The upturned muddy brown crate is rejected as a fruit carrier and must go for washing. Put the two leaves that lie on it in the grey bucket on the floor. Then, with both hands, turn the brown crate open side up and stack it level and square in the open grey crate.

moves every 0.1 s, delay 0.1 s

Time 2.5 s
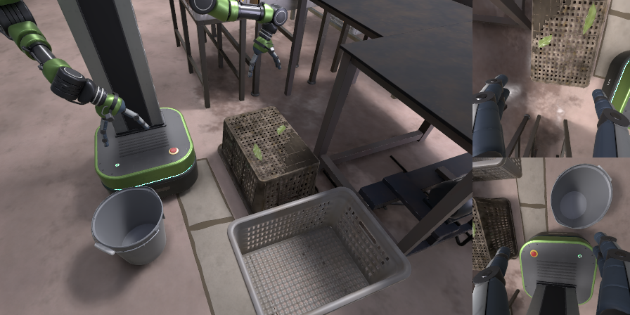C547 R404665429517598493410513458126t500425646i512574647m488574647e322587483 L535667543513599494408510462126t500575645i512426647m488426647e471583520

R501501500 L501502500
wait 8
R501501498 L501502499t500499500i500501500m500501500
R501497495 L497503497501504499500t500491500i500509500m500509500
R502493489 L492504494501508498500t500488500i500512500m500512500
R502487483499501500500 L486506489502514496500t500489500i500511500m500511500
R503483477 L482506486502518495500t500489500i500511500m500511500
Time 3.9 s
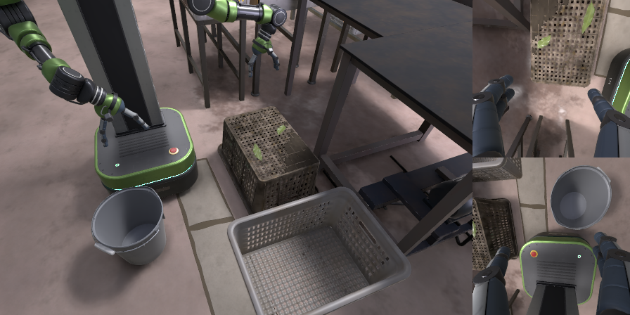C547 R405663427517598493410513458126t500425646i512574647m488574647e323588482 L533667542515599494406512469110t500564646i512437647m488437647e468585518

R504479474499502499500 L480507483502522495500t500489500i500511500m500511500
R504478472499502499500 L480507482502524495500t500489500i500511500m500511500
R504478472498502499500 L482507480502525495500t500489500i500511500m500511500
R504478472498502499500 L484507479502525495500t500489498i500511497m500511497
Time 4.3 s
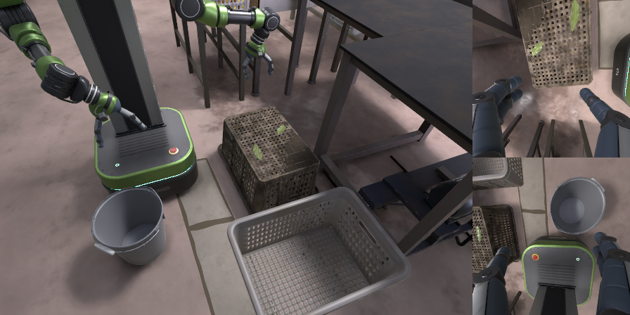C547 R406656418518598492409514460126t500425646i512574647m488574647e327588480 L527669536519598492402518493085t500552646i512450647m488450647e458588513

R504479473498502499500 L486507479502525495500t500489494i500511493m500511493
R503479473498502499500 L487506478502525495500t500488488i500512488m500512488
R503479473498502499500 L489506478501525496500t500491499i500506500m500506500
R503480474498502499500 L491505477501525496500t500499497i500502497m500502497
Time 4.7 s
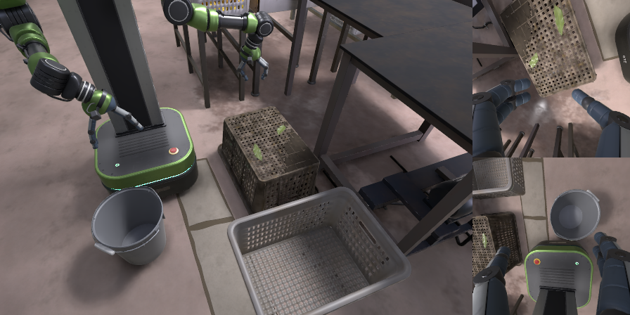C547 R407649410520597489409514461126t500425646i512574647m488574647e330589477 L523670529522597489405524521056t500537638i512464638m488464638e449589509

R503480474498502499500 L493505477500526497500t500496499i500503499m500503499
R503480475498502499500 L495505476500526497500t500486494i500511495m500511495
R503481475498503499500 L496504476500526498500t500498497i500499499m500499499
R503481476498503499500 L497504476500525498500t500493497i500505498m500505498
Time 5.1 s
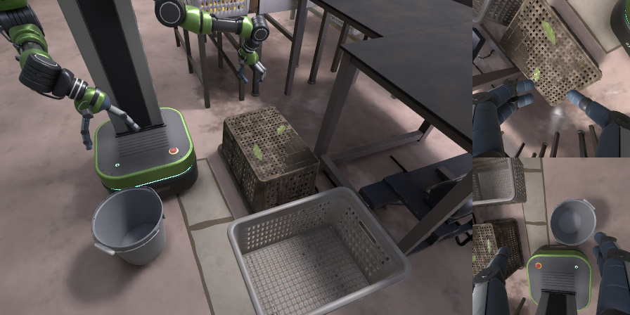C547 R408643402521597486408515463126t500425646i512574647m488574647e333589473 L521671521521596483416526547042t500529636i512470637m488470637e444589507

R504482476498503498500 L499504476500525498500t500507498i500495498m500495498
R503482476498503498500 L500504475500525498500t500499499i500501499m500501499
R503482476498503498500 L502503475500526498500t500507500i500495500m500495500
R503482477498503498500 L503502475500526499500t500504499i500498499m500498499
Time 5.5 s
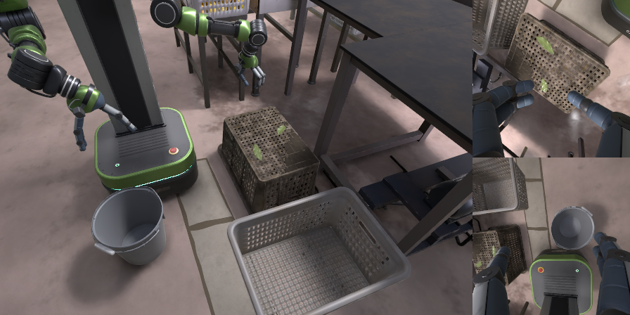C547 R408636394522596484407516466126t500425646i512574647m488574647e336590470 L520672513517596478432528568048t500532634i512467636m488467636e442590507

R503482477498503498500 L504502475500526499500
R503482476498503498500 L505502475499525499500i500499499m500499499
R503482476497503498500 L506502475499525499500
R503482476497503498500 L507501475499526499500
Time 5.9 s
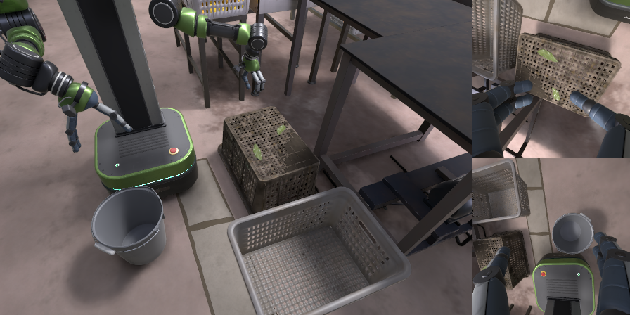C547 R409630387524595481407518469126t500425646i512574647m488574647e338590465 L522672506512596473454529584054t500536633i512465635m488465635e442590507

R503482477497504498500 L508501475500526500500
R503482477497504498500 L508500476500526500500
R503482476497504498500 L509500476500525500500
R503482476497504497500 L509500476500525499500
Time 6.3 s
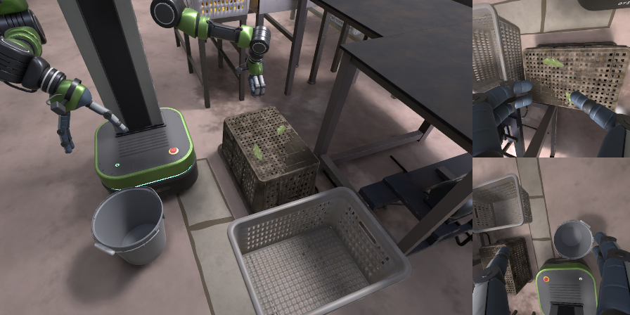C547 R410624380526594477406519472126t500425646i512574647m488574647e340589462 L524671498504596471480529594054t500536633i512465635m488465635e445589506

R503482476497504497500 L510500477500525499500
R503482476497504497500 L510499477500526499500
R502481475497504497500 L510499478500526499500
R503481475497505497500 L510498478500526499500
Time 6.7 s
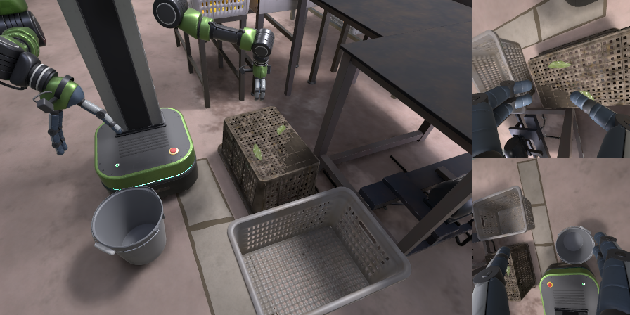C547 R411618372528592473405521475126t500425646i512574647m488574647e342589457 L527671491496596471507529595054t500536633i512465635m488465635e448589505

R503481474497505497500 L510498479500525499500
R503480474497505497500 L510497480501525499500
R503480473496505497500 L509497482501525499500
R503479473496505497500 L510497483501526498500
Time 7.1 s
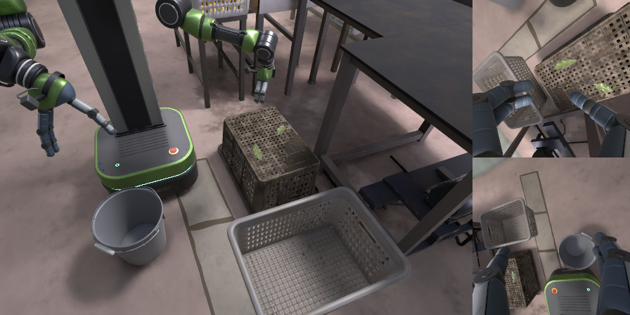C547 R412611364530590468405524480126t500425646i512574647m488574647e344588452 L529669485490596474533528590054t500536633i512465635m488465635e451589504

R503479472496505496500 L509496484501526498500
R503478471496505496500 L509496485502526497500
R503477470496506496500 L507495487502525496500
R504476469496506496500 L506495488502525496500
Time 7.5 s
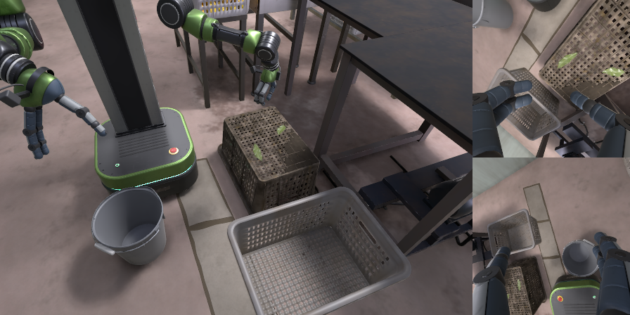C547 R413604355532587463405527484126t500425646i512574647m488574647e346587447 L532667480486597479558525577054t500536633i512465635m488465635e452589503

R504475468496506496500 L504494490502525496500
R504474467496506496500 L503494492503525495500
R504474466495507496500 L501493494503525494500
R504472464495507495500 L500492496504524493500
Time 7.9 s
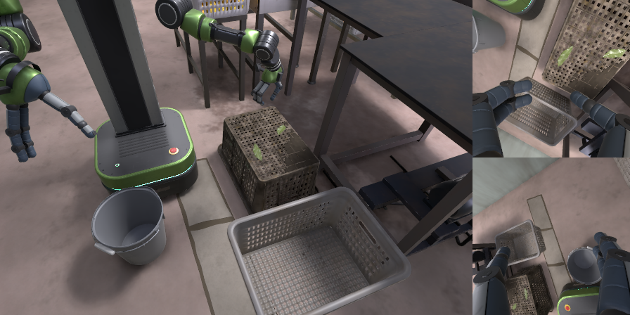C547 R414595345533584457406531489126t500425646i512574647m488574647e349584440 L533665477486598486579519559054t500536633i512465635m488465635e449589503

R504471463495507495500 L497492499504524493500
R505469461495507495500 L495491502504523492500
R505469461495507495500 L492490505505523491500
R505469461495507495500 L490490507505521491500
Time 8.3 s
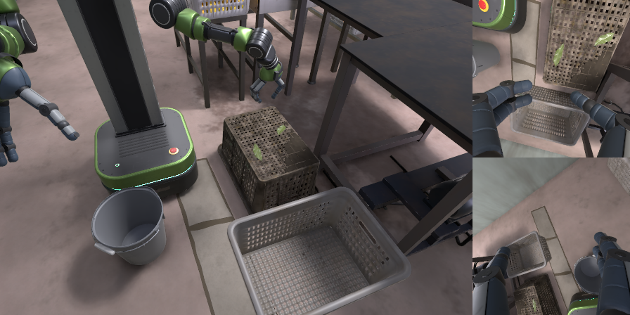C547 R415585333534580450407536495126t500425646i512574647m488574647e351581432 L531661478492599494592510537054t500536633i512465635m488465635e443590505

R504473466496507496500 L490492507505518492500
R504479472496505497500 L491494507504513493500
R503487482 L495497505502508496500
R502494490498502499500 L498499503501504498500
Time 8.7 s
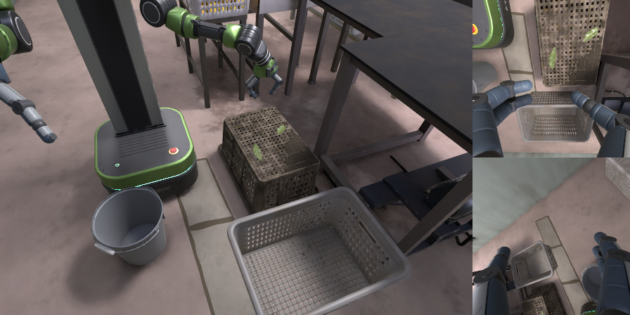C547 R416577323534576445408540499126t500425646i512574647m488574647e354577426 L528659480499600500598501521054t500536633i512465635m488465635e435589509

hold
hold
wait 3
R502502499 L501503499
R503503499 L501505499
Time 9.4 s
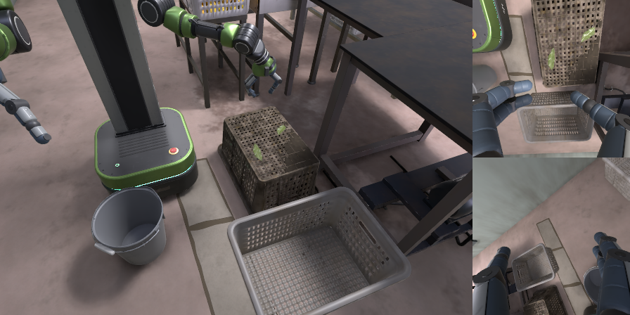C547 R416576322534576444408540499126t500425646i512574647m488574647e354577426 L528658481500600500598500520054t500536633i512465635m488465635e434589509

hold
hold
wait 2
R501503499 L501503499
R501507499e497506501 L501507499e495504502
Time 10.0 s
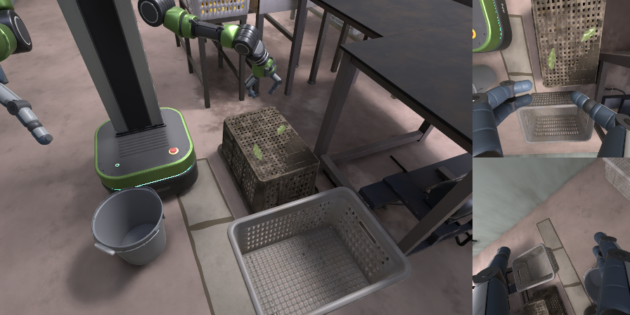C547 R417577322534576444408540499126t500425646i512574647m488574647e354577426 L528659481500600500598500520054t500536633i512465635m488465635e434589509

R501512499e497511501 L501512499e495510502
R501518499e497518501 L501518500e495517502
R501523499e497524501 L501523500e494522503
R501528499e497528501 L501528500e495526502
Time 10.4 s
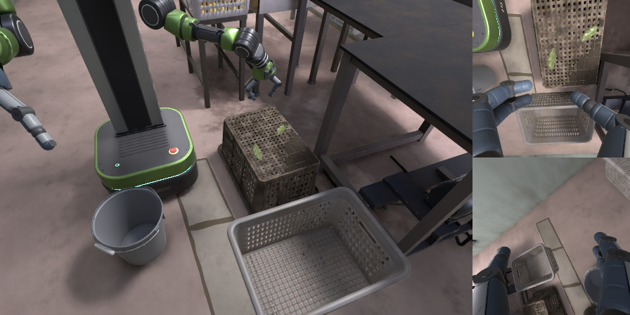C547 R417581322534576444408540499126t500425646i512574647m488574647e354581426 L528663480500600500598500520054t500536633i512465635m488465635e434594509

R502533499e497530502 L501534500e495528502
R502537499e497531503 L501537499e496528502
R502535499e497531503 L501535499e496528502
R501532500e497530502 L501533499e495528502
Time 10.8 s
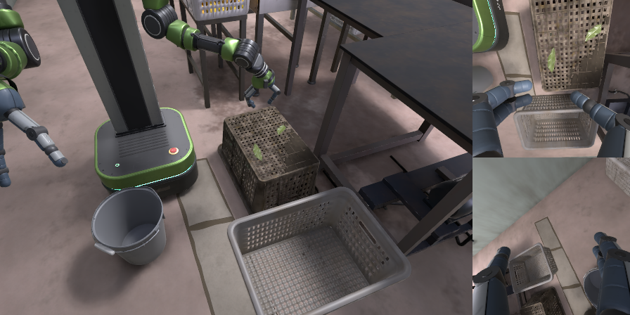C547 R417592322534576444408540500126t500425646i512574647m488574647e354591426 L528674480500600500598500520054t500536633i512465635m488465635e435603509

R501530500e497530502 L501531500e495528502
R501530500e497530502 L501531500e495528502
R501530499e497530501 L501529500e495528502
R501530499e497530501 L501530500e495528502
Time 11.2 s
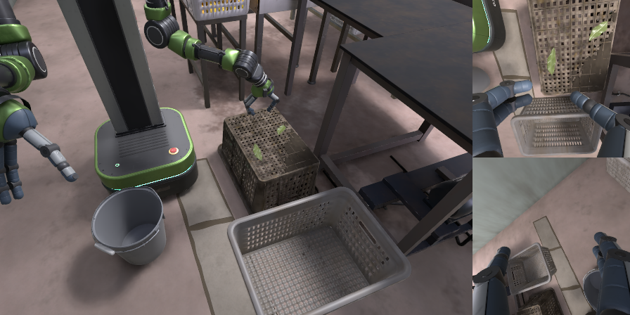C547 R417601322534576444408540499126t500425646i512574647m488574647e354600426 L528683480500600500598500520054t500536633i512465635m488465635e435611509

R501529499e497529501 L501529499e495528502
R501528499e498529501 L501529500e495528502
R501529499e497529501 L501530499e495528502
R501529499e498529501 L501530500e495528502
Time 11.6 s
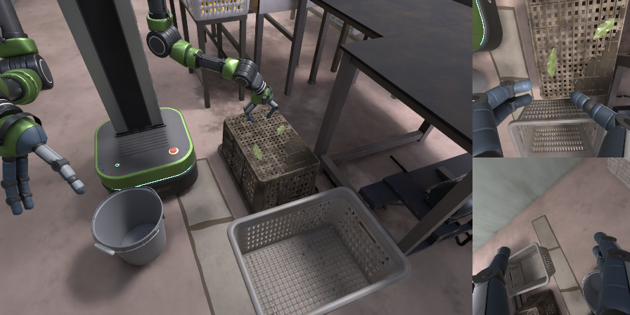C547 R417609322534576444408540499126t500425646i512574647m488574647e354609426 L528692480500600500598500520054t500536633i512465635m488465635e434620509

R501531500e497530502 L500531500e495528502
R501530500e497530501 L501530500e495528502
R501531500e497530502 L501531500e495528502
R501529499e498529501 L501529499e495528502
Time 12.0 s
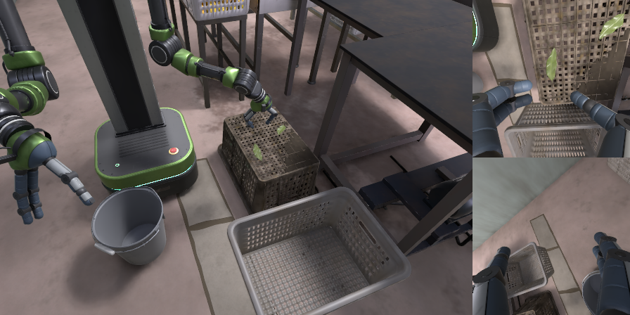C547 R417619322534576444408540499126t500425646i512574647m488574647e353618426 L528701481500600500598500520054t500536633i512465635m488465635e434629509

R501529499e498529501 L501529499e495528502
R501529499e498529501 L500529499e495528502
R501529500e498529501 L500530500e495528502
R501530500e498529501 L500531500e496528502
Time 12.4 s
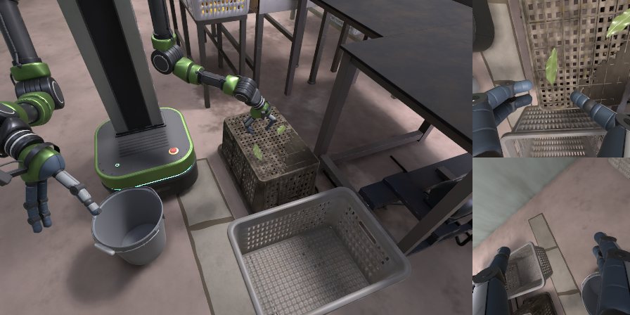C547 R417627322534576444408540499126t500425646i512574647m488574647e353627426 L528710480500600500598500520054t500536633i512465635m488465635e434638509

R501530500e498529501 L501530500e496528502
R501531499e498529501 L501531500e496528502
R501530499e498529501 L501530500e496528502
R501530499e498529501 L501530499e496528502
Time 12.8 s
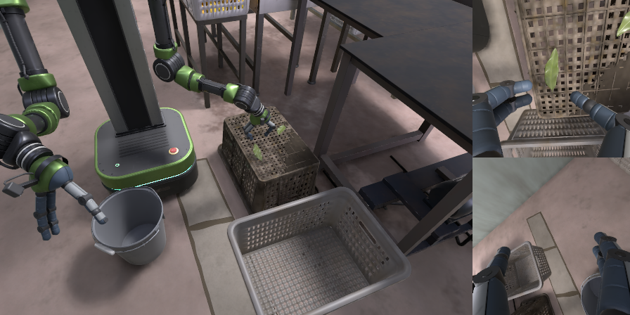C547 R417637322534576444408540499126t500425646i512574647m488574647e353636426 L528719480500600500598500520054t500536633i512465635m488465635e434647509

R501528499e498529500 L501528499e496528502
R501524500e499528499 L501524499e495528502
R501519500e499524499 L501519500e495524502
R501513500e499516499 L500514500e495516502
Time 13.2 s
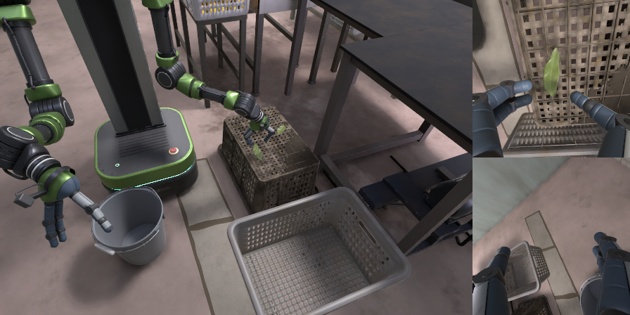C547 R417644322534576444408540499126t500425646i512574647m488574647e354644426 L528726480500600500598500520054t500536633i512465635m488465635e434656509

hold
hold
hold
L501509501
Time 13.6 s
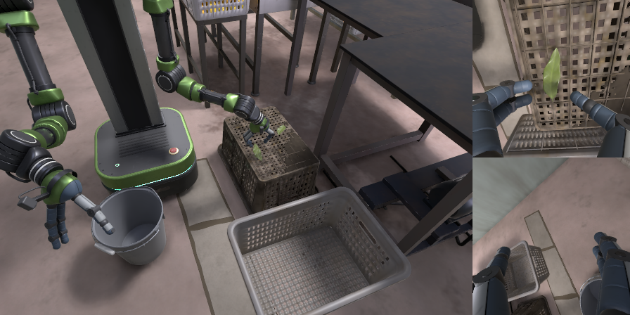C547 R417645322534576444408540499126t500425646i512574647m488574647e354646426 L528728480500600500598500520054t500536633i512465635m488465635e434658509

L501516502
L500524503
L500528503
L500527503
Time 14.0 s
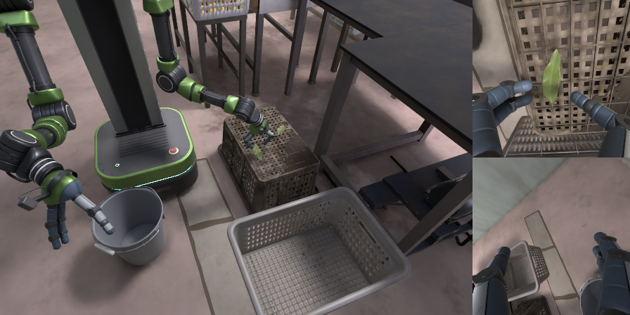C547 R417646322534576444408540499126t500425646i512574647m488574647e354646426 L528733481500600500598500520054t500536633i512465635m488465635e435658509

L500523502
L500516501
hold
hold
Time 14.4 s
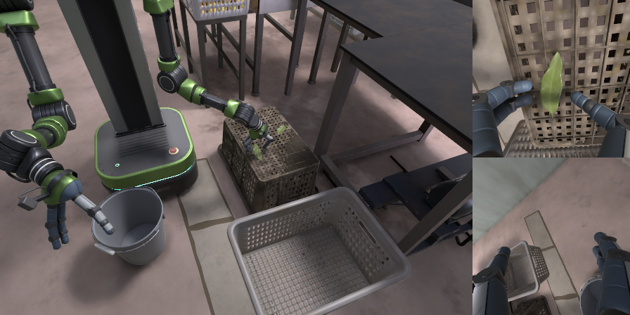C547 R417646322534576444408540499126t500425646i512574647m488574647e354646426 L528738482500600500598500520054t500536633i512465635m488465635e436658508

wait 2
L501503500
L501505500
L501508500
L500509500
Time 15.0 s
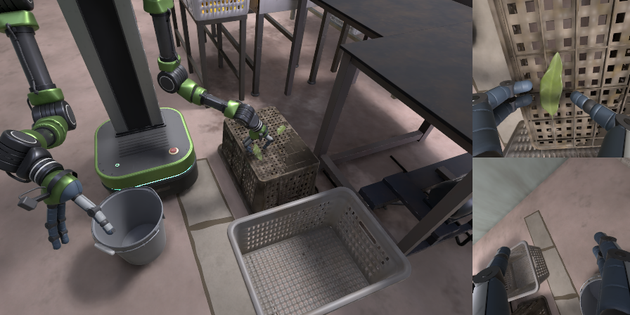C547 R417646322534576444408540499126t500425646i512574647m488574647e354646426 L528739482500600500598500520054t500536633i512465635m488465635e436658508

L500510499
L500509499
L501509499
L501508500
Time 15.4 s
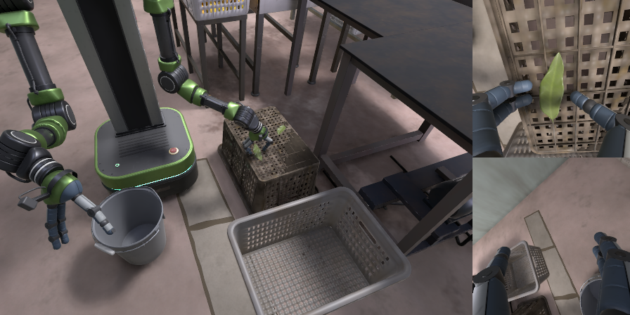C547 R417646322534576444408540499126t500425646i512574647m488574647e354646426 L528741482500600500598500520054t500536633i512465635m488465635e436658508

L501508500
L500502500
hold
Lt500501501
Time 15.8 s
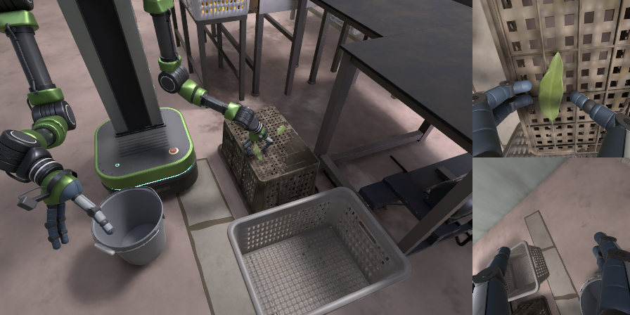C547 R417646322534576444408540499126t500425646i512574647m488574647e354646426 L528742482500600500598500520054t500536633i512465635m488465635e437658508

hold
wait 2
Lt500496497i500504496m500504496
L501502500500500500500t500495496i500505496m500505496
hold
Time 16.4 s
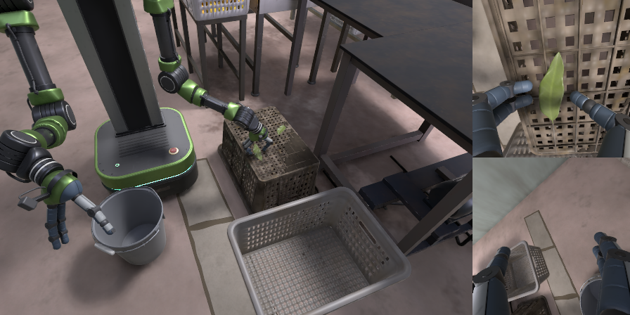C547 R417646322534576444408540499126t500425646i512574647m488574647e354646426 L528742482500600500598500520048t500533631i512468632m488468632e437658508

Lt500496498i500504499m500504499
Lt500495499i500505499m500505499
Lt500495500i500505500m500505500
Lt500495500i500505500m500505500
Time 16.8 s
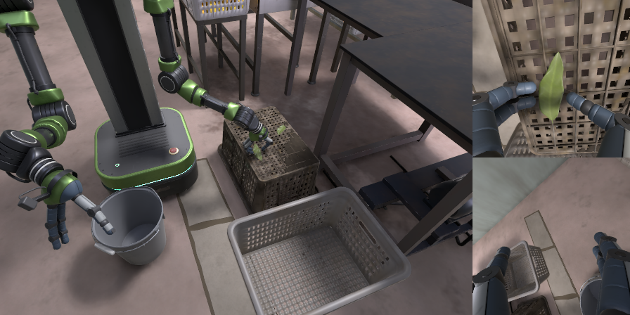C547 R417646322534576444408540499126t500425646i512574647m488574647e354646426 L528742482500600500598500520038t500528629i512473631m488473631e437658508

Lt500495500i500505500m500505500
Lt500495500i500505500m500505500
Lt500495500i500505500m500505500
Lt500495500i500505500m500505500
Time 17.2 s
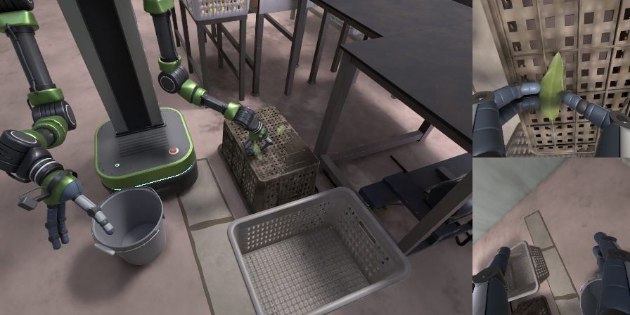C547 R417646322534576444408540499126t500425646i512574647m488574647e354646426 L528742482500600500598500520027t500522629i512478631m488478631e437658508

Lt500495500i500505500m500505500
Lt500495500i500505500m500505500
Lt500495500i500505500m500505500
Lt500495500i500505500m500505500
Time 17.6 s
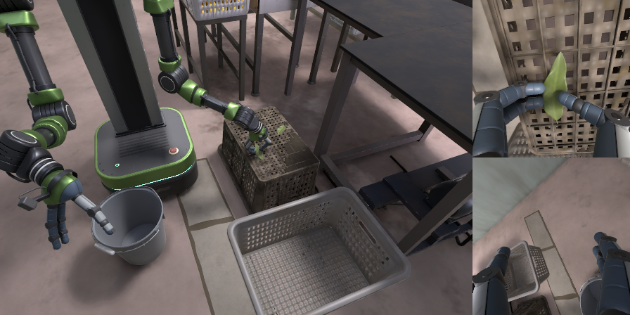C547 R417646322534576444408540499126t500425646i512574647m488574647e354646426 L528742482500600500598500520015t500516629i512484631m488484631e437658508

Lt500495500i500505500m500505500
Lt500495500i500505500m500505500
Lt500495500i500505500m500505500
Lt500495500i500505500m500505500
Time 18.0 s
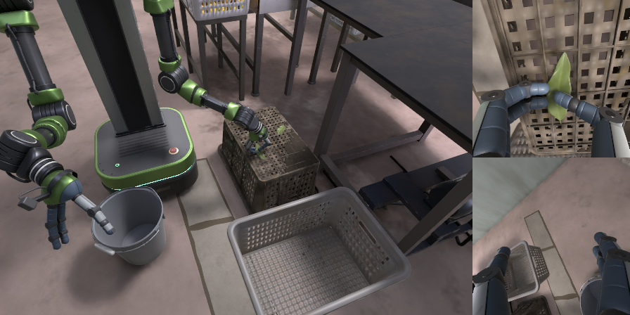C547 R417646322534576444408540499126t500425646i512574647m488574647e354646426 L528742482500600500598500520004t500510629i512490631m488490631e437658508

Lt500495500i500505500m500505500
L500503500t500499500i500501500m500501500
Lt500498499i500502499m500502499
L500504500t500497498i500503498m500503498
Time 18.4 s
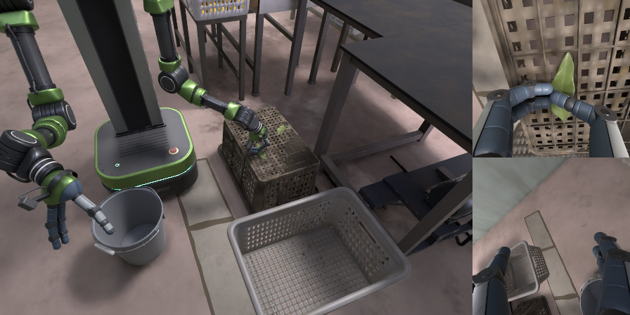C547 R417646322534576444408540499126t500425646i512574647m488574647e354646426 L528742482500600500598500520000t500507629i512493631m488493631e437658508

hold
L501504500
hold
hold
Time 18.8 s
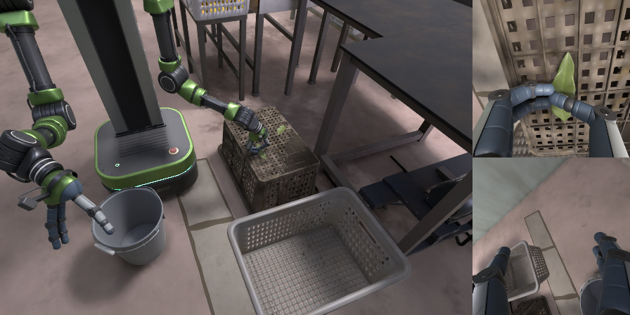C547 R417646322534576444408540499126t500425646i512574647m488574647e354646426 L528742482500600500598500520000t500505628i512495630m488494630e437658508

L500503500
hold
hold
hold
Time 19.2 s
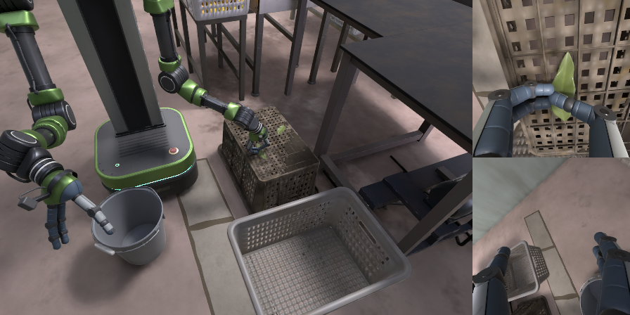C547 R417646322534576444408540499126t500425646i512574647m488574647e354646426 L528742482500600500598500520000t500505628i512495630m488494630e437658508

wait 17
L500502500
L500499500
L500496500
L501492500
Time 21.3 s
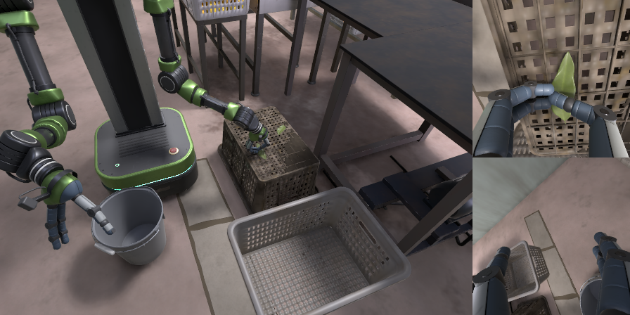C547 R417646322534576444408540499126t500425646i512574647m488574647e354646426 L528742482500600500598500520000t500505628i512495630m488495630e436658508

L501489500
L501487500
L500485499
L500482499
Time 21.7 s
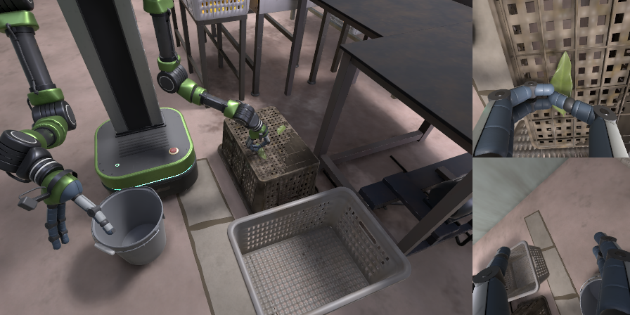C547 R417646322534576444408540499126t500425646i512574647m488574647e354646426 L528737482500600500598500520000t500505628i512495630m488495630e435658508

L501480499
L501479500
L501480500t500500501i500500501m500501500
L500483500
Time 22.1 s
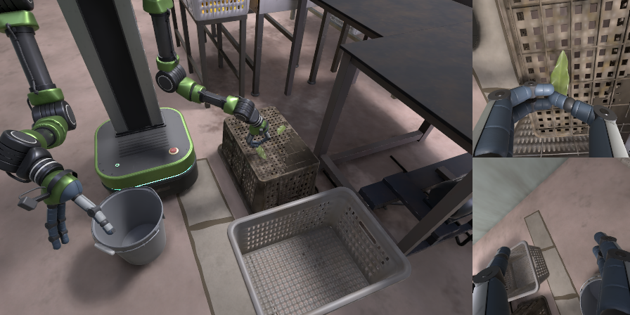C547 R417646322534576444408540499126t500425646i512574647m488574647e354646426 L528730482500600500598500520000t500505628i512495630m488495630e434658509

hold
L500496500t500499500i500501500
Lt500497498i500503498m500502499
hold
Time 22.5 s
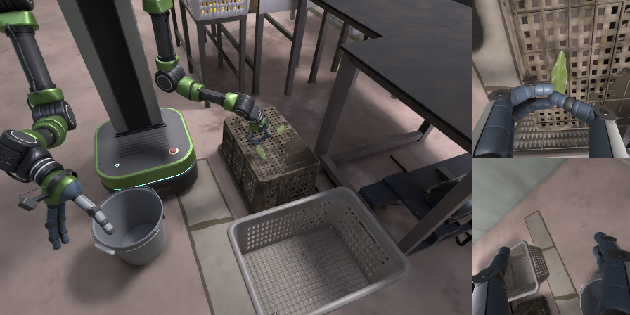C547 R417646322534576444408540499126t500425646i512574647m488574647e354646426 L528727482500600500598500520000t500504628i512495630m488495630e433658509

Lt500499499i500501499
Lm500501500
L501502500t500502500i500498500m500499500
L502503500t500512502i500488502m500488502
L502504500500499500500t500519501i500479501m500479501
L503505499t500522501i500476500m500476500
L503505499500498500500t500519500m500482499
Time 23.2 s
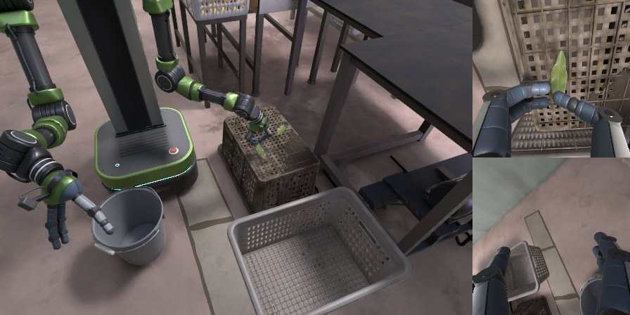C547 R417646322534576444408540499126t500425646i512574647m488574647e354646426 L528727482500600500598500520018t500518630i512482631m488482632e433658509

L504506499500498500500
L505507500500497500500
L505509500500497500500i500498500
L505509500500497500500
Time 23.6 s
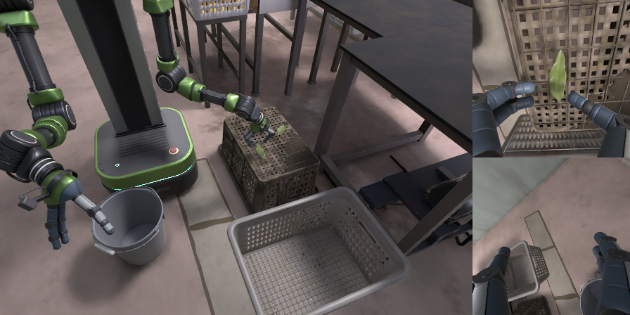C547 R417646322534576444408540499126t500425646i512574647m488574647e354646426 L529729482500600500597500523047t500533630i512469630m488469631e435658509

L505510500500497500500
L505509500500497500500
L505509500500497500500
L505508499500497500500
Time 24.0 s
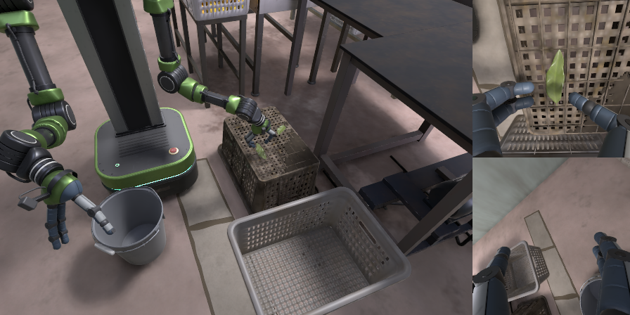C547 R417646322534576444408540499126t500425646i512574647m488574647e354646426 L531731482500600500597500526047t500533630i512468630m488468631e437658508

L504507499
L503506499500498500500
L503505500
hold
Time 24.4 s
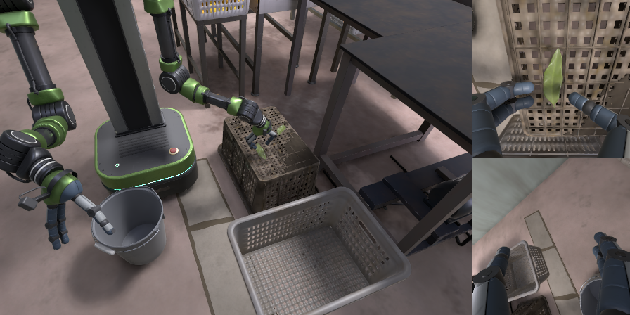C547 R417646322534576444408540499126t500425646i512574647m488574647e354646426 L532733482500600500596500528047t500533630i512468630m488468631e438658507

hold
hold
hold
L501511501
L502519502
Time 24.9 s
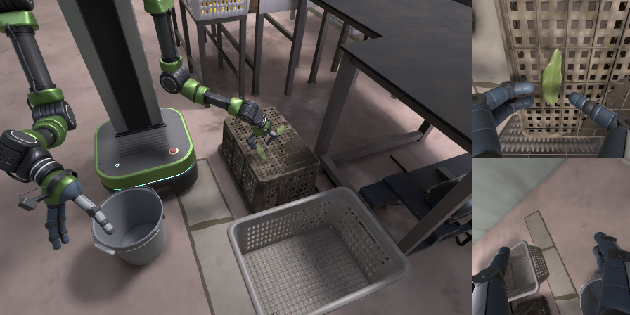C547 R417646322534576444408540499126t500425646i512574647m488574647e354646426 L532733482500600500596500529047t500533630i512468630m488468631e438658507

L502524502
L502523501
L502519500
L501515500
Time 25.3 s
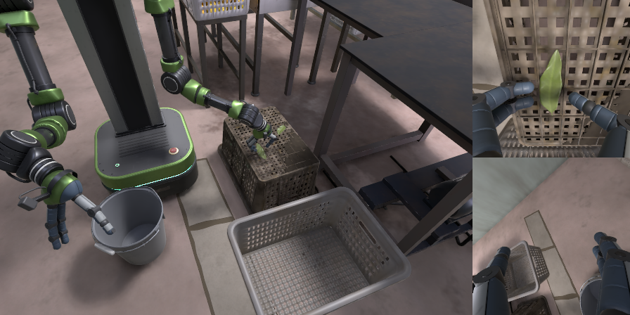C547 R417646322534576444408540499126t500425646i512574647m488574647e354646426 L533740482500600500596500529047t500533630i512468630m488468631e440658506

L501510500
hold
hold
hold
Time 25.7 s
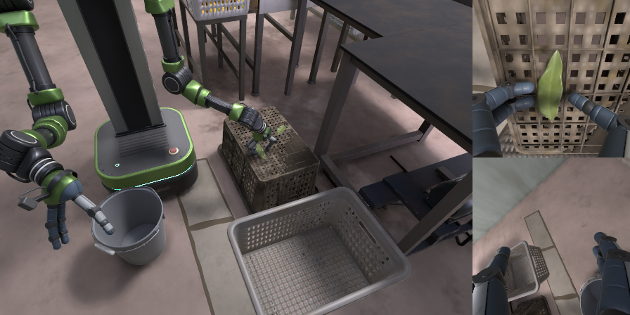C547 R417646322534576444408540499126t500425646i512574647m488574647e354646426 L533742482500600500596500529047t500533630i512468630m488468631e441658506

hold
L500503499
hold
hold
L501503500
L501504500
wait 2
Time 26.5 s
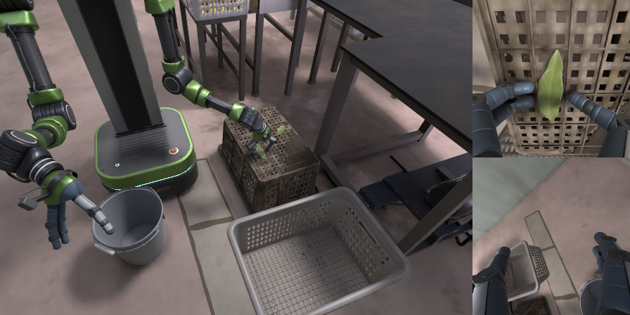C547 R417646322534576444408540499126t500425646i512574647m488574647e354646426 L533743482501600500596500529047t500533630i512468630m488468631e441658506

L500503500
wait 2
Lt500495500i500505500m500505500
hold
Lt500495500m500505500
Lt500495500i500505500m500505500
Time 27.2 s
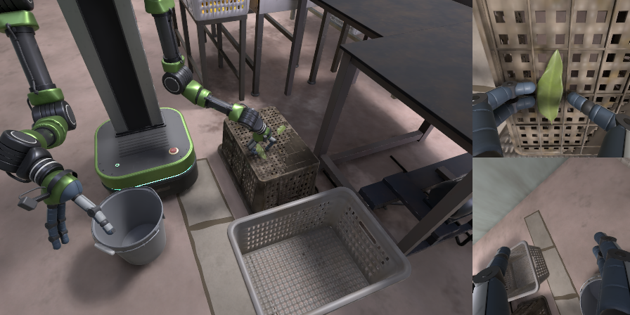C547 R417646322534576444408540499126t500425646i512574647m488574647e354646426 L533743482501600500596499529040t500529629i512472630m488472631e441658506

Lt500495500i500505500m500505500
Lt500495500i500505500m500505500
Lt500495500i500505500m500505500
Lt500495500i500505500m500505500
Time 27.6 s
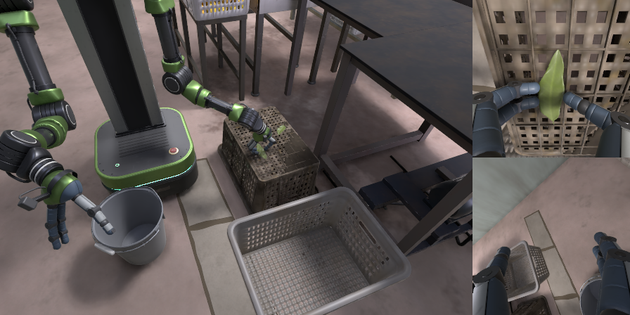C547 R417646322534576444408540499126t500425646i512574647m488574647e354646426 L533743482501600500596499529029t500524629i512477630m488477630e441658506

Lt500495500i500505500m500505500
Lt500495500i500505500m500505500
Lt500495500i500505500m500505500
Lt500501500i500499500m500505500
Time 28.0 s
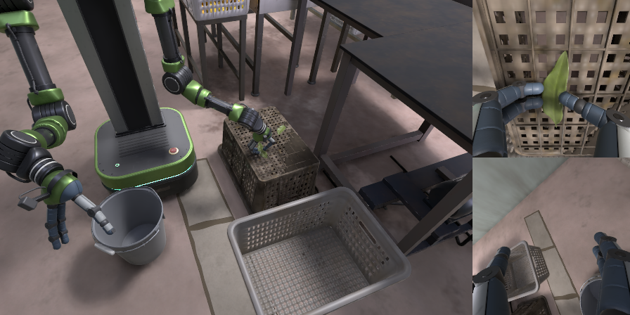C547 R417646322534576444408540499126t500425646i512574647m488574647e354646426 L533743482501600500596500529019t500518629i512482631m488483630e441658506

Lt500499499i500501499m500500499
Lt500497498i500502498m500501498
Lm500501499
L501503500
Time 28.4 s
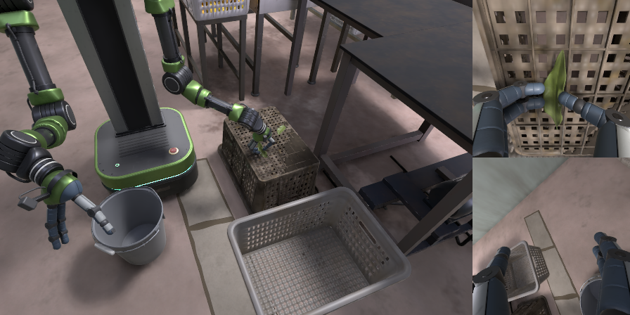C547 R417646322534576444408540499126t500425646i512574647m488574647e354646426 L533743482500600500596500529017t500517628i512483630m488484630e441658506

Lt500499500i500503499
Lm500502500
hold
hold
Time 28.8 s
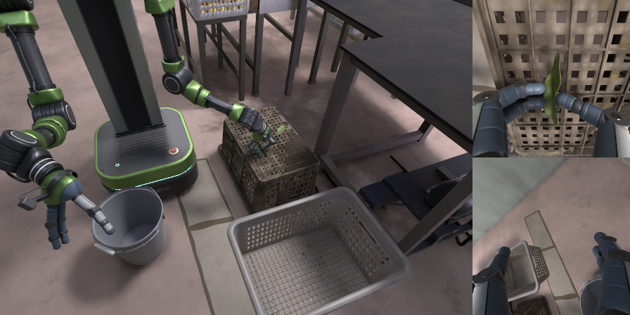C547 R417646322534576444408540499126t500425646i512574647m488574647e354646426 L533743482500600500596500529015t500516628i512483630m488484630e441658506

Lm500502499
Lt500499501
L500503499m500501500
Lt500499500
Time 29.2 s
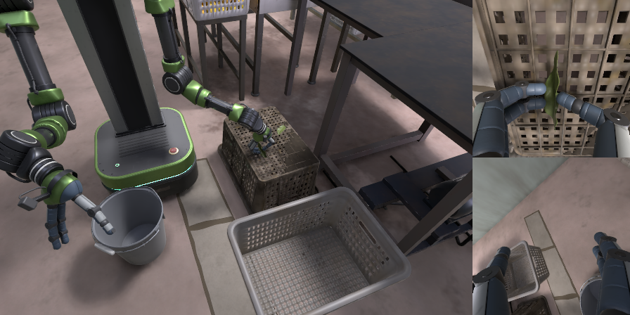C547 R417646322534576444408540499126t500425646i512574647m488574647e354646426 L533743482500600500596500529013t500515628i512485629m488486629e441658506

Lt500499500i500502500m500501500
L500503500m500501500
Lt500499500
Li500502500m500501500
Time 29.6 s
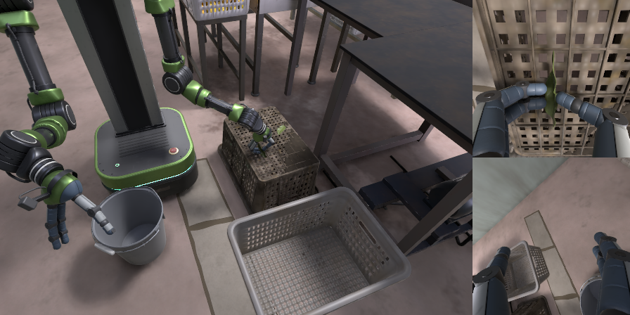C547 R417646322534576444408540499126t500425646i512574647m488574647e354646426 L533743482500600500596500529012t500515628i512485629m488486629e441658506

L501503500t500499500
hold
Lt500499500m500501500
hold
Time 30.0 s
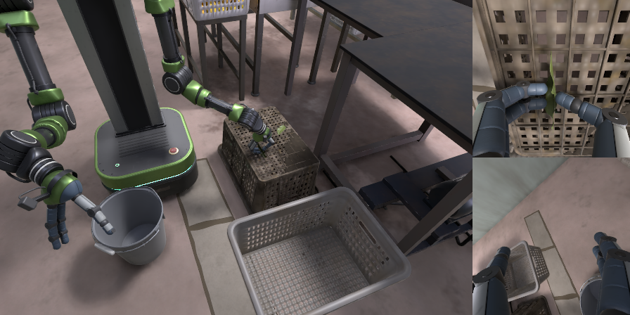C547 R417646322534576444408540499126t500425646i512574647m488574647e354646426 L533743482500600500596500529010t500514628i512486629m488487629e441658506

Li500502500
hold
hold
Lt500499500m500501500
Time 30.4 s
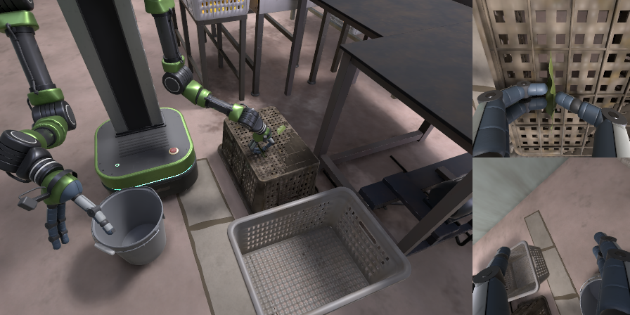C547 R417646322534576444408540499126t500425646i512574647m488574647e354646426 L533743482500600500596500529010t500514628i512487629m488487629e441658506

hold
hold
L501501500
L501499500i500502499m500501500
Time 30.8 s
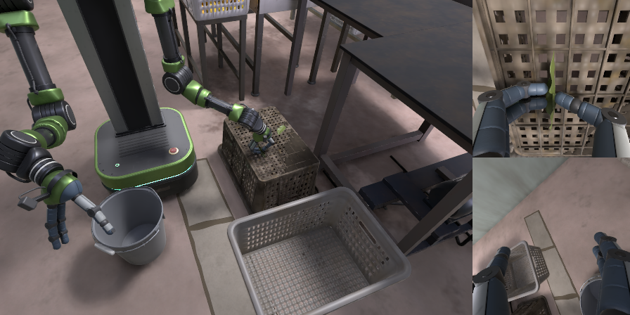C547 R417646322534576444408540499126t500425646i512574647m488574647e354646426 L533743482500600500596500529009t500513628i512487630m488488629e441658506

L501495500m500501500
L500492500t500499500i500501500
L500489500m500501500
L500487500t500498500
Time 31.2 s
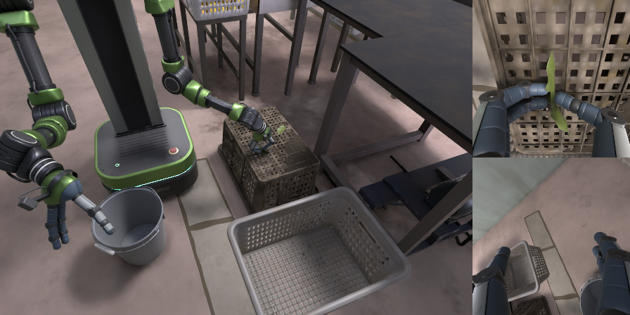C547 R417646322534576444408540499126t500425646i512574647m488574647e354646426 L533741482501600500596500529007t500513628i512488629m488488630e440658506

L500485500i500501500
L501483500t500499500m500501500
L501480499
L501479499i500501500m500502500
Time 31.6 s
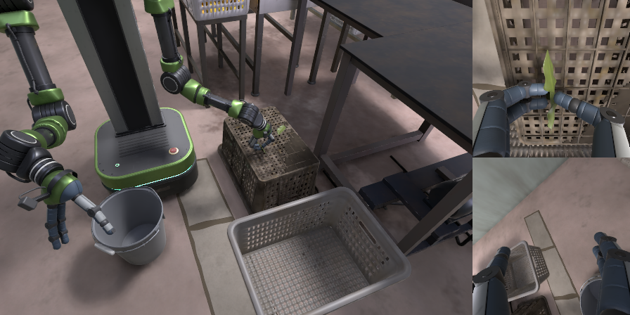C547 R417646322534576444408540499126t500425646i512574647m488574647e354646426 L533736482501600500596500529007t500512628i512488630m488488630e439658507

L501480499
L500483500
hold
L500496500t500499500
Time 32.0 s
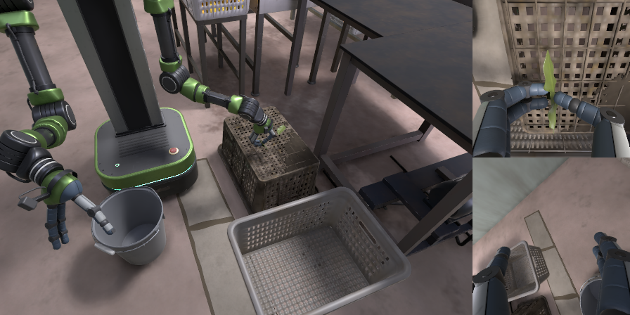C547 R417646322534576444408540499126t500425646i512574647m488574647e354646426 L533729482501600500596499529006t500512628i512488630m488489630e438658507

hold
hold
Li500501500
Lm500502499
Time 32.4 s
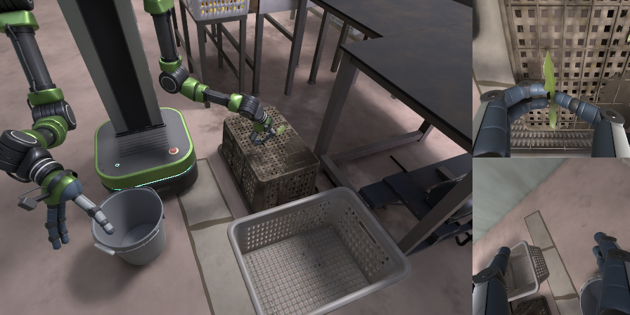C547 R417646322534576444408540499126t500425646i512574647m488574647e354646426 L533728482500600500596500529006t500512629i512488630m488489630e438658507

L497502496499499500500
L489504489496496500500t500498499
L478505478492493499500
L466506468487490499500
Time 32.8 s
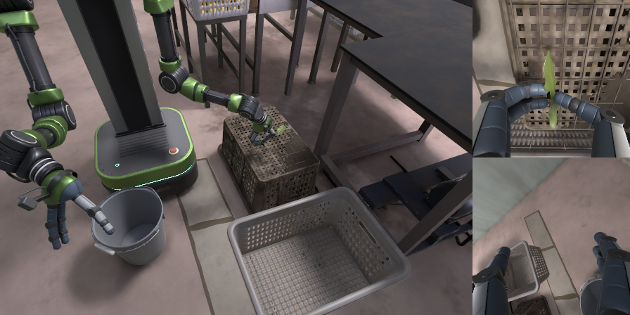C547 R417646322534576444408540499126t500425646i512574647m488574647e354646426 L531728480501600498595500531006t500512629i512488630m488489630e436658508

L457506460484488499500
L450506456483486501500
L446505454483485502500i500502499
L444505454483484504500m500502499
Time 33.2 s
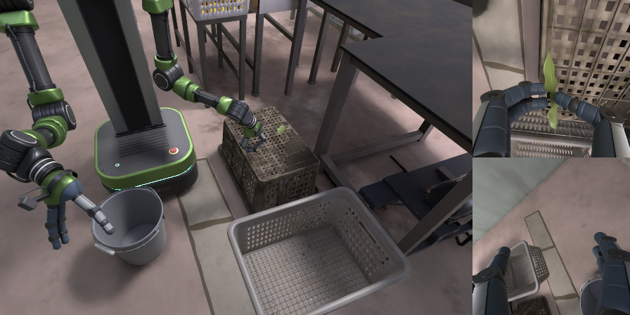C547 R417646322534576444408540500126t500425646i512574647m488574647e354646426 L518729467504598482590505543006t500512629i512488630m488489630e428657514

L443504455484484505500t500498499
L442503456484483507500
L441502457485483508500
L441502457486482509500
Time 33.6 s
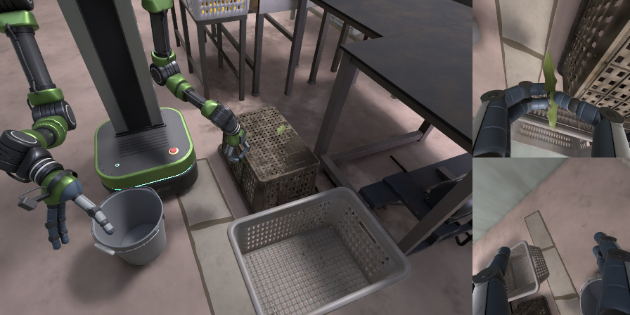C547 R417646322534576444408540499126t500425646i512574647m488574647e354646426 L500730452504594466581517556006t500512629i512489630m488489630e426656522

L440502458487482510500
L440502458488481511500
L439502459488481511500
L440502460489480512500
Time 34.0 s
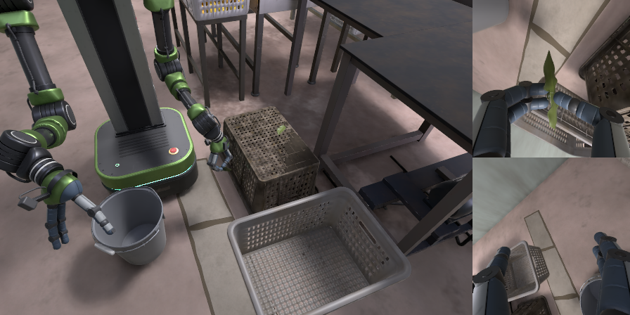C547 R417646322534576444408540499126t500425646i512574647m488574647e354646426 L481730438504588453566533568006t500512629i512489630m488489630e430656526

L440502462490480512500
L441503463492479513500
L441503464493479513500
L442503465494479513500
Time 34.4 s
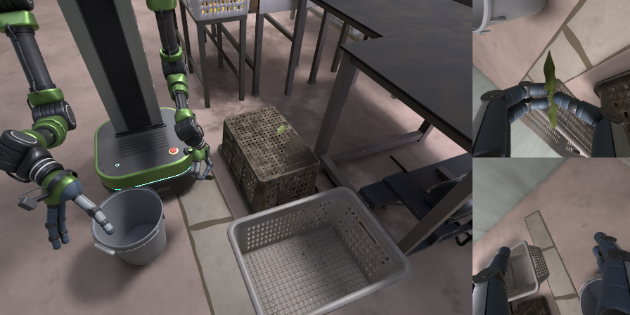C547 R417646322534576444408540500126t500425646i512574647m488574647e354646426 L463730426506583445545547576006t500512629i512489630m488489630e437657524

L443503466495479514500
L445504467496479514500
L446504468496479514500m500503499
L447505470497479514500
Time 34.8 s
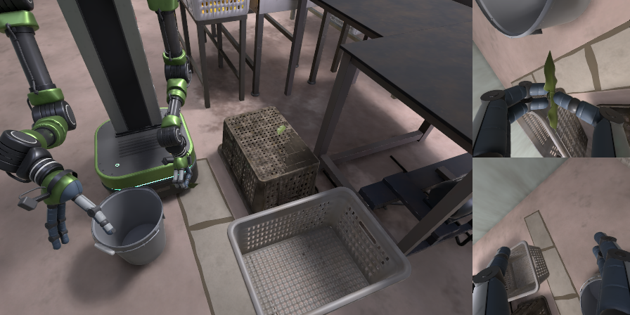C547 R417646322534576444408540500126t500425646i512574647m488574647e354646426 L445731415509581441519556580006t500512629i512489630m488489630e440658516

L448505471498478514500t500497499
L449505473500478514500
L451505474501478514500
L452506475502479514500i500503500
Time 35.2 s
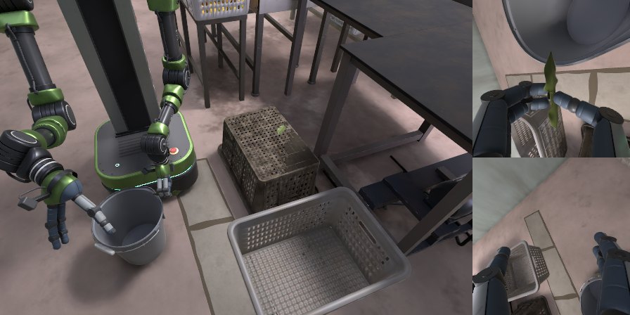C547 R417646322534576444408540500126t500425646i512574647m488574647e354646426 L429732405512580442491559580005t500511629i512489630m488490630e439658505

L454507477503479514500i500503499
L455507479503479514500
L457507481504479514500
L459507482505480514500
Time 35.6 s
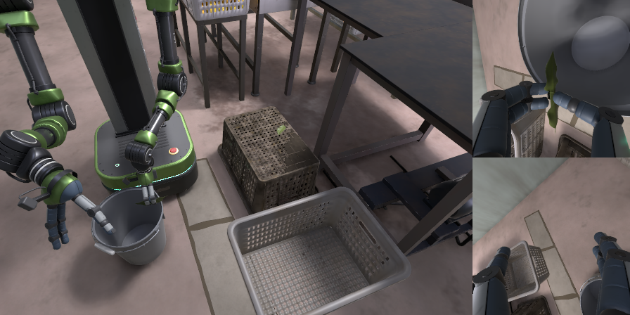C547 R417646322534576444408540500126t500425646i512574647m488574647e354646426 L415734398513583446464554576005t500511629i512489631m488490630e436657493

L461508484507480514500
L463508485508480514500
L465509488508480514500
L467509490509481513500
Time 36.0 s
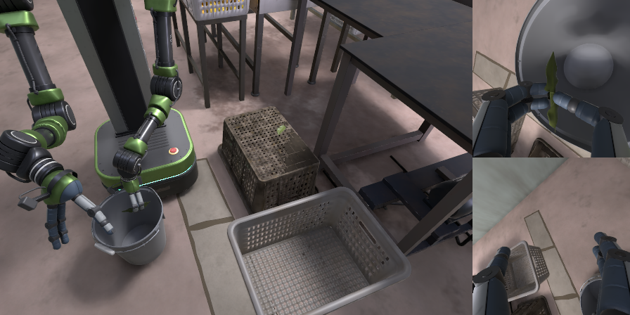C547 R417646322534576444408540500126t500425646i512574647m488574647e354646426 L402736393511589455441542569005t500511629i512489631m488490630e432655483

L471509492510482513500
L474509494511483513500
L480508496510485512500
L485507498509487510500
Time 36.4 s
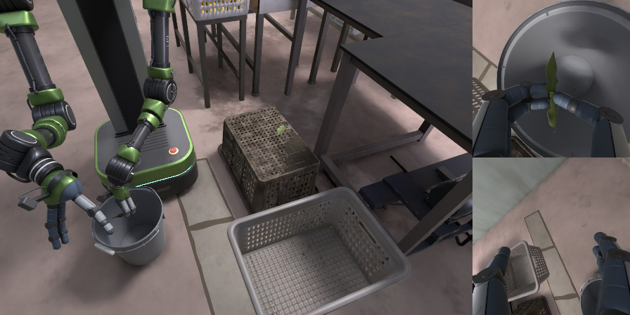C547 R417646322534576444408540500126t500425646i512574647m488574647e354646426 L393739390507594466423526558005t500511629i512489630m488490630e429652474

L491505499506491507500
hold
L498502500
hold
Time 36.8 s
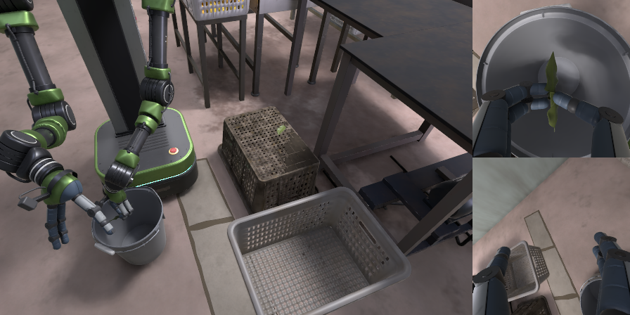C547 R417646322534576444408540499126t500425646i512574647m488574647e354646426 L389740390502596473416517552005t500511629i512489630m488490630e428651471

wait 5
L500501500
hold
hold
R501503500 L500502500
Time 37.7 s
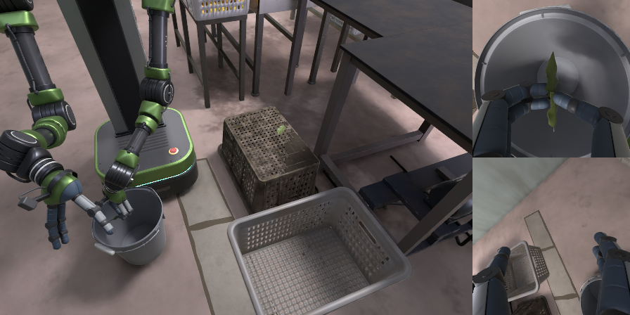C547 R417646322534576444408540499126t500425646i512574647m488574647e354646426 L389740390502596473416516552005t500511629i512489630m488490630e428651471

R501506500e498506501 L501506500e499504500
R501512500e498512501 L501512500e499510499
R501519499e498519501 L501519500e499518500
R501526499e498525501 L500525499e499523499
R501532499e497529502 L500531499e498526498
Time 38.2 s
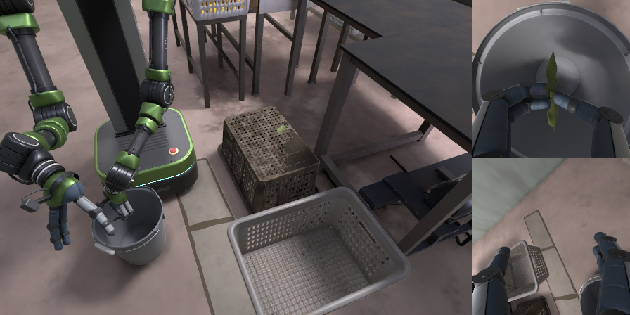C547 R417649322534576444408540499126t500425646i512574647m488574647e354651426 L389743390502596473416516552005t500511629i512489630m488490630e428655471

R501535499e497531503 L500535499e498527497
R501534500e497531502 L500534500e498528498
R501532500e498530502 L501532500e499528499
R501530500e498529501 L500530500e499528500
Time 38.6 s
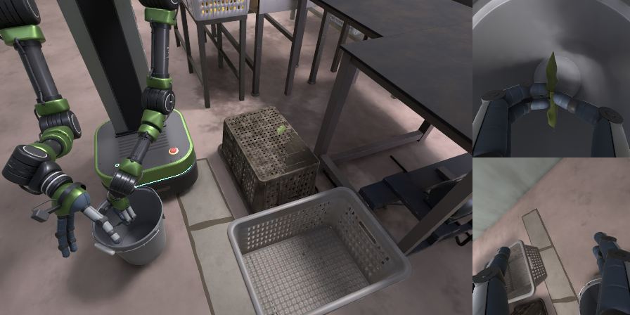C547 R417660322534576444408540500126t500425646i512574647m488574647e353660426 L389754390502596473416516552005t500511629i512489630m488490630e428664470

R501530500e498529501 L501530500e499528500
R501529499e498529501 L500529500e499528500
R500530499e498529501 L500529500e499528500
R500529499e498529501 L500528500e499528500
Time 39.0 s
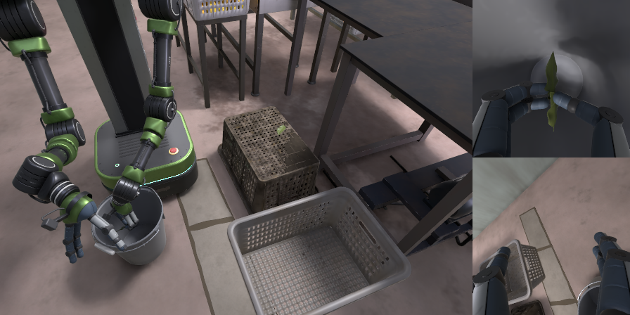C547 R417669322534576444408540499126t500425646i512574647m488574647e353669426 L389763390502596473416516552005t500511629i512489630m488490630e428673470

R500530500e498529501 L501529500e499528500
R501529500e498529501 L501529500e499528500
R501529500e498529501 L501529500e499528500
R501529499e498529501 L500529500e499528500
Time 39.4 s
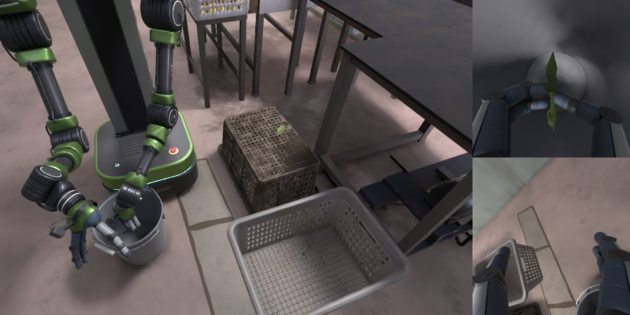C547 R417677322534576444408540500126t500425646i512574647m488574647e353678426 L389771390502596473416516552005t500511629i512489630m488490630e428681470

R501529499e498529501 L500529500e499528500
R501529499e498529500 L500529500e499528500
R501529500e498529501 L500529500e499528500
R501530500e498529501 L500529500e499528500
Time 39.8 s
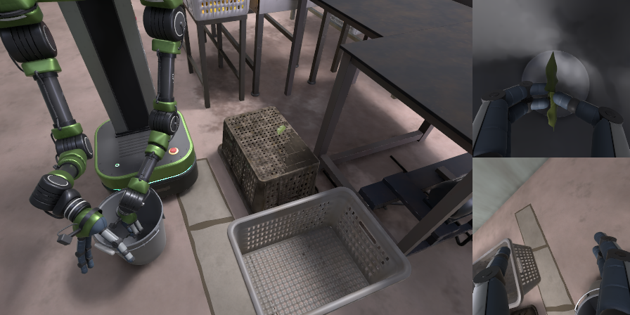C547 R417686322534576444408540499126t500425646i512574647m488574647e353687426 L389780390502596473416516552005t500511629i512489630m488490630e428690471

R501529500e498529501 L500529500e499528500
R501529500e498529501 L500528500e499528500
R501526500e499528500 L500526500e500528501
R500521500e499526498 L500521500e501528503
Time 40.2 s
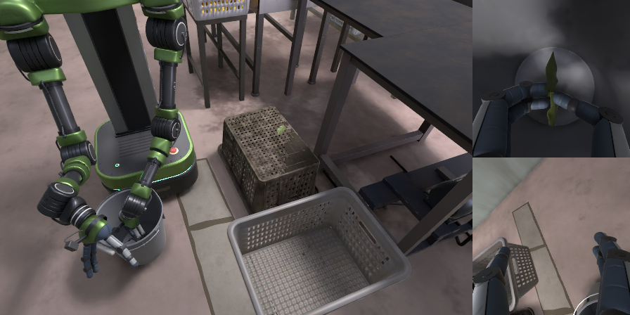C547 R417695322534576444408540499126t500425646i512574647m488574647e353695426 L389789390502596473416516552004t500511629i512489630m488490630e428699471

R500515499e499519498 L500515500e500521503
hold
hold
hold
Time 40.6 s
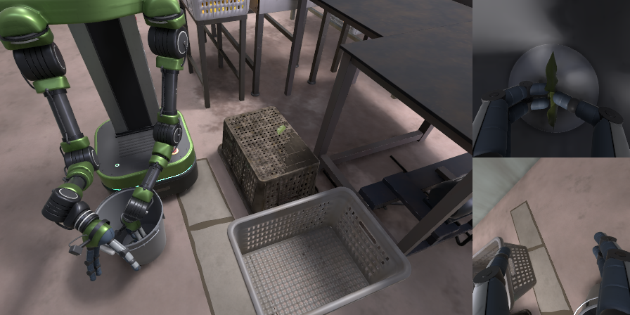C547 R417699322534576444408540499126t500425646i512574647m488574647e354700426 L389793390502596473416516552004t500511629i512489630m488490630e428705472

hold
L501502500t500498499i500502499m500502499
R501502500 Lt500499500i500501500m500501500
Lt500501500i500499500m500499500
Lt500503500i500497500m500497500
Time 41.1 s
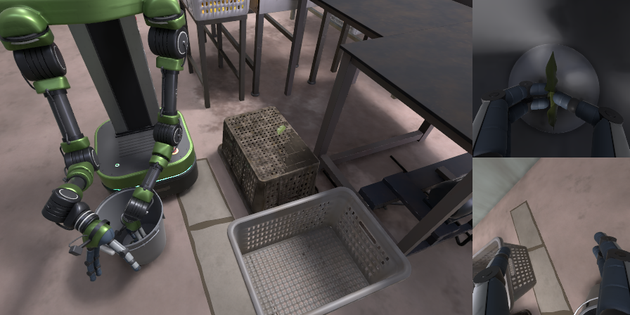C547 R417699322534576444408540499126t500425646i512574647m488574647e353700426 L389793390502596473416516552005t500512629i512489631m488490631e428704472

R501502500 Lt500504500i500496500m500496500
Lt500507500i500493500m500493500
Lt500514500i500486500m500485500
Lt500516500i500484500m500483500
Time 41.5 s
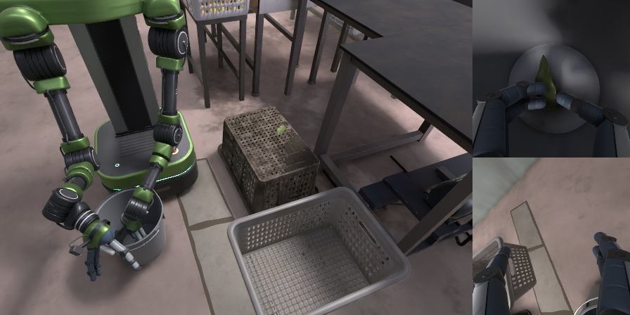C547 R417699322534576444408540499126t500425646i512574647m488574647e354700426 L389793390502596473416516552015t500517629i512484631m488485631e428705472

Lt500513500
hold
hold
L500500500t500500501i500500499m500499500
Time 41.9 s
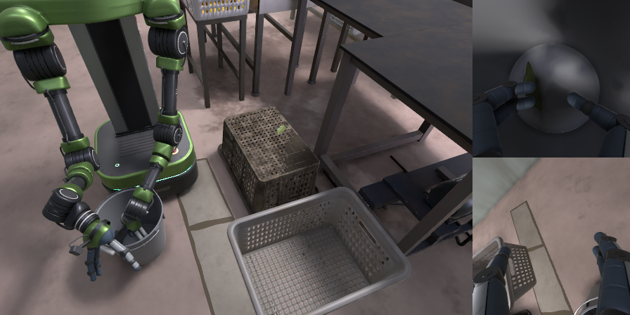C547 R417699322534576444408540499126t500425646i512574647m488574647e354700426 L389793390502596473416516552045t500532629i512470631m488470631e428705472

L500490500t500499500i500501500m500501500
L500476500m500501500
L500458500
L501444500
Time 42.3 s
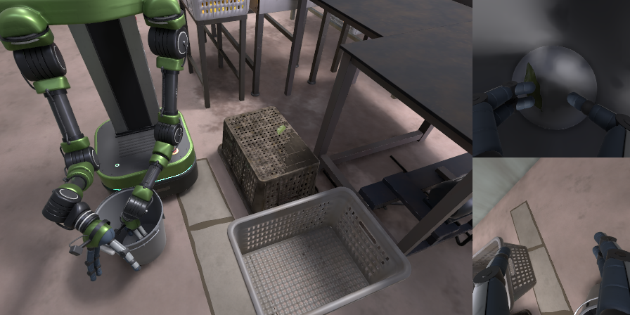C547 R417699322534576444408540499126t500425646i512574647m488574647e354700426 L389787390502596473416516552044t500531629i512470631m488470631e429706474

L501434499
L501429499501500500500
L501427500
L501426500
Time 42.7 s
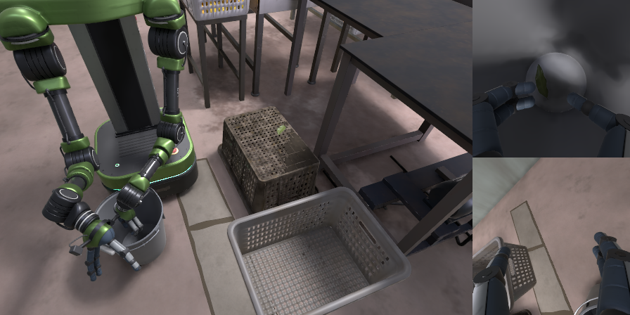C547 R417699322534576444408540499126t500425646i512574647m488574647e353700426 L389765390502596473416516552043t500531629i512470631m488470631e430707477

L503426502501498500500
L507430505501495501500
L517447513501489502500
L527467521502483503500
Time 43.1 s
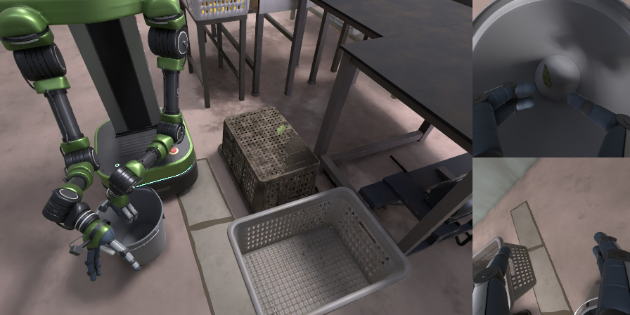C547 R417699322534576444408540499126t500425646i512574647m488574647e354700426 L391743391502596473414515548043t500531629i512470631m488470631e431707477

L535484527503478503500
L539493530503475503500
L541496531503474503500
L541497531503474504500
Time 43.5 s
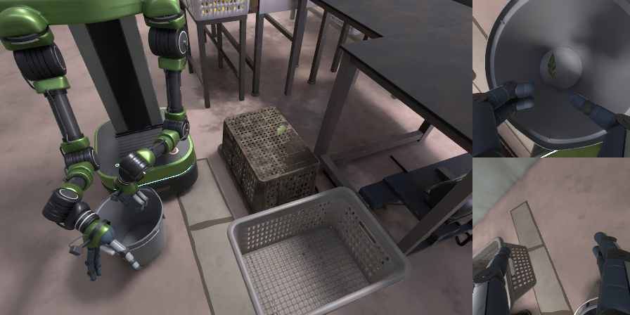C547 R417699322534576444408540499126t500425646i512574647m488574647e354700426 L401738399505597476405511528043t500531629i512470631m488470631e434709485

L542497530503474504500
L542497530504475504500t500502500i500498500m500498500
L542497530504475503500
L542497531504475503500
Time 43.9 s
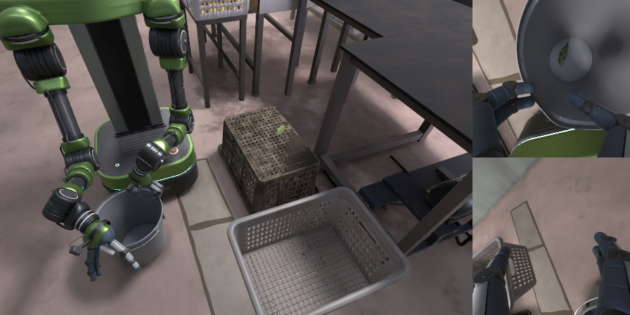C547 R417699322534576444408540499126t500425646i512574647m488574647e353700426 L415736411506598482400506498046t500532629i512469631m488469631e439712501

L542497531504474503500
L543497531504474503500
L544498531505474503500
L544498531505475503500
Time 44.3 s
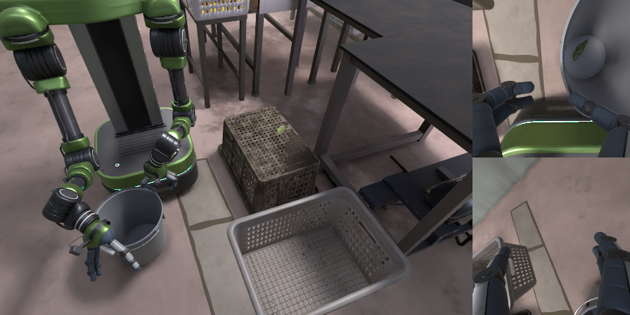C547 R417699322534576444408540499126t500425646i512574647m488574647e353700426 L429735421507599488405503470047t500533629i512469631m488468631e440712513

L545498531505475503500
L545498531505475503500
L545498531505475502500
L545498531505475502500
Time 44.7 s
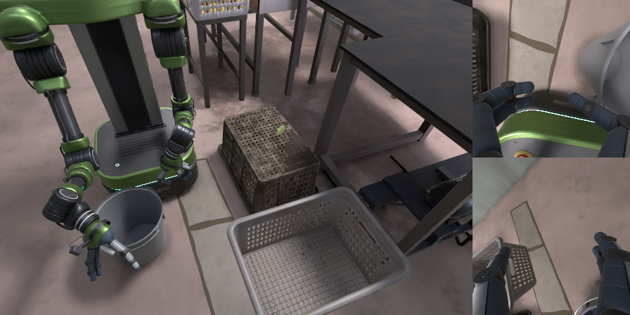C547 R417699322534576444408540499126t500425646i512574647m488574647e353700426 L443734431505600495416501445047t500533629i512469631m488468631e436711521

L546498531505475502500
L547498532505474502500
L547498532505474502500
L547499533505474502500
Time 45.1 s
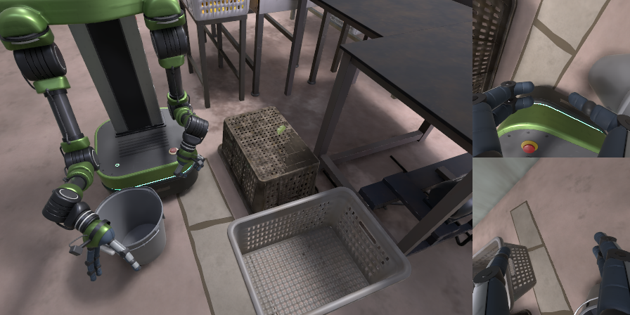C547 R417699322534576444408540499126t500425646i512574647m488574647e353700426 L457733442502600501435502424047t500533629i512469631m488468631e430710525

L548499533505475502500
L549499533505475501500
L550499534505475501500
L550499534505474501500
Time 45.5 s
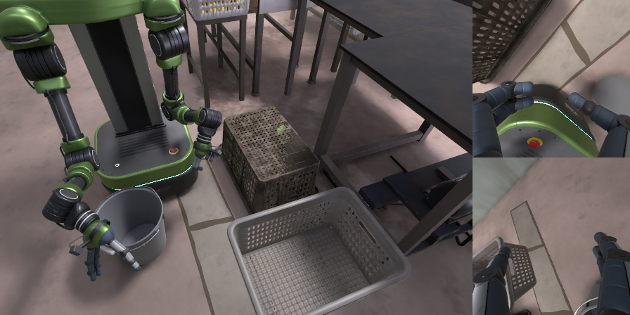C547 R417699322534576444408540499126t500425646i512574647m488574647e353700426 L472732453499600506458505409047t500533629i512469631m488468631e425710522

L551499535505474501500
L551499535505474501500
L552499536504475500500
L552499536504475500500
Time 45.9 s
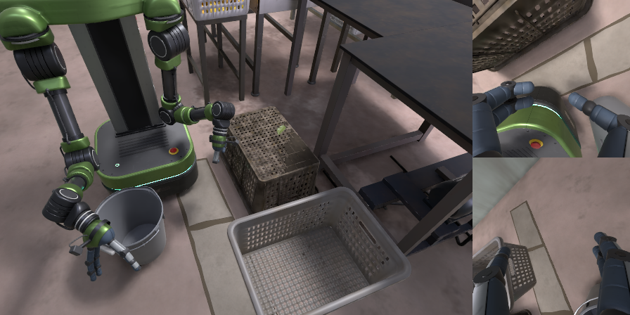C547 R417699322534576444408540499126t500425646i512574647m488574647e353700426 L487731465495599509486508401047t500533629i512469631m488468631e425710515

L553499537504474499500
L553499538504474499500
L554499539503474499500
L555499539503474499500
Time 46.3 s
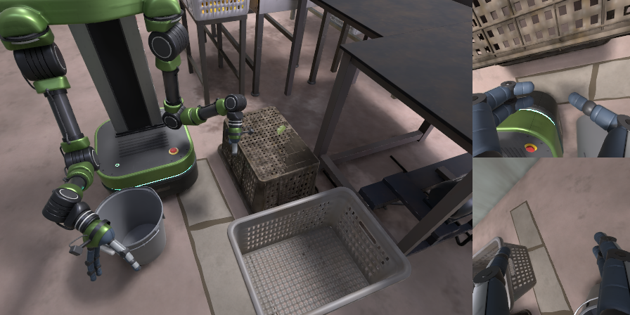C547 R417699322534576444408540499126t500425646i512574647m488574647e353700426 L501730475492599510510511401047t500533629i512469631m488468631e429711510

L556499540502474498500
L556499540502474498500
L557499541502475497500
L558499542501475497500
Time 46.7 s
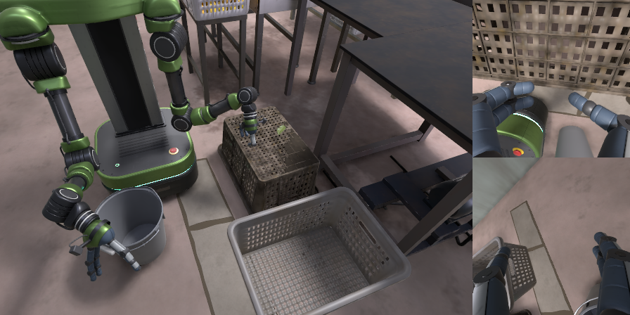C547 R417699322534576444408540499126t500425646i512574647m488574647e353700426 L520729490490599509541512410047t500533629i512469631m488468631e442712506

L559499543501475496500
L559499544500474496500
L560499544499474495500
L560498545498475494500
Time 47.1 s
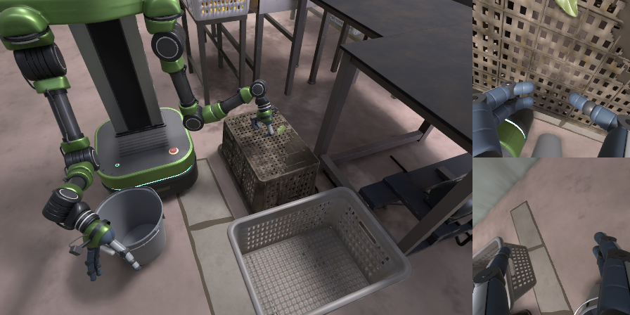C547 R417699322534576444408540499126t500425646i512574647m488574647e353700426 L538729504491599506565510425047t500533629i512469631m488468631e455711508

L560498544498476493500
L557498543498478493500
L549499536498481494500
L539499529498485495500
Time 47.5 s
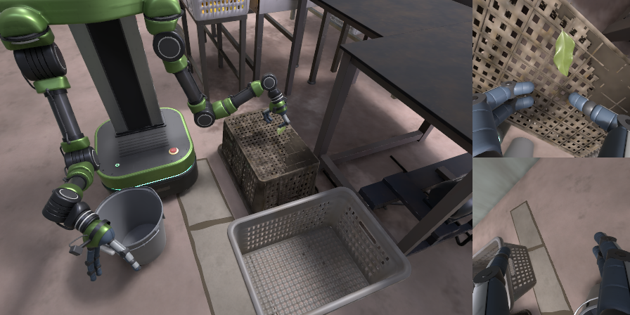C547 R417699322534576444408540499126t500425646i512574647m488574647e353700426 L555728518497600502582504443047t500533629i512469631m488468631e467708512

L525500518
L514501509499495498500
hold
hold
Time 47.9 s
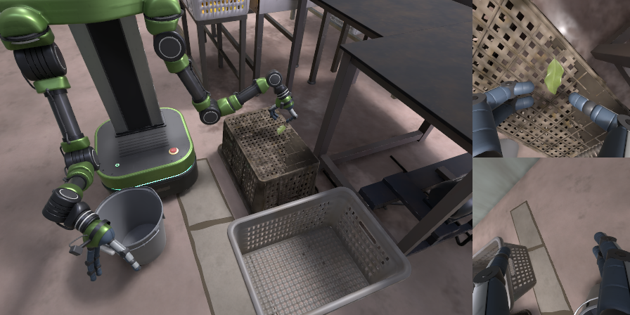C547 R417699322534576444408540499126t500425646i512574647m488574647e353700426 L561727523500600500587500450047t500533629i512469631m488468631e470707514

hold
hold
L502510500
L504519502
L505531503
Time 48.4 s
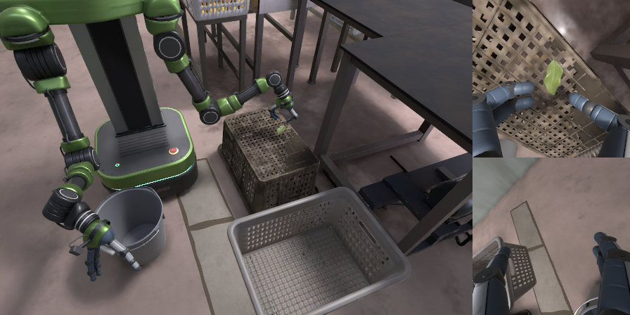C547 R417699322534576444408540499126t500425646i512574647m488574647e353700426 L562729523500600500587500451047t500533629i512469631m488468631e470707514

L506537504
L505535503
L503530502
L501522501
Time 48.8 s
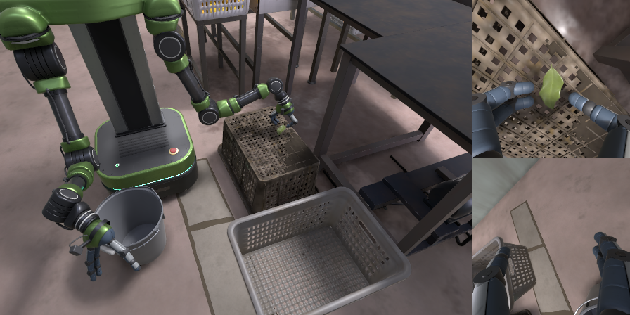C547 R417699322534576444408540499126t500425646i512574647m488574647e353700426 L563739524500600500587500451047t500533629i512469631m488468631e468707513

L500516500
hold
hold
L501503500
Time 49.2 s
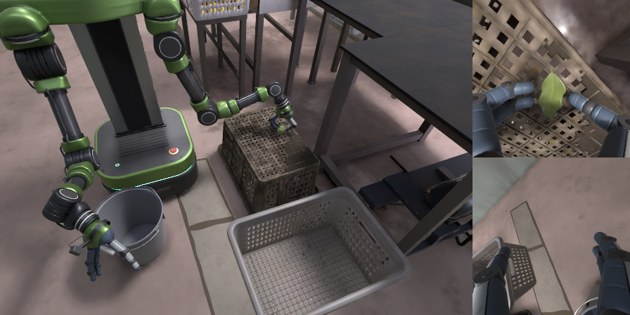C547 R417699322534576444408540499126t500425646i512574647m488574647e353700426 L563743524500600500587500451047t500533629i512469631m488468631e467708513

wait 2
Lt500496501i500504500m500504500
Li500505500m500505500
Lt500495500i500505500m500505500
Lt500495500i500505500m500505500
Lt500495500i500505500m500505500
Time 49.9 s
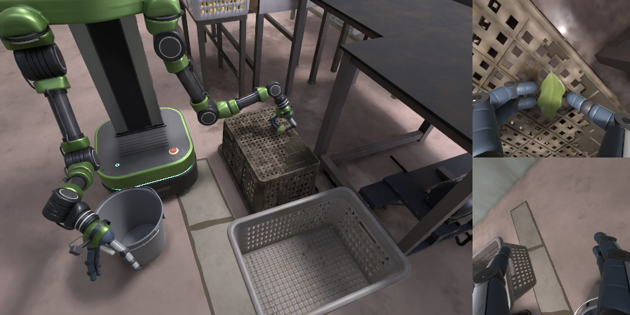C547 R417699322534576444408540499126t500425646i512574647m488574647e353700426 L563743524500600500587500451038t500529629i512473631m488473631e467708513

Lt500495500i500505500m500505500
Lt500495500i500505500m500505500
Lt500495500i500505500m500505500
L500503500t500495500i500505500m500505500
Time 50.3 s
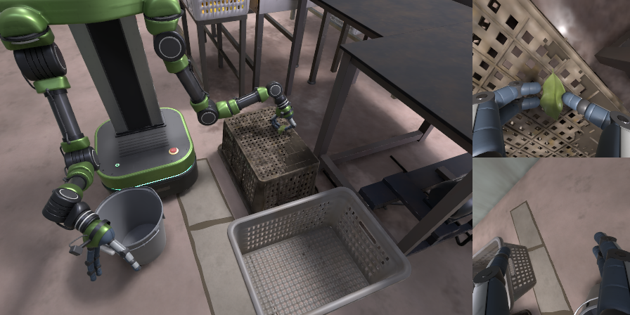C547 R417699322534576444408540499126t500425646i512574647m488574647e353700426 L563743524500600500587500451027t500523629i512479631m488478631e467708513

Lt500495500i500505500m500505500
Lt500496500i500505500m500505500
L501503499t500496501i500505500m500505500
Lt500496501i500505500m500505500
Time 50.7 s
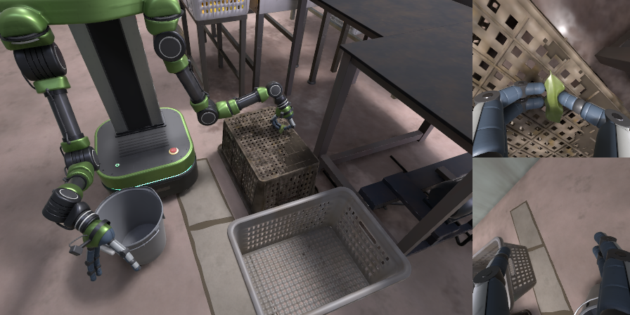C547 R417699322534576444408540499126t500425646i512574647m488574647e353700426 L563743524500600500587500451016t500517629i512484631m488484631e467708513

Lt500496501i500501500m500505500
L500504500t500501500i500499500m500505500
Lt500499500i500501500m500501500
Lt500498499i500504499m500501499
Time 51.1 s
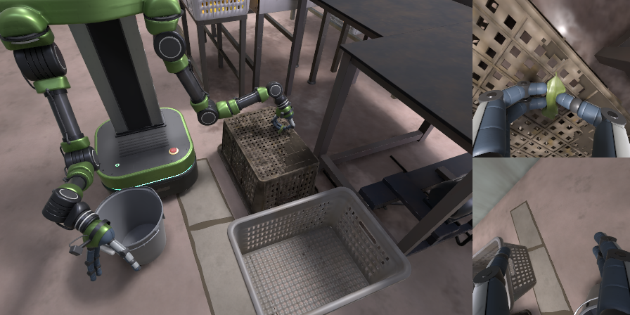C547 R417699322534576444408540499126t500425646i512574647m488574647e353700426 L563743524500600500587500451010t500515629i512485631m488488631e467708513

L500503500t500496498i500504498m500501498
Lt500497499m500502498
L500503500m500503498
L501503500i500502499m500502499
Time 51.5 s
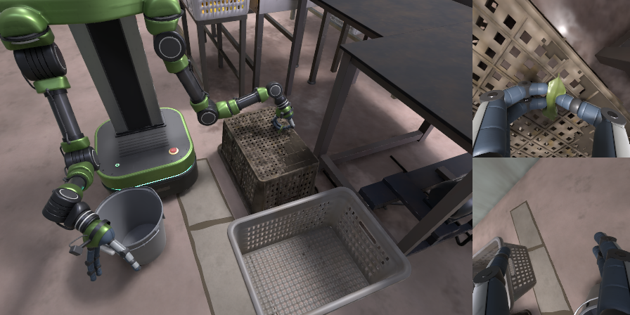C547 R417699322534576444408540499126t500425646i512574647m488574647e353700426 L563743524500600500587500451006t500512628i512489630m488489630e467708513

L501504500t500499500
L501505500i500502500
Lt500499500m500501500
hold
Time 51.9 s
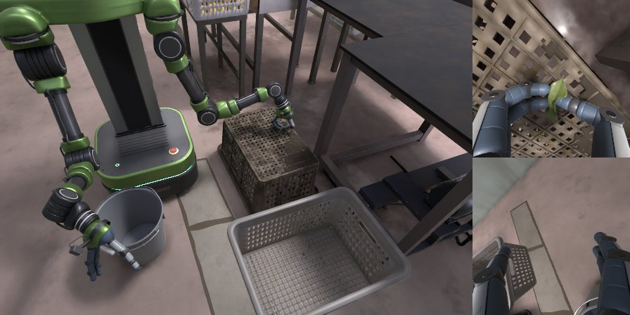C547 R417699322534576444408540499126t500425646i512574647m488574647e353700426 L563743524500600500587500451003t500510627i512490629m488490629e467708513

hold
Li500501500m500501500
L500503500t500500501
hold
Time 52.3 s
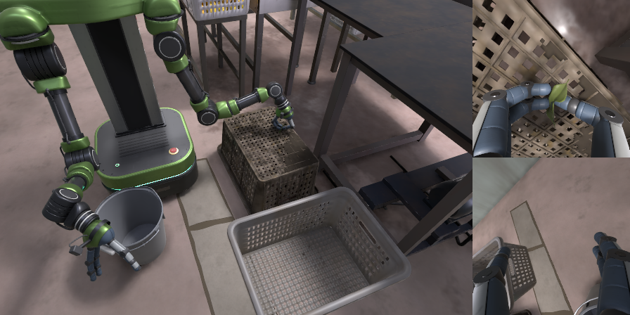C547 R417699322534576444408540499126t500425646i512574647m488574647e353700426 L564744524500600500587500451001t500510627i512491629m488491629e467708513

hold
Lt500499501m500501500
L500504500i500501500
hold
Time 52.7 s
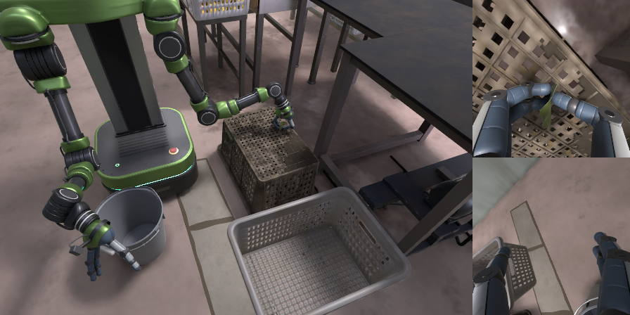C547 R417699322534576444408540499126t500425646i512574647m488574647e353700426 L563743524500600500587500451000t500509627i512491629m488492629e467708513

L500503500m500501500
Li500502500
hold
Lt500499500m500501500
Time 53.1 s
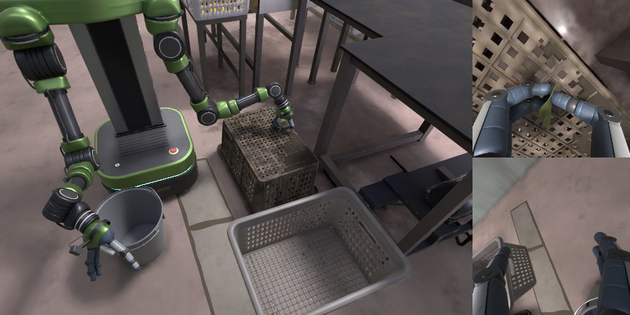C547 R417699322534576444408540499126t500425646i512574647m488574647e353700426 L563743524500600500587500451000t500508627i512492630m488492629e467708513

hold
Lm500502500
hold
hold
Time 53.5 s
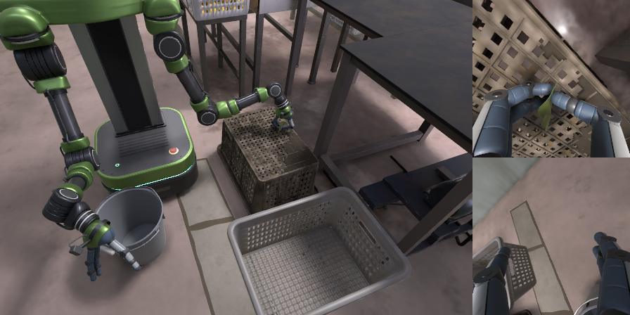C547 R417699322534576444408540499126t500425646i512574647m488574647e353700426 L563743524500600500587500451000t500508627i512492630m488492630e467708513

hold
Li500502499
hold
hold
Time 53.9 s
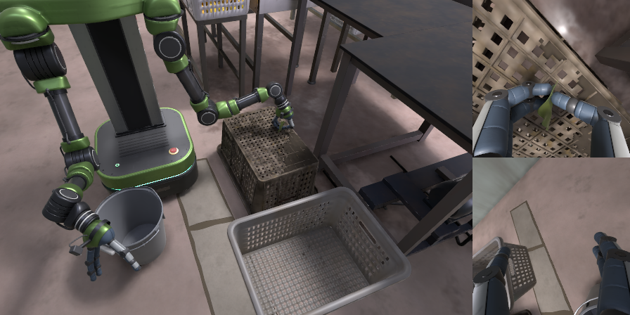C547 R417699322534576444408540499126t500425646i512574647m488574647e353700426 L563743524500600500587500451000t500508627i512492630m488493630e467708513

L501502500
L501499500
L501496500
L500492500
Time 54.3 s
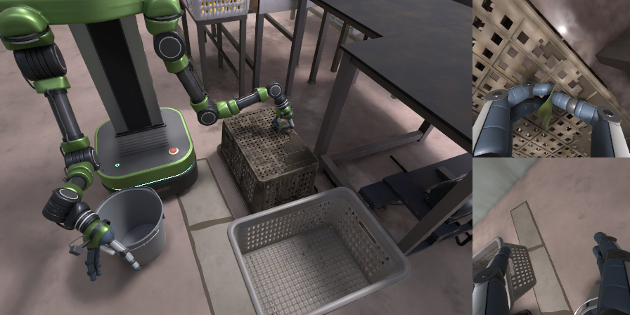C547 R417699322534576444408540499126t500425646i512574647m488574647e353700426 L563743524500600500587500451000t500509628i512492630m488493630e467708513

L500489500
L500487500
L501485500
L501482500
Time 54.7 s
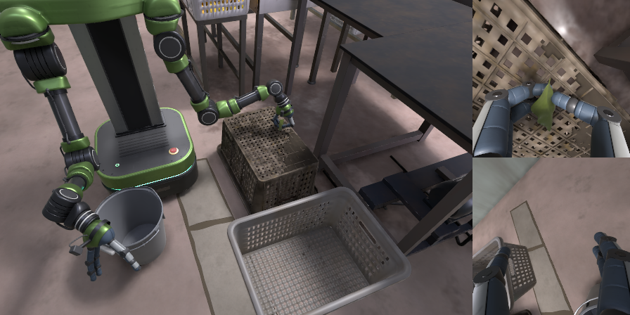C547 R417699322534576444408540499126t500425646i512574647m488574647e353700426 L563739524500600500587500451000t500509628i512492630m488493630e468707513

L501480499
L500479499
L500480499
L501483500
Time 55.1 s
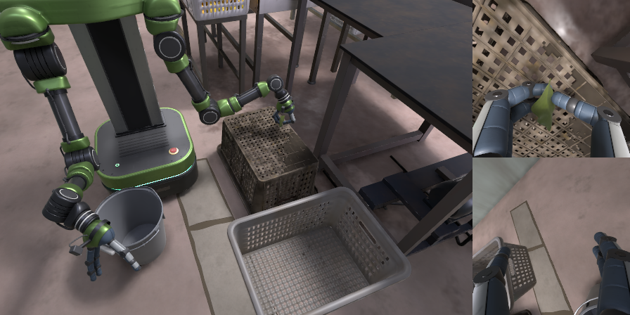C547 R417699322534576444408540499126t500425646i512574647m488574647e353700426 L563732524500600500587500451000t500509628i512492630m488493630e470707514

L501489500i500501500
hold
hold
Lt500498499i500502499
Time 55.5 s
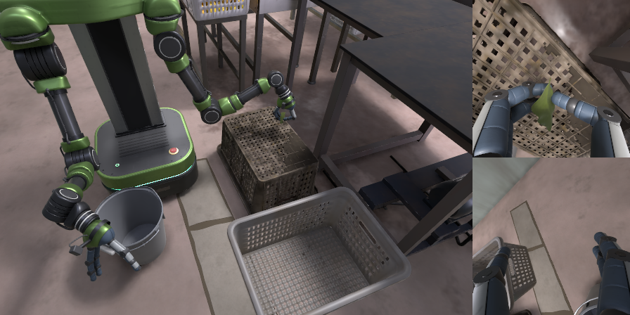C547 R417699322534576444408540499126t500425646i512574647m488574647e353700426 L563728524500600500587500451000t500509628i512492630m488493630e472706514

hold
hold
L491503492501504500500
L481503484502509501500
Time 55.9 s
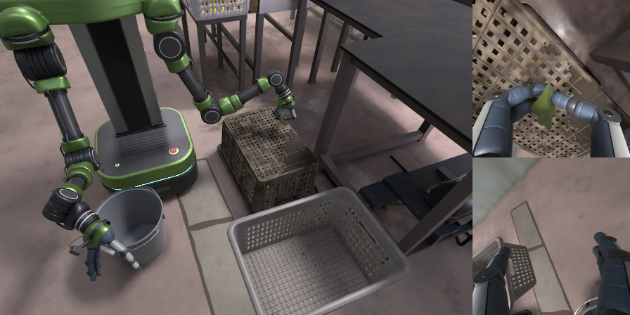C547 R417699322534576444408540499126t500425646i512574647m488574647e353700426 L563728524500600500587500451000t500508628i512492630m488493630e471706514

L467504472504515501500
L458504464505519501500
L450505458505522501500t500498500
L446504455505524501500
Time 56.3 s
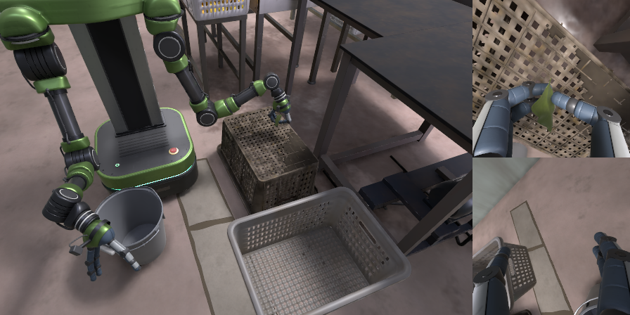C547 R417699322534576444408540500126t500425646i512574647m488574647e353700426 L553729516500600504578503438000t500508628i512492630m488493630e462709510

L445504454504525502500
L445504454504525502500
L446504455504525502500
L446504456504525501500
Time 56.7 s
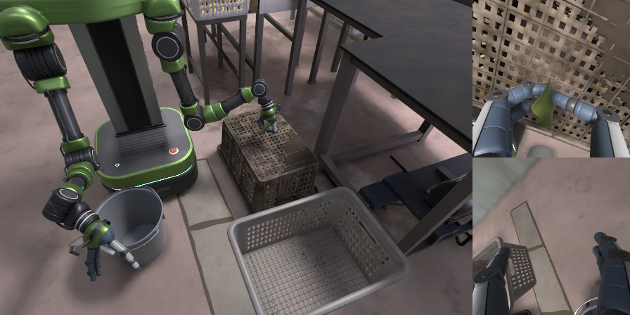C547 R417699322534576444408540500126t500425646i512574647m488574647e353700426 L536730501500600510558508419000t500508628i512492630m488493630e448712507

L447503457503526501500
L448503458503526501500
L449503459502526501500
L449504459502525501500
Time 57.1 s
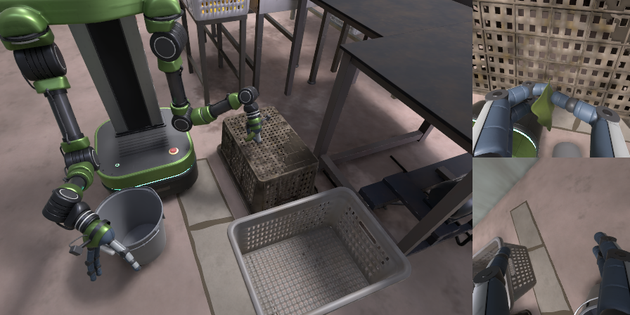C547 R417699322534576444408540500126t500425646i512574647m488574647e353700426 L520730487503599514534512407000t500508628i512492630m488493630e435712507

L450504460502525501500
L450503460502525501500
L451503461501526501500
L451503461501526501500
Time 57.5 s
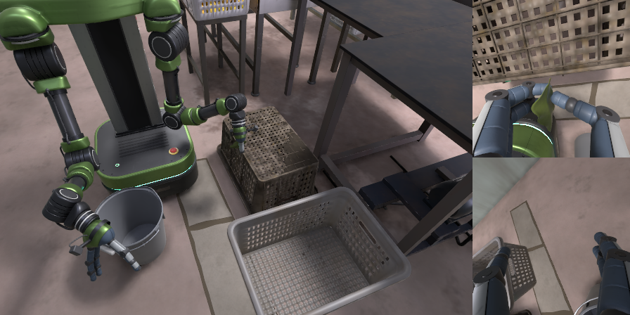C547 R417699322534576444408540500126t500425646i512574647m488574647e353700426 L504731474507599515507515401000t500508628i512492630m488493630e427711512

L451504462500526501500
L451504462500526501500
L451504463500525501500
L452503463499525500500
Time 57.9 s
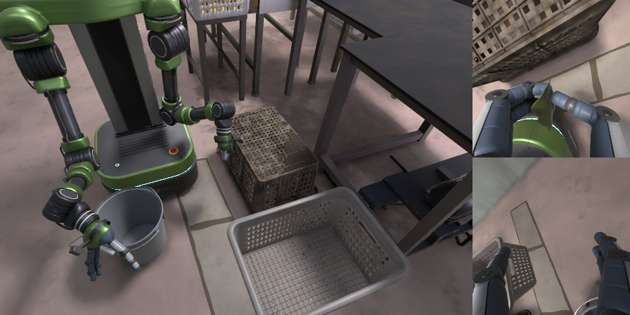C547 R417699322534576444408540500126t500425646i512574647m488574647e353700426 L489731461511598514478516404000t500508628i512492630m488493630e425710519

L452504464499525500500
L453504465499526500500
L453504465499526501500
L453504465499526501500
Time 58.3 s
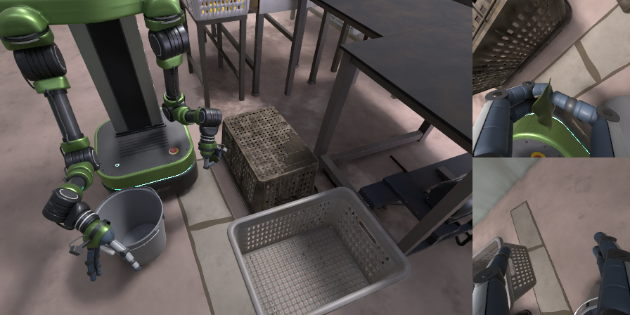C547 R417699322534576444408540500126t500425646i512574647m488574647e354700426 L474732450515598510453516413000t500508628i512492630m488493630e429710523

L453504465499526501500
L453504466498526501500
L453504466498525501500t500497498m500502499
L453505467498525501500
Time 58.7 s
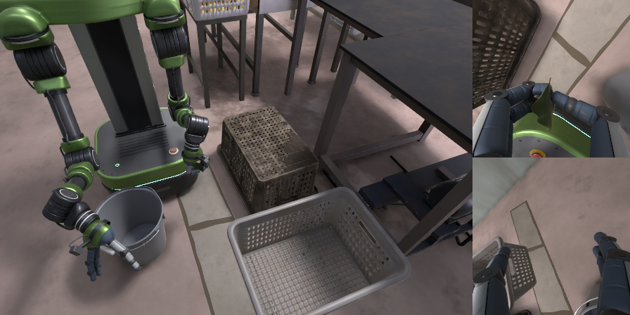C547 R417699322534576444408540500126t500425646i512574647m488574647e354700426 L459732439518598504430516430000t500508628i512492630m488493630e435711521

L453505466498525500500
L453505467498526500500
L454505467498526500500
L454505468498526501500
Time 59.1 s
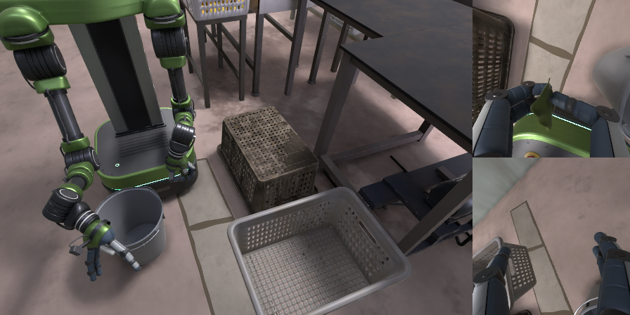C547 R417699322534576444408540500126t500425646i512574647m488574647e354700426 L444733428519598498414515452000t500508628i512492630m488493630e439712514

L454506469497526501500
L454505469497525501500
L454505470497525501500
L454505470497525501500
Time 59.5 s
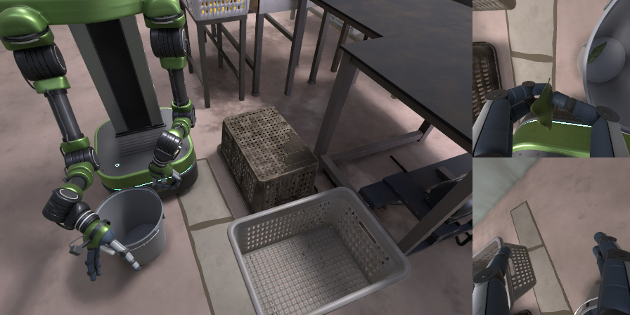C547 R417699322534576444408540500126t500425646i512574647m488574647e353700426 L430735417517598490404514477000t500508628i512492630m488493630e440712504

L454506470497526501500
L454507470497526501500
L455507470497526500500
L455507471497525500500
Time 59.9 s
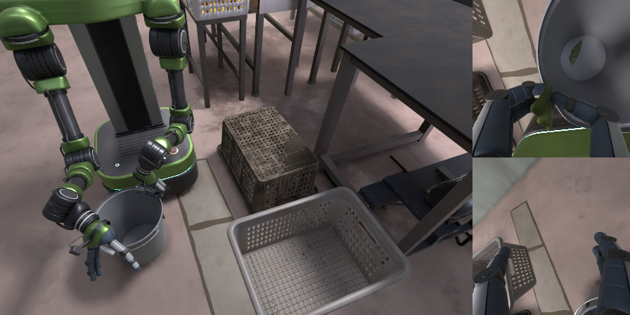C547 R417699322534576444408540500126t500425646i512574647m488574647e353700426 L415736407513598483401514505000t500508628i512492630m488493630e438711494

L455507471497525500500
L454507471497526501500
L454508470497526501500
L456512471497525501500
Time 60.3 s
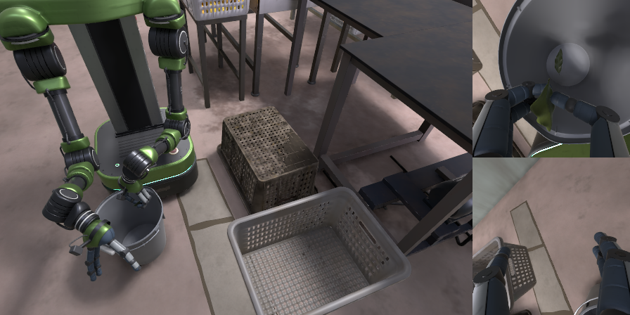C547 R417699322534576444408540500126t500425646i512574647m488574647e354700426 L401738398508597477406515532000t500508628i512492630m488493630e433709482

L465529477498519501500
L476548485499513500500
L488565493499507500500
L495572497
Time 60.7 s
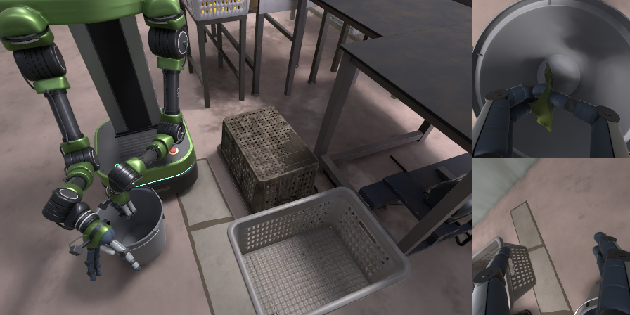C547 R417699322534576444408540500126t500425646i512574647m488574647e354700426 L390748390503597474415516550000t500508628i512492630m488493630e430707476

L499576500
L501576500
L501574501500500501500
L501569500
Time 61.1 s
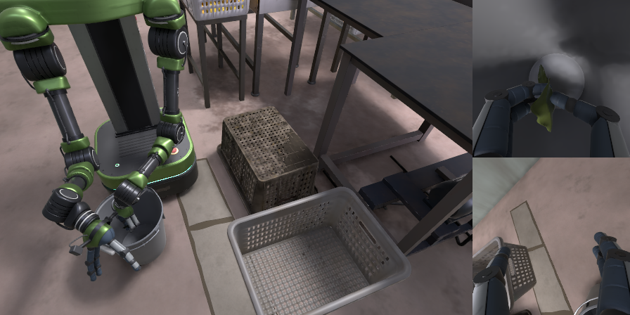C547 R417699322534576444408540500126t500425646i512574647m488574647e354700426 L389771390502596473416516551000t500508628i512492630m488493630e430706476

L501558501
L501546501
L500533501
L500523500t500498499i500502500
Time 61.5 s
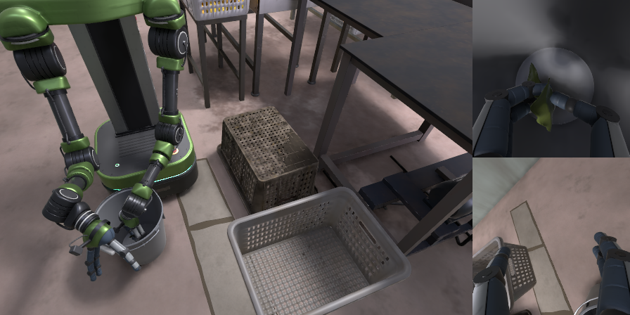C547 R417699322534576444408540500126t500425646i512574647m488574647e354700426 L390789390502596474416516551000t500508628i512492630m488493630e429705472

L500515500t500499500i500501500m500501500
Lt500501500i500499500m500499500
Lt500502500i500498499m500498500
Lt500504500i500496500m500496500
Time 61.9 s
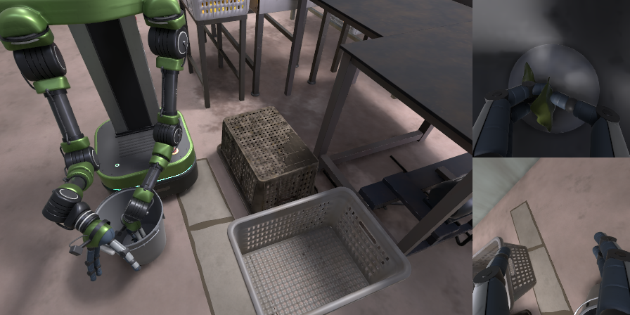C547 R417699322534576444408540499126t500425646i512574647m488574647e354700426 L389794390502596473416516551000t500509628i512491631m488493630e428704471

Lt500505500i500495500m500495500
Lt500512500i500488500m500487500
Lt500520501i500481500m500480500
Lt500518501i500483500m500482500
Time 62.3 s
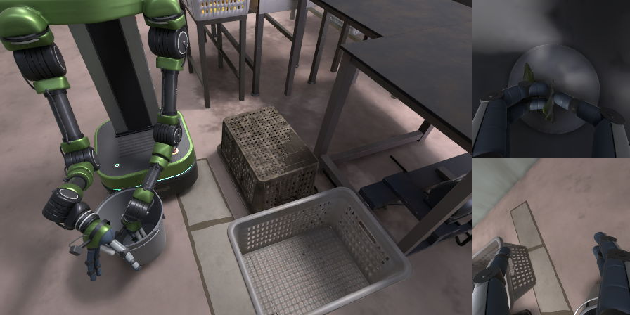C547 R417699322534576444408540499126t500425646i512574647m488574647e354700426 L389794390502596473416516551016t500517628i512484630m488484630e428704471

Li500488500
Lm500494500
Lt500502500
hold
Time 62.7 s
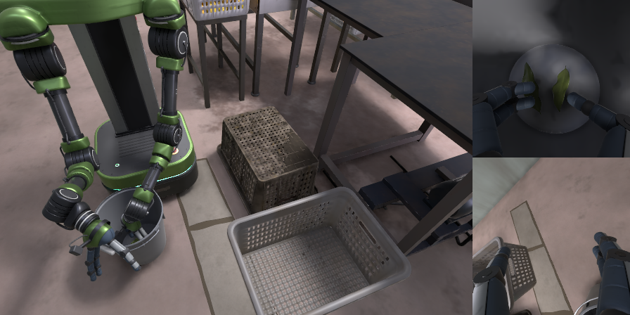C547 R417699322534576444408540499126t500425646i512574647m488574647e354700426 L389794390502596473416516551045t500532629i512469631m488469630e428704471

hold
hold
hold
hold
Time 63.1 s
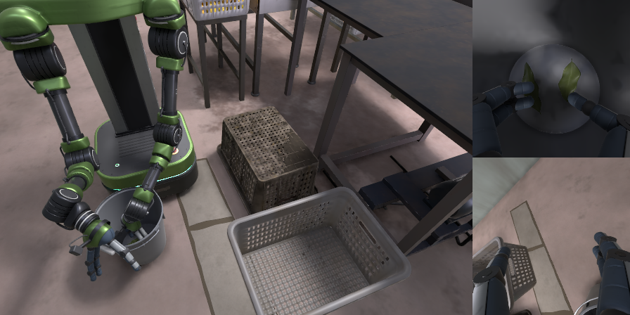C547 R417699322534576444408540499126t500425646i512574647m488574647e354700426 L389794390502596473416516551046t500532629i512469631m488469630e428704471

hold
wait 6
L500491500
L500480500
L500464500
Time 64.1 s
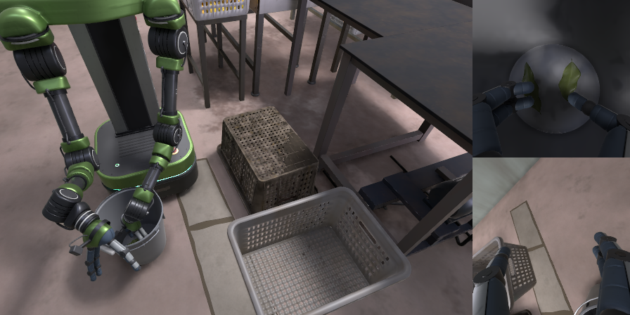C547 R417699322534576444408540499126t500425646i512574647m488574647e354700426 L389792390502596473416516551046t500532629i512469631m488469630e429705472

L500453500
L500445500
L501441500
L501439500
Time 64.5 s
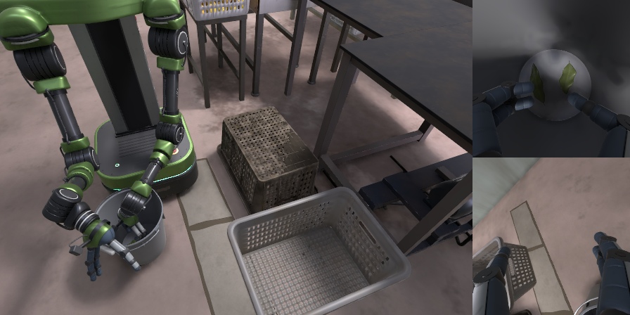C547 R417699322534576444408540499126t500425646i512574647m488574647e353700426 L389777390501596473416516551046t500532629i512469631m488469630e430707477

L501439500
L500438499
L501439500
L501440499
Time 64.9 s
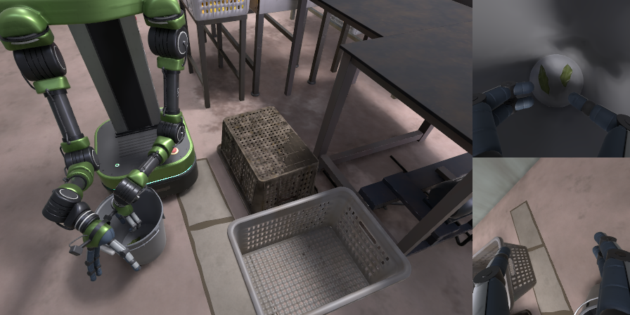C547 R417699322534576444408540499126t500425646i512574647m488574647e353700426 L389757390502596473416516551046t500532629i512469631m488469630e430707477

L501445500
L500461499
L500479500
hold
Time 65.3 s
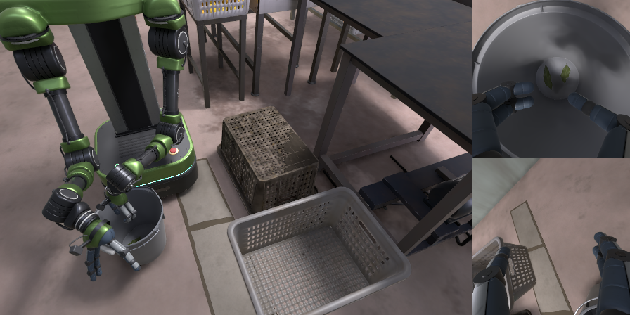C547 R417699322534576444408540499126t500425646i512574647m488574647e354700426 L390741390502596473416516551046t500532629i512469631m488469630e430706475

hold
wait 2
Lt500502502i500498502m500498502
Lt500512510i500489510m500489510
Lt500527516i500474516m500474516
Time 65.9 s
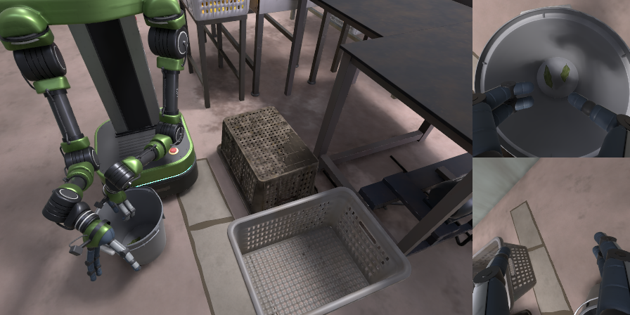C547 R417699322534576444408540499126t500425646i512574647m488574647e354700426 L389740390502596473416516551049t500533630i512467632m488467632e430706475

Lt500536514i500468514m500468514
Lt500530507i500473507m500473507
hold
Lt500507499i500490499m500490499
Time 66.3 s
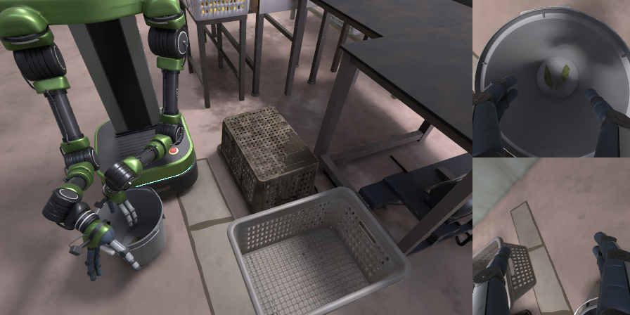C547 R417699322534576444408540499126t500425646i512574647m488574647e354700426 L389740390502596473416516551120t500571646i512433647m488433647e430706475

hold
hold
Rt500505500i500495500m500495500 L510498503497501499500t500495500i500505500m500506500
L521495506493502497500m500506500
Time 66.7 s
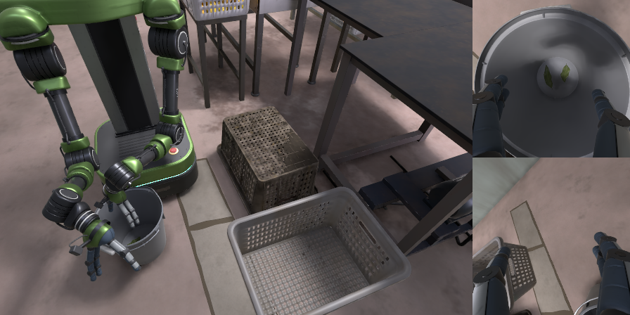C547 R417699322534576444408540499126t500426646i512573647m488573647e354700426 L390740390502596473416516551126t500574646i512427646m488427646e430706475

L538491510487504495500t500495500i500505500m500506500
Rt500504500i500496500m500496500 L551487514483506493500t500497501i500502501m500502501
Rt500508502i500494501m500494501 L561485517481507491500t500487503i500510503m500510503
Rt500502500i500498500m500498500 L567483519481507490500t500496501i500503501m500504501
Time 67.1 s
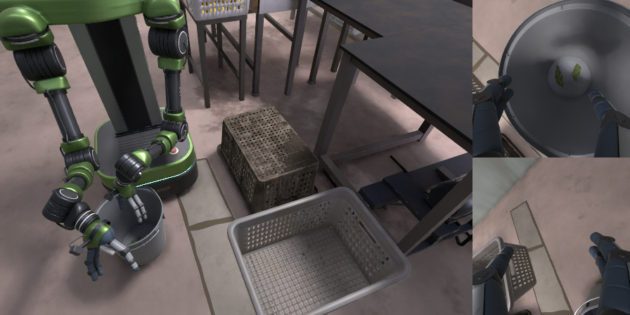C547 R417699322534576444408540499116t500433646i512566647m488566647e354700426 L404736394506590458420530552115t500566647i512433648m488434647e435710486

Rt500508501i500494501m500494501 L569484520481508489500t500490502i500509502m500509502
Rt500497499i500502499m500502499 L570484521482508489500t500485501i500512501m500513501
R501502500t500498499i500502499m500502499 L570485521483508488500t500502499i500497499m500498499
R502502502499499501500t500496499 L570485522484508488500t500510497i500493497m500492497
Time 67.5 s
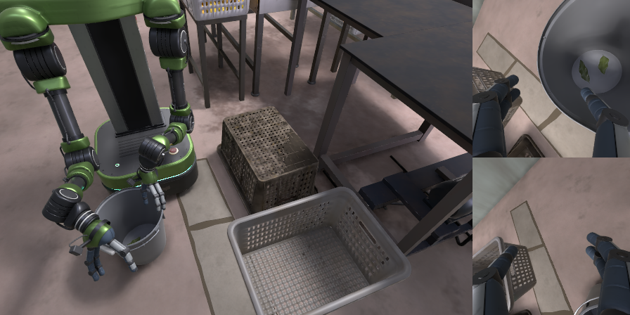C547 R417699322534576444408540499113t500435646i512565647m488565647e353700426 L425730400511579440429549551092t500553649i512444649m488445649e439712503

R505504507498498503500 L570486522485508488500
R508505513497496506500 L570487523486508488500i500495498
R510506518496495508500 L570487523488508488500m500497500
R511507521495494509500 L570488524488508488500
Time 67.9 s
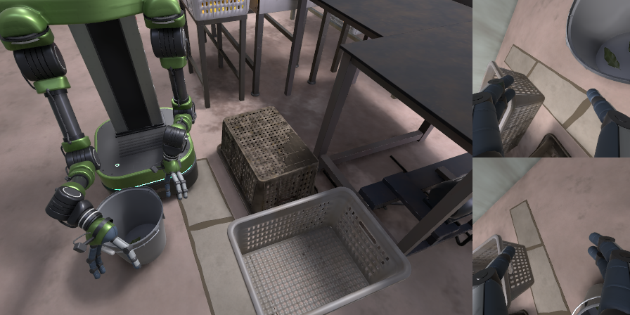C547 R419700325532575443407536495115t500433646i512566647m488566647e354701428 L447725408515567427442565548115t500567646i512434646m488435646e438711517

R513508523494493510500 L570488524489508487500
R514508524493493510500 L570489525490508487500
R515509525493492510500 L570490526491508487500
R515508526493492511500 L570491526492507488500
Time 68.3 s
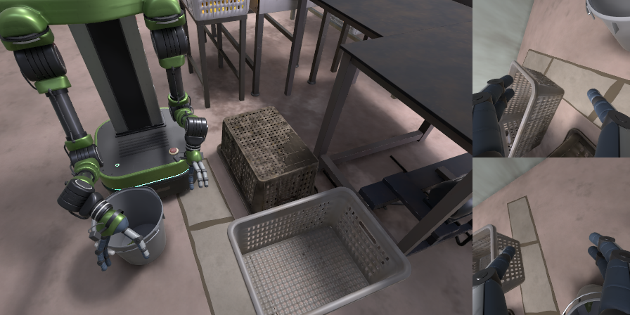C547 R422702333528574439404525486115t500433646i512566647m488566647e355703433 L469720416515556418456578545116t500567645i512434646m488434647e431710522

R515510528493491511500 L570492527492507488500
R515509529492490512500 L570492527493507488500
R516510530492490512500 L570492528494508488500
R517510531491489512500 L571493529495508488500
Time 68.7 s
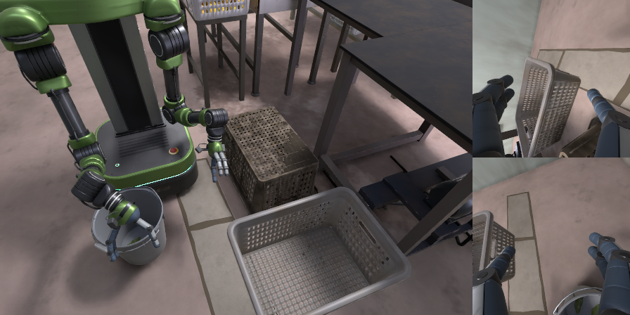C547 R427705342526572436404512474115t500433646i512566647m488566647e355705439 L490716425515547413470586542116t500567645i512434646m488434647e428711516

R518510532491489513500 L570494530496508488500
R518511533490488513500 L570495531497508488500
R520511535490487514500 L569495532497508488500
R520512536489487514500 L569496533498508488500
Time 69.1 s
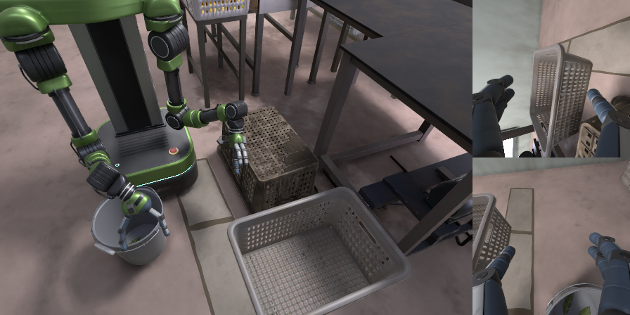C547 R432707353525568431408495462115t500433646i512566646m488566646e355707445 L512714435512541410486591540116t500567645i512434646m488434647e437712508

R521512538489486514500 L568497534499508488500
R521512539488485515500 L568498535500509488500
R522512540488484515500 L566499535501509489500
R522513541488484515500 L564500535502509490500
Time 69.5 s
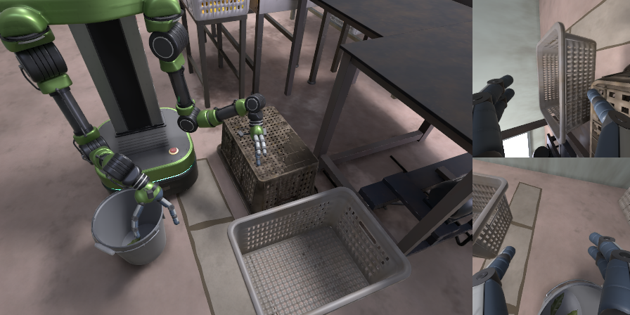C547 R438711365526562426417475450115t500433646i512566646m488566646e354709451 L533712447508539408502592540116t500567645i512434646m488434647e452711504

R522513541488484515500 L560501535503508490500
R522513541487484514500 L557502535503508491500
R522513541487483514500 L554503535504508491500
R522513541487483514500 L551504534504509492500
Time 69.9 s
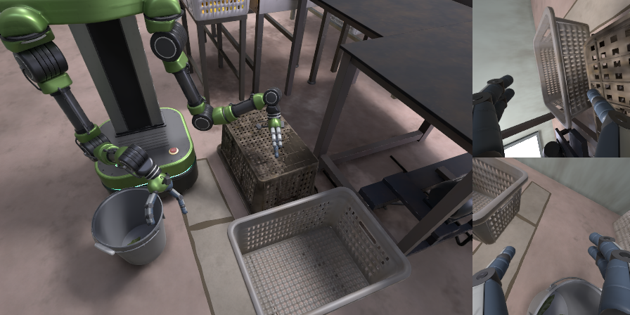C547 R445714378530555422432455442115t500433646i512566646m488566646e353710457 L551712458503541409515590541116t500567645i512434646m488434647e468708505

R522513541488483514500 L548506533505509493500
R522512541488483514500 L544507533506509494500
R522513541488483514500 L541508532506508494500
R522513541487482514500 L538508531506508495500
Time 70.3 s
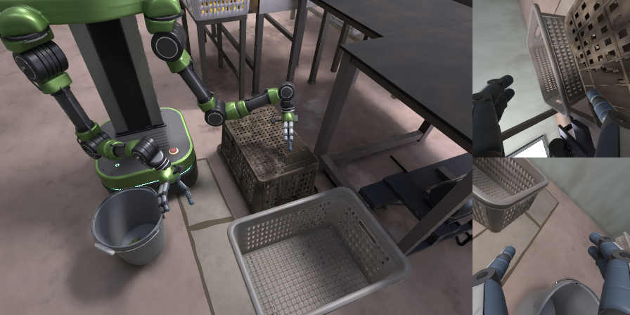C547 R451717390536550421449440439115t500433646i512566646m488566646e352710460 L563714468497546411525587544116t500567645i512434646m488434647e479704507

R522513541487482513500 L536509530507508495500
R522512541487482513500 L533510530507509496500
R522512541488482513500 L530511529507509496500
R522513541488482513500 L527512529507509497500
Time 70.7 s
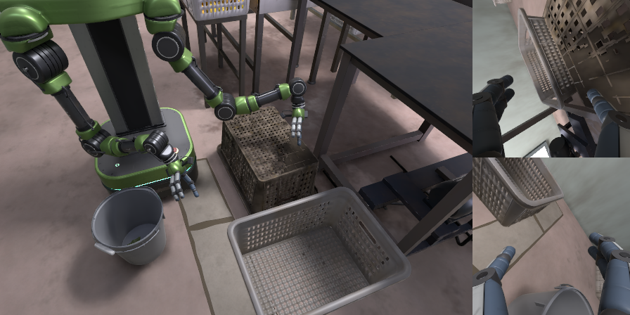C547 R458721405546543422473423442115t500433646i512566646m488566646e351711463 L575717479491552415534581547116t500567645i512434646m488434647e492696511

R523513541488481512500 L524513527507509498500
R523512541487481512500 L522514527508508498500
R523513542487481512500 L519514526508509499500
R522513542487482512500 L517515526508509499500
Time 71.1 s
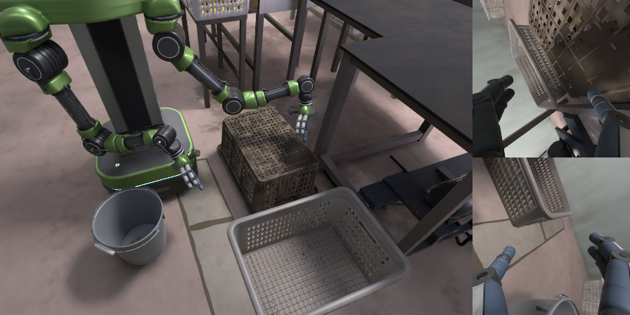C547 R465724418556539427495413451115t500433646i512566646m488566646e352711465 L582720488484559421541577549116t500567645i512434646m488434647e500690513

R522513542488482512500 L514515525508509500500
R522512542488481512500 L512516524508509500500
R523513542488481512500 L510517523508509501500
R523513542487481511500 L508518522507509501500
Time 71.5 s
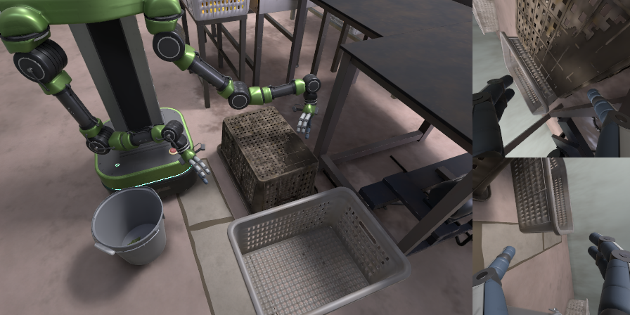C547 R472727432565536434515408464115t500433646i512566646m488566646e355710467 L585725496476565428546573551116t500567645i512434646m488434647e507683515

R523513543487481511500 L506518522507509502500
R523513543487481511500 L504518521507509502500
R522513543487481511500 L501519520508509502500
R522513543487481511500 L499520519508509503500
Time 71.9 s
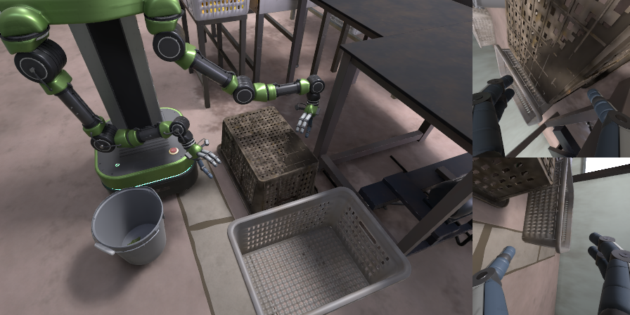C547 R479731446574535443532407483115t500433646i512566646m488566646e359709470 L586730503467569436549570551116t500567645i512434646m488434647e512678517

R523513543487480511500 L498520518507509503500
R523514543488480511500 L496520517507509504500
R524513543487480510500 L495520516506509504500
R524513543487481510500 L493520515507508504500
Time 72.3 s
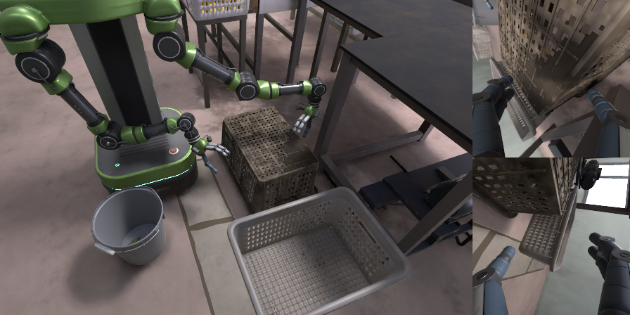C547 R486735460581537454544410505115t500433646i512566646m488566646e364708473 L585736509458572445551569551116t500567645i512434646m488434647e515673518

R524513544487481510500 L492520514506508504500
R524514544487481510500 L491520513506508504500
R524514544487480510500 L491519512505507504500
R524514544486480510500 L492517510505506503500
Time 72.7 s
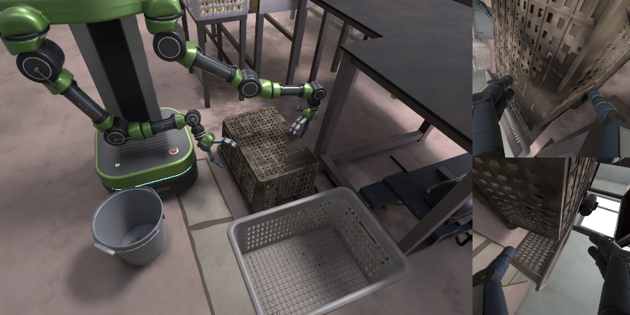C547 R493739474586539466549417528115t500433646i512566646m488566646e371705477 L581741513451573453553568551116t500567645i512434646m488434647e517670518

R524513543486481510500 L495513507503504502500
R525513544486481509500
R525512543487481509500 L501505501501501501500
R523512541487482508500
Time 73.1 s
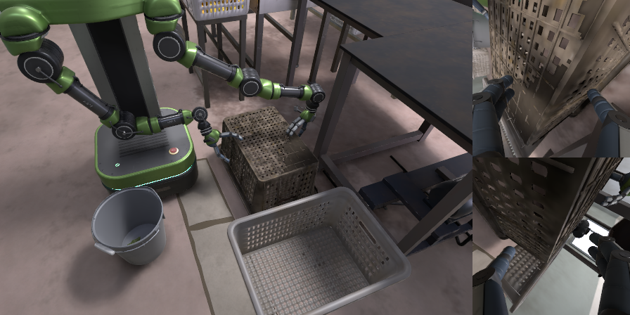C547 R501743489587543477548429551115t500433646i512566646m488566646e379700483 L579744515448574457553568551116t500567645i512434646m488434647e518670518

R520511535489485507500
R516509526491488505500
R510506517
R505504508498496502500
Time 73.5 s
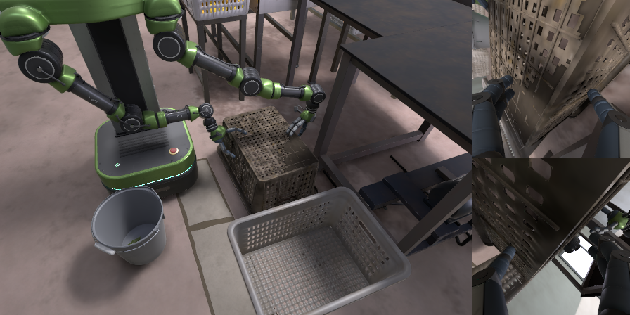C547 R506745499587546485544438565115t500433646i512566646m488566646e386695488 L579744515447574457553568551116t500567645i512434646m488434647e518669518

hold
hold
hold
R502501500 L500502500
R508502502 L493503498
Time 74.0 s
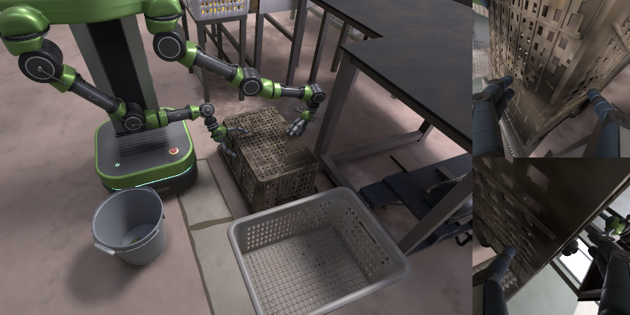C547 R506745499587547486543438566115t500433646i512566646m488566646e386695488 L579744515447574457553568551116t500567645i512434646m488434647e518669518

R515502505 L486503496
R521503507 L480505494
R522503507 L478504493
R520502506 L481504495
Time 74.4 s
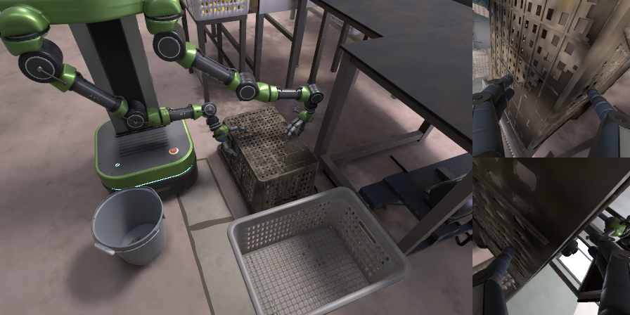C547 R510746501587547486544439566120t500429644i512566646m488566646e392690490 L575744514448574457554567551117t500568645i512434646m488434647e511679516

Rt500506502 L486505496
R512504502501498498500t500511504 Lt500491503
R509504500t500515505 Lt500487505
R509504500t500518506 L492507500t500485506
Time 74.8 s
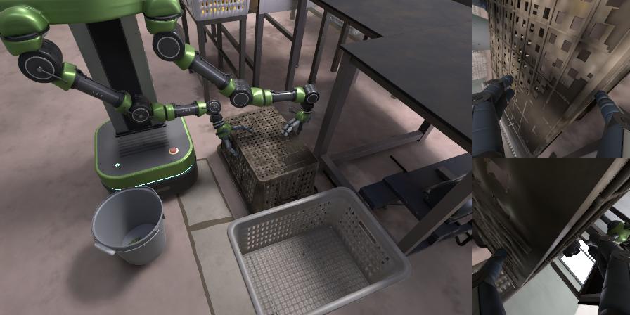C547 R512745502585550483548441565126t500422641i512566646m488566646e396686492 L573744513450576458556565551126t500577642i512434646m488434647e507683515

R510504500t500520507 L491507499t500483506
R512503501t500522507 L490507499t500481506
Rt500524507 L490507499t500478506
Rt500526508 L490507499t500476507
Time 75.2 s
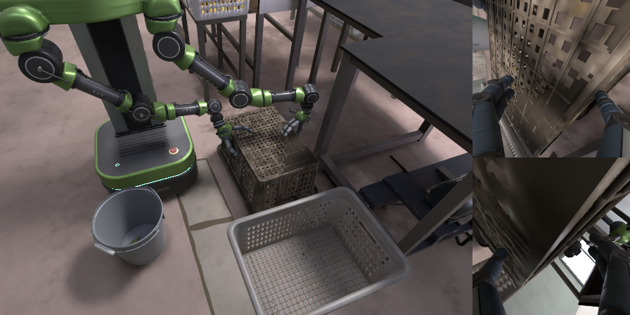C547 R512746502584551482549442565126t500423641i512566646m488566646e397685493 L573744513450576459557565550126t500577642i512434646m488434647e506684515

Rt500528508 Lt500474507
Rt500530508 Lt500472507
R512502502t500531508 Lt500470507
Rt500532508 Lt500468507
Rt500534508 Lt500466507
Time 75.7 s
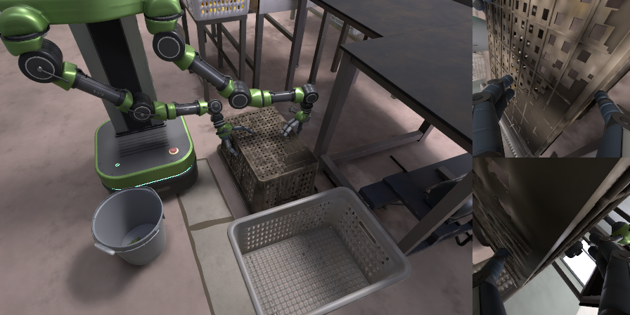C547 R512746501583552481550443565123t500425643i512566646m488566646e398685493 L573744513451577459558564550125t500576642i512434646m488434647e506685515

R513498503t500534508 L491505498t500465507
R513492505t500534507 L491503497t500463507
R514485506t500534507 L491498497t500462507
R514480506t500535507 L491492497t500460507
R513475506t500536507 L490487496t500459507
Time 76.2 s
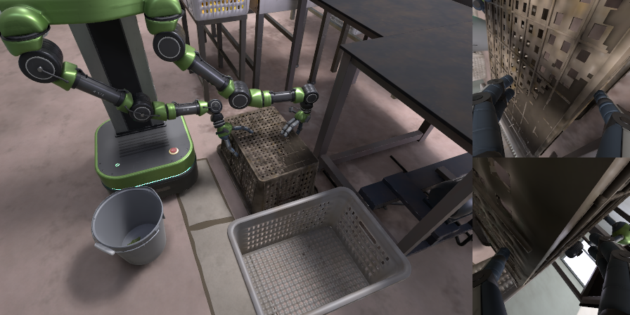C547 R512745502583552481550443565124t500425643i512566646m488566646e397686492 L573743513450577459557564551125t500576642i512434646m488434647e506685515

R511474507503496493500t500538507 L489487495499499506500
R510479507502497493500t500539507 L488491495t500458506
R511484507t500540507
Rt500541506
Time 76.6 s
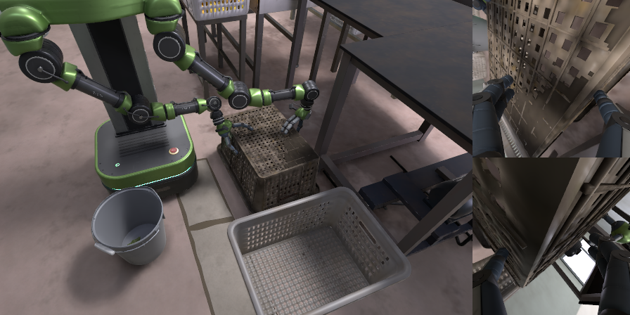C547 R512740502584551482550442564125t500424643i512566646m488566646e395688492 L572738513450577460557564551125t500576642i512434646m488434647e505685515

Rt500542506 L490503495
Rt500543506
Rt500542506
hold
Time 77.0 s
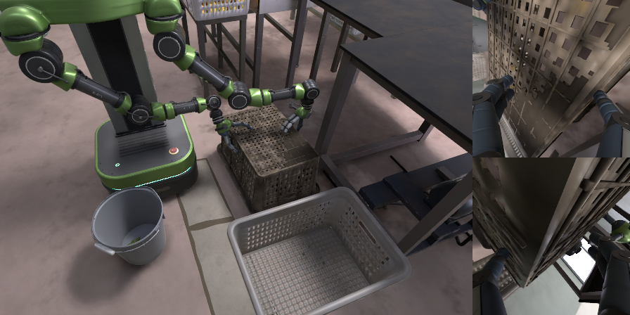C547 R511740502584551481550442564124t500425643i512566646m488566646e395688492 L572737513451577460558564551124t500575642i512434646m488434647e505685515

hold
hold
hold
R513491507502496494500 L489504495498499506500
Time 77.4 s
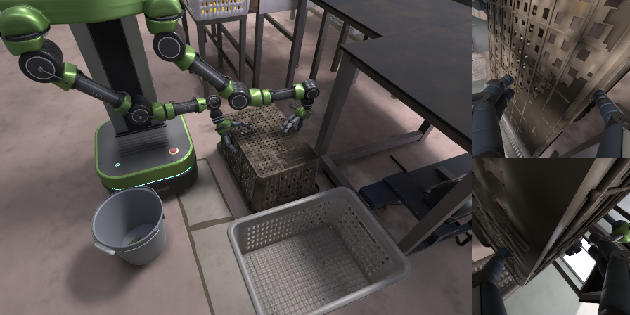C547 R511740502584551481550442564124t500425643i512566646m488566646e395688492 L572737513450577460558564551124t500575642i512434646m488434647e505685515

R509486510503499494500 L487502492498501506500
R505481514504502493500 L483499490498504506500
R500480517505506493500 L479500487499507507500
R497483517506508492500 L476501485499508507500
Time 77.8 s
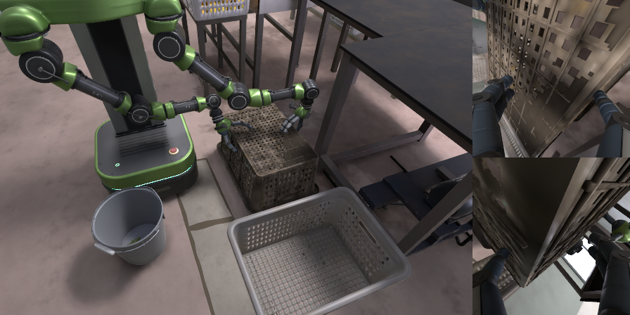C547 R510738503583551479552441561124t500425643i512566646m488566646e394688493 L571736512450577461560564549124t500575642i512434646m488434647e504687514

R495487515506510492500 L476504484499509507500
R495489514506510492500 L476504482499509507500
R495490512506510492500 L477504482499509507500
R496491509506510491500 L477504481500509507500
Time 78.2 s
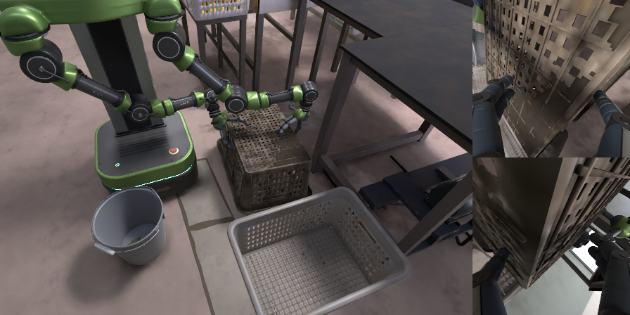C547 R504736506580551469560437550123t500425643i512566646m488566646e393688496 L567736508445577468564564542124t500575643i512434646m488434647e501689511

R496491507506511491500 L478504479500509506500
R497492505505511491500 L478504478500509506500
R499492503505511491500 L478504477500509506500
R501492501505511491500 L479504476500510506500
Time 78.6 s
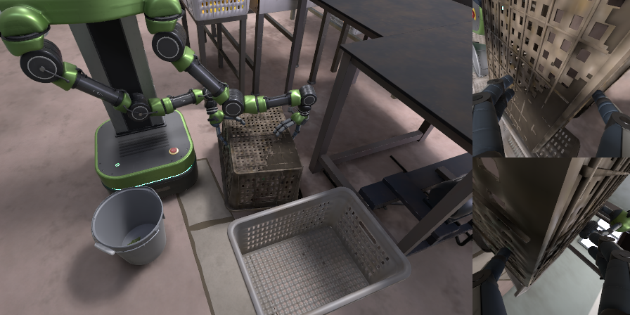C547 R499735508576551460564433537122t500427643i512566646m488566646e392688497 L563736502441577475569564535122t500573643i512434646m488434647e498692507

R503493498505511491500 L478504475500510506500
R504492496505512491500 L478503474500509506500
R505492494504512491500 L478503473501509506500
R507492492504512491500 L478503472501509506500
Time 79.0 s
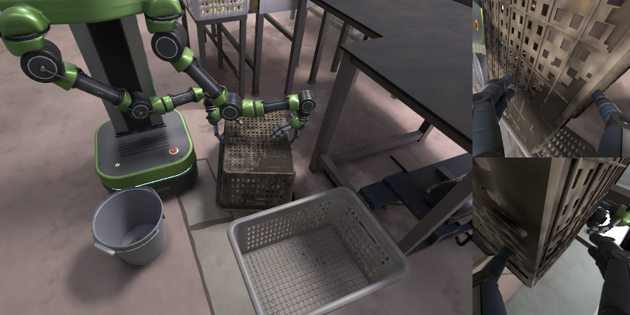C547 R496734507571551451567429524122t500427643i512566646m488566646e393687498 L559736495438577482572564526122t500573643i512434646m488434647e495694503

R508493490504512491500 L479504471501509506500
R509493488504512491500 L479504471501509506500
R510493486503512490500 L480504470502508506500
R511493485503511490500 L481504470502508506500
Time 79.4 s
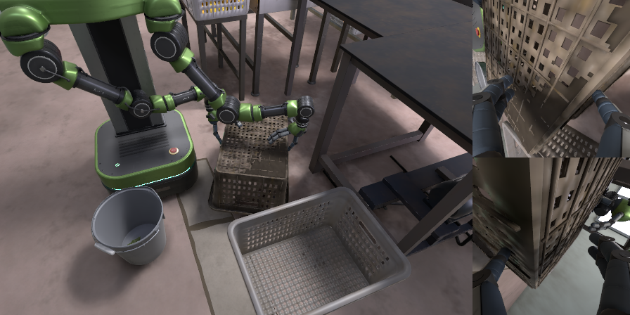C547 R494734505564551443568427511122t500427643i512566646m488566646e395685499 L555736486437577490575564517122t500573643i512434646m488434647e493695499

R512493484503511490500 L482504470502508506500
R513494483502510490500 L482504471502508506500
R513494481502510490500 L483504471502507506500
R513494480501510489500 L484504471502507506500
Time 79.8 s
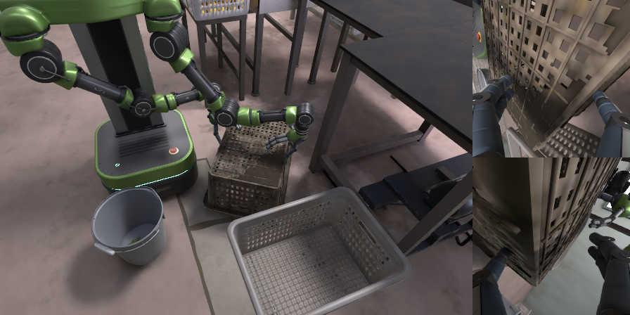C547 R494733501558551437566425499122t500427643i512566646m488566646e397683498 L553736476436577497576564509122t500573643i512434646m488434647e493695494

R514493479501510489500 L485504471502506506500
R514495479501510490500 L486505472503506506500
R513502482500508490500 L487512477503504506500
R512510485500506491500 L489519484503502506500
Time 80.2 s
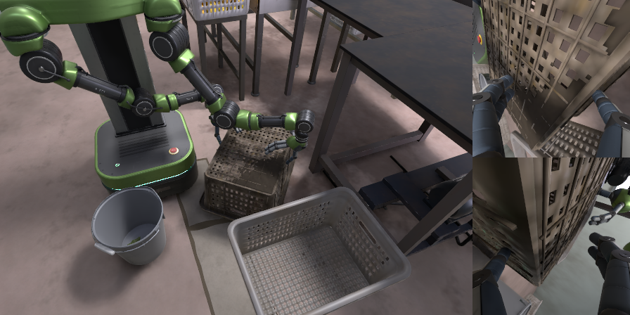C547 R495733496552551431563423489122t500427643i512566646m488566646e400681497 L551736466436577504577564502122t500573643i512434646m488434647e493694489

R512517489 L490526492
R512518492 L491527498502499505500
R512512493 L491521502
hold
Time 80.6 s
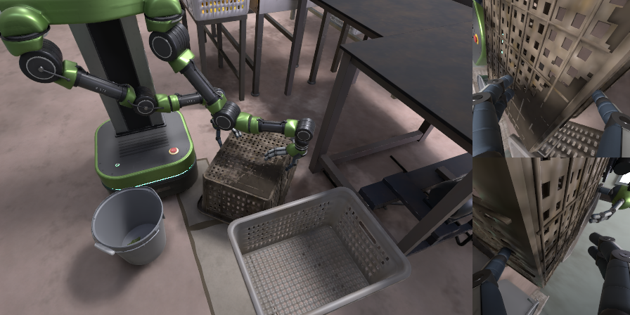C547 R495739495549551430561422486121t500427643i512566646m488566646e402679497 L551743462436576505576564500122t500573643i512434646m488434647e493693488

L491508504
hold
hold
R506496497 L496506502
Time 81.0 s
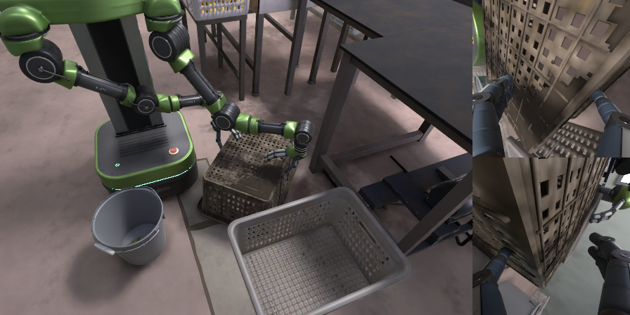C547 R495740494549551430561422486121t500427643i512566646m488566646e402679497 L551744462436577505577564500121t500572643i512434646m488434647e493693488

R501496499 L501507500
R495495502 L506506497
R493494503 L508504496
R496494502 L505502497
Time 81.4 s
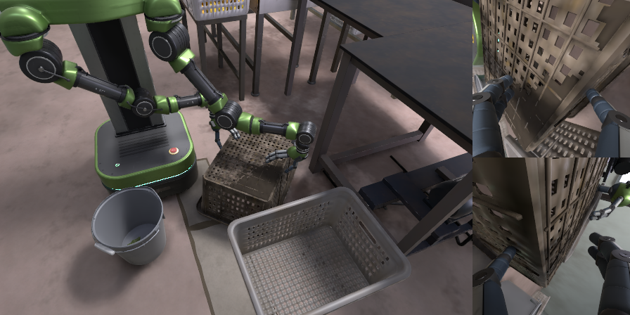C547 R492740496551550430559421486110t500439647i512566646m488566646e398683497 L553745461435576505576565501110t500561647i512434646m488434647e496691486

Rt500526502 L502501499t500474502
Rt500521501 Lt500479502
Rt500517501 Lt500483502
Rt500515502 Lt500485502
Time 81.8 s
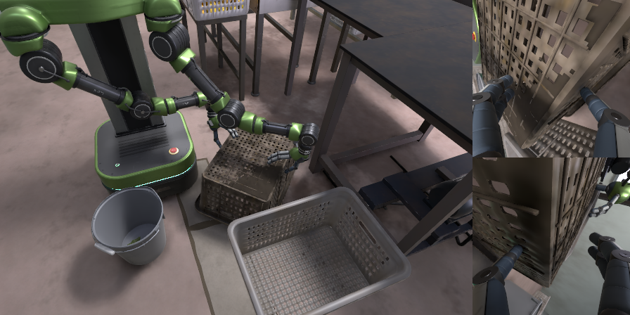C547 R491740496551549429558420487104t500444648i512566646m488566646e396685496 L554745460434575505575566501105t500556648i512434646m488434647e498689486

Rt500513502 Lt500487501
Rt500511502 Lt500488501
R504494499t500510501e498498500 L499497501t500490501e500497500
R504488499t500509501e498492500 L499491501t500492501e500491500
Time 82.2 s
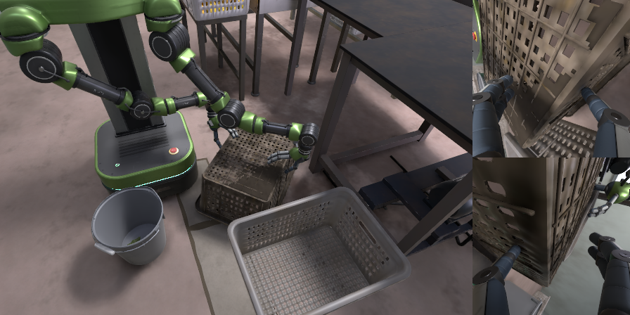C547 R491739496552548429557419487108t500440648i512566646m488566646e396685496 L554745460433574505574567502107t500558648i512434646m488434647e498689486

R504479499t500509501e498483500 L500483501t500493501e500482500
R504471499t500508501e498477500 L501473500t500493501e499476500
R504464499t500508501e498474500 L501467500t500496501e499473501
R503464499t500506501e498473500 L501466500t500499500e499472501
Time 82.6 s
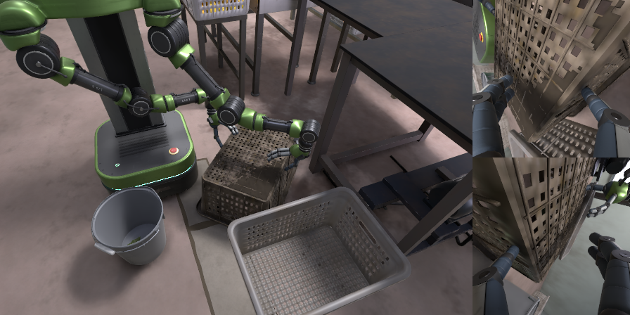C547 R491732496552548429557419487110t500439647i512566646m488566646e396679496 L554737461433574506574567502106t500557648i512434646m488434647e498682486

R502466499t500505501e498473500 L501469500t500501500e499472501
R502470500t500503501e498472500 L501472500t500505499e499472501
R501472500t500493499e498473501 L501473500t500509498e499472501
R501473500t500490498e498473501 L501474500t500509498e499473501
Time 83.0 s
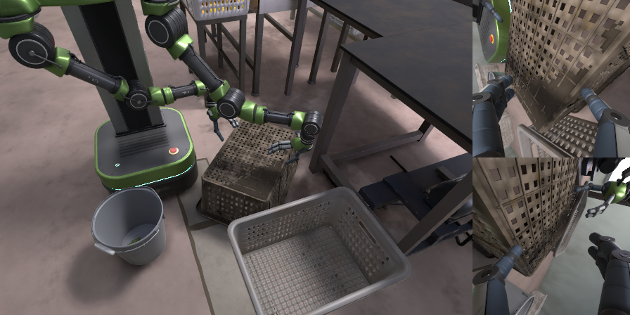C547 R492721495553547429556418487107t500442648i512566646m488566646e396669496 L554727461433574506574567502109t500560647i512434646m488434647e498673486

R500473500e498473501 L501474500e498473501
R500473500t500495498e498473500 L501474500e498473501
R500473500e498473500 L501473499e498473501
R501475500e498472501 L501475499e498473501
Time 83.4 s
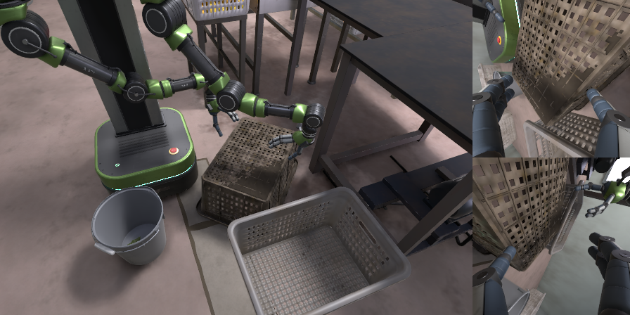C547 R492712496553547429556418487115t500434646i512566646m488566646e396660496 L554718461433574506574567502115t500566646i512434646m488434647e498664486

R501480500e499473501 L501480499e498474501
Re499481501
L501496500
hold
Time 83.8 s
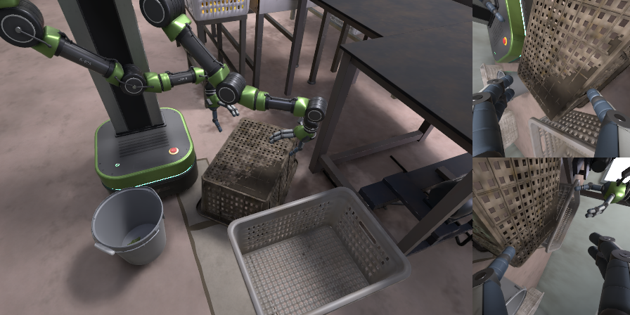C547 R492706496553547429556418487116t500433645i512566646m488566646e396653496 L554713461432574506574568502115t500566646i512434646m488434647e498656486

hold
R493506493500497502500 L499503507502497500500
R483512485499494504500 L496506516505494499500
R470521474499489508500 L493509530508489498500
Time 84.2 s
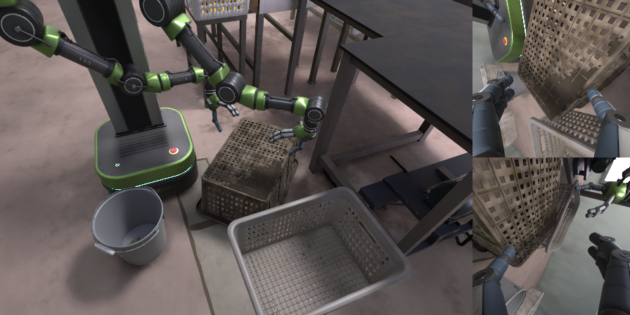C547 R490707494554548430558419489116t500433645i512566646m488566646e394655495 L553713463433574505574567505115t500566646i512434646m488434647e498657486

R461526465499486510500 L490512539511485497500
R455529459500482512500 L488513548512482496500
R452529456500480512500 L488514552513480495500
R453526455501478512500 L488514554513479495500
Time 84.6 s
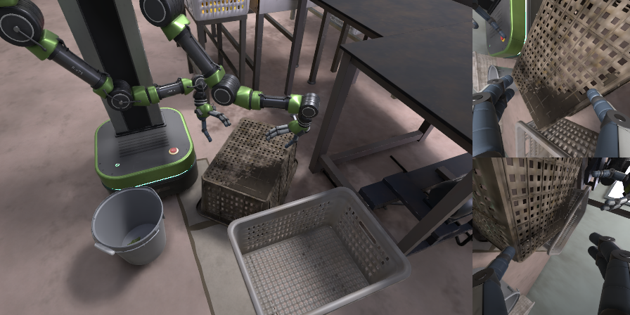C547 R478716482560554440567426500116t500433645i512566646m488566646e377669484 L549716476435576502574562526115t500566646i512434646m488434647e491664492

R455522456501478512500 L488513554513479495500
R460517458502477511500 L489513552512479494500
R464513460502477510500 L490512550511480494500
R469509462503476508500 L491511548510481494500
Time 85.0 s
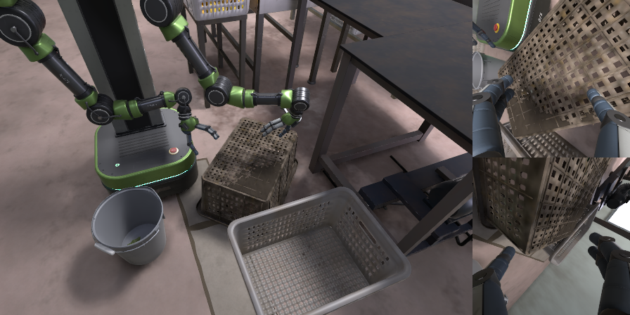C547 R465722469565563457574435517116t500433645i512566646m488566646e359677474 L545720493440580498568553551115t500566646i512434646m488434647e483669499

R473505465503475507500 L492510546509482494500
R477502467503475505500 L492509544508484494500
R481500469502475504500 L493509542506484494500
R485498470502475503500 L493509539505485494500
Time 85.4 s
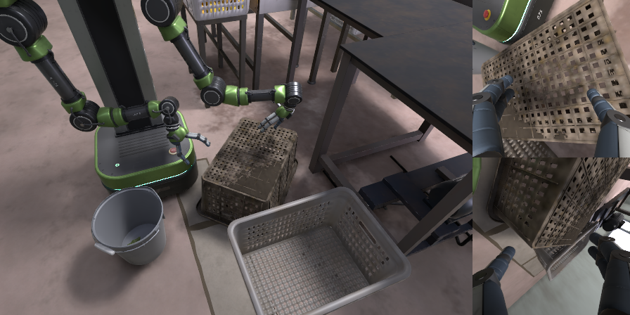C547 R457723458570568478571439535116t500433645i512566646m488566646e346679469 L542722507446584494560543567115t500566646i512434646m488434647e477672504

R489497472502474502500 L494509537504486494500
R493496473501474501500 L494509535503487494500
R495497475501474500500 L494509533502488494500
R498498477500474498500 L494509531500488494500
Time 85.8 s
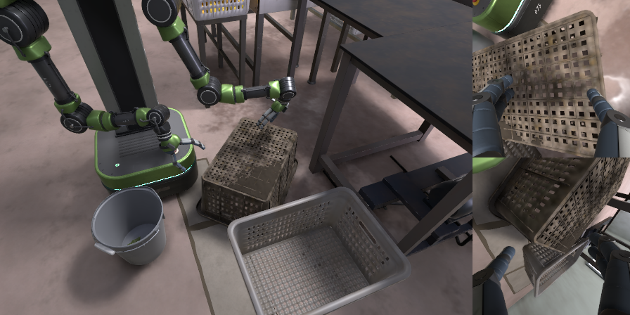C547 R454721450572569500559439553116t500433645i512566646m488566646e340680468 L540725518453588489551537577115t500566646i512434646m488434647e472674508

R500499479500474497500 L493510529499489495500
R502501480499475496500 L493510527498489495500
R505504481498475495500 L492511526497490496500
R507508483497475494500 L491512524496491496500
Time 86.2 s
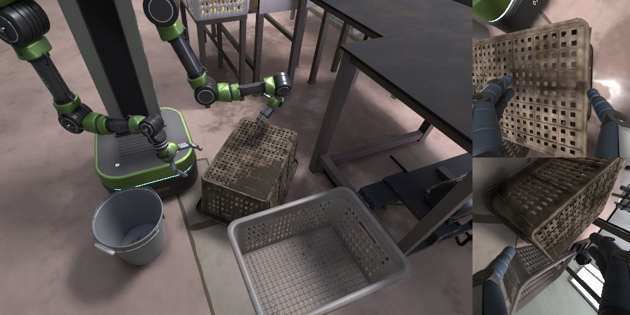C547 R455721444572567520540437567116t500433645i512566646m488566646e340680467 L538727527460590482544536583115t500566646i512434646m488434647e468675510

R508512485496475493500 L491513523495492496500
R510517487496476493500 L490514521493493497500
R511523488495476492500 L489516521492493497500
R512532490494477491500 L487518520490493498500
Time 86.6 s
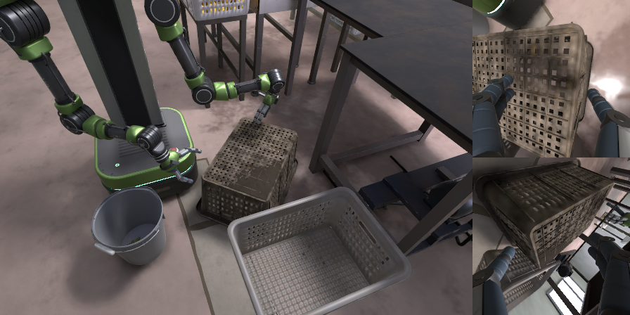C547 R458725440569562537515438577116t500433645i512566646m488566646e343680466 L534731534465590472538540583115t500566646i512434646m488434647e464676513

R512539492493477490500 L485521519489494498500
R512550495492478490500 L482524517487495499500
R512559498491479490500 L480526516486496500500
R511566500491482491500 L479527514485496501500
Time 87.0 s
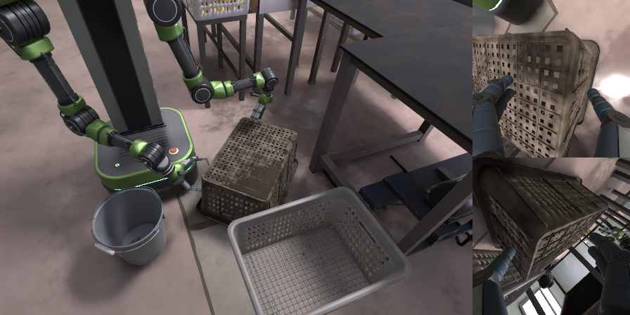C547 R461739439564558550488443582116t500433645i512566646m488566646e349679462 L529738539469586459534551579115t500566646i512434646m488434647e462677515

R510568502491484492500 L480527513485497501500
R507560503493488493500 L483523510487498502500
R505548503494492495500 L487519507490499501500
R502531502
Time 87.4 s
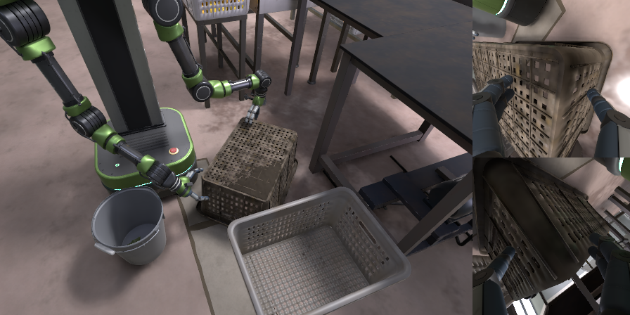C547 R464757440562556555470452582116t500433645i512566646m488566646e358677457 L523745542469578445531562572115t500566646i512434646m488434647e461677519

R501518501498498499500 L496507501
R500508500499499500500
hold
hold
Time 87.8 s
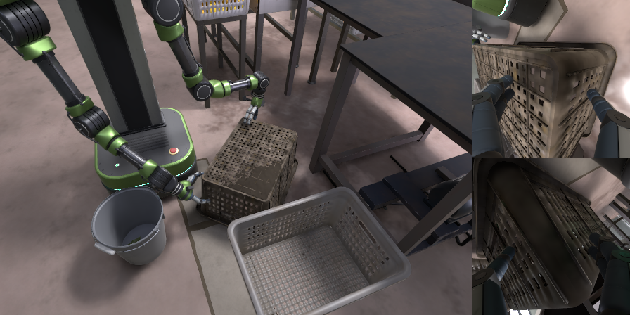C547 R464762440561557555468454583116t500433645i512566646m488566646e361676456 L522746542470577443531564570115t500566646i512434646m488434647e461677519

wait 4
R500501500
hold
hold
R500502500
hold
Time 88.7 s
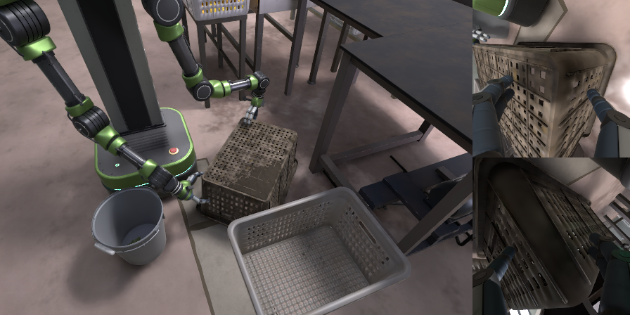C547 R464761440561557555468454583116t500433645i512566646m488566646e360676456 L522746542470577444531564570115t500566646i512434646m488434647e461677519

hold
R502502504 L498502497500500501500
R505502511 L494503490
R508502518 L490504483
R510502522 L487504479
R510502521 L488504480
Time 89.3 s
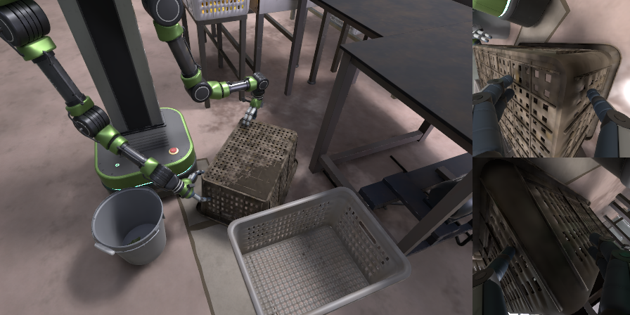C547 R465761444561557555469454583117t500432645i512566646m488566646e360676457 L520747539469577444531564570116t500567646i512434646m488434647e459677518

R509502518 L490504483t500498500
R508502513t500508503 L493505488t500493502
R507502509t500512505 L495505492t500488504
Rt500515506 L496506494t500484505
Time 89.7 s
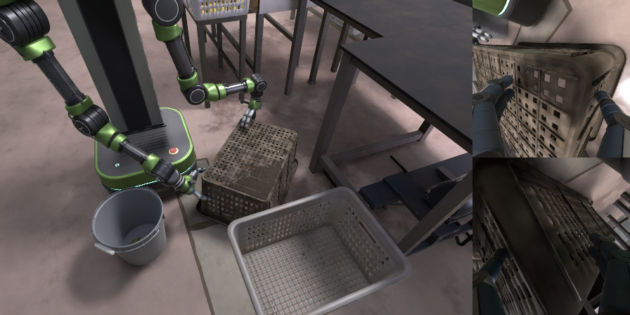C547 R466761447562559552472455585126t500423641i512566646m488566646e359677460 L518746536471579446532562572126t500579641i512434646m488434647e455678514

R507502510t500518507 L495506493t500481506
R508502511t500519507 L494506492t500479507
R509501512t500521507 L493506491t500478507
R509501512t500524508 Lt500475507
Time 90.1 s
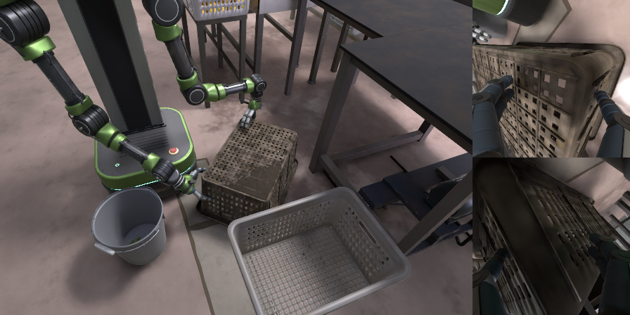C547 R466761447563559550473456586126t500422642i512566646m488566646e358677460 L518746536471579446532561573126t500578641i512434646m488434647e454678514

Rt500526508 L494506491t500472508
Rt500529509 Lt500470508
R506502511t500532509 Lt500468508
Rt500535509 Lt500465508
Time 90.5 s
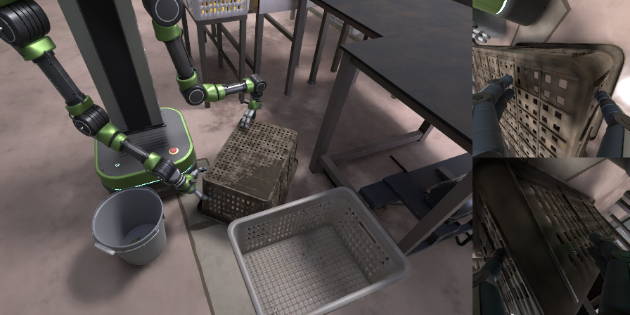C547 R467761447563559550472456586126t500421642i512566646m488566646e359677460 L519746536471580447532560573126t500579641i512434646m488434647e454679514

Rt500537509 Lt500463509
Rt500539508 Lt500460509
R504500511t500540508 L494504490494500503500t500458509
R505496512505495500500t500540507 L496500489493500502500t500458508
R507487513506496501500t500541506 L499492488492500501500t500457508
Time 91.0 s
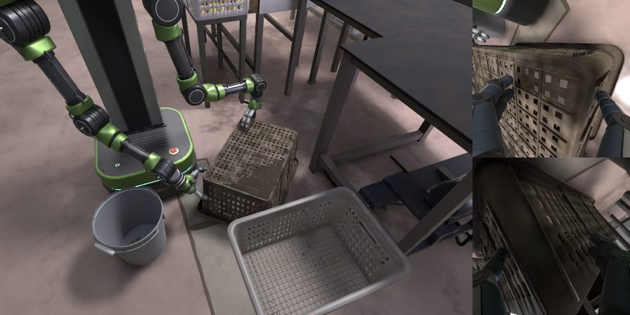C547 R467761447563559551472456585125t500424643i512566646m488566646e359677460 L519746536472580447532560574126t500579641i512434646m488434647e454679514

R511475513507496501500 L505480487491500500500t500456508
R514464514507497501500t500542506 L509471487490501499500t500455507
R515457514508497501500t500542506 L513465488489501499500
R515454515508497501500 L515463490488502499500
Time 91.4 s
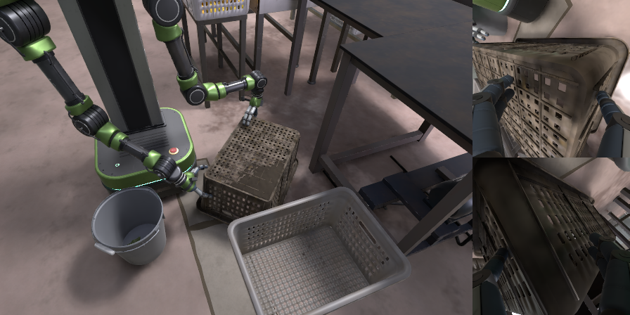C547 R468754447562559552475452584125t500424642i512566646m488566646e357677461 L522739536475579445534561572126t500579641i512434646m488434647e455678514

R515453516509497501500t500542506 L518462492488502499500
R515452517509498501500 L519462492487503499500
R514452518509499501500 L521463493488504498500
R513452519509500500500 L523463493488505498500
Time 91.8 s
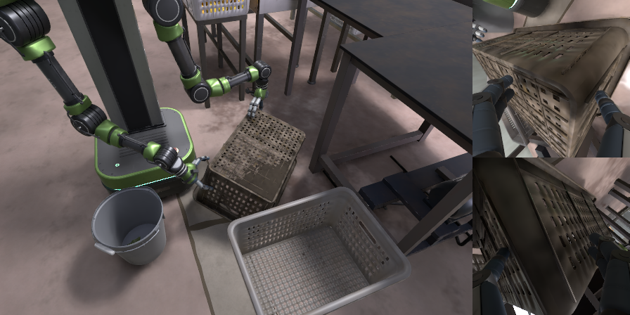C547 R471740449561559553480447582123t500426643i512566646m488566646e355678462 L530726536477577440539564567125t500576642i512434646m488434647e461677518

R512452520509501500500 L525464492488505499500
R511451521510502500500 L526464491488506499500
R510451520510503500500 L526465489488506500500
R509450520510504500500 L526465486489507500500
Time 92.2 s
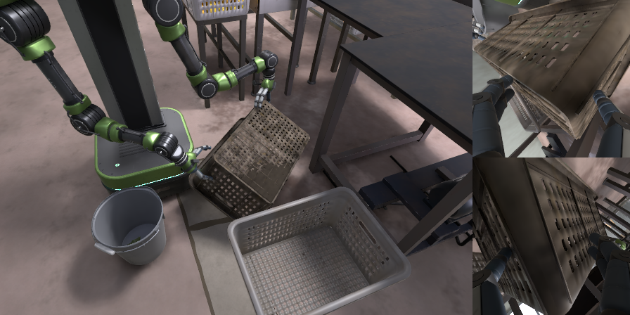C547 R472726452562559553488441580120t500429644i512566646m488566646e354678463 L539713537478573436545566560122t500574643i512434646m488434647e470673522

R507450519510506500500 L525466483489508500500
R505450517511507499500 L524469477490508500500
R502452514512509500500 L521473471490508501500
R500457513512510500500 L517480466491508501500
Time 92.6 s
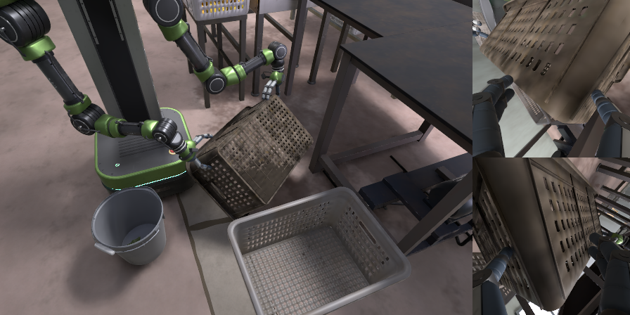C547 R472711456565557551499434575119t500430644i512566646m488566646e354678464 L549702534475570433551568552120t500571644i512434646m488434647e479669525

R501468512511509500500 L509488465492507502500
R502477510510507499500 L503496468494505502500
R504485509508504497500t500535505 L499501474
R506490508507501496500 L496504480495502502500
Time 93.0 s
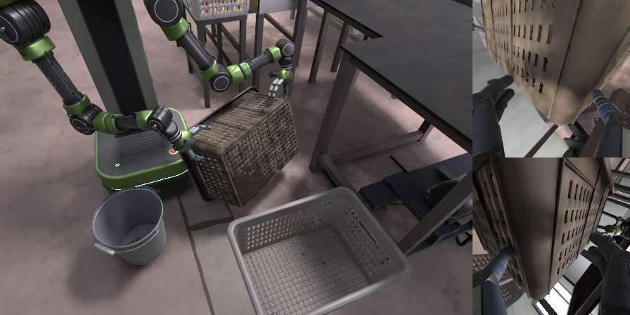C547 R469703457569556546513428568118t500431644i512566646m488566646e353678464 L554697526473569432556568547121t500572643i512434646m488434647e483668524

R503494507505500496500 L491507485t500460506
R505494507505499496500t500532504 L490507488
R509496506506499497500 L492506489496499504500
R512497505507499497500 L493507489497498504500
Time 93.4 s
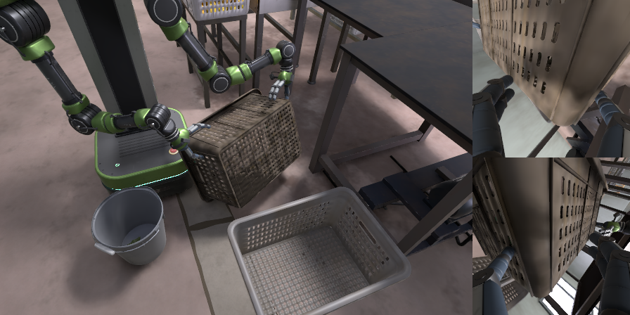C547 R468702457570555545516426566117t500432645i512566646m488566646e352678464 L554698524473568432557568546124t500575642i512434646m488434647e481669523

R513499504506499497500 L495509488
R514500504506499496500 L495510489497499504500
R513501504505498496500 L495511489497499504500
R514505502506499497500t500534504 L496515487498498503500
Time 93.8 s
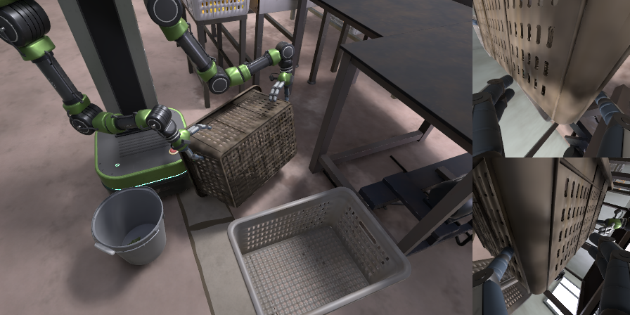C547 R469703456570556545519424563118t500431645i512566646m488566646e353678464 L555699523476569432556567548124t500575642i512434646m488434647e481669522

R518510499506499497500 L500521483499497503500
R524514493507500497500 L505526477499497503500
R530515487507500497500t500534504 L511527472499497504500t500459506
R533516483508500497500 L514528466499497504500
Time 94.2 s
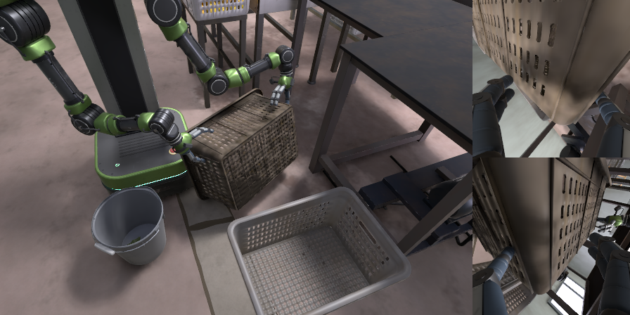C547 R472706453570556545522423560114t500434645i512566646m488566646e358677462 L558704520480572433556564552124t500575642i512434646m488434647e480670520

R535514480508500498500 L517526461499497505500
R536513479508500498500t500525503 L518525459499496505500
R537512478508501498500t500522503 L519524459499496506500
R538512479509501497500t500520503 L520523459499496506500
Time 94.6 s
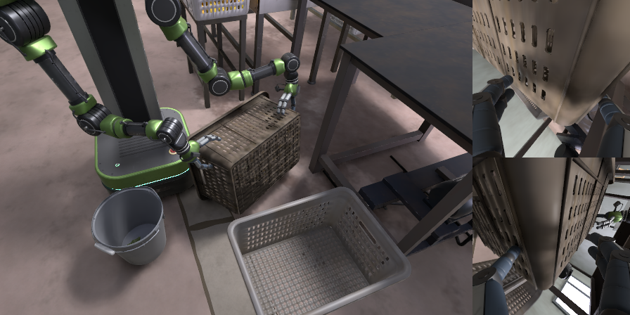C547 R480710444570556545526422556109t500440647i512566646m488566646e367674457 L566711512483574435555562556125t500576642i512434646m488434647e484668517

R538510479509501497500t500520503 L521521461500496505500
R538510479508501497500t500521504 L521521461501496504500
R538511479507502497500 L521523462502496503500
R538512479507502497500 L520524462502495503500
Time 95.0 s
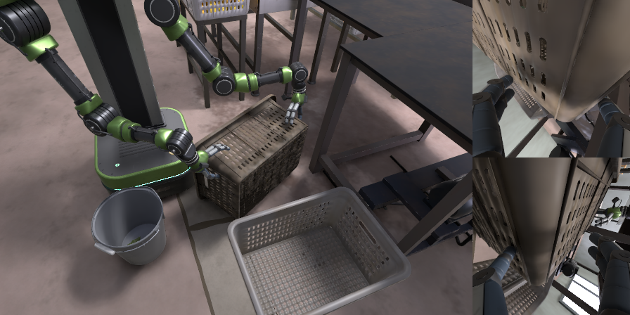C547 R489714435570555546530420552116t500433646i512566646m488566646e378668451 L575716502484576437552560561124t500575642i512434646m488434647e491665513

R537513479507502497500t500525504 L520526463502495503500
R535512481507502497500 L518525464502495503500
R533511484506502496500 L515524467502496503500
R528508489t500528505 L509519473502496503500
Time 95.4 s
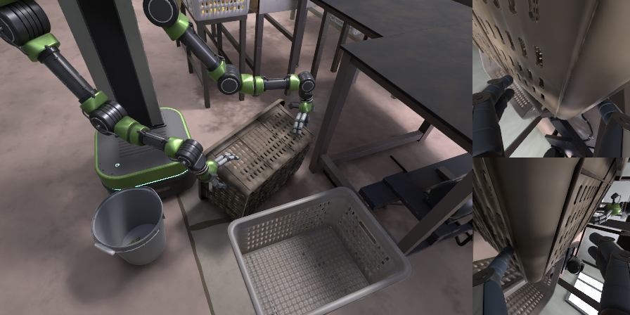C547 R498719427570555546534418547119t500430645i512566646m488566646e389659444 L583723493487580441549557566123t500574643i512434646m488434647e498660509

R521504495504501495500 L503513480
Rt500527504
hold
hold
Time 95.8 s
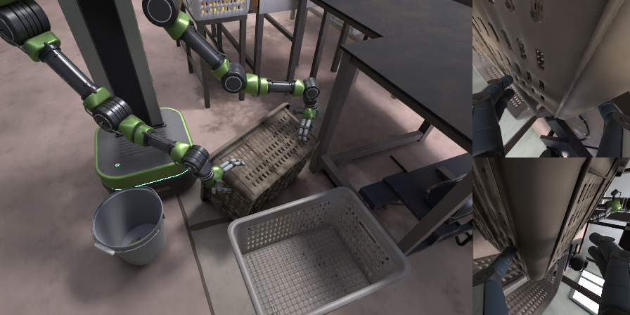C547 R501720424570556544536418545113t500435646i512566646m488566646e393655442 L587726490489582444548554569123t500574643i512434646m488434647e500658507

hold
R512500507t500522504 L492506491
Rt500521504
Rt500520504 L492506491
R510500507t500520504
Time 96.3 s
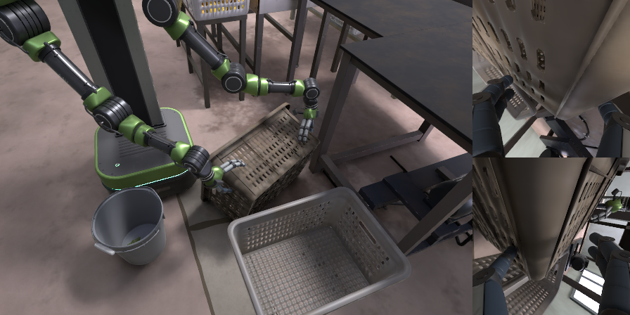C547 R501720423570556544536418545113t500436646i512566646m488566646e394655442 L587726490489582444548554569123t500574643i512434646m488434647e500658507

R507499505t500520504 L496506494
R503498502t500519504 L499505498
R499497498 L503504502
R496496496 L505502505
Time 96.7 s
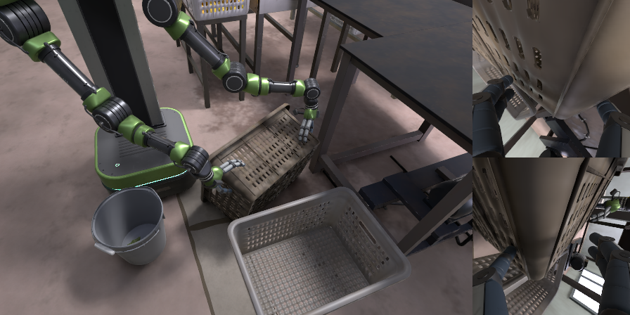C547 R501720423571555545535418545114t500435646i512566646m488566646e392656441 L588727490489582443548555569116t500567645i512434646m488434647e502656508

R497492493505502494500t500518503 L503498508498501503500
R499487490507507494500t500517503 L498493512498503502500t500473502
R501481487510513494500t500515502 L492488517499505501500t500479502
R499478484511517494500t500514502 L489484521500506500500t500485501
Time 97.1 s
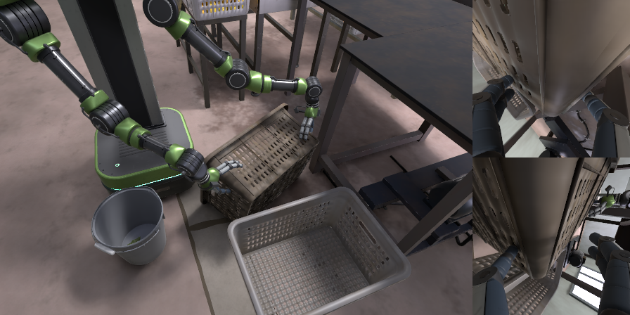C547 R499717420575550543535414538111t500438647i512566646m488566646e389659441 L588725494486581442548556567100t500551648i512434646m488434647e503655510

R497476483513520494500t500512502 L487482524501507499500t500490501
R494478483513521495500t500509501 L487481526501507499500t500496500
R490482484514522496500t500503500 L487482527501507499500t500501500
R488486486514522497500t500493498 L487483527501507499500t500504500
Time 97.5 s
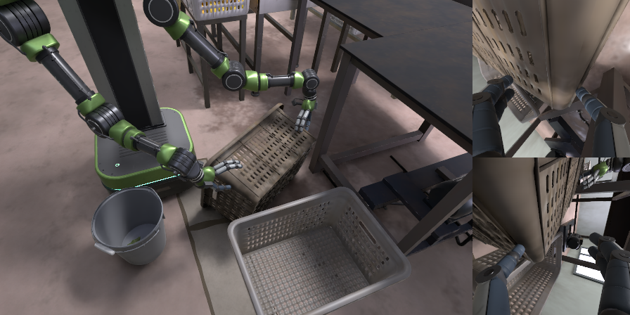C547 R498709414586541531537409518100t500448649i512566646m488566646e383663442 L583719502483581444554555564098t500549649i512434646m488434647e499659512

R486488487515522497500t500487497 L487484527501507498500t500508499
R485490489515521497500t500487497 L488485526501506498500t500515497
R483493491515521497500t500491498 L488485526501506498500t500514497
R482495493515521497500t500495499 L488486525501505497500t500511497
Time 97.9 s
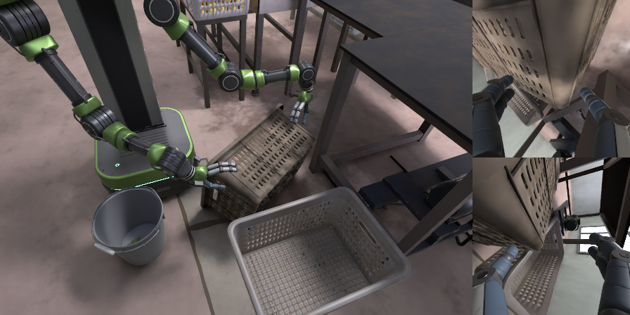C547 R493705410592535516536407494114t500435646i512566646m488566646e375668445 L579713510481582447560553560110t500561647i512434646m488434647e495662515

R481497494515521497500 L488487524501505497500
R480499496516521497500 L488488524501505497500
R478501498516520497500 L488489523501504497500t500501500
R477503500517520497500 L488490523501504497500
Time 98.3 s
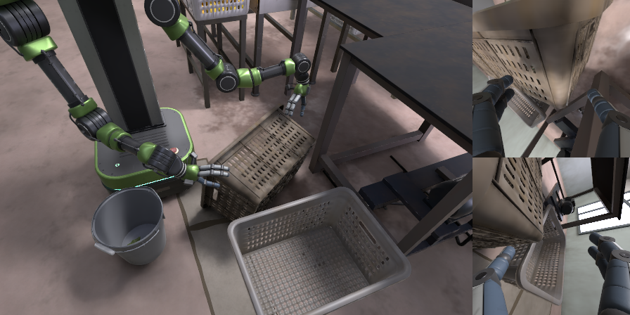C547 R486704408595531500529409471116t500433645i512566646m488566646e367673449 L575709518481584449565550558116t500567645i512434646m488434647e491664518

R477504502517520498500 L489491522501503496500
R476506503517519498500 L489492522501503496500
R476507504517519498500 L489494521501502495500
R475509506518519498500 L489495521501502495500
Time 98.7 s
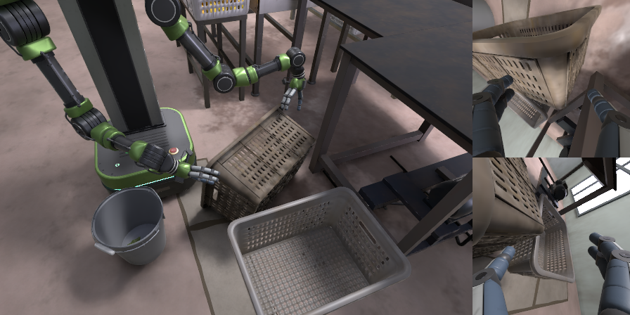C547 R479705409594530485519416449116t500433645i512566646m488566646e358676454 L571706525484585450569546556116t500567645i512434646m488434647e487666520

R476510507518519498500 L489496520501501495500
R475511509518518498500 L489498520501501495500
R476512511519518498500 L489500519501500495500
R476513512519517498500 L489502519501500494500
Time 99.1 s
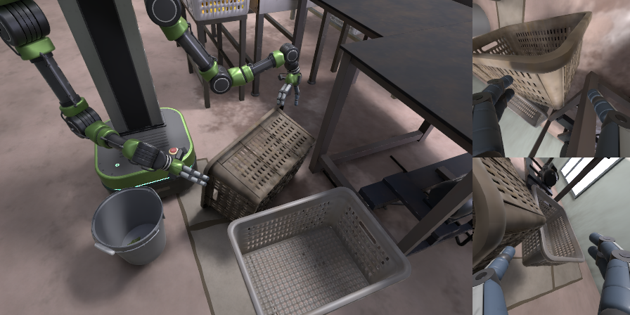C547 R470708411590533472505428431116t500433645i512566646m488566646e350678460 L567704531488587451572541556116t500567645i512434646m488434647e482669521

R477514514520517498500 L489504518501499494500
R477515515520516499500t500504500i500496500m500496500 L490505517501499494500t500497500i500504500m500503500
R478515517520516499500t500511500i500488500m500488500 L489508516501498494500t500488500i500512500m500511500
R479515518521515499500t500511500i500488500m500488500 L490510516501498493500t500488500i500513500m500511500
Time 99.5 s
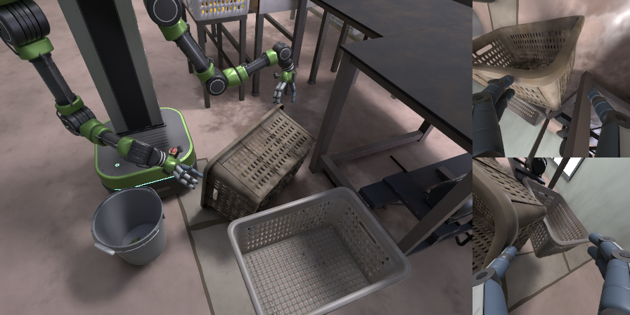C547 R463712415584540464491445417106t500438646i512562647m488562647e342680465 L563705537495588452574536557108t500563646i512438646m488437647e477671521

R481514519521515499500t500511500i500488500m500488500 L489513515501497493500t500489500i500513500m500511500
R482515520521515499500t500511500i500488500m500488500 L490516514501496492500t500488500i500513500m500511500
R485514521522514499500t500511500i500488500m500488500 L489518513502495492500t500488500i500513500m500511500
R486514522522514499500t500511500i500488500m500488500 L489522512502495492500t500488500i500511500m500512500
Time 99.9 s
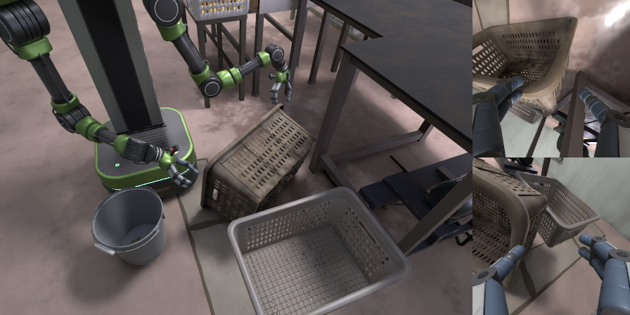C547 R456716421578548460476465409077t500452646i512547647m488547647e335680469 L560709541504588453575529560079t500548646i512454646m488450647e470674521

R489512523522513499500t500507499i500494500m500494500 L489525511502494492500t500495500i500505500m500511500
R491512524523513499500t500501500i500498500m500498500 L490527511502494492500t500495500i500503500m500505500
R494509525523512499500t500506499i500495500m500495500 L489531510502493491500t500499500i500501500m500500499
R497508526524511500500t500517497i500486498m500486498 L489534509503492491500t500494500i500505500m500503500
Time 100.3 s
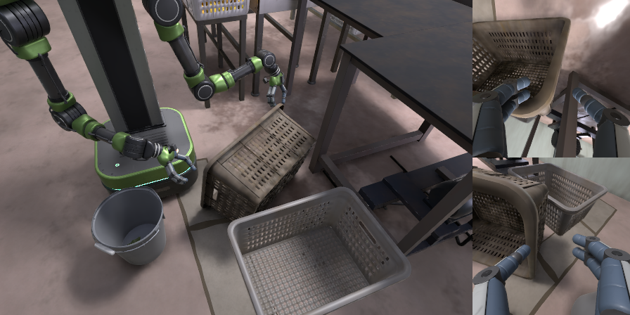C547 R453719427574556462464485408066t500458645i512541647m488541647e331680471 L557715545513589456573522565065t500542646i512460646m488459647e463676519

R500506526524510500500t500504500i500497500m500497500 L489538508503492491500t500499500i500501500m500502500
R503504527524510501500t500496500i500502500m500502500 L490541507503491491500t500495499i500504500m500504500
R507501527524509501500t500491502 L490546506503490491500t500501500i500499500m500501500
R511499527524508501500t500495501 L489550504503489490500
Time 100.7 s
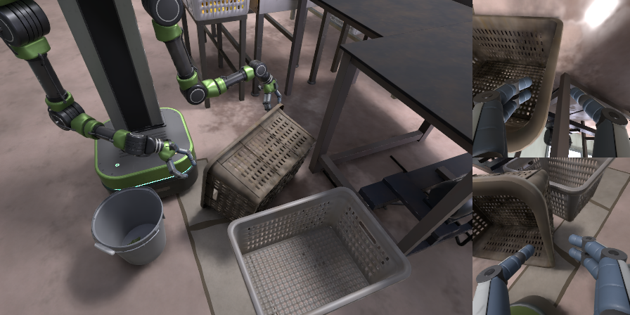C547 R453721437568567471452511413058t500462645i512537646m488537646e328679472 L553728548528588461568511573058t500538645i512463646m488461646e452679514

R516495526524508501500 L489553503503489490500
R519493526524507501500 L489555502503488490500
R520491522521506501500 L491551502503489492500
R518492518518504501500 L492544501503491493500
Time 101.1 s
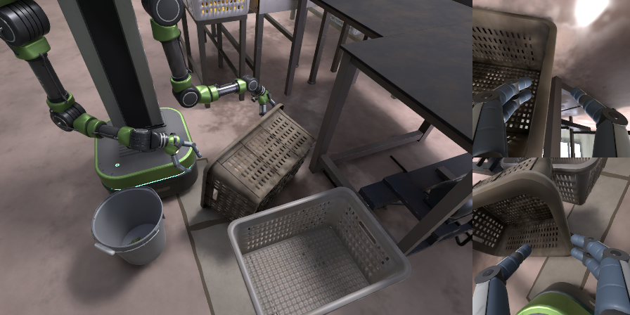C547 R458719446565574484445532423061t500460646i512538646m488538646e332680470 L550745549541585468559502581061t500540646i512461646m488461646e445680510

R512495512 L495530500502494496500
R507497506506501500500
hold
hold
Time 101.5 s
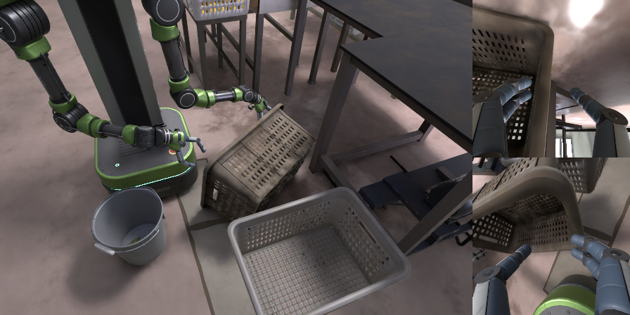C547 R460717449564576490443539428061t500460646i512538646m488538646e334680469 L549752549546584471555499584061t500540646i512461646m488461646e444680509

hold
R501505493500498499500 L497501499501498500500
R502509486500497498500 L494500499501497501500
R502512480499495497500 L490500498501495501500
R502513477499494497500 L489500498501495501500
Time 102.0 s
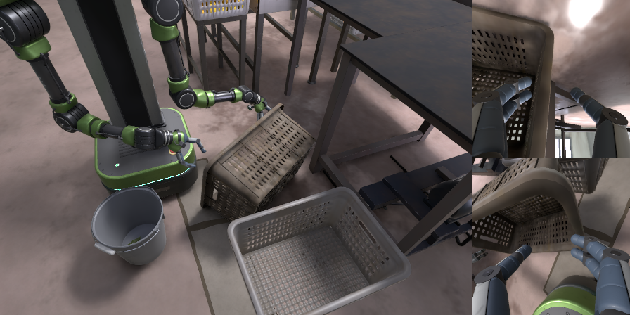C547 R461718447566575491445540427061t500460646i512538646m488538646e335680469 L548752549546585473553498585061t500540646i512461646m488461646e442680508

R502513477499494497500 L489499498501495501500
R502512479499495497500 L490500498501495501500
R502509485 L493500499
L497501499501498501500
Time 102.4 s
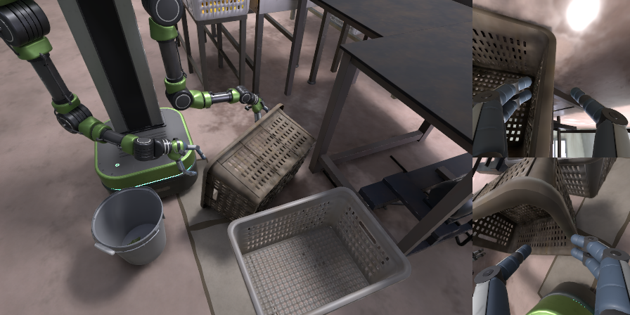C547 R461722440569572494451541423061t500460646i512538646m488538646e339680467 L544751548547585476548498588061t500540646i512461646m488461646e438680506

hold
hold
hold
hold
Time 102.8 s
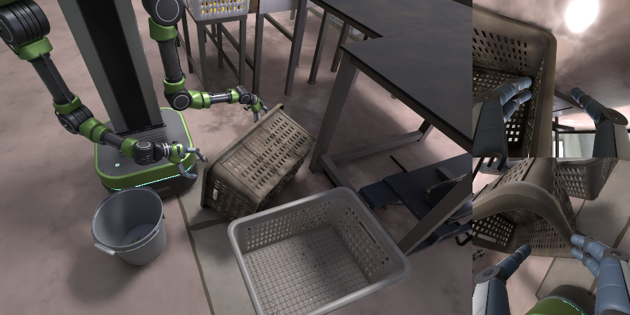C547 R462722439569572495452541422061t500460646i512538646m488538646e340680467 L544751548546586477547498588061t500540646i512461646m488461646e438680506

R501503500 L500503500
R501508500e497507501 L500508500e498507499
R501516500e497515501 L500516500e498515499
R500525500e497523501 L501526500e498523499
R500533499e498527501 L501533500e499527500
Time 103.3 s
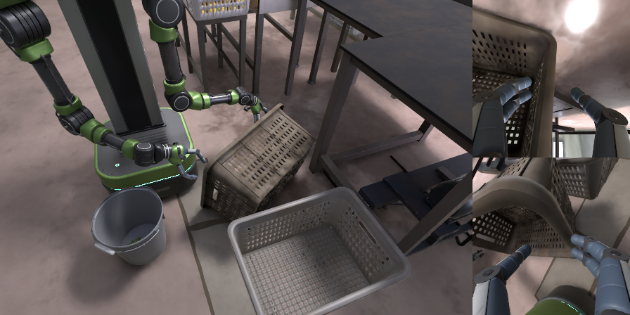C547 R462726439569572495452541422061t500460646i512538646m488538646e340683467 L544754548546586477547498588061t500540646i512461646m488461646e438683506

R500536499e498528501 L501536500e500528500
R500535499e498528501 L500535499e499528500
R501531500e498528501 L500532499e499528499
R501530500e498528501 L500530500e498528499
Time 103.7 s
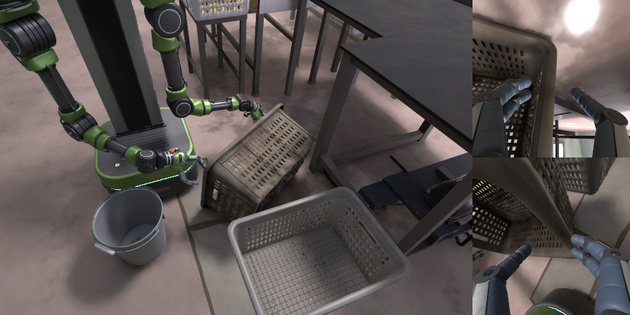C547 R462737438569572495452541423061t500460646i512538646m488538646e340692467 L544765548546586477547498588061t500540646i512461646m488461646e438692506

R501529500e497528501 L500529500e498528499
R500528500e497528501 L501528500e498528499
R500528500e497528501 L501528500e498528499
R500529500e497528501 L501529499e498528499
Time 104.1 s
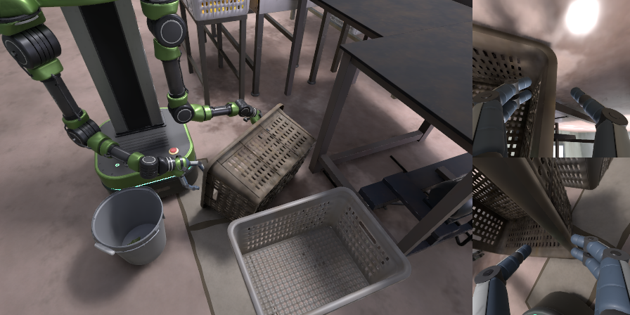C547 R462745439569572495452541422061t500460646i512538646m488538646e340701467 L544774548546586477547498588061t500540646i512461646m488461646e438701506

R500529500e498528501 L500529500e498528499
R500527500e498528501 L500527500e497528499
R500521500e497527502 L500521500e496526498
hold
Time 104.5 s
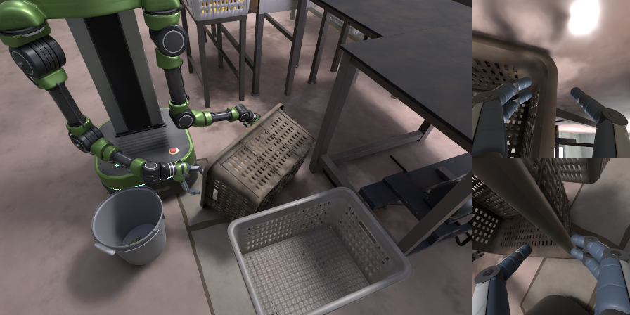C547 R462753439569572495452541422061t500460646i512538646m488538646e340707467 L544781548546586477547498588061t500540646i512461646m488461646e438708506

L500507499
hold
hold
R506505495500499500500 L506505496
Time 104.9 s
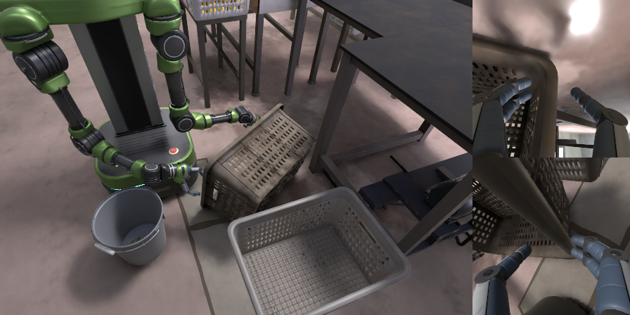C547 R462754439569572495452541422061t500460646i512538646m488538646e339712467 L544783548546586477547498588061t500540646i512461646m488461646e438712505

R511506491 L511506491
R516507487 L515507487
R517506485 L517507485
R518507485 L518507485
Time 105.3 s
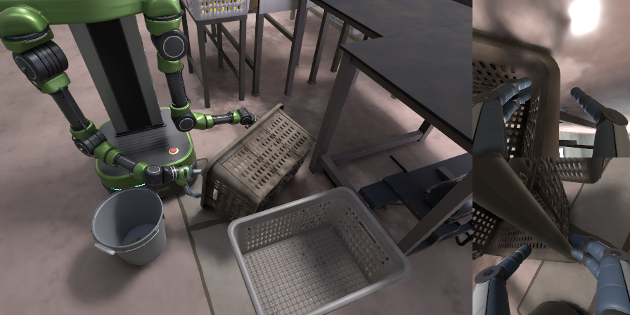C547 R466756436569572495452541422061t500460646i512538646m488538646e344712464 L547784545546586477547498588061t500540646i512461646m488461646e440712507

R518506484 L519506485
R517506486 L517507485499500501500
R515505487 L515506486
R511504491 L511505490
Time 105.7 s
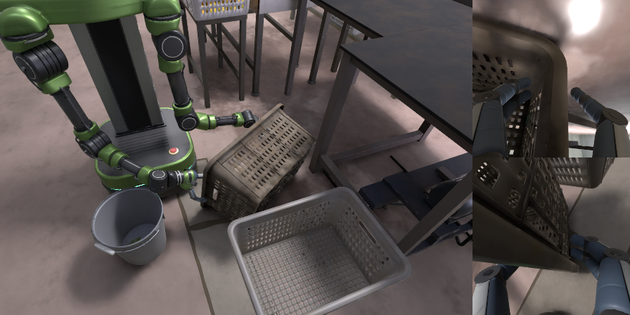C547 R471757431570572495453541422061t500460646i512538646m488538646e350711461 L553786540546586477547498588061t500540646i512461646m488461646e444712508

hold
hold
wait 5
L500503501
hold
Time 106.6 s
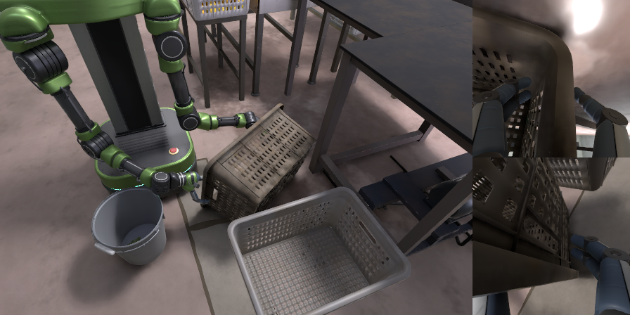C547 R473758430569572495452541422061t500460646i512538646m488538646e352710460 L555786539546586477547499588061t500540646i512461646m488461646e445712508

hold
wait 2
Rt500505499i500495500m500495500 Lt500495500i500505500m500505500
hold
Rt500505500 Lt500495500i500505500m500505500
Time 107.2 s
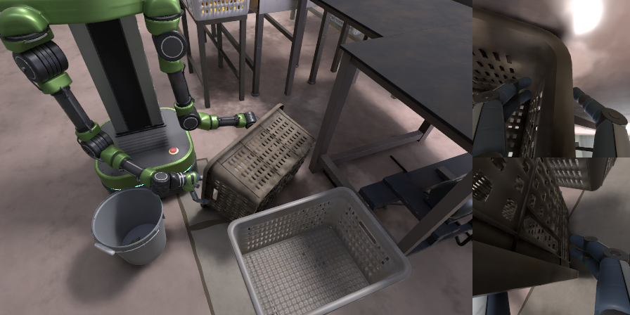C547 R473758430569572495452541422055t500463645i512536646m488536646e352710460 L554786539546586477547499588055t500537646i512464646m488464647e445712508

Rt500505500i500495500m500495500 Lt500495500i500505500m500505500
Rt500505500i500495500m500495500 Lt500495500i500505500m500505500
Rt500505500 Lt500495500i500505500m500505500
Rt500505500i500495500m500495500 Lt500495500i500505500m500505500
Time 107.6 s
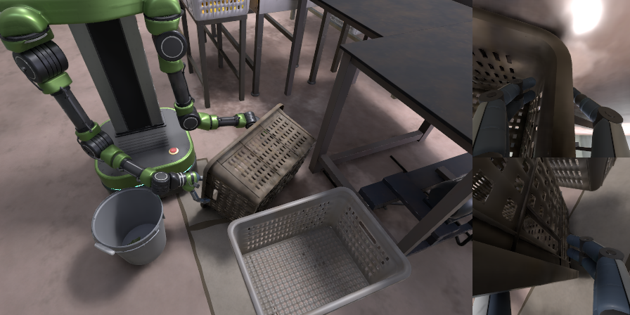C547 R473758430569572495452541422046t500468645i512531646m488531646e352710460 L554786539546586477547499588046t500532646i512469646m488469647e445712508

Rt500504500i500495500m500495500 Lt500494500i500505500m500505500
Rt500504500 Lt500494500i500505500m500505500
Rt500504500i500496500m500496500 Lt500494500i500505500m500505500
Rt500504500i500496500m500496500 Lt500494500i500505500m500505500
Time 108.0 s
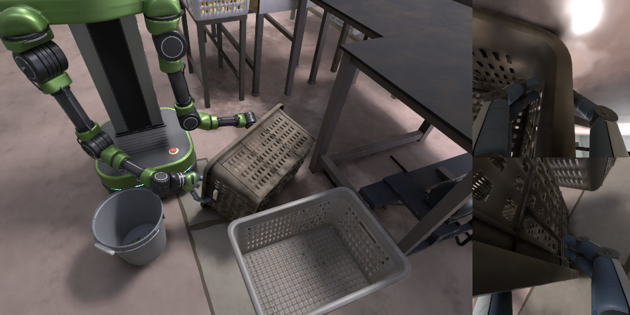C547 R473758430569572495452541422035t500474645i512526646m488526646e352710460 L554786539546586477547499588032t500524646i512475646m488475647e445712508

Rt500504500i500496500m500496500 Lt500494500i500505500m500505500
Rt500504500i500496500m500496500 Lt500494500i500505500m500505500
Rt500504500i500496500m500496500 Lt500494500i500505500m500501500
Rt500504500i500496500m500496500 Lt500494500i500505500m500499500
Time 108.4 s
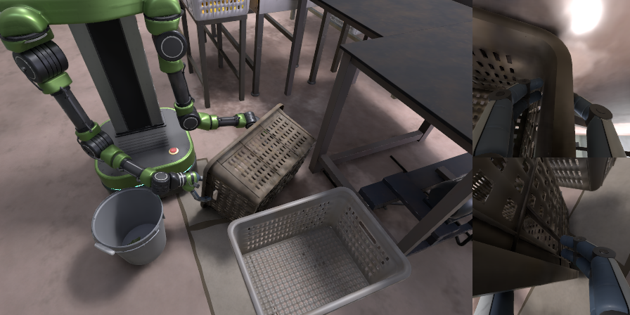C547 R473758430569572495452541422026t500478645i512521646m488521646e352710460 L554786539546586477547499588022t500518646i512481646m488478647e445712508

Rt500499500i500496500m500496500 Lt500500499i500505500
Ri500496500m500496500 Lt500501499i500505500
Ri500496500m500496500 L500502499t500494498i500502499m500505499
Ri500496500m500496500 Lt500486495i500507497m500510497
Ri500496500m500496500
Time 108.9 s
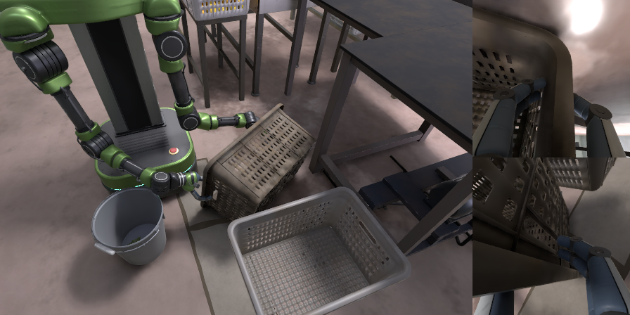C547 R473758430569572495452541422022t500477645i512516646m488516646e352710460 L554786539546586477547499588019t500517645i512484647m488478647e445712508

Ri500496500m500496500 Lt500486495i500508497m500510497
Ri500496500m500496500 Lt500486494i500510496m500512496
Ri500496500m500496500 Lt500484494i500511496m500513496
Ri500496500m500496500 Lt500483493i500513495m500515495
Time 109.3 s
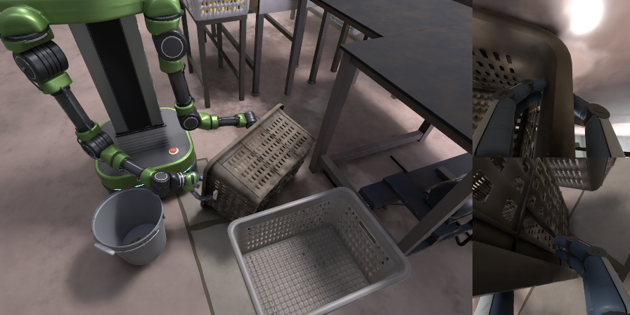C547 R473758430569572495452541422018t500477645i512512646m488512646e352710460 L555786539545586476548499588016t500514644i512484646m488479646e445712509

Ri500496500m500496500 Lt500482493
Ri500496500m500496500 Li500514495
Ri500495500m500495500 L500501500501499499500t500483493m500515495
Rt500502500i500499500m500499500 L500501500
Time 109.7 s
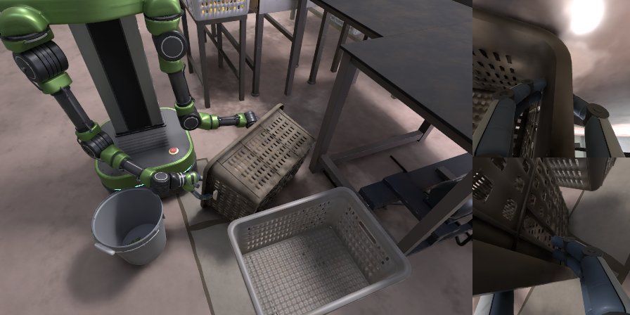C547 R472758430569572495452541422013t500477645i512507646m488507646e352710460 L555786539545586476548500588014t500513644i512484646m488479646e445712509

Rt500509498i500495498m500495498
Rt500505500i500498500m500498500
Rt500499500i500501500m500501500
Rt500505498i500497499m500496498
Rt500513495i500491496m500490495
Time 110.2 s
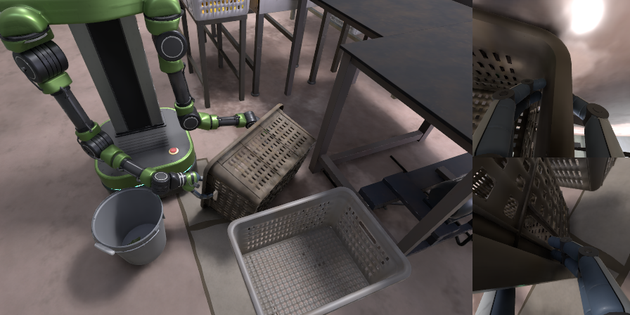C547 R473758430569572495452541422008t500480645i512505646m488505646e352710460 L554786539545586475549499587014t500513644i512484646m488479646e445712509

Rt500518492i500487493m500487493
Rt500516493i500490495m500488494
Rt500516493m500486494
Lt500485494i500515494m500516495
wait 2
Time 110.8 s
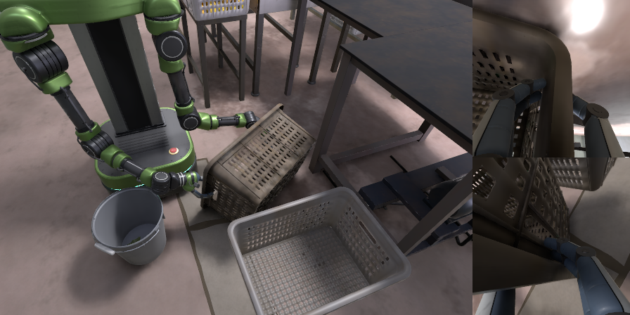C547 R473758430569572495452540422001t500482644i512498643m488504645e352710460 L554786539545586475549499587014t500513644i512484646m488479646e445712509

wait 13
R501498505500502500500t500517493i500493497m500485493 L503496500501500500500i500517493m500518494
R502494510499503500500m500485492 L506491499501503501500t500484493m500518493
R502487517499505500500m500484492 L513483500500506502500
R502482521499506500500i500492495m500483491 L518476502500508502500
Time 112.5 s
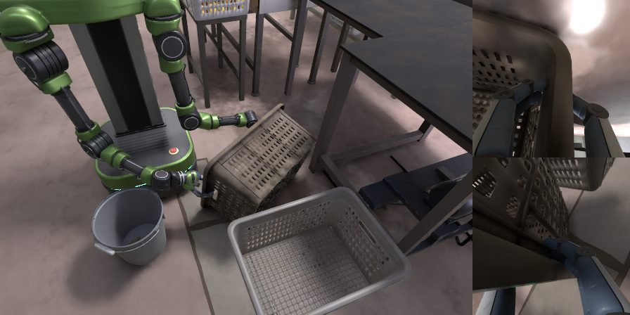C547 R473756432569572492450539423001t500484644i512499644m488505646e351711461 L556784539543586474551500586014t500513644i512485646m488480646e447712509

R501478525499507500500i500490494 L521472503500509503500
R501478527499507500500 L523470503500510503500
R501477528498508500500 L524469503500510504500
R501478529498508500500 L525469502499510504500
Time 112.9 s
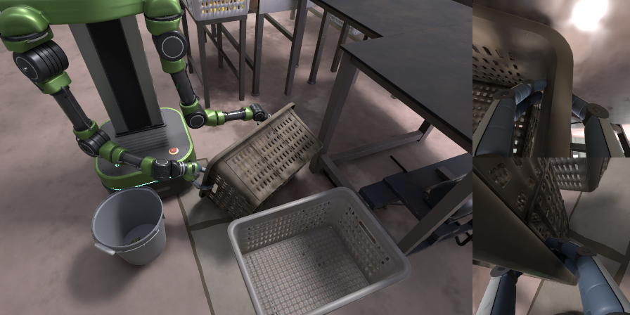C547 R472750439567573485443537426001t500484644i512500644m488504645e346711465 L563776541536588469561502579012t500512644i512485646m488480646e454711512

R501479530498509500500 L526469502499510504500
R501481531498509500500i500488493m500485493 L527469501499511503500
R501483533498509500500 L529470501499511503500
R502485534498509500500 L529471500499511503500
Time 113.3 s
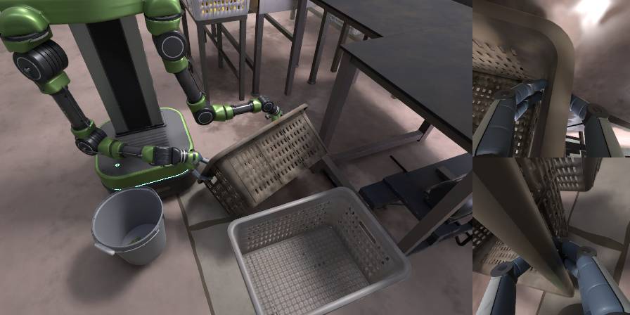C547 R472745447563574477436533431000t500485644i512501645m488503644e342712467 L571767541527590466571505570011t500512643i512486646m488481646e464708516

R501488535498510500500i500486492m500486494 L530473500498511504500
R502491535498510500500 L529475499498510504500t500486495i500515493
R502493532498509500500 L526479499498509503500
R502495527498507499500i500485491m500488496 L522483499499507502500
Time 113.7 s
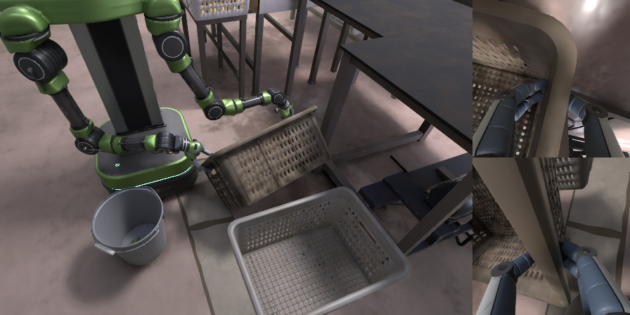C547 R472742457559575469428531438000t500485644i512501645m488502644e341712468 L580759542518591463580509560009t500510643i512486646m488481646e476703521

R502496519 L514489499t500489496i500515492m500516493
L508494499499501501500
L503497499
Ri500484490m500490496
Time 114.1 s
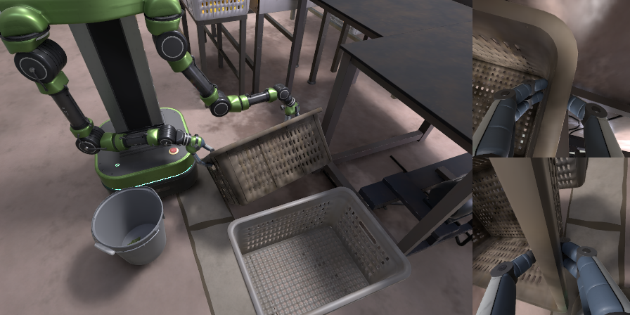C547 R471741461557574466426530440000t500484644i512501645m488501644e341712469 L584757542514592463582510556008t500509643i512487645m488482646e481701522

hold
hold
R502499506500502501500t500514494m500492497 L504497498497499500500t500491497i500514493m500515493
R502498511500504503500t500513495m500492498 L508494498497501500500
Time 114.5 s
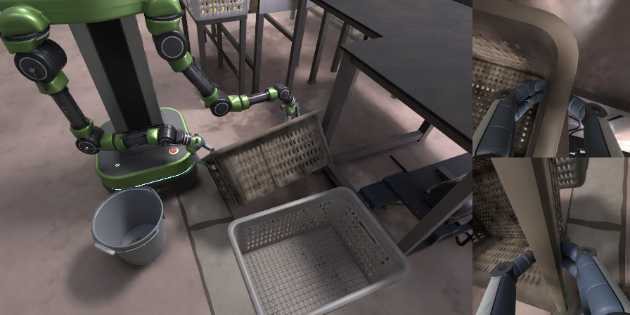C547 R472741462557575466425530441000t500484644i512501645m488501644e341712469 L584756542514592462583510555008t500509643i512487645m488482646e482701522

R503494513500506505500t500512495i500485491m500493498 L511486496497502500500t500493498i500513494m500514494
R504488510500506505500 L511478496497502500500i500512494m500513494
R504481502500504505500m500493498 L506471496497500500500
R504475493500501505500t500511495 L501468496498498500500i500511495
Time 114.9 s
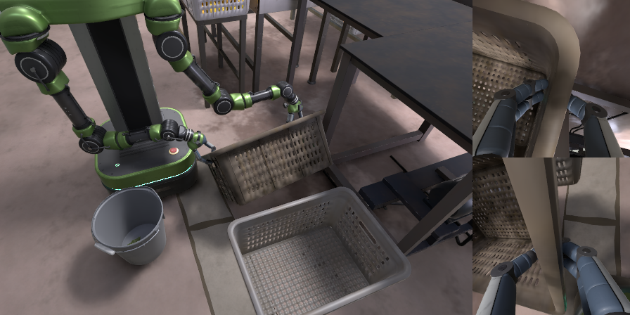C547 R472739464550578463420525445000t500484644i512501645m488501644e345712469 L587751540512591461585511552008t500511644i512488645m488483646e485699523

R504471486500499505500 L496466496498496499500
R504466482500498504500t500515494i500490495m500490496 L492464496498494500500t500489496i500510496m500511495
R503464479500497503500 L490464496498494500500
R502461479500497503500 L489465496498494500500
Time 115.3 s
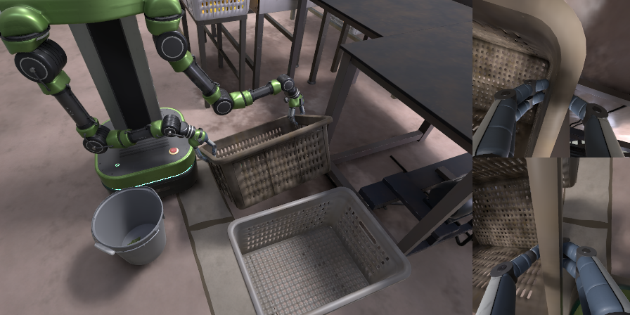C547 R473732460546582465420521444000t500483645i512501645m488500645e350711469 L586740539513591460583512555009t500513645i512489644m488484645e484700522

R503462478500497503500 L489467496498494500500
R503464479499497504500 L489468496498494500500
R503470481499497504500 L491472496498494500500
R502478485 L493477497498495499500
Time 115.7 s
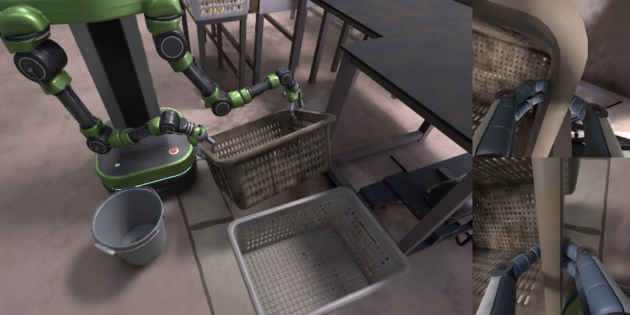C547 R474722453544583467421518441000t500483645i512502646m488499644e356710467 L582730538514591460581513558010t500513645i512488644m488484645e482700522

R502485490499499502500i500487494m500493497 L496485498i500509497m500510496
hold
Ri500486493m500496500
R499498501500500500500i500488494m500493498 L500497501500500500500
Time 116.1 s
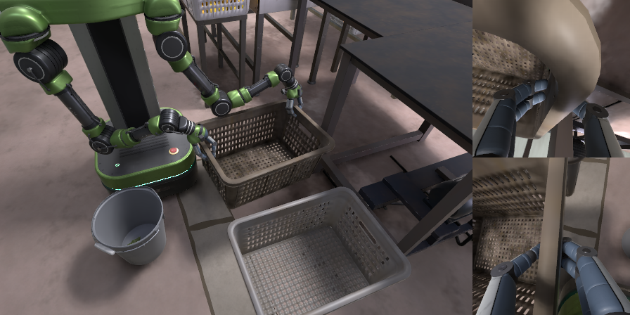C547 R474718451543585468422516440001t500483645i512503646m488498643e359709466 L581727537514590460580514559012t500515646i512488644m488484645e483700522

hold
L500499501
hold
L500500500
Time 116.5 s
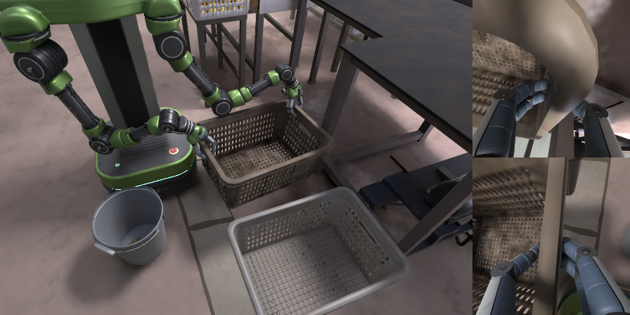C547 R473719451542585469422517439001t500483645i512503646m488498643e358709466 L581727537512591460581515557011t500514646i512487644m488484645e483700522

L500499499500498498500
R500500497 L501499497
R501502494498501499500 L501500494500498497500i500509497m500508496
R502505488498501498500 L502500489499498496500
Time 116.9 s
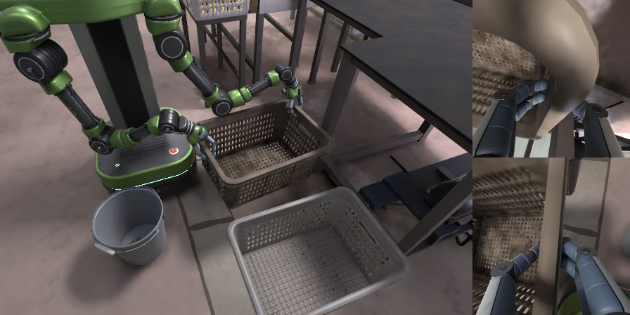C547 R473719450543585469422517439001t500483645i512503646m488498643e358709466 L581727537512591460580514558011t500514646i512487644m488484645e483700522

R502508484498501497500 L503500484499499495500
R502510479498501496500 L504499479499499495500
R503512477498501496500 L505499477499498494500
R503512477497500496500 L504500477499498495500t500486494i500508498
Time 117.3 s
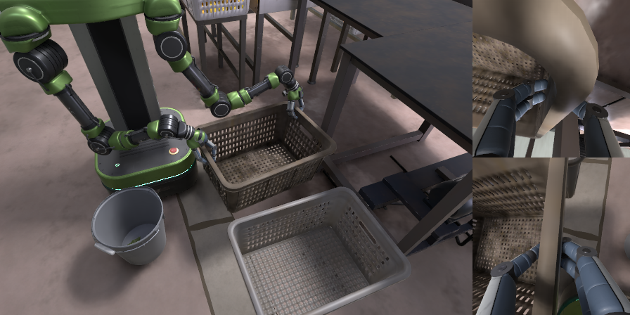C547 R474722445546583469423520440001t500483645i512503646m488498643e357710465 L582727531516590459581512557011t500514646i512487644m488484645e482701519

R503510479497501496500 L504500480499498495500
R502507485 L503499485
R501504490498501498500 L502499490499498496500
hold
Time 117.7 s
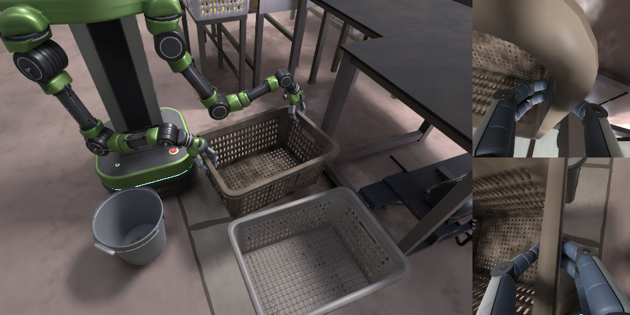C547 R475725439548581468423521439001t500483645i512503646m488498643e356710464 L584727525518589459581510557011t500514645i512487644m488484645e480702517

hold
hold
hold
R500498500 L501499500
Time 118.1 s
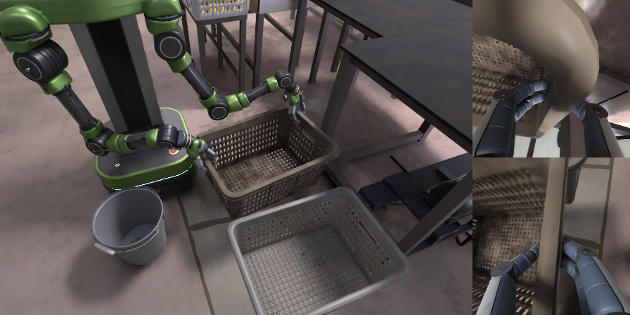C547 R475726438549581468424522439001t500483645i512503646m488498643e355710464 L584727525519589459581509557011t500514645i512487644m488484645e480702517

R500494500e498495501 L501494500e496496500
R500486500e498487501 L501486500e496488500
R500476500e498478501 L500476501e497480500
R500467500e499474501 L500468501e497474501
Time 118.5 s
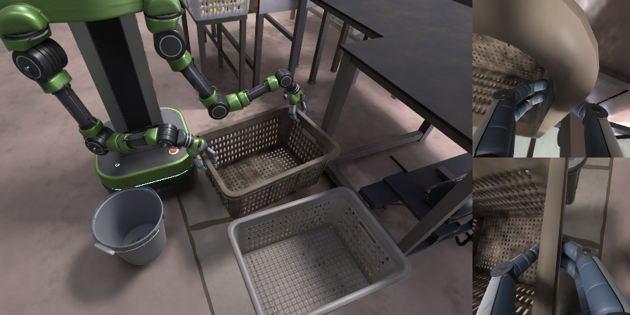C547 R475722438549581468424522439001t500483645i512503646m488498643e356707464 L584724525519589459581509557011t500514645i512487644m488484645e480699517

R500464500e499472501 L500465501e498473501
R500466499e499472501 L501467500e497473500
R500471499e498472501 L501470500e497473500
R500471500e497472501 L501471500e496473500
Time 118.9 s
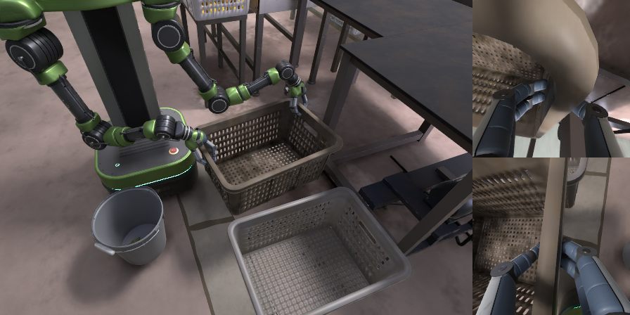C547 R475712438549581468424522439001t500483645i512503646m488498643e356698464 L584713525519589459581509557011t500513645i512487644m488484645e480690517

R500471500e497472502 L501471500e496473500
R500471500e497472502 L500470500e496473500
R500474500e496472502 L500474500e495474500
R500482500e495476502 L500481500e494478500
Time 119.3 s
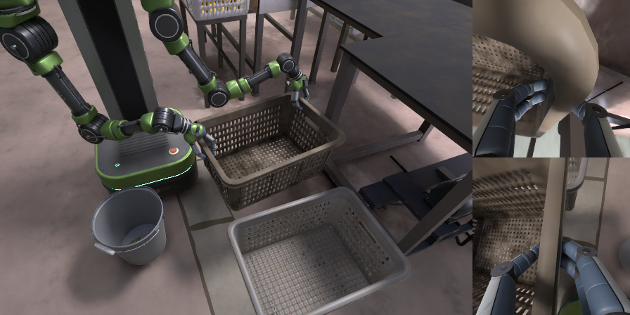C547 R476703438549581468424522439001t500483645i512503646m488498643e356689464 L584704525519589459581509557011t500513645i512487644m488484645e480681517

R500490500
hold
hold
Lt500486494i500507499
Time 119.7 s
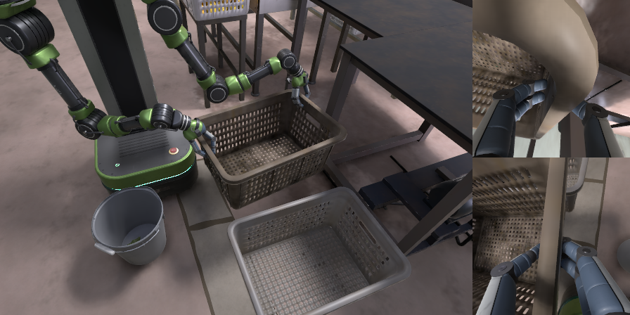C547 R475701438549581468424521439001t500483645i512503646m488498643e356685464 L584702525519589459581509557011t500513645i512487644m488484645e480677517

L501499501
hold
Ri500489495 L501499500
R501495497t500515493m500494498 L501496498499499498500m500508497
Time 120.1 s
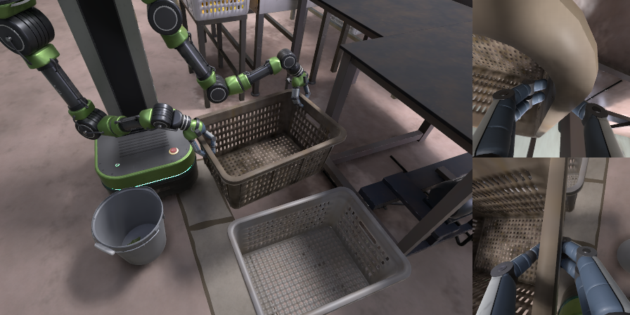C547 R476701438549581468424522439001t500483645i512503646m488498643e356685464 L584702525519589459581509557011t500513645i512487644m488483645e480677517

R503491493498501499500i500490495 L502492495499499497500t500487494i500507499
R505486487t500514494 L503486491498499496500
R507482483 L504481487498499496500
R509477478498501498500 L505476483497499495500
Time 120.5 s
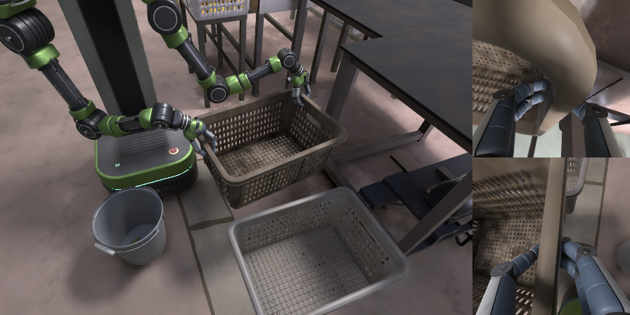C547 R477697435549581468424522439001t500482645i512503646m488497643e358684463 L584699523520588457582509557011t500513645i512486644m488483645e480677517

R511472474498502498500 L506472480497500494500
R513468470497502497500 L507469478496500493500
R514465468m500495499 L508467476496500493500
R514464467497502497500i500491496 L508466476496500493500
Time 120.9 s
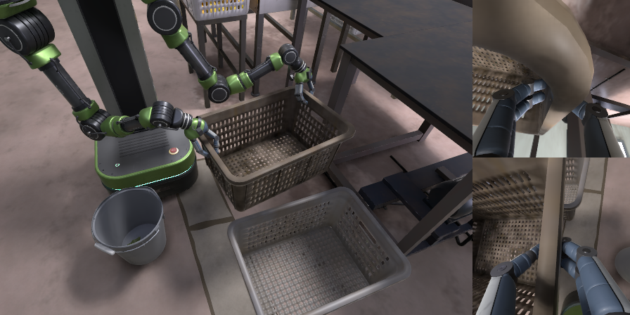C547 R481688426551579466424523439001t500482645i512503646m488498643e365682459 L587690516523586454583507555011t500513645i512486644m488484645e482676515

R514464466 L508465475497500493500
R514465465498502497500m500494498 L508466473497500493500
R514466464498502497500 L509467471497501493500
R513471464498503497500 L512472466497502493500t500488494m500506497
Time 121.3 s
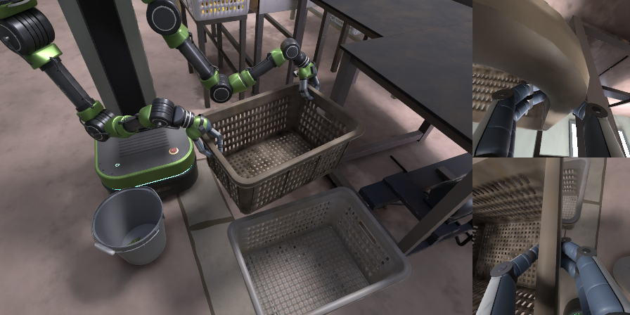C547 R486678416552578465424524440001t500482645i512503646m488498643e373678453 L589679507527583451584504554011t500513645i512485644m488484645e486675513

R513477463497504497500 L515478462497502493500
R511484464498506497500 L518485457497503493500
R510489464498506497500 L519491455497504493500
R509492465498506498500 L520494454497504493500
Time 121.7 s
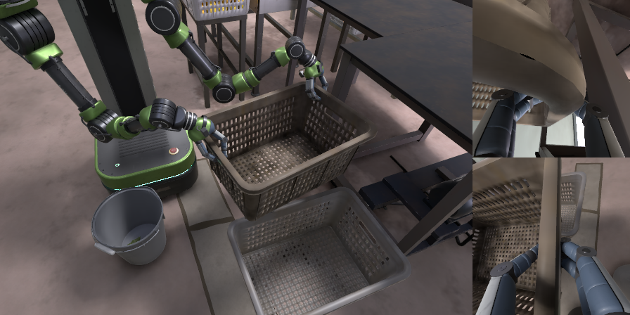C547 R490672404552576462422525442001t500482645i512502646m488498643e379674448 L595674495529580447587502549012t500514645i512485644m488485644e490672510

R508494466498506498500 L520495454498504494500
R508495466498506498500 L520495454498504494500t500487494m500504499
R508495466498507497500 L520495454499504494500
R508495466498507497500 L521495454498504494500
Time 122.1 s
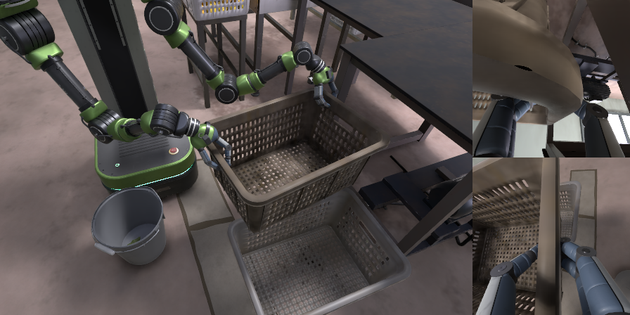C547 R493670393551575459420526446001t500482645i512502646m488498643e382671443 L601672480528578444590499544012t500514645i512484644m488485645e494670505

R508495466498506497500 L521496454499503494500
R508495466498506498500i500494497 L521496454499503494500
R508494466497506498500 L520496454499502494500
R508494466497506498500 L520495454500502495500t500486494i500509500
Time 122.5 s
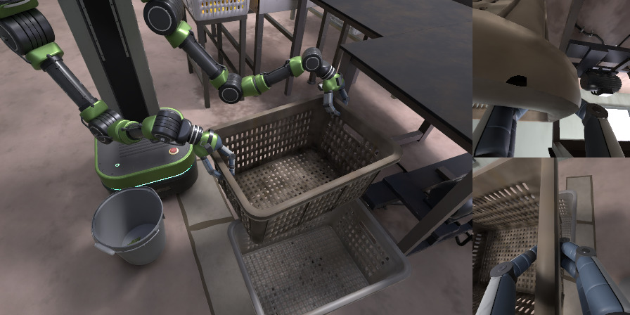C547 R496669383550574455417527451001t500482645i512501646m488498643e386667439 L608671465527576441592497539013t500514645i512483644m488484645e499666499

R509494466497506497500 L520495454500502495500
R509495466498506497500 L521495454500502495500
R509495465498507497500 L521496454500502494500
R509497465497507497500 L521498454500502494500
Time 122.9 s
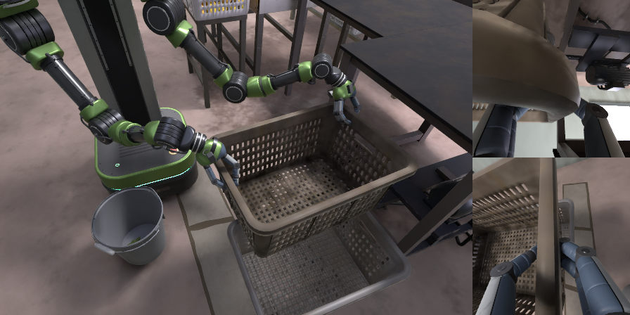C547 R499668372549572451415528455001t500481646i512501645m488498643e389663435 L614670450527576440593496536013t500513645i512483645m488484645e505660493

R509498463497506497500 L520499455500501494500
R510500462496506496500 L520502455500501493500
R511502460496506496500 L520504455500500493500
R512504459496506495500i500496498 L520505455500500492500
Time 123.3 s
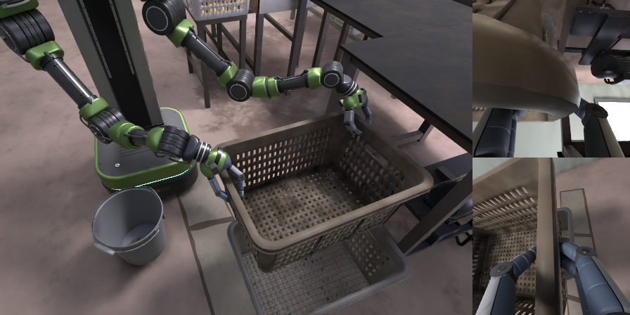C547 R503668361548570447413529460001t500481646i512500645m488498643e393657430 L620670435527575439594493533014t500514646i512482645m488484645e509653486

R512505459496506495500 L521506455500500492500
R511505460496506495500 L520506456500500492500
R510505462496506496500 L519506459500500492500
R509504465496505496500 L517505464
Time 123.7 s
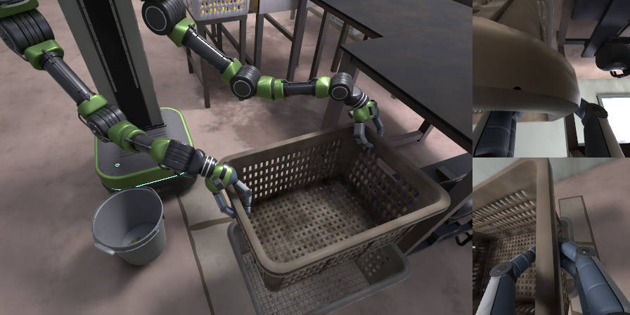C547 R507671348548566442412531463001t500481646i512500645m488498643e397650424 L626672421529574439594489531014t500514646i512481645m488484645e514644479

R508503470496504496500 L516504469500499493500
R506501475i500498499 L514503476500499493500
R504500481498503497500 L512503482
R502499487
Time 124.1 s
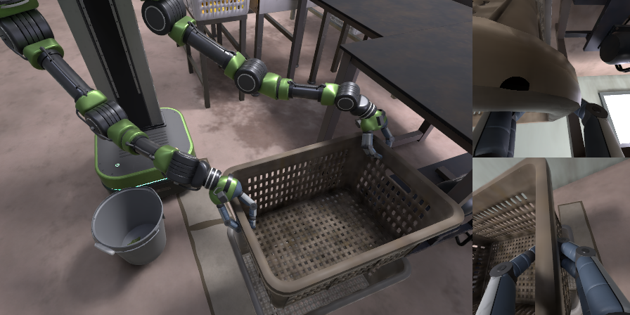C547 R510672340548564439412533465001t500480646i512500645m488498643e400642420 L630674411530573438594487531015t500514646i512481645m488483645e518634474

hold
Lt500485492i500511499m500505498
R500498497 L505500502
hold
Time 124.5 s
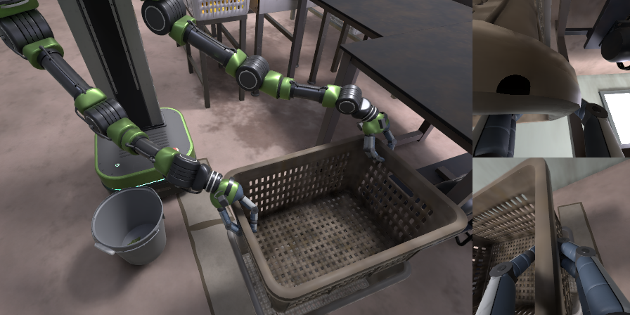C547 R510672339547564439412533466002t500480646i512500645m488498643e400641419 L630674410531572438594486531015t500514646i512480644m488483645e518632473

hold
Rt500517492i500499500
R500500499 L505502503
R500506499e496515503 L505508503e495520502
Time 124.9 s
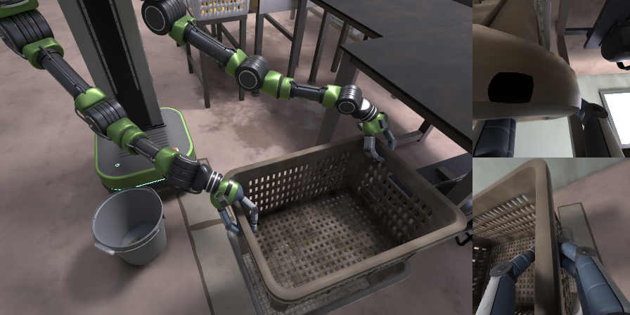C547 R510672339547563439412533466002t500480646i512500646m488498643e401640419 L630674409531572438594486531015t500514646i512480644m488483645e518632473

R500515499e496524503 L505516504e495529503
R500525499e496533503 L504526504e494538503
R500533499499501499500e496535502 L504534503e494541503
R499533499e497535502 L504535503e495541502
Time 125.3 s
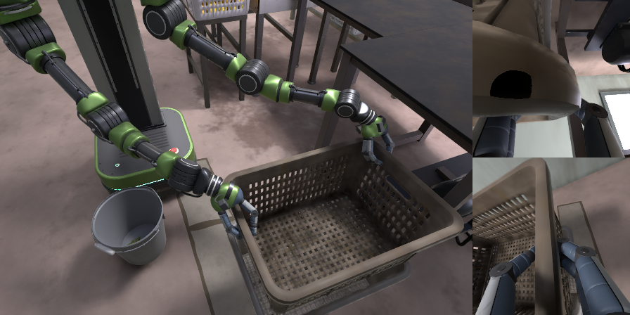C547 R510679339547563439412533466002t500480646i512501646m488498643e401647419 L630680410531572438594486531015t500514646i512480644m488483645e518638473

R499530499e496535502 L505533503e495539502
R500527499e496535502 L505529503e495539502
R500527498e497534502 L505528503t500485492i500511501e495540502
R500527498e497535502 L505528503e495541502
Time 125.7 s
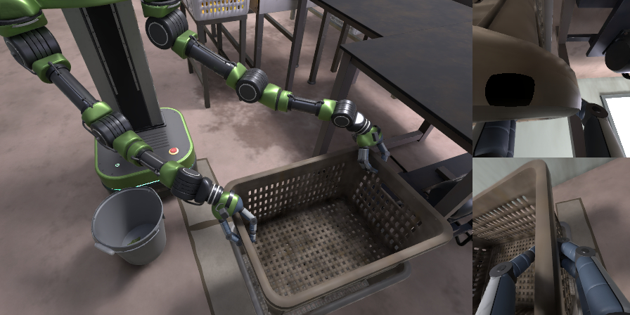C547 R510689339547563439412533466002t500480646i512501646m488498643e400656419 L630690410531573438594486531015t500514646i512480644m488483645e518647473

R500525498e497536502 L505528503e495542502
R500520499e496536502 L505523503e494542502
R500512499 L504514503
hold
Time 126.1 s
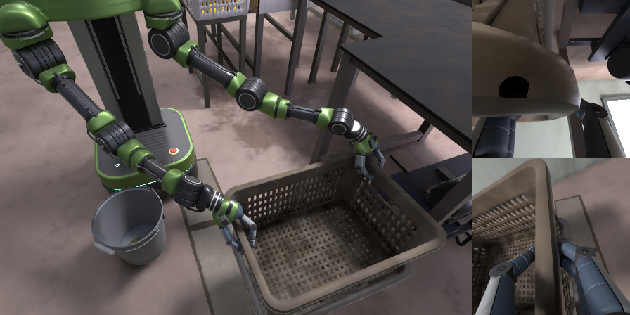C547 R510697339547563439412533466002t500480646i512501646m488498643e400665419 L630698410531573438594486531015t500514646i512480645m488483645e518657473

hold
hold
hold
R500501499 L505503503
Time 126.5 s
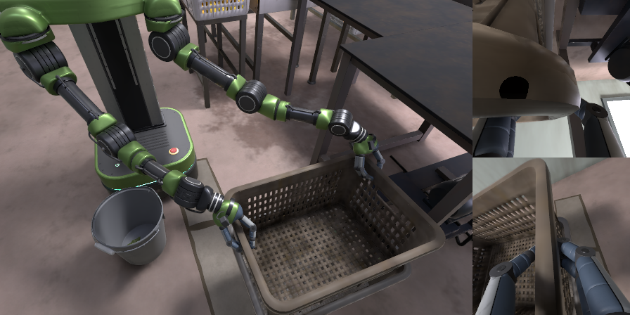C547 R510697339547563438412533466002t500480646i512501646m488499643e400666419 L630698410531573438594486531015t500514646i512480645m488483645e518657473

R500503499 L504505503
R500507499 L504509503501498495500
R500510499 L504512503
R500514499 L504516502501498494500
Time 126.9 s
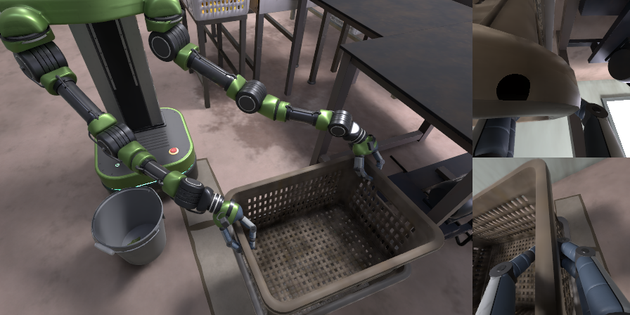C547 R510699339547563439412533466002t500480646i512501646m488499643e401665419 L630701410531573439594486531015t500514646i512480645m488483645e518658473

R500516499 L504518502501497494500
R500519500t500518492i500499500m500493497 L503521502
R499520500 L502523503501497494500
R498521501 L501523504
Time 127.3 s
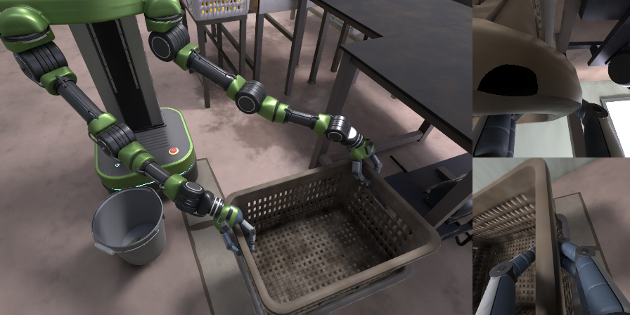C547 R510705339547563438412533466002t500481646i512501646m488499643e401665419 L630706410533573440593484532016t500514646i512480645m488483645e518658472

R497521502 L500523505501497494500
R496521503 L499523506
R495520503 L498522506t500483491i500510500
R495519503 L498521506
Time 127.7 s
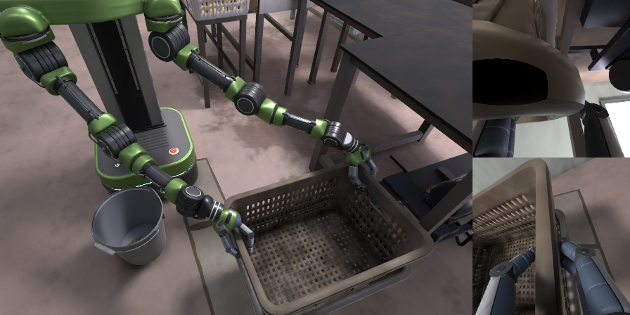C547 R509711340547563438412533466002t500480646i512501646m488499643e400666419 L629713411534572440593483533016t500515646i512480644m488483645e517660472

R494520503 L497522506
R494520503 L498521506
R494519502 L498519506i500509501m500504499
R495516502 L499517505
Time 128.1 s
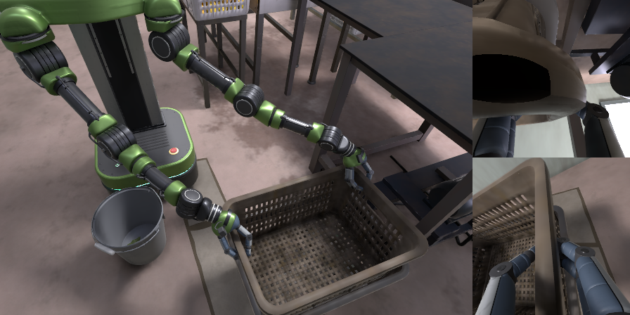C547 R507716341547563438412533466002t500480646i512501646m488498643e400668420 L627718412535572440593483533016t500515646i512480644m488483645e516662473

R495515501 L499516505
R496513501t500518492i500492495m500495499
hold
L501510504
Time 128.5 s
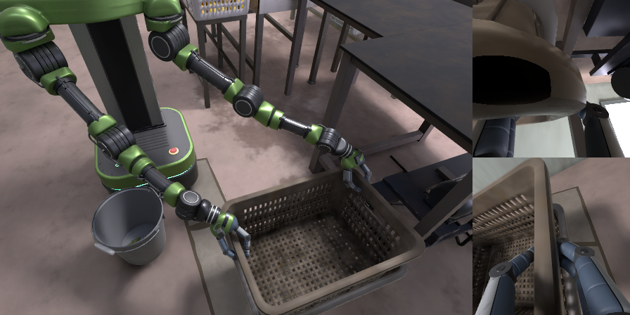C547 R506719341547562438412533467001t500479646i512498644m488498643e399669420 L627720412535572440593482533016t500515646i512480644m488483645e515663473

Ri500497499
hold
hold
hold
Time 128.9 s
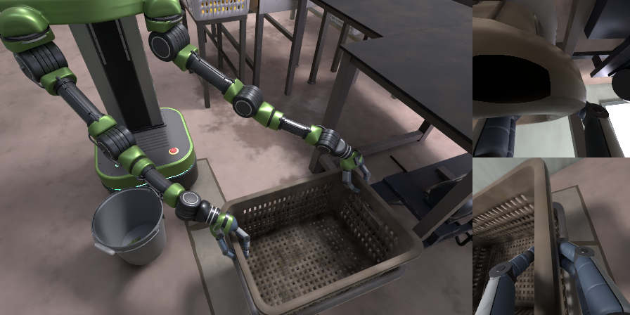C547 R506719341547563438412533467001t500480646i512498645m488498643e399669420 L626721412535572440593483533016t500515646i512480644m488483645e515663473

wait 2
R500502500t500517492i500498498 L503504504t500483491m500503499
R500503500t500515494i500500499m500497499 L503504503t500485493i500508502m500502500
R500505500t500514494i500501500 L502506503t500487494i500507502m500501500
R499507499t500512495i500501501m500498500 L502507503t500488494m500500501
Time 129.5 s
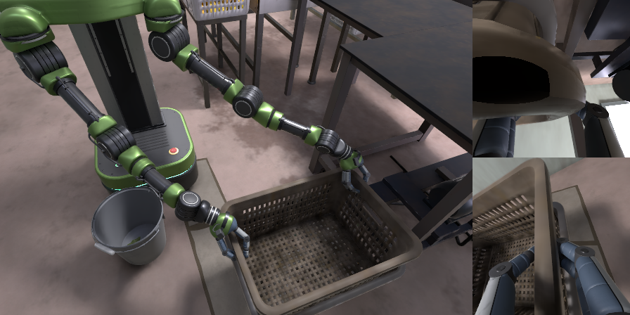C547 R506720341547563438412533467002t500480646i512499644m488498643e399669420 L626722412535572440593483533017t500515646i512480644m488483645e515663473

R499508499i500501501m500498500 L502508503t500489495
R499507499t500511496m500499500 L502509503t500490495i500506501m500499500
R499507500t500511496i500501500
Rt500510496 L502507504i500506502
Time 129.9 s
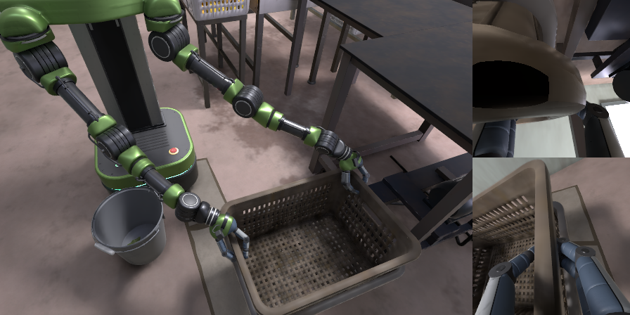C547 R505721341547563438412533467003t500479646i512500646m488499643e399668420 L626723411535572440593482533018t500516646i512480644m488482646e515663473

Lt500490496
R500504500 L503505504t500491496m500502500
hold
hold
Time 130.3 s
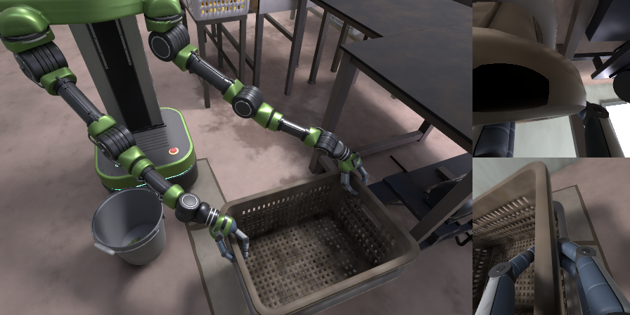C547 R505722341547563438412533467004t500479646i512501646m488499644e399668420 L625724412535572440593482533018t500516646i512480645m488482646e515664473

hold
hold
hold
hold
hold
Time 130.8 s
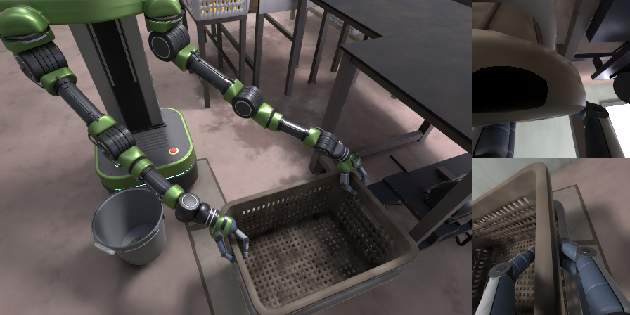C547 R505722341547563438412533467004t500480646i512502646m488499644e399669420 L625724412535572441593482533018t500516646i512479645m488482646e515664473

R500503500 L503503503m500502499
R499504500 L503504504
R499507500 L502507504
R498509501 L501509504
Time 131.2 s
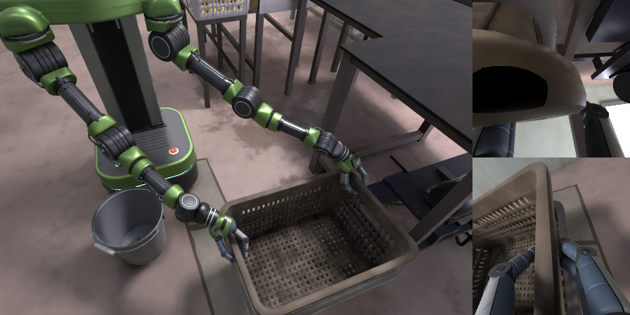C547 R505722341547562438412533467004t500479646i512502646m488499644e399669420 L625724412536572440593482533018t500516646i512479645m488482646e515664473

R498510501 L500511505
R497511501 L500513505
R498511501t500509498i500497499m500500501
Rt500509497
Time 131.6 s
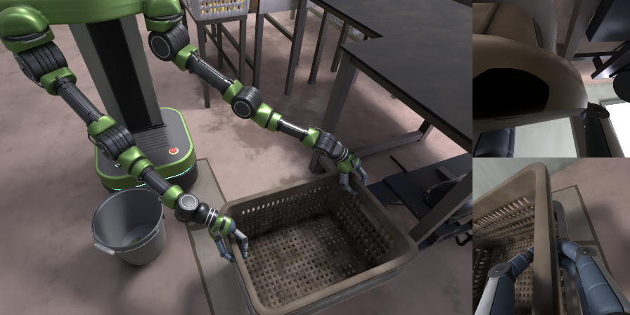C547 R504723341547562437412534467004t500478646i512501646m488498644e398669420 L625725412536571440592481533019t500517647i512480645m488482646e514665473

hold
Rt500511496i500501500
Rt500510497i500499499
R500510502
hold
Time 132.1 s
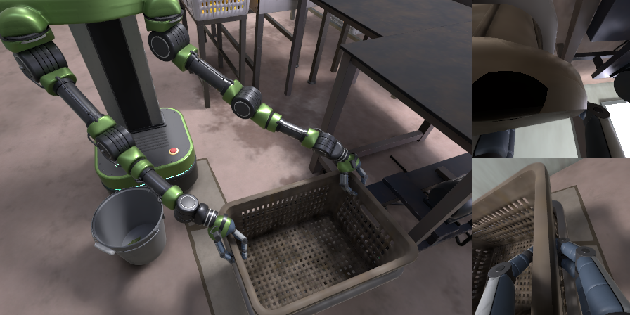C547 R504723341547562437412534467004t500478646i512500645m488499644e398669420 L625725411536571440592481533019t500517647i512480645m488482646e514665473

L502512507
hold
hold
hold
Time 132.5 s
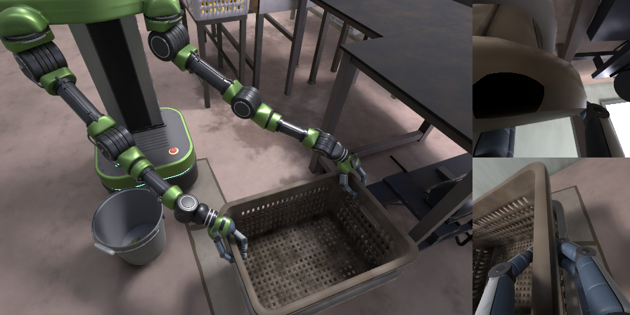C547 R504723341547561437412534467004t500478646i512500645m488499644e398669420 L625725411536571440592481533019t500517647i512480645m488482646e514665473

hold
hold
hold
hold
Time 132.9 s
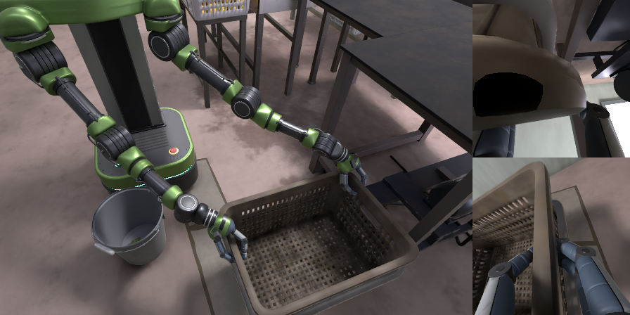C547 R504723341547561437412534467004t500478646i512499644m488499644e398669420 L625725411536571440592481533019t500517647i512480645m488482646e514665473

hold
hold
R500511503
hold
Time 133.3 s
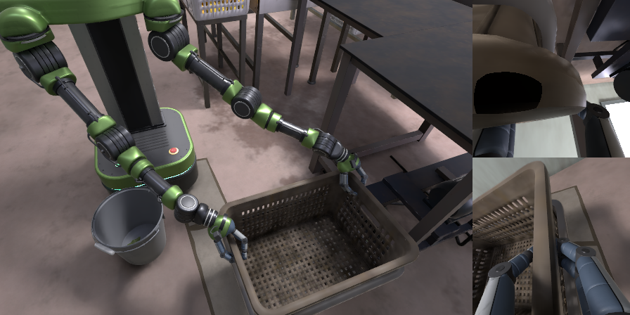C547 R504722341547561437412534467004t500478646i512499644m488499644e398669420 L625725411536571440592481533019t500517647i512480645m488482646e514665473

hold
hold
hold
hold
hold
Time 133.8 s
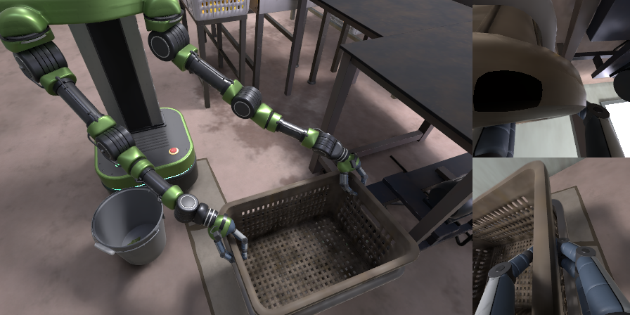C547 R504722341547561437412534467004t500478646i512499644m488499645e398669420 L625724411536571440592481533019t500517647i512480645m488482646e514665473

hold
hold
hold
hold
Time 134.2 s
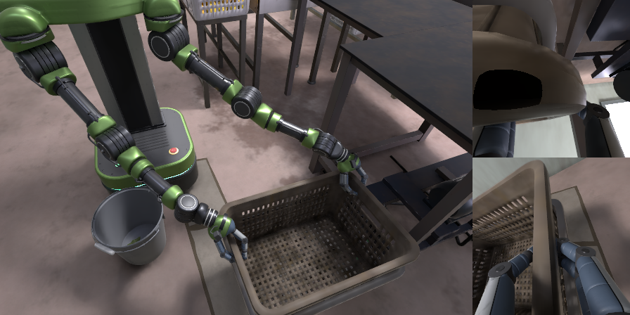C547 R504722341548561437412534467004t500478646i512499644m488499644e398669420 L625724411536571440592481533019t500517647i512480645m488482646e514665473

hold
hold
hold
L501513507
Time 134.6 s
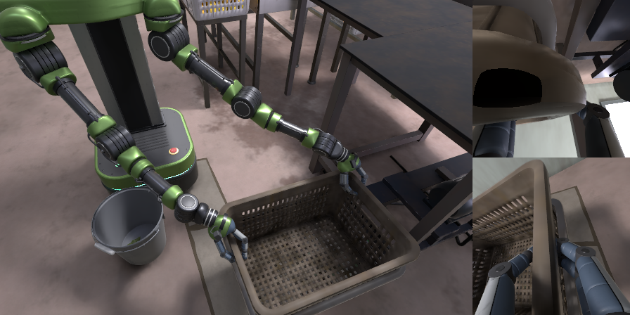C547 R504722341548561437412534467004t500478646i512499644m488499645e398669420 L625724411537571440592481533019t500517647i512480645m488482646e514665473

hold
hold
hold
hold
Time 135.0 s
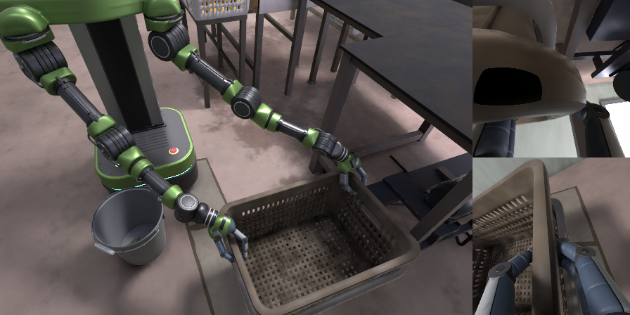C547 R504722341548561437412534467004t500478646i512499644m488499645e398669420 L625724411537571440592481533019t500517647i512480645m488482646e514665473

hold
hold
hold
hold
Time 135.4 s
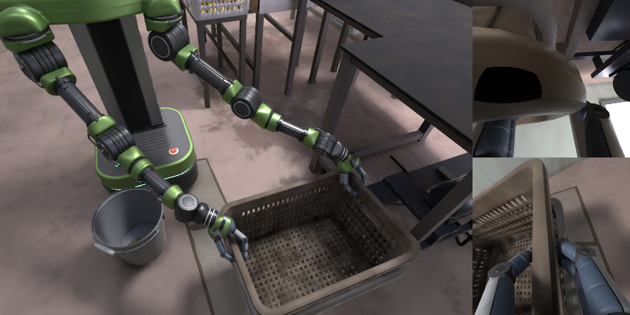C547 R504722341548561437412534467004t500477646i512499644m488499645e398669420 L625724411537571440592481533019t500517647i512480645m488482645e514665473

hold
hold
hold
hold
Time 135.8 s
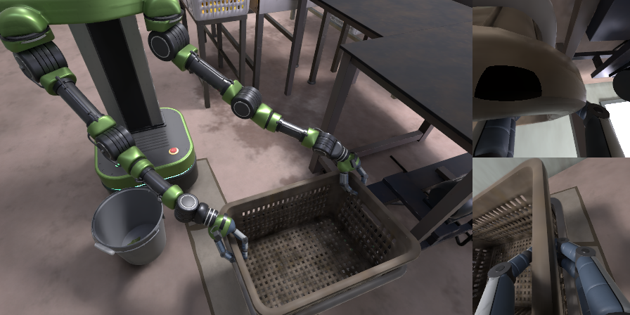C547 R504722340548561437412534467005t500477646i512499644m488499645e398669420 L625724412537571440592481533019t500517647i512480645m488483645e514665473

hold
hold
hold
R499518502
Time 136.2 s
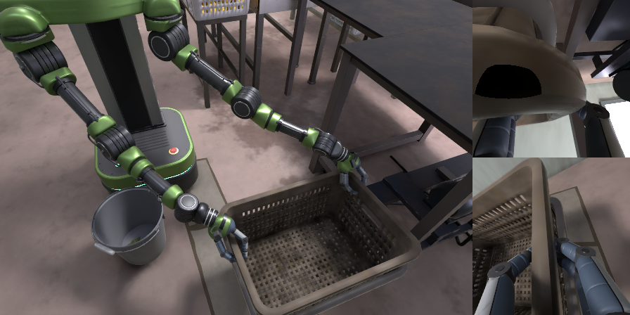C547 R505722340548561437412534467005t500477646i512499644m488499645e398669420 L625724412537571440592481533019t500517647i512480645m488483645e514665473

L501514506
hold
R499517503
hold
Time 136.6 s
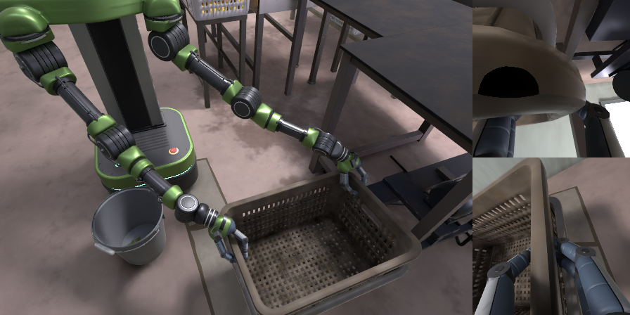C547 R505722340548561437412534467006t500476647i512499644m488499645e399668419 L625724412537571440592481533019t500518647i512480645m488483645e514665473

hold
hold
hold
hold
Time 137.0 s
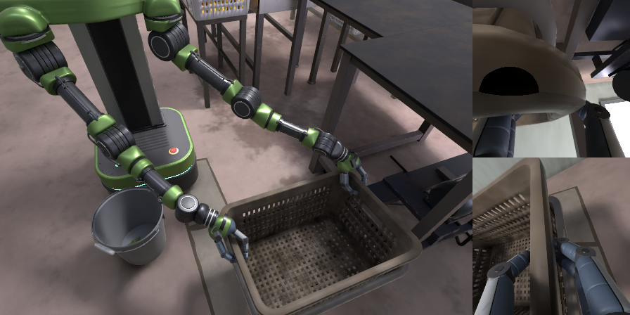C547 R505722340548561437412535467006t500476647i512499644m488499645e399668419 L625724412537571440592481534019t500518647i512480645m488483645e514665473

hold
hold
hold
hold
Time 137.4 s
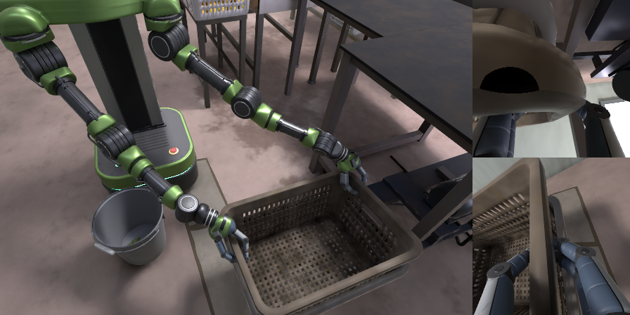C547 R505722340548561437412535467006t500475647i512499644m488499645e399668419 L625724412537571440592481534019t500518647i512481645m488483645e514665473

hold
hold
hold
hold
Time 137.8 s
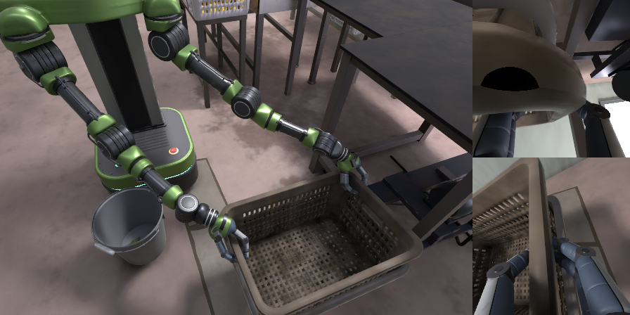C547 R505722340548561437412535467007t500475647i512499644m488499645e399668419 L625724412537571440592481534019t500518647i512481645m488483645e514665473

hold
hold
hold
hold
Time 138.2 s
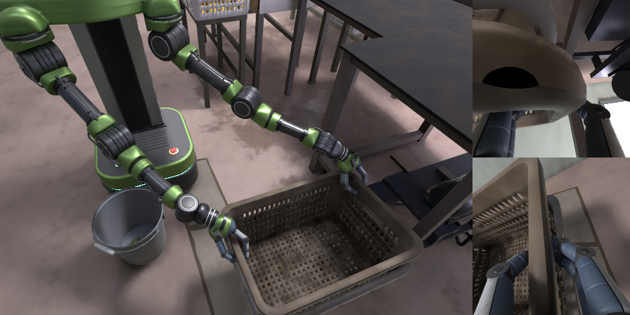C547 R505722340548561437412535467008t500474647i512499644m488499645e399668419 L625724412537571440592481534019t500519647i512481645m488483645e514665473

hold
hold
hold
hold
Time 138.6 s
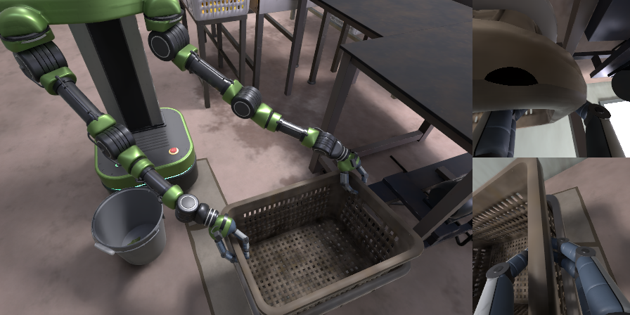C547 R505721340548561437412535467008t500473647i512499644m488499645e399667419 L625724412537571440592480534019t500519647i512481645m488483645e514665473

hold
hold
hold
hold
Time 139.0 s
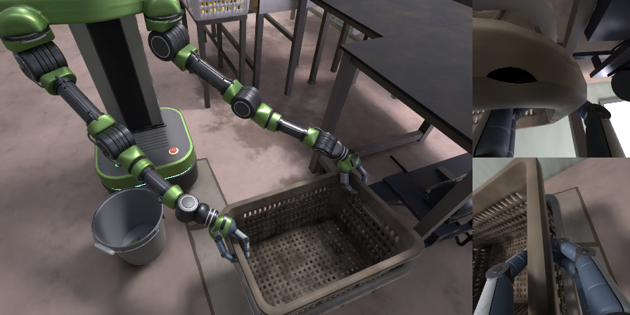C547 R505721340548560436412535467009t500473647i512499644m488499645e399667419 L625724412537571440592480534019t500519647i512481646m488484645e514665473

hold
hold
hold
L499515503
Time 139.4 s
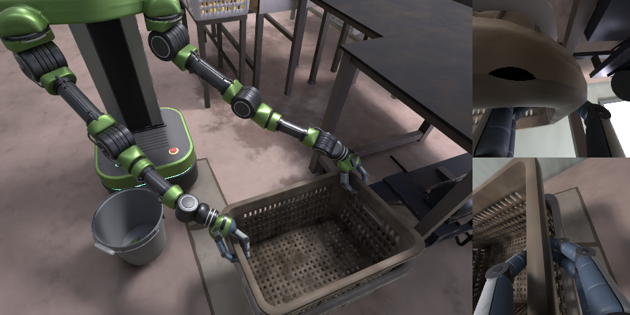C547 R505721340548560436412535467010t500472647i512499644m488499645e399667419 L625724412537571440592480534020t500519647i512482646m488484645e514665473

hold
hold
hold
R497518503t500514496i500503501m500503501 L500515502t500493497i500502500
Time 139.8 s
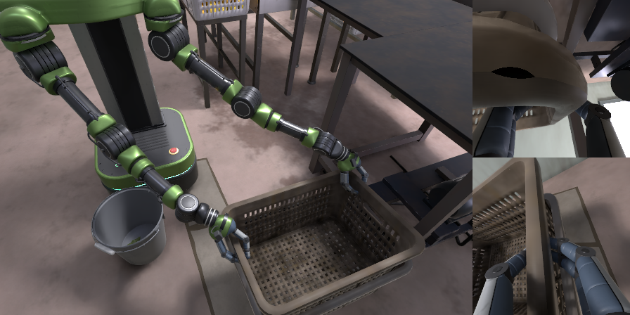C547 R505721340548560436412535467010t500471647i512499644m488499645e399667419 L626724412537570440592480534020t500520647i512482646m488484645e514665473

R496516502t500503498i500518503m500518503 L501512501t500499500i500501500
R496514501t500490498i500535503m500535503 L502510500t500501500i500499500m500499500
R497511500t500487498i500538501m500536501 L503507499t500502500i500497500m500497500
R499504499t500488498i500529500m500528500 L503504499t500502499i500496500m500495500
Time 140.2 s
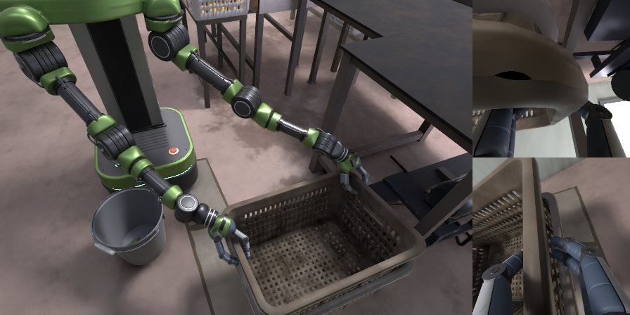C547 R504723340547562437412534467039t500464647i512520648m488520648e398669420 L626725412537571440592480534023t500522647i512480646m488483645e514664473

R500498498i500517499m500517499 L504501500t500508498i500492500m500492500
R502499499t500497499 L505501501t500515498i500481501m500483501
Lt500525497i500471500m500476501
R501503499t500501501 L502505500t500517499i500471499m500482501
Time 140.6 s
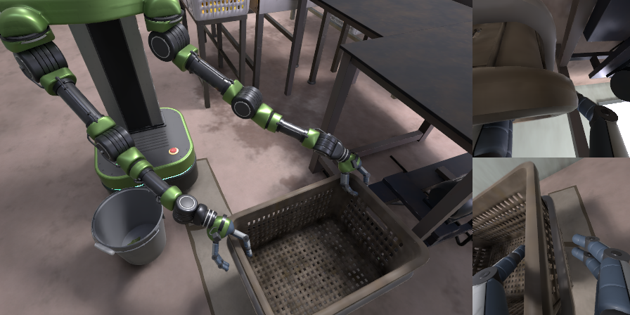C547 R504722340547562438412534467070t500455645i512542647m488542647e398669420 L626723412539571442591479535046t500533646i512469646m488472646e515664473

Rt500501501 Lt500508499i500477497
L501506499t500500501i500484497
Lt500498501i500491498
R501504499 Li500497499
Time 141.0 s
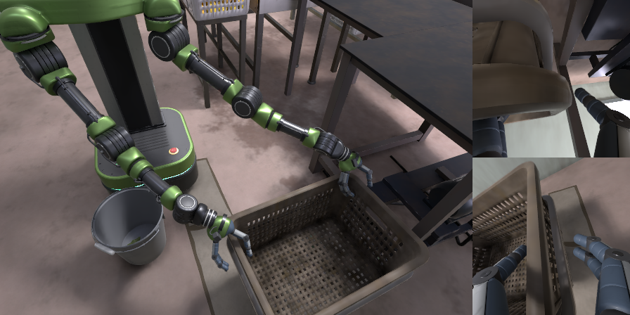C547 R504722340547562438412534467070t500456646i512543647m488542647e398670420 L626723412538571441592479534078t500546645i512444645m488458646e515664473

Lt500499500i500501500
Li500504501
R502503499 L502506499i500506501
Li500507501
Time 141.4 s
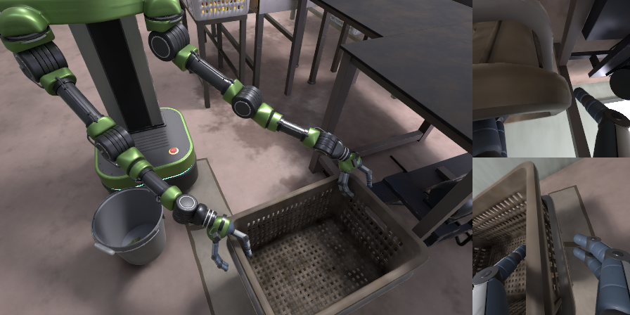C547 R503722340547562438412534467070t500456646i512543647m488542647e397670420 L626723412538571441592479534076t500544646i512445645m488458646e514664473

R502501499 L502504499i500507501
R502494501 L502496501i500507501
R501485503 L501486503i500506501
R500474505 L500474505i500505501
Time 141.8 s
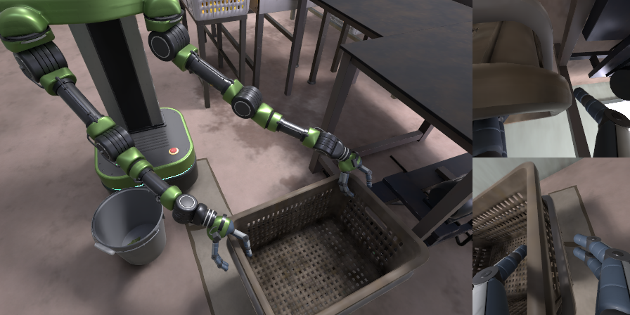C547 R504721340547562438412534466070t500456646i512543647m488542647e397672421 L626723412538572442592479534072t500544645i512452646m488458646e513666473

R498466507 L497465506
R494462509 L493462508i500503500
R490462511 L487462509
R483465514 L480466510i500501500
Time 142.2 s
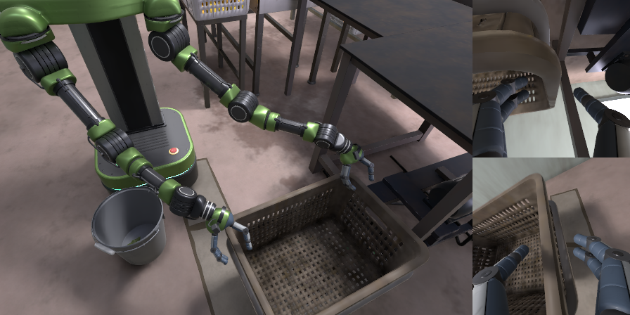C547 R503710342548562438412534466070t500456646i512543647m488542647e393678424 L625711414538571441592479534070t500544645i512456647m488458646e509674476

R477469517 L473470511
R472473519 L469474512
R471474519 L467475512
R474478517 L470478510
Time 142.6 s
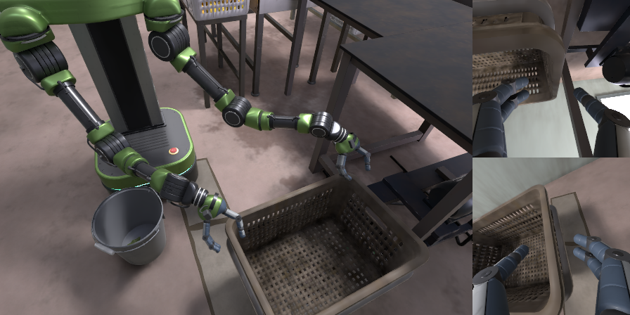C547 R495699348548562438412534466070t500456646i512543647m488542647e386687429 L616701418538571441592479534070t500544645i512457647m488458646e501684479

R478481514 L475482508
R486489509 L484490505
hold
hold
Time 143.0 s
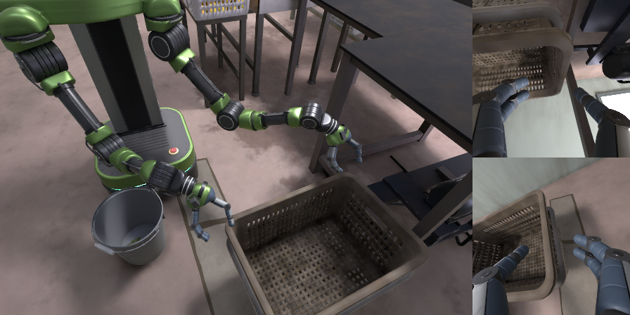C547 R488693352548562438412534466070t500456646i512543647m488542647e383691432 L608695420538571441592479534070t500544645i512457647m488458646e497688481

L501502500
hold
hold
hold
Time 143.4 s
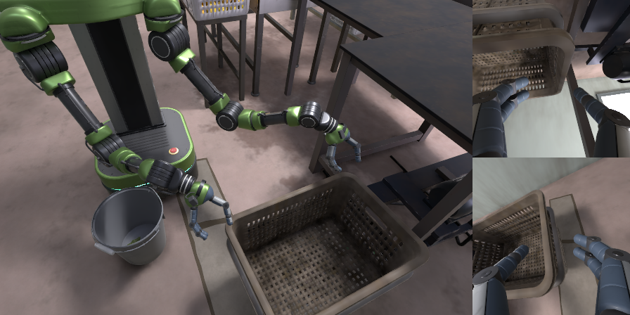C547 R488692352547562438412534466070t500456646i512543647m488542647e383691432 L608694421538571441592479534070t500544645i512457647m488458646e497688481

hold
L502503499
hold
hold
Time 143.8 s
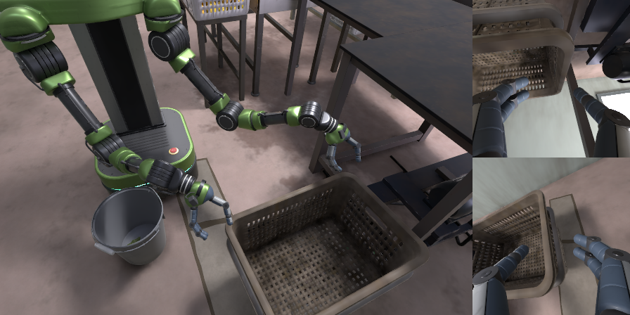C547 R488692352547562438412534466070t500456646i512543647m488542647e383691432 L608694421538571441592479534070t500544645i512457647m488458646e497688481

hold
hold
hold
hold
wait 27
done
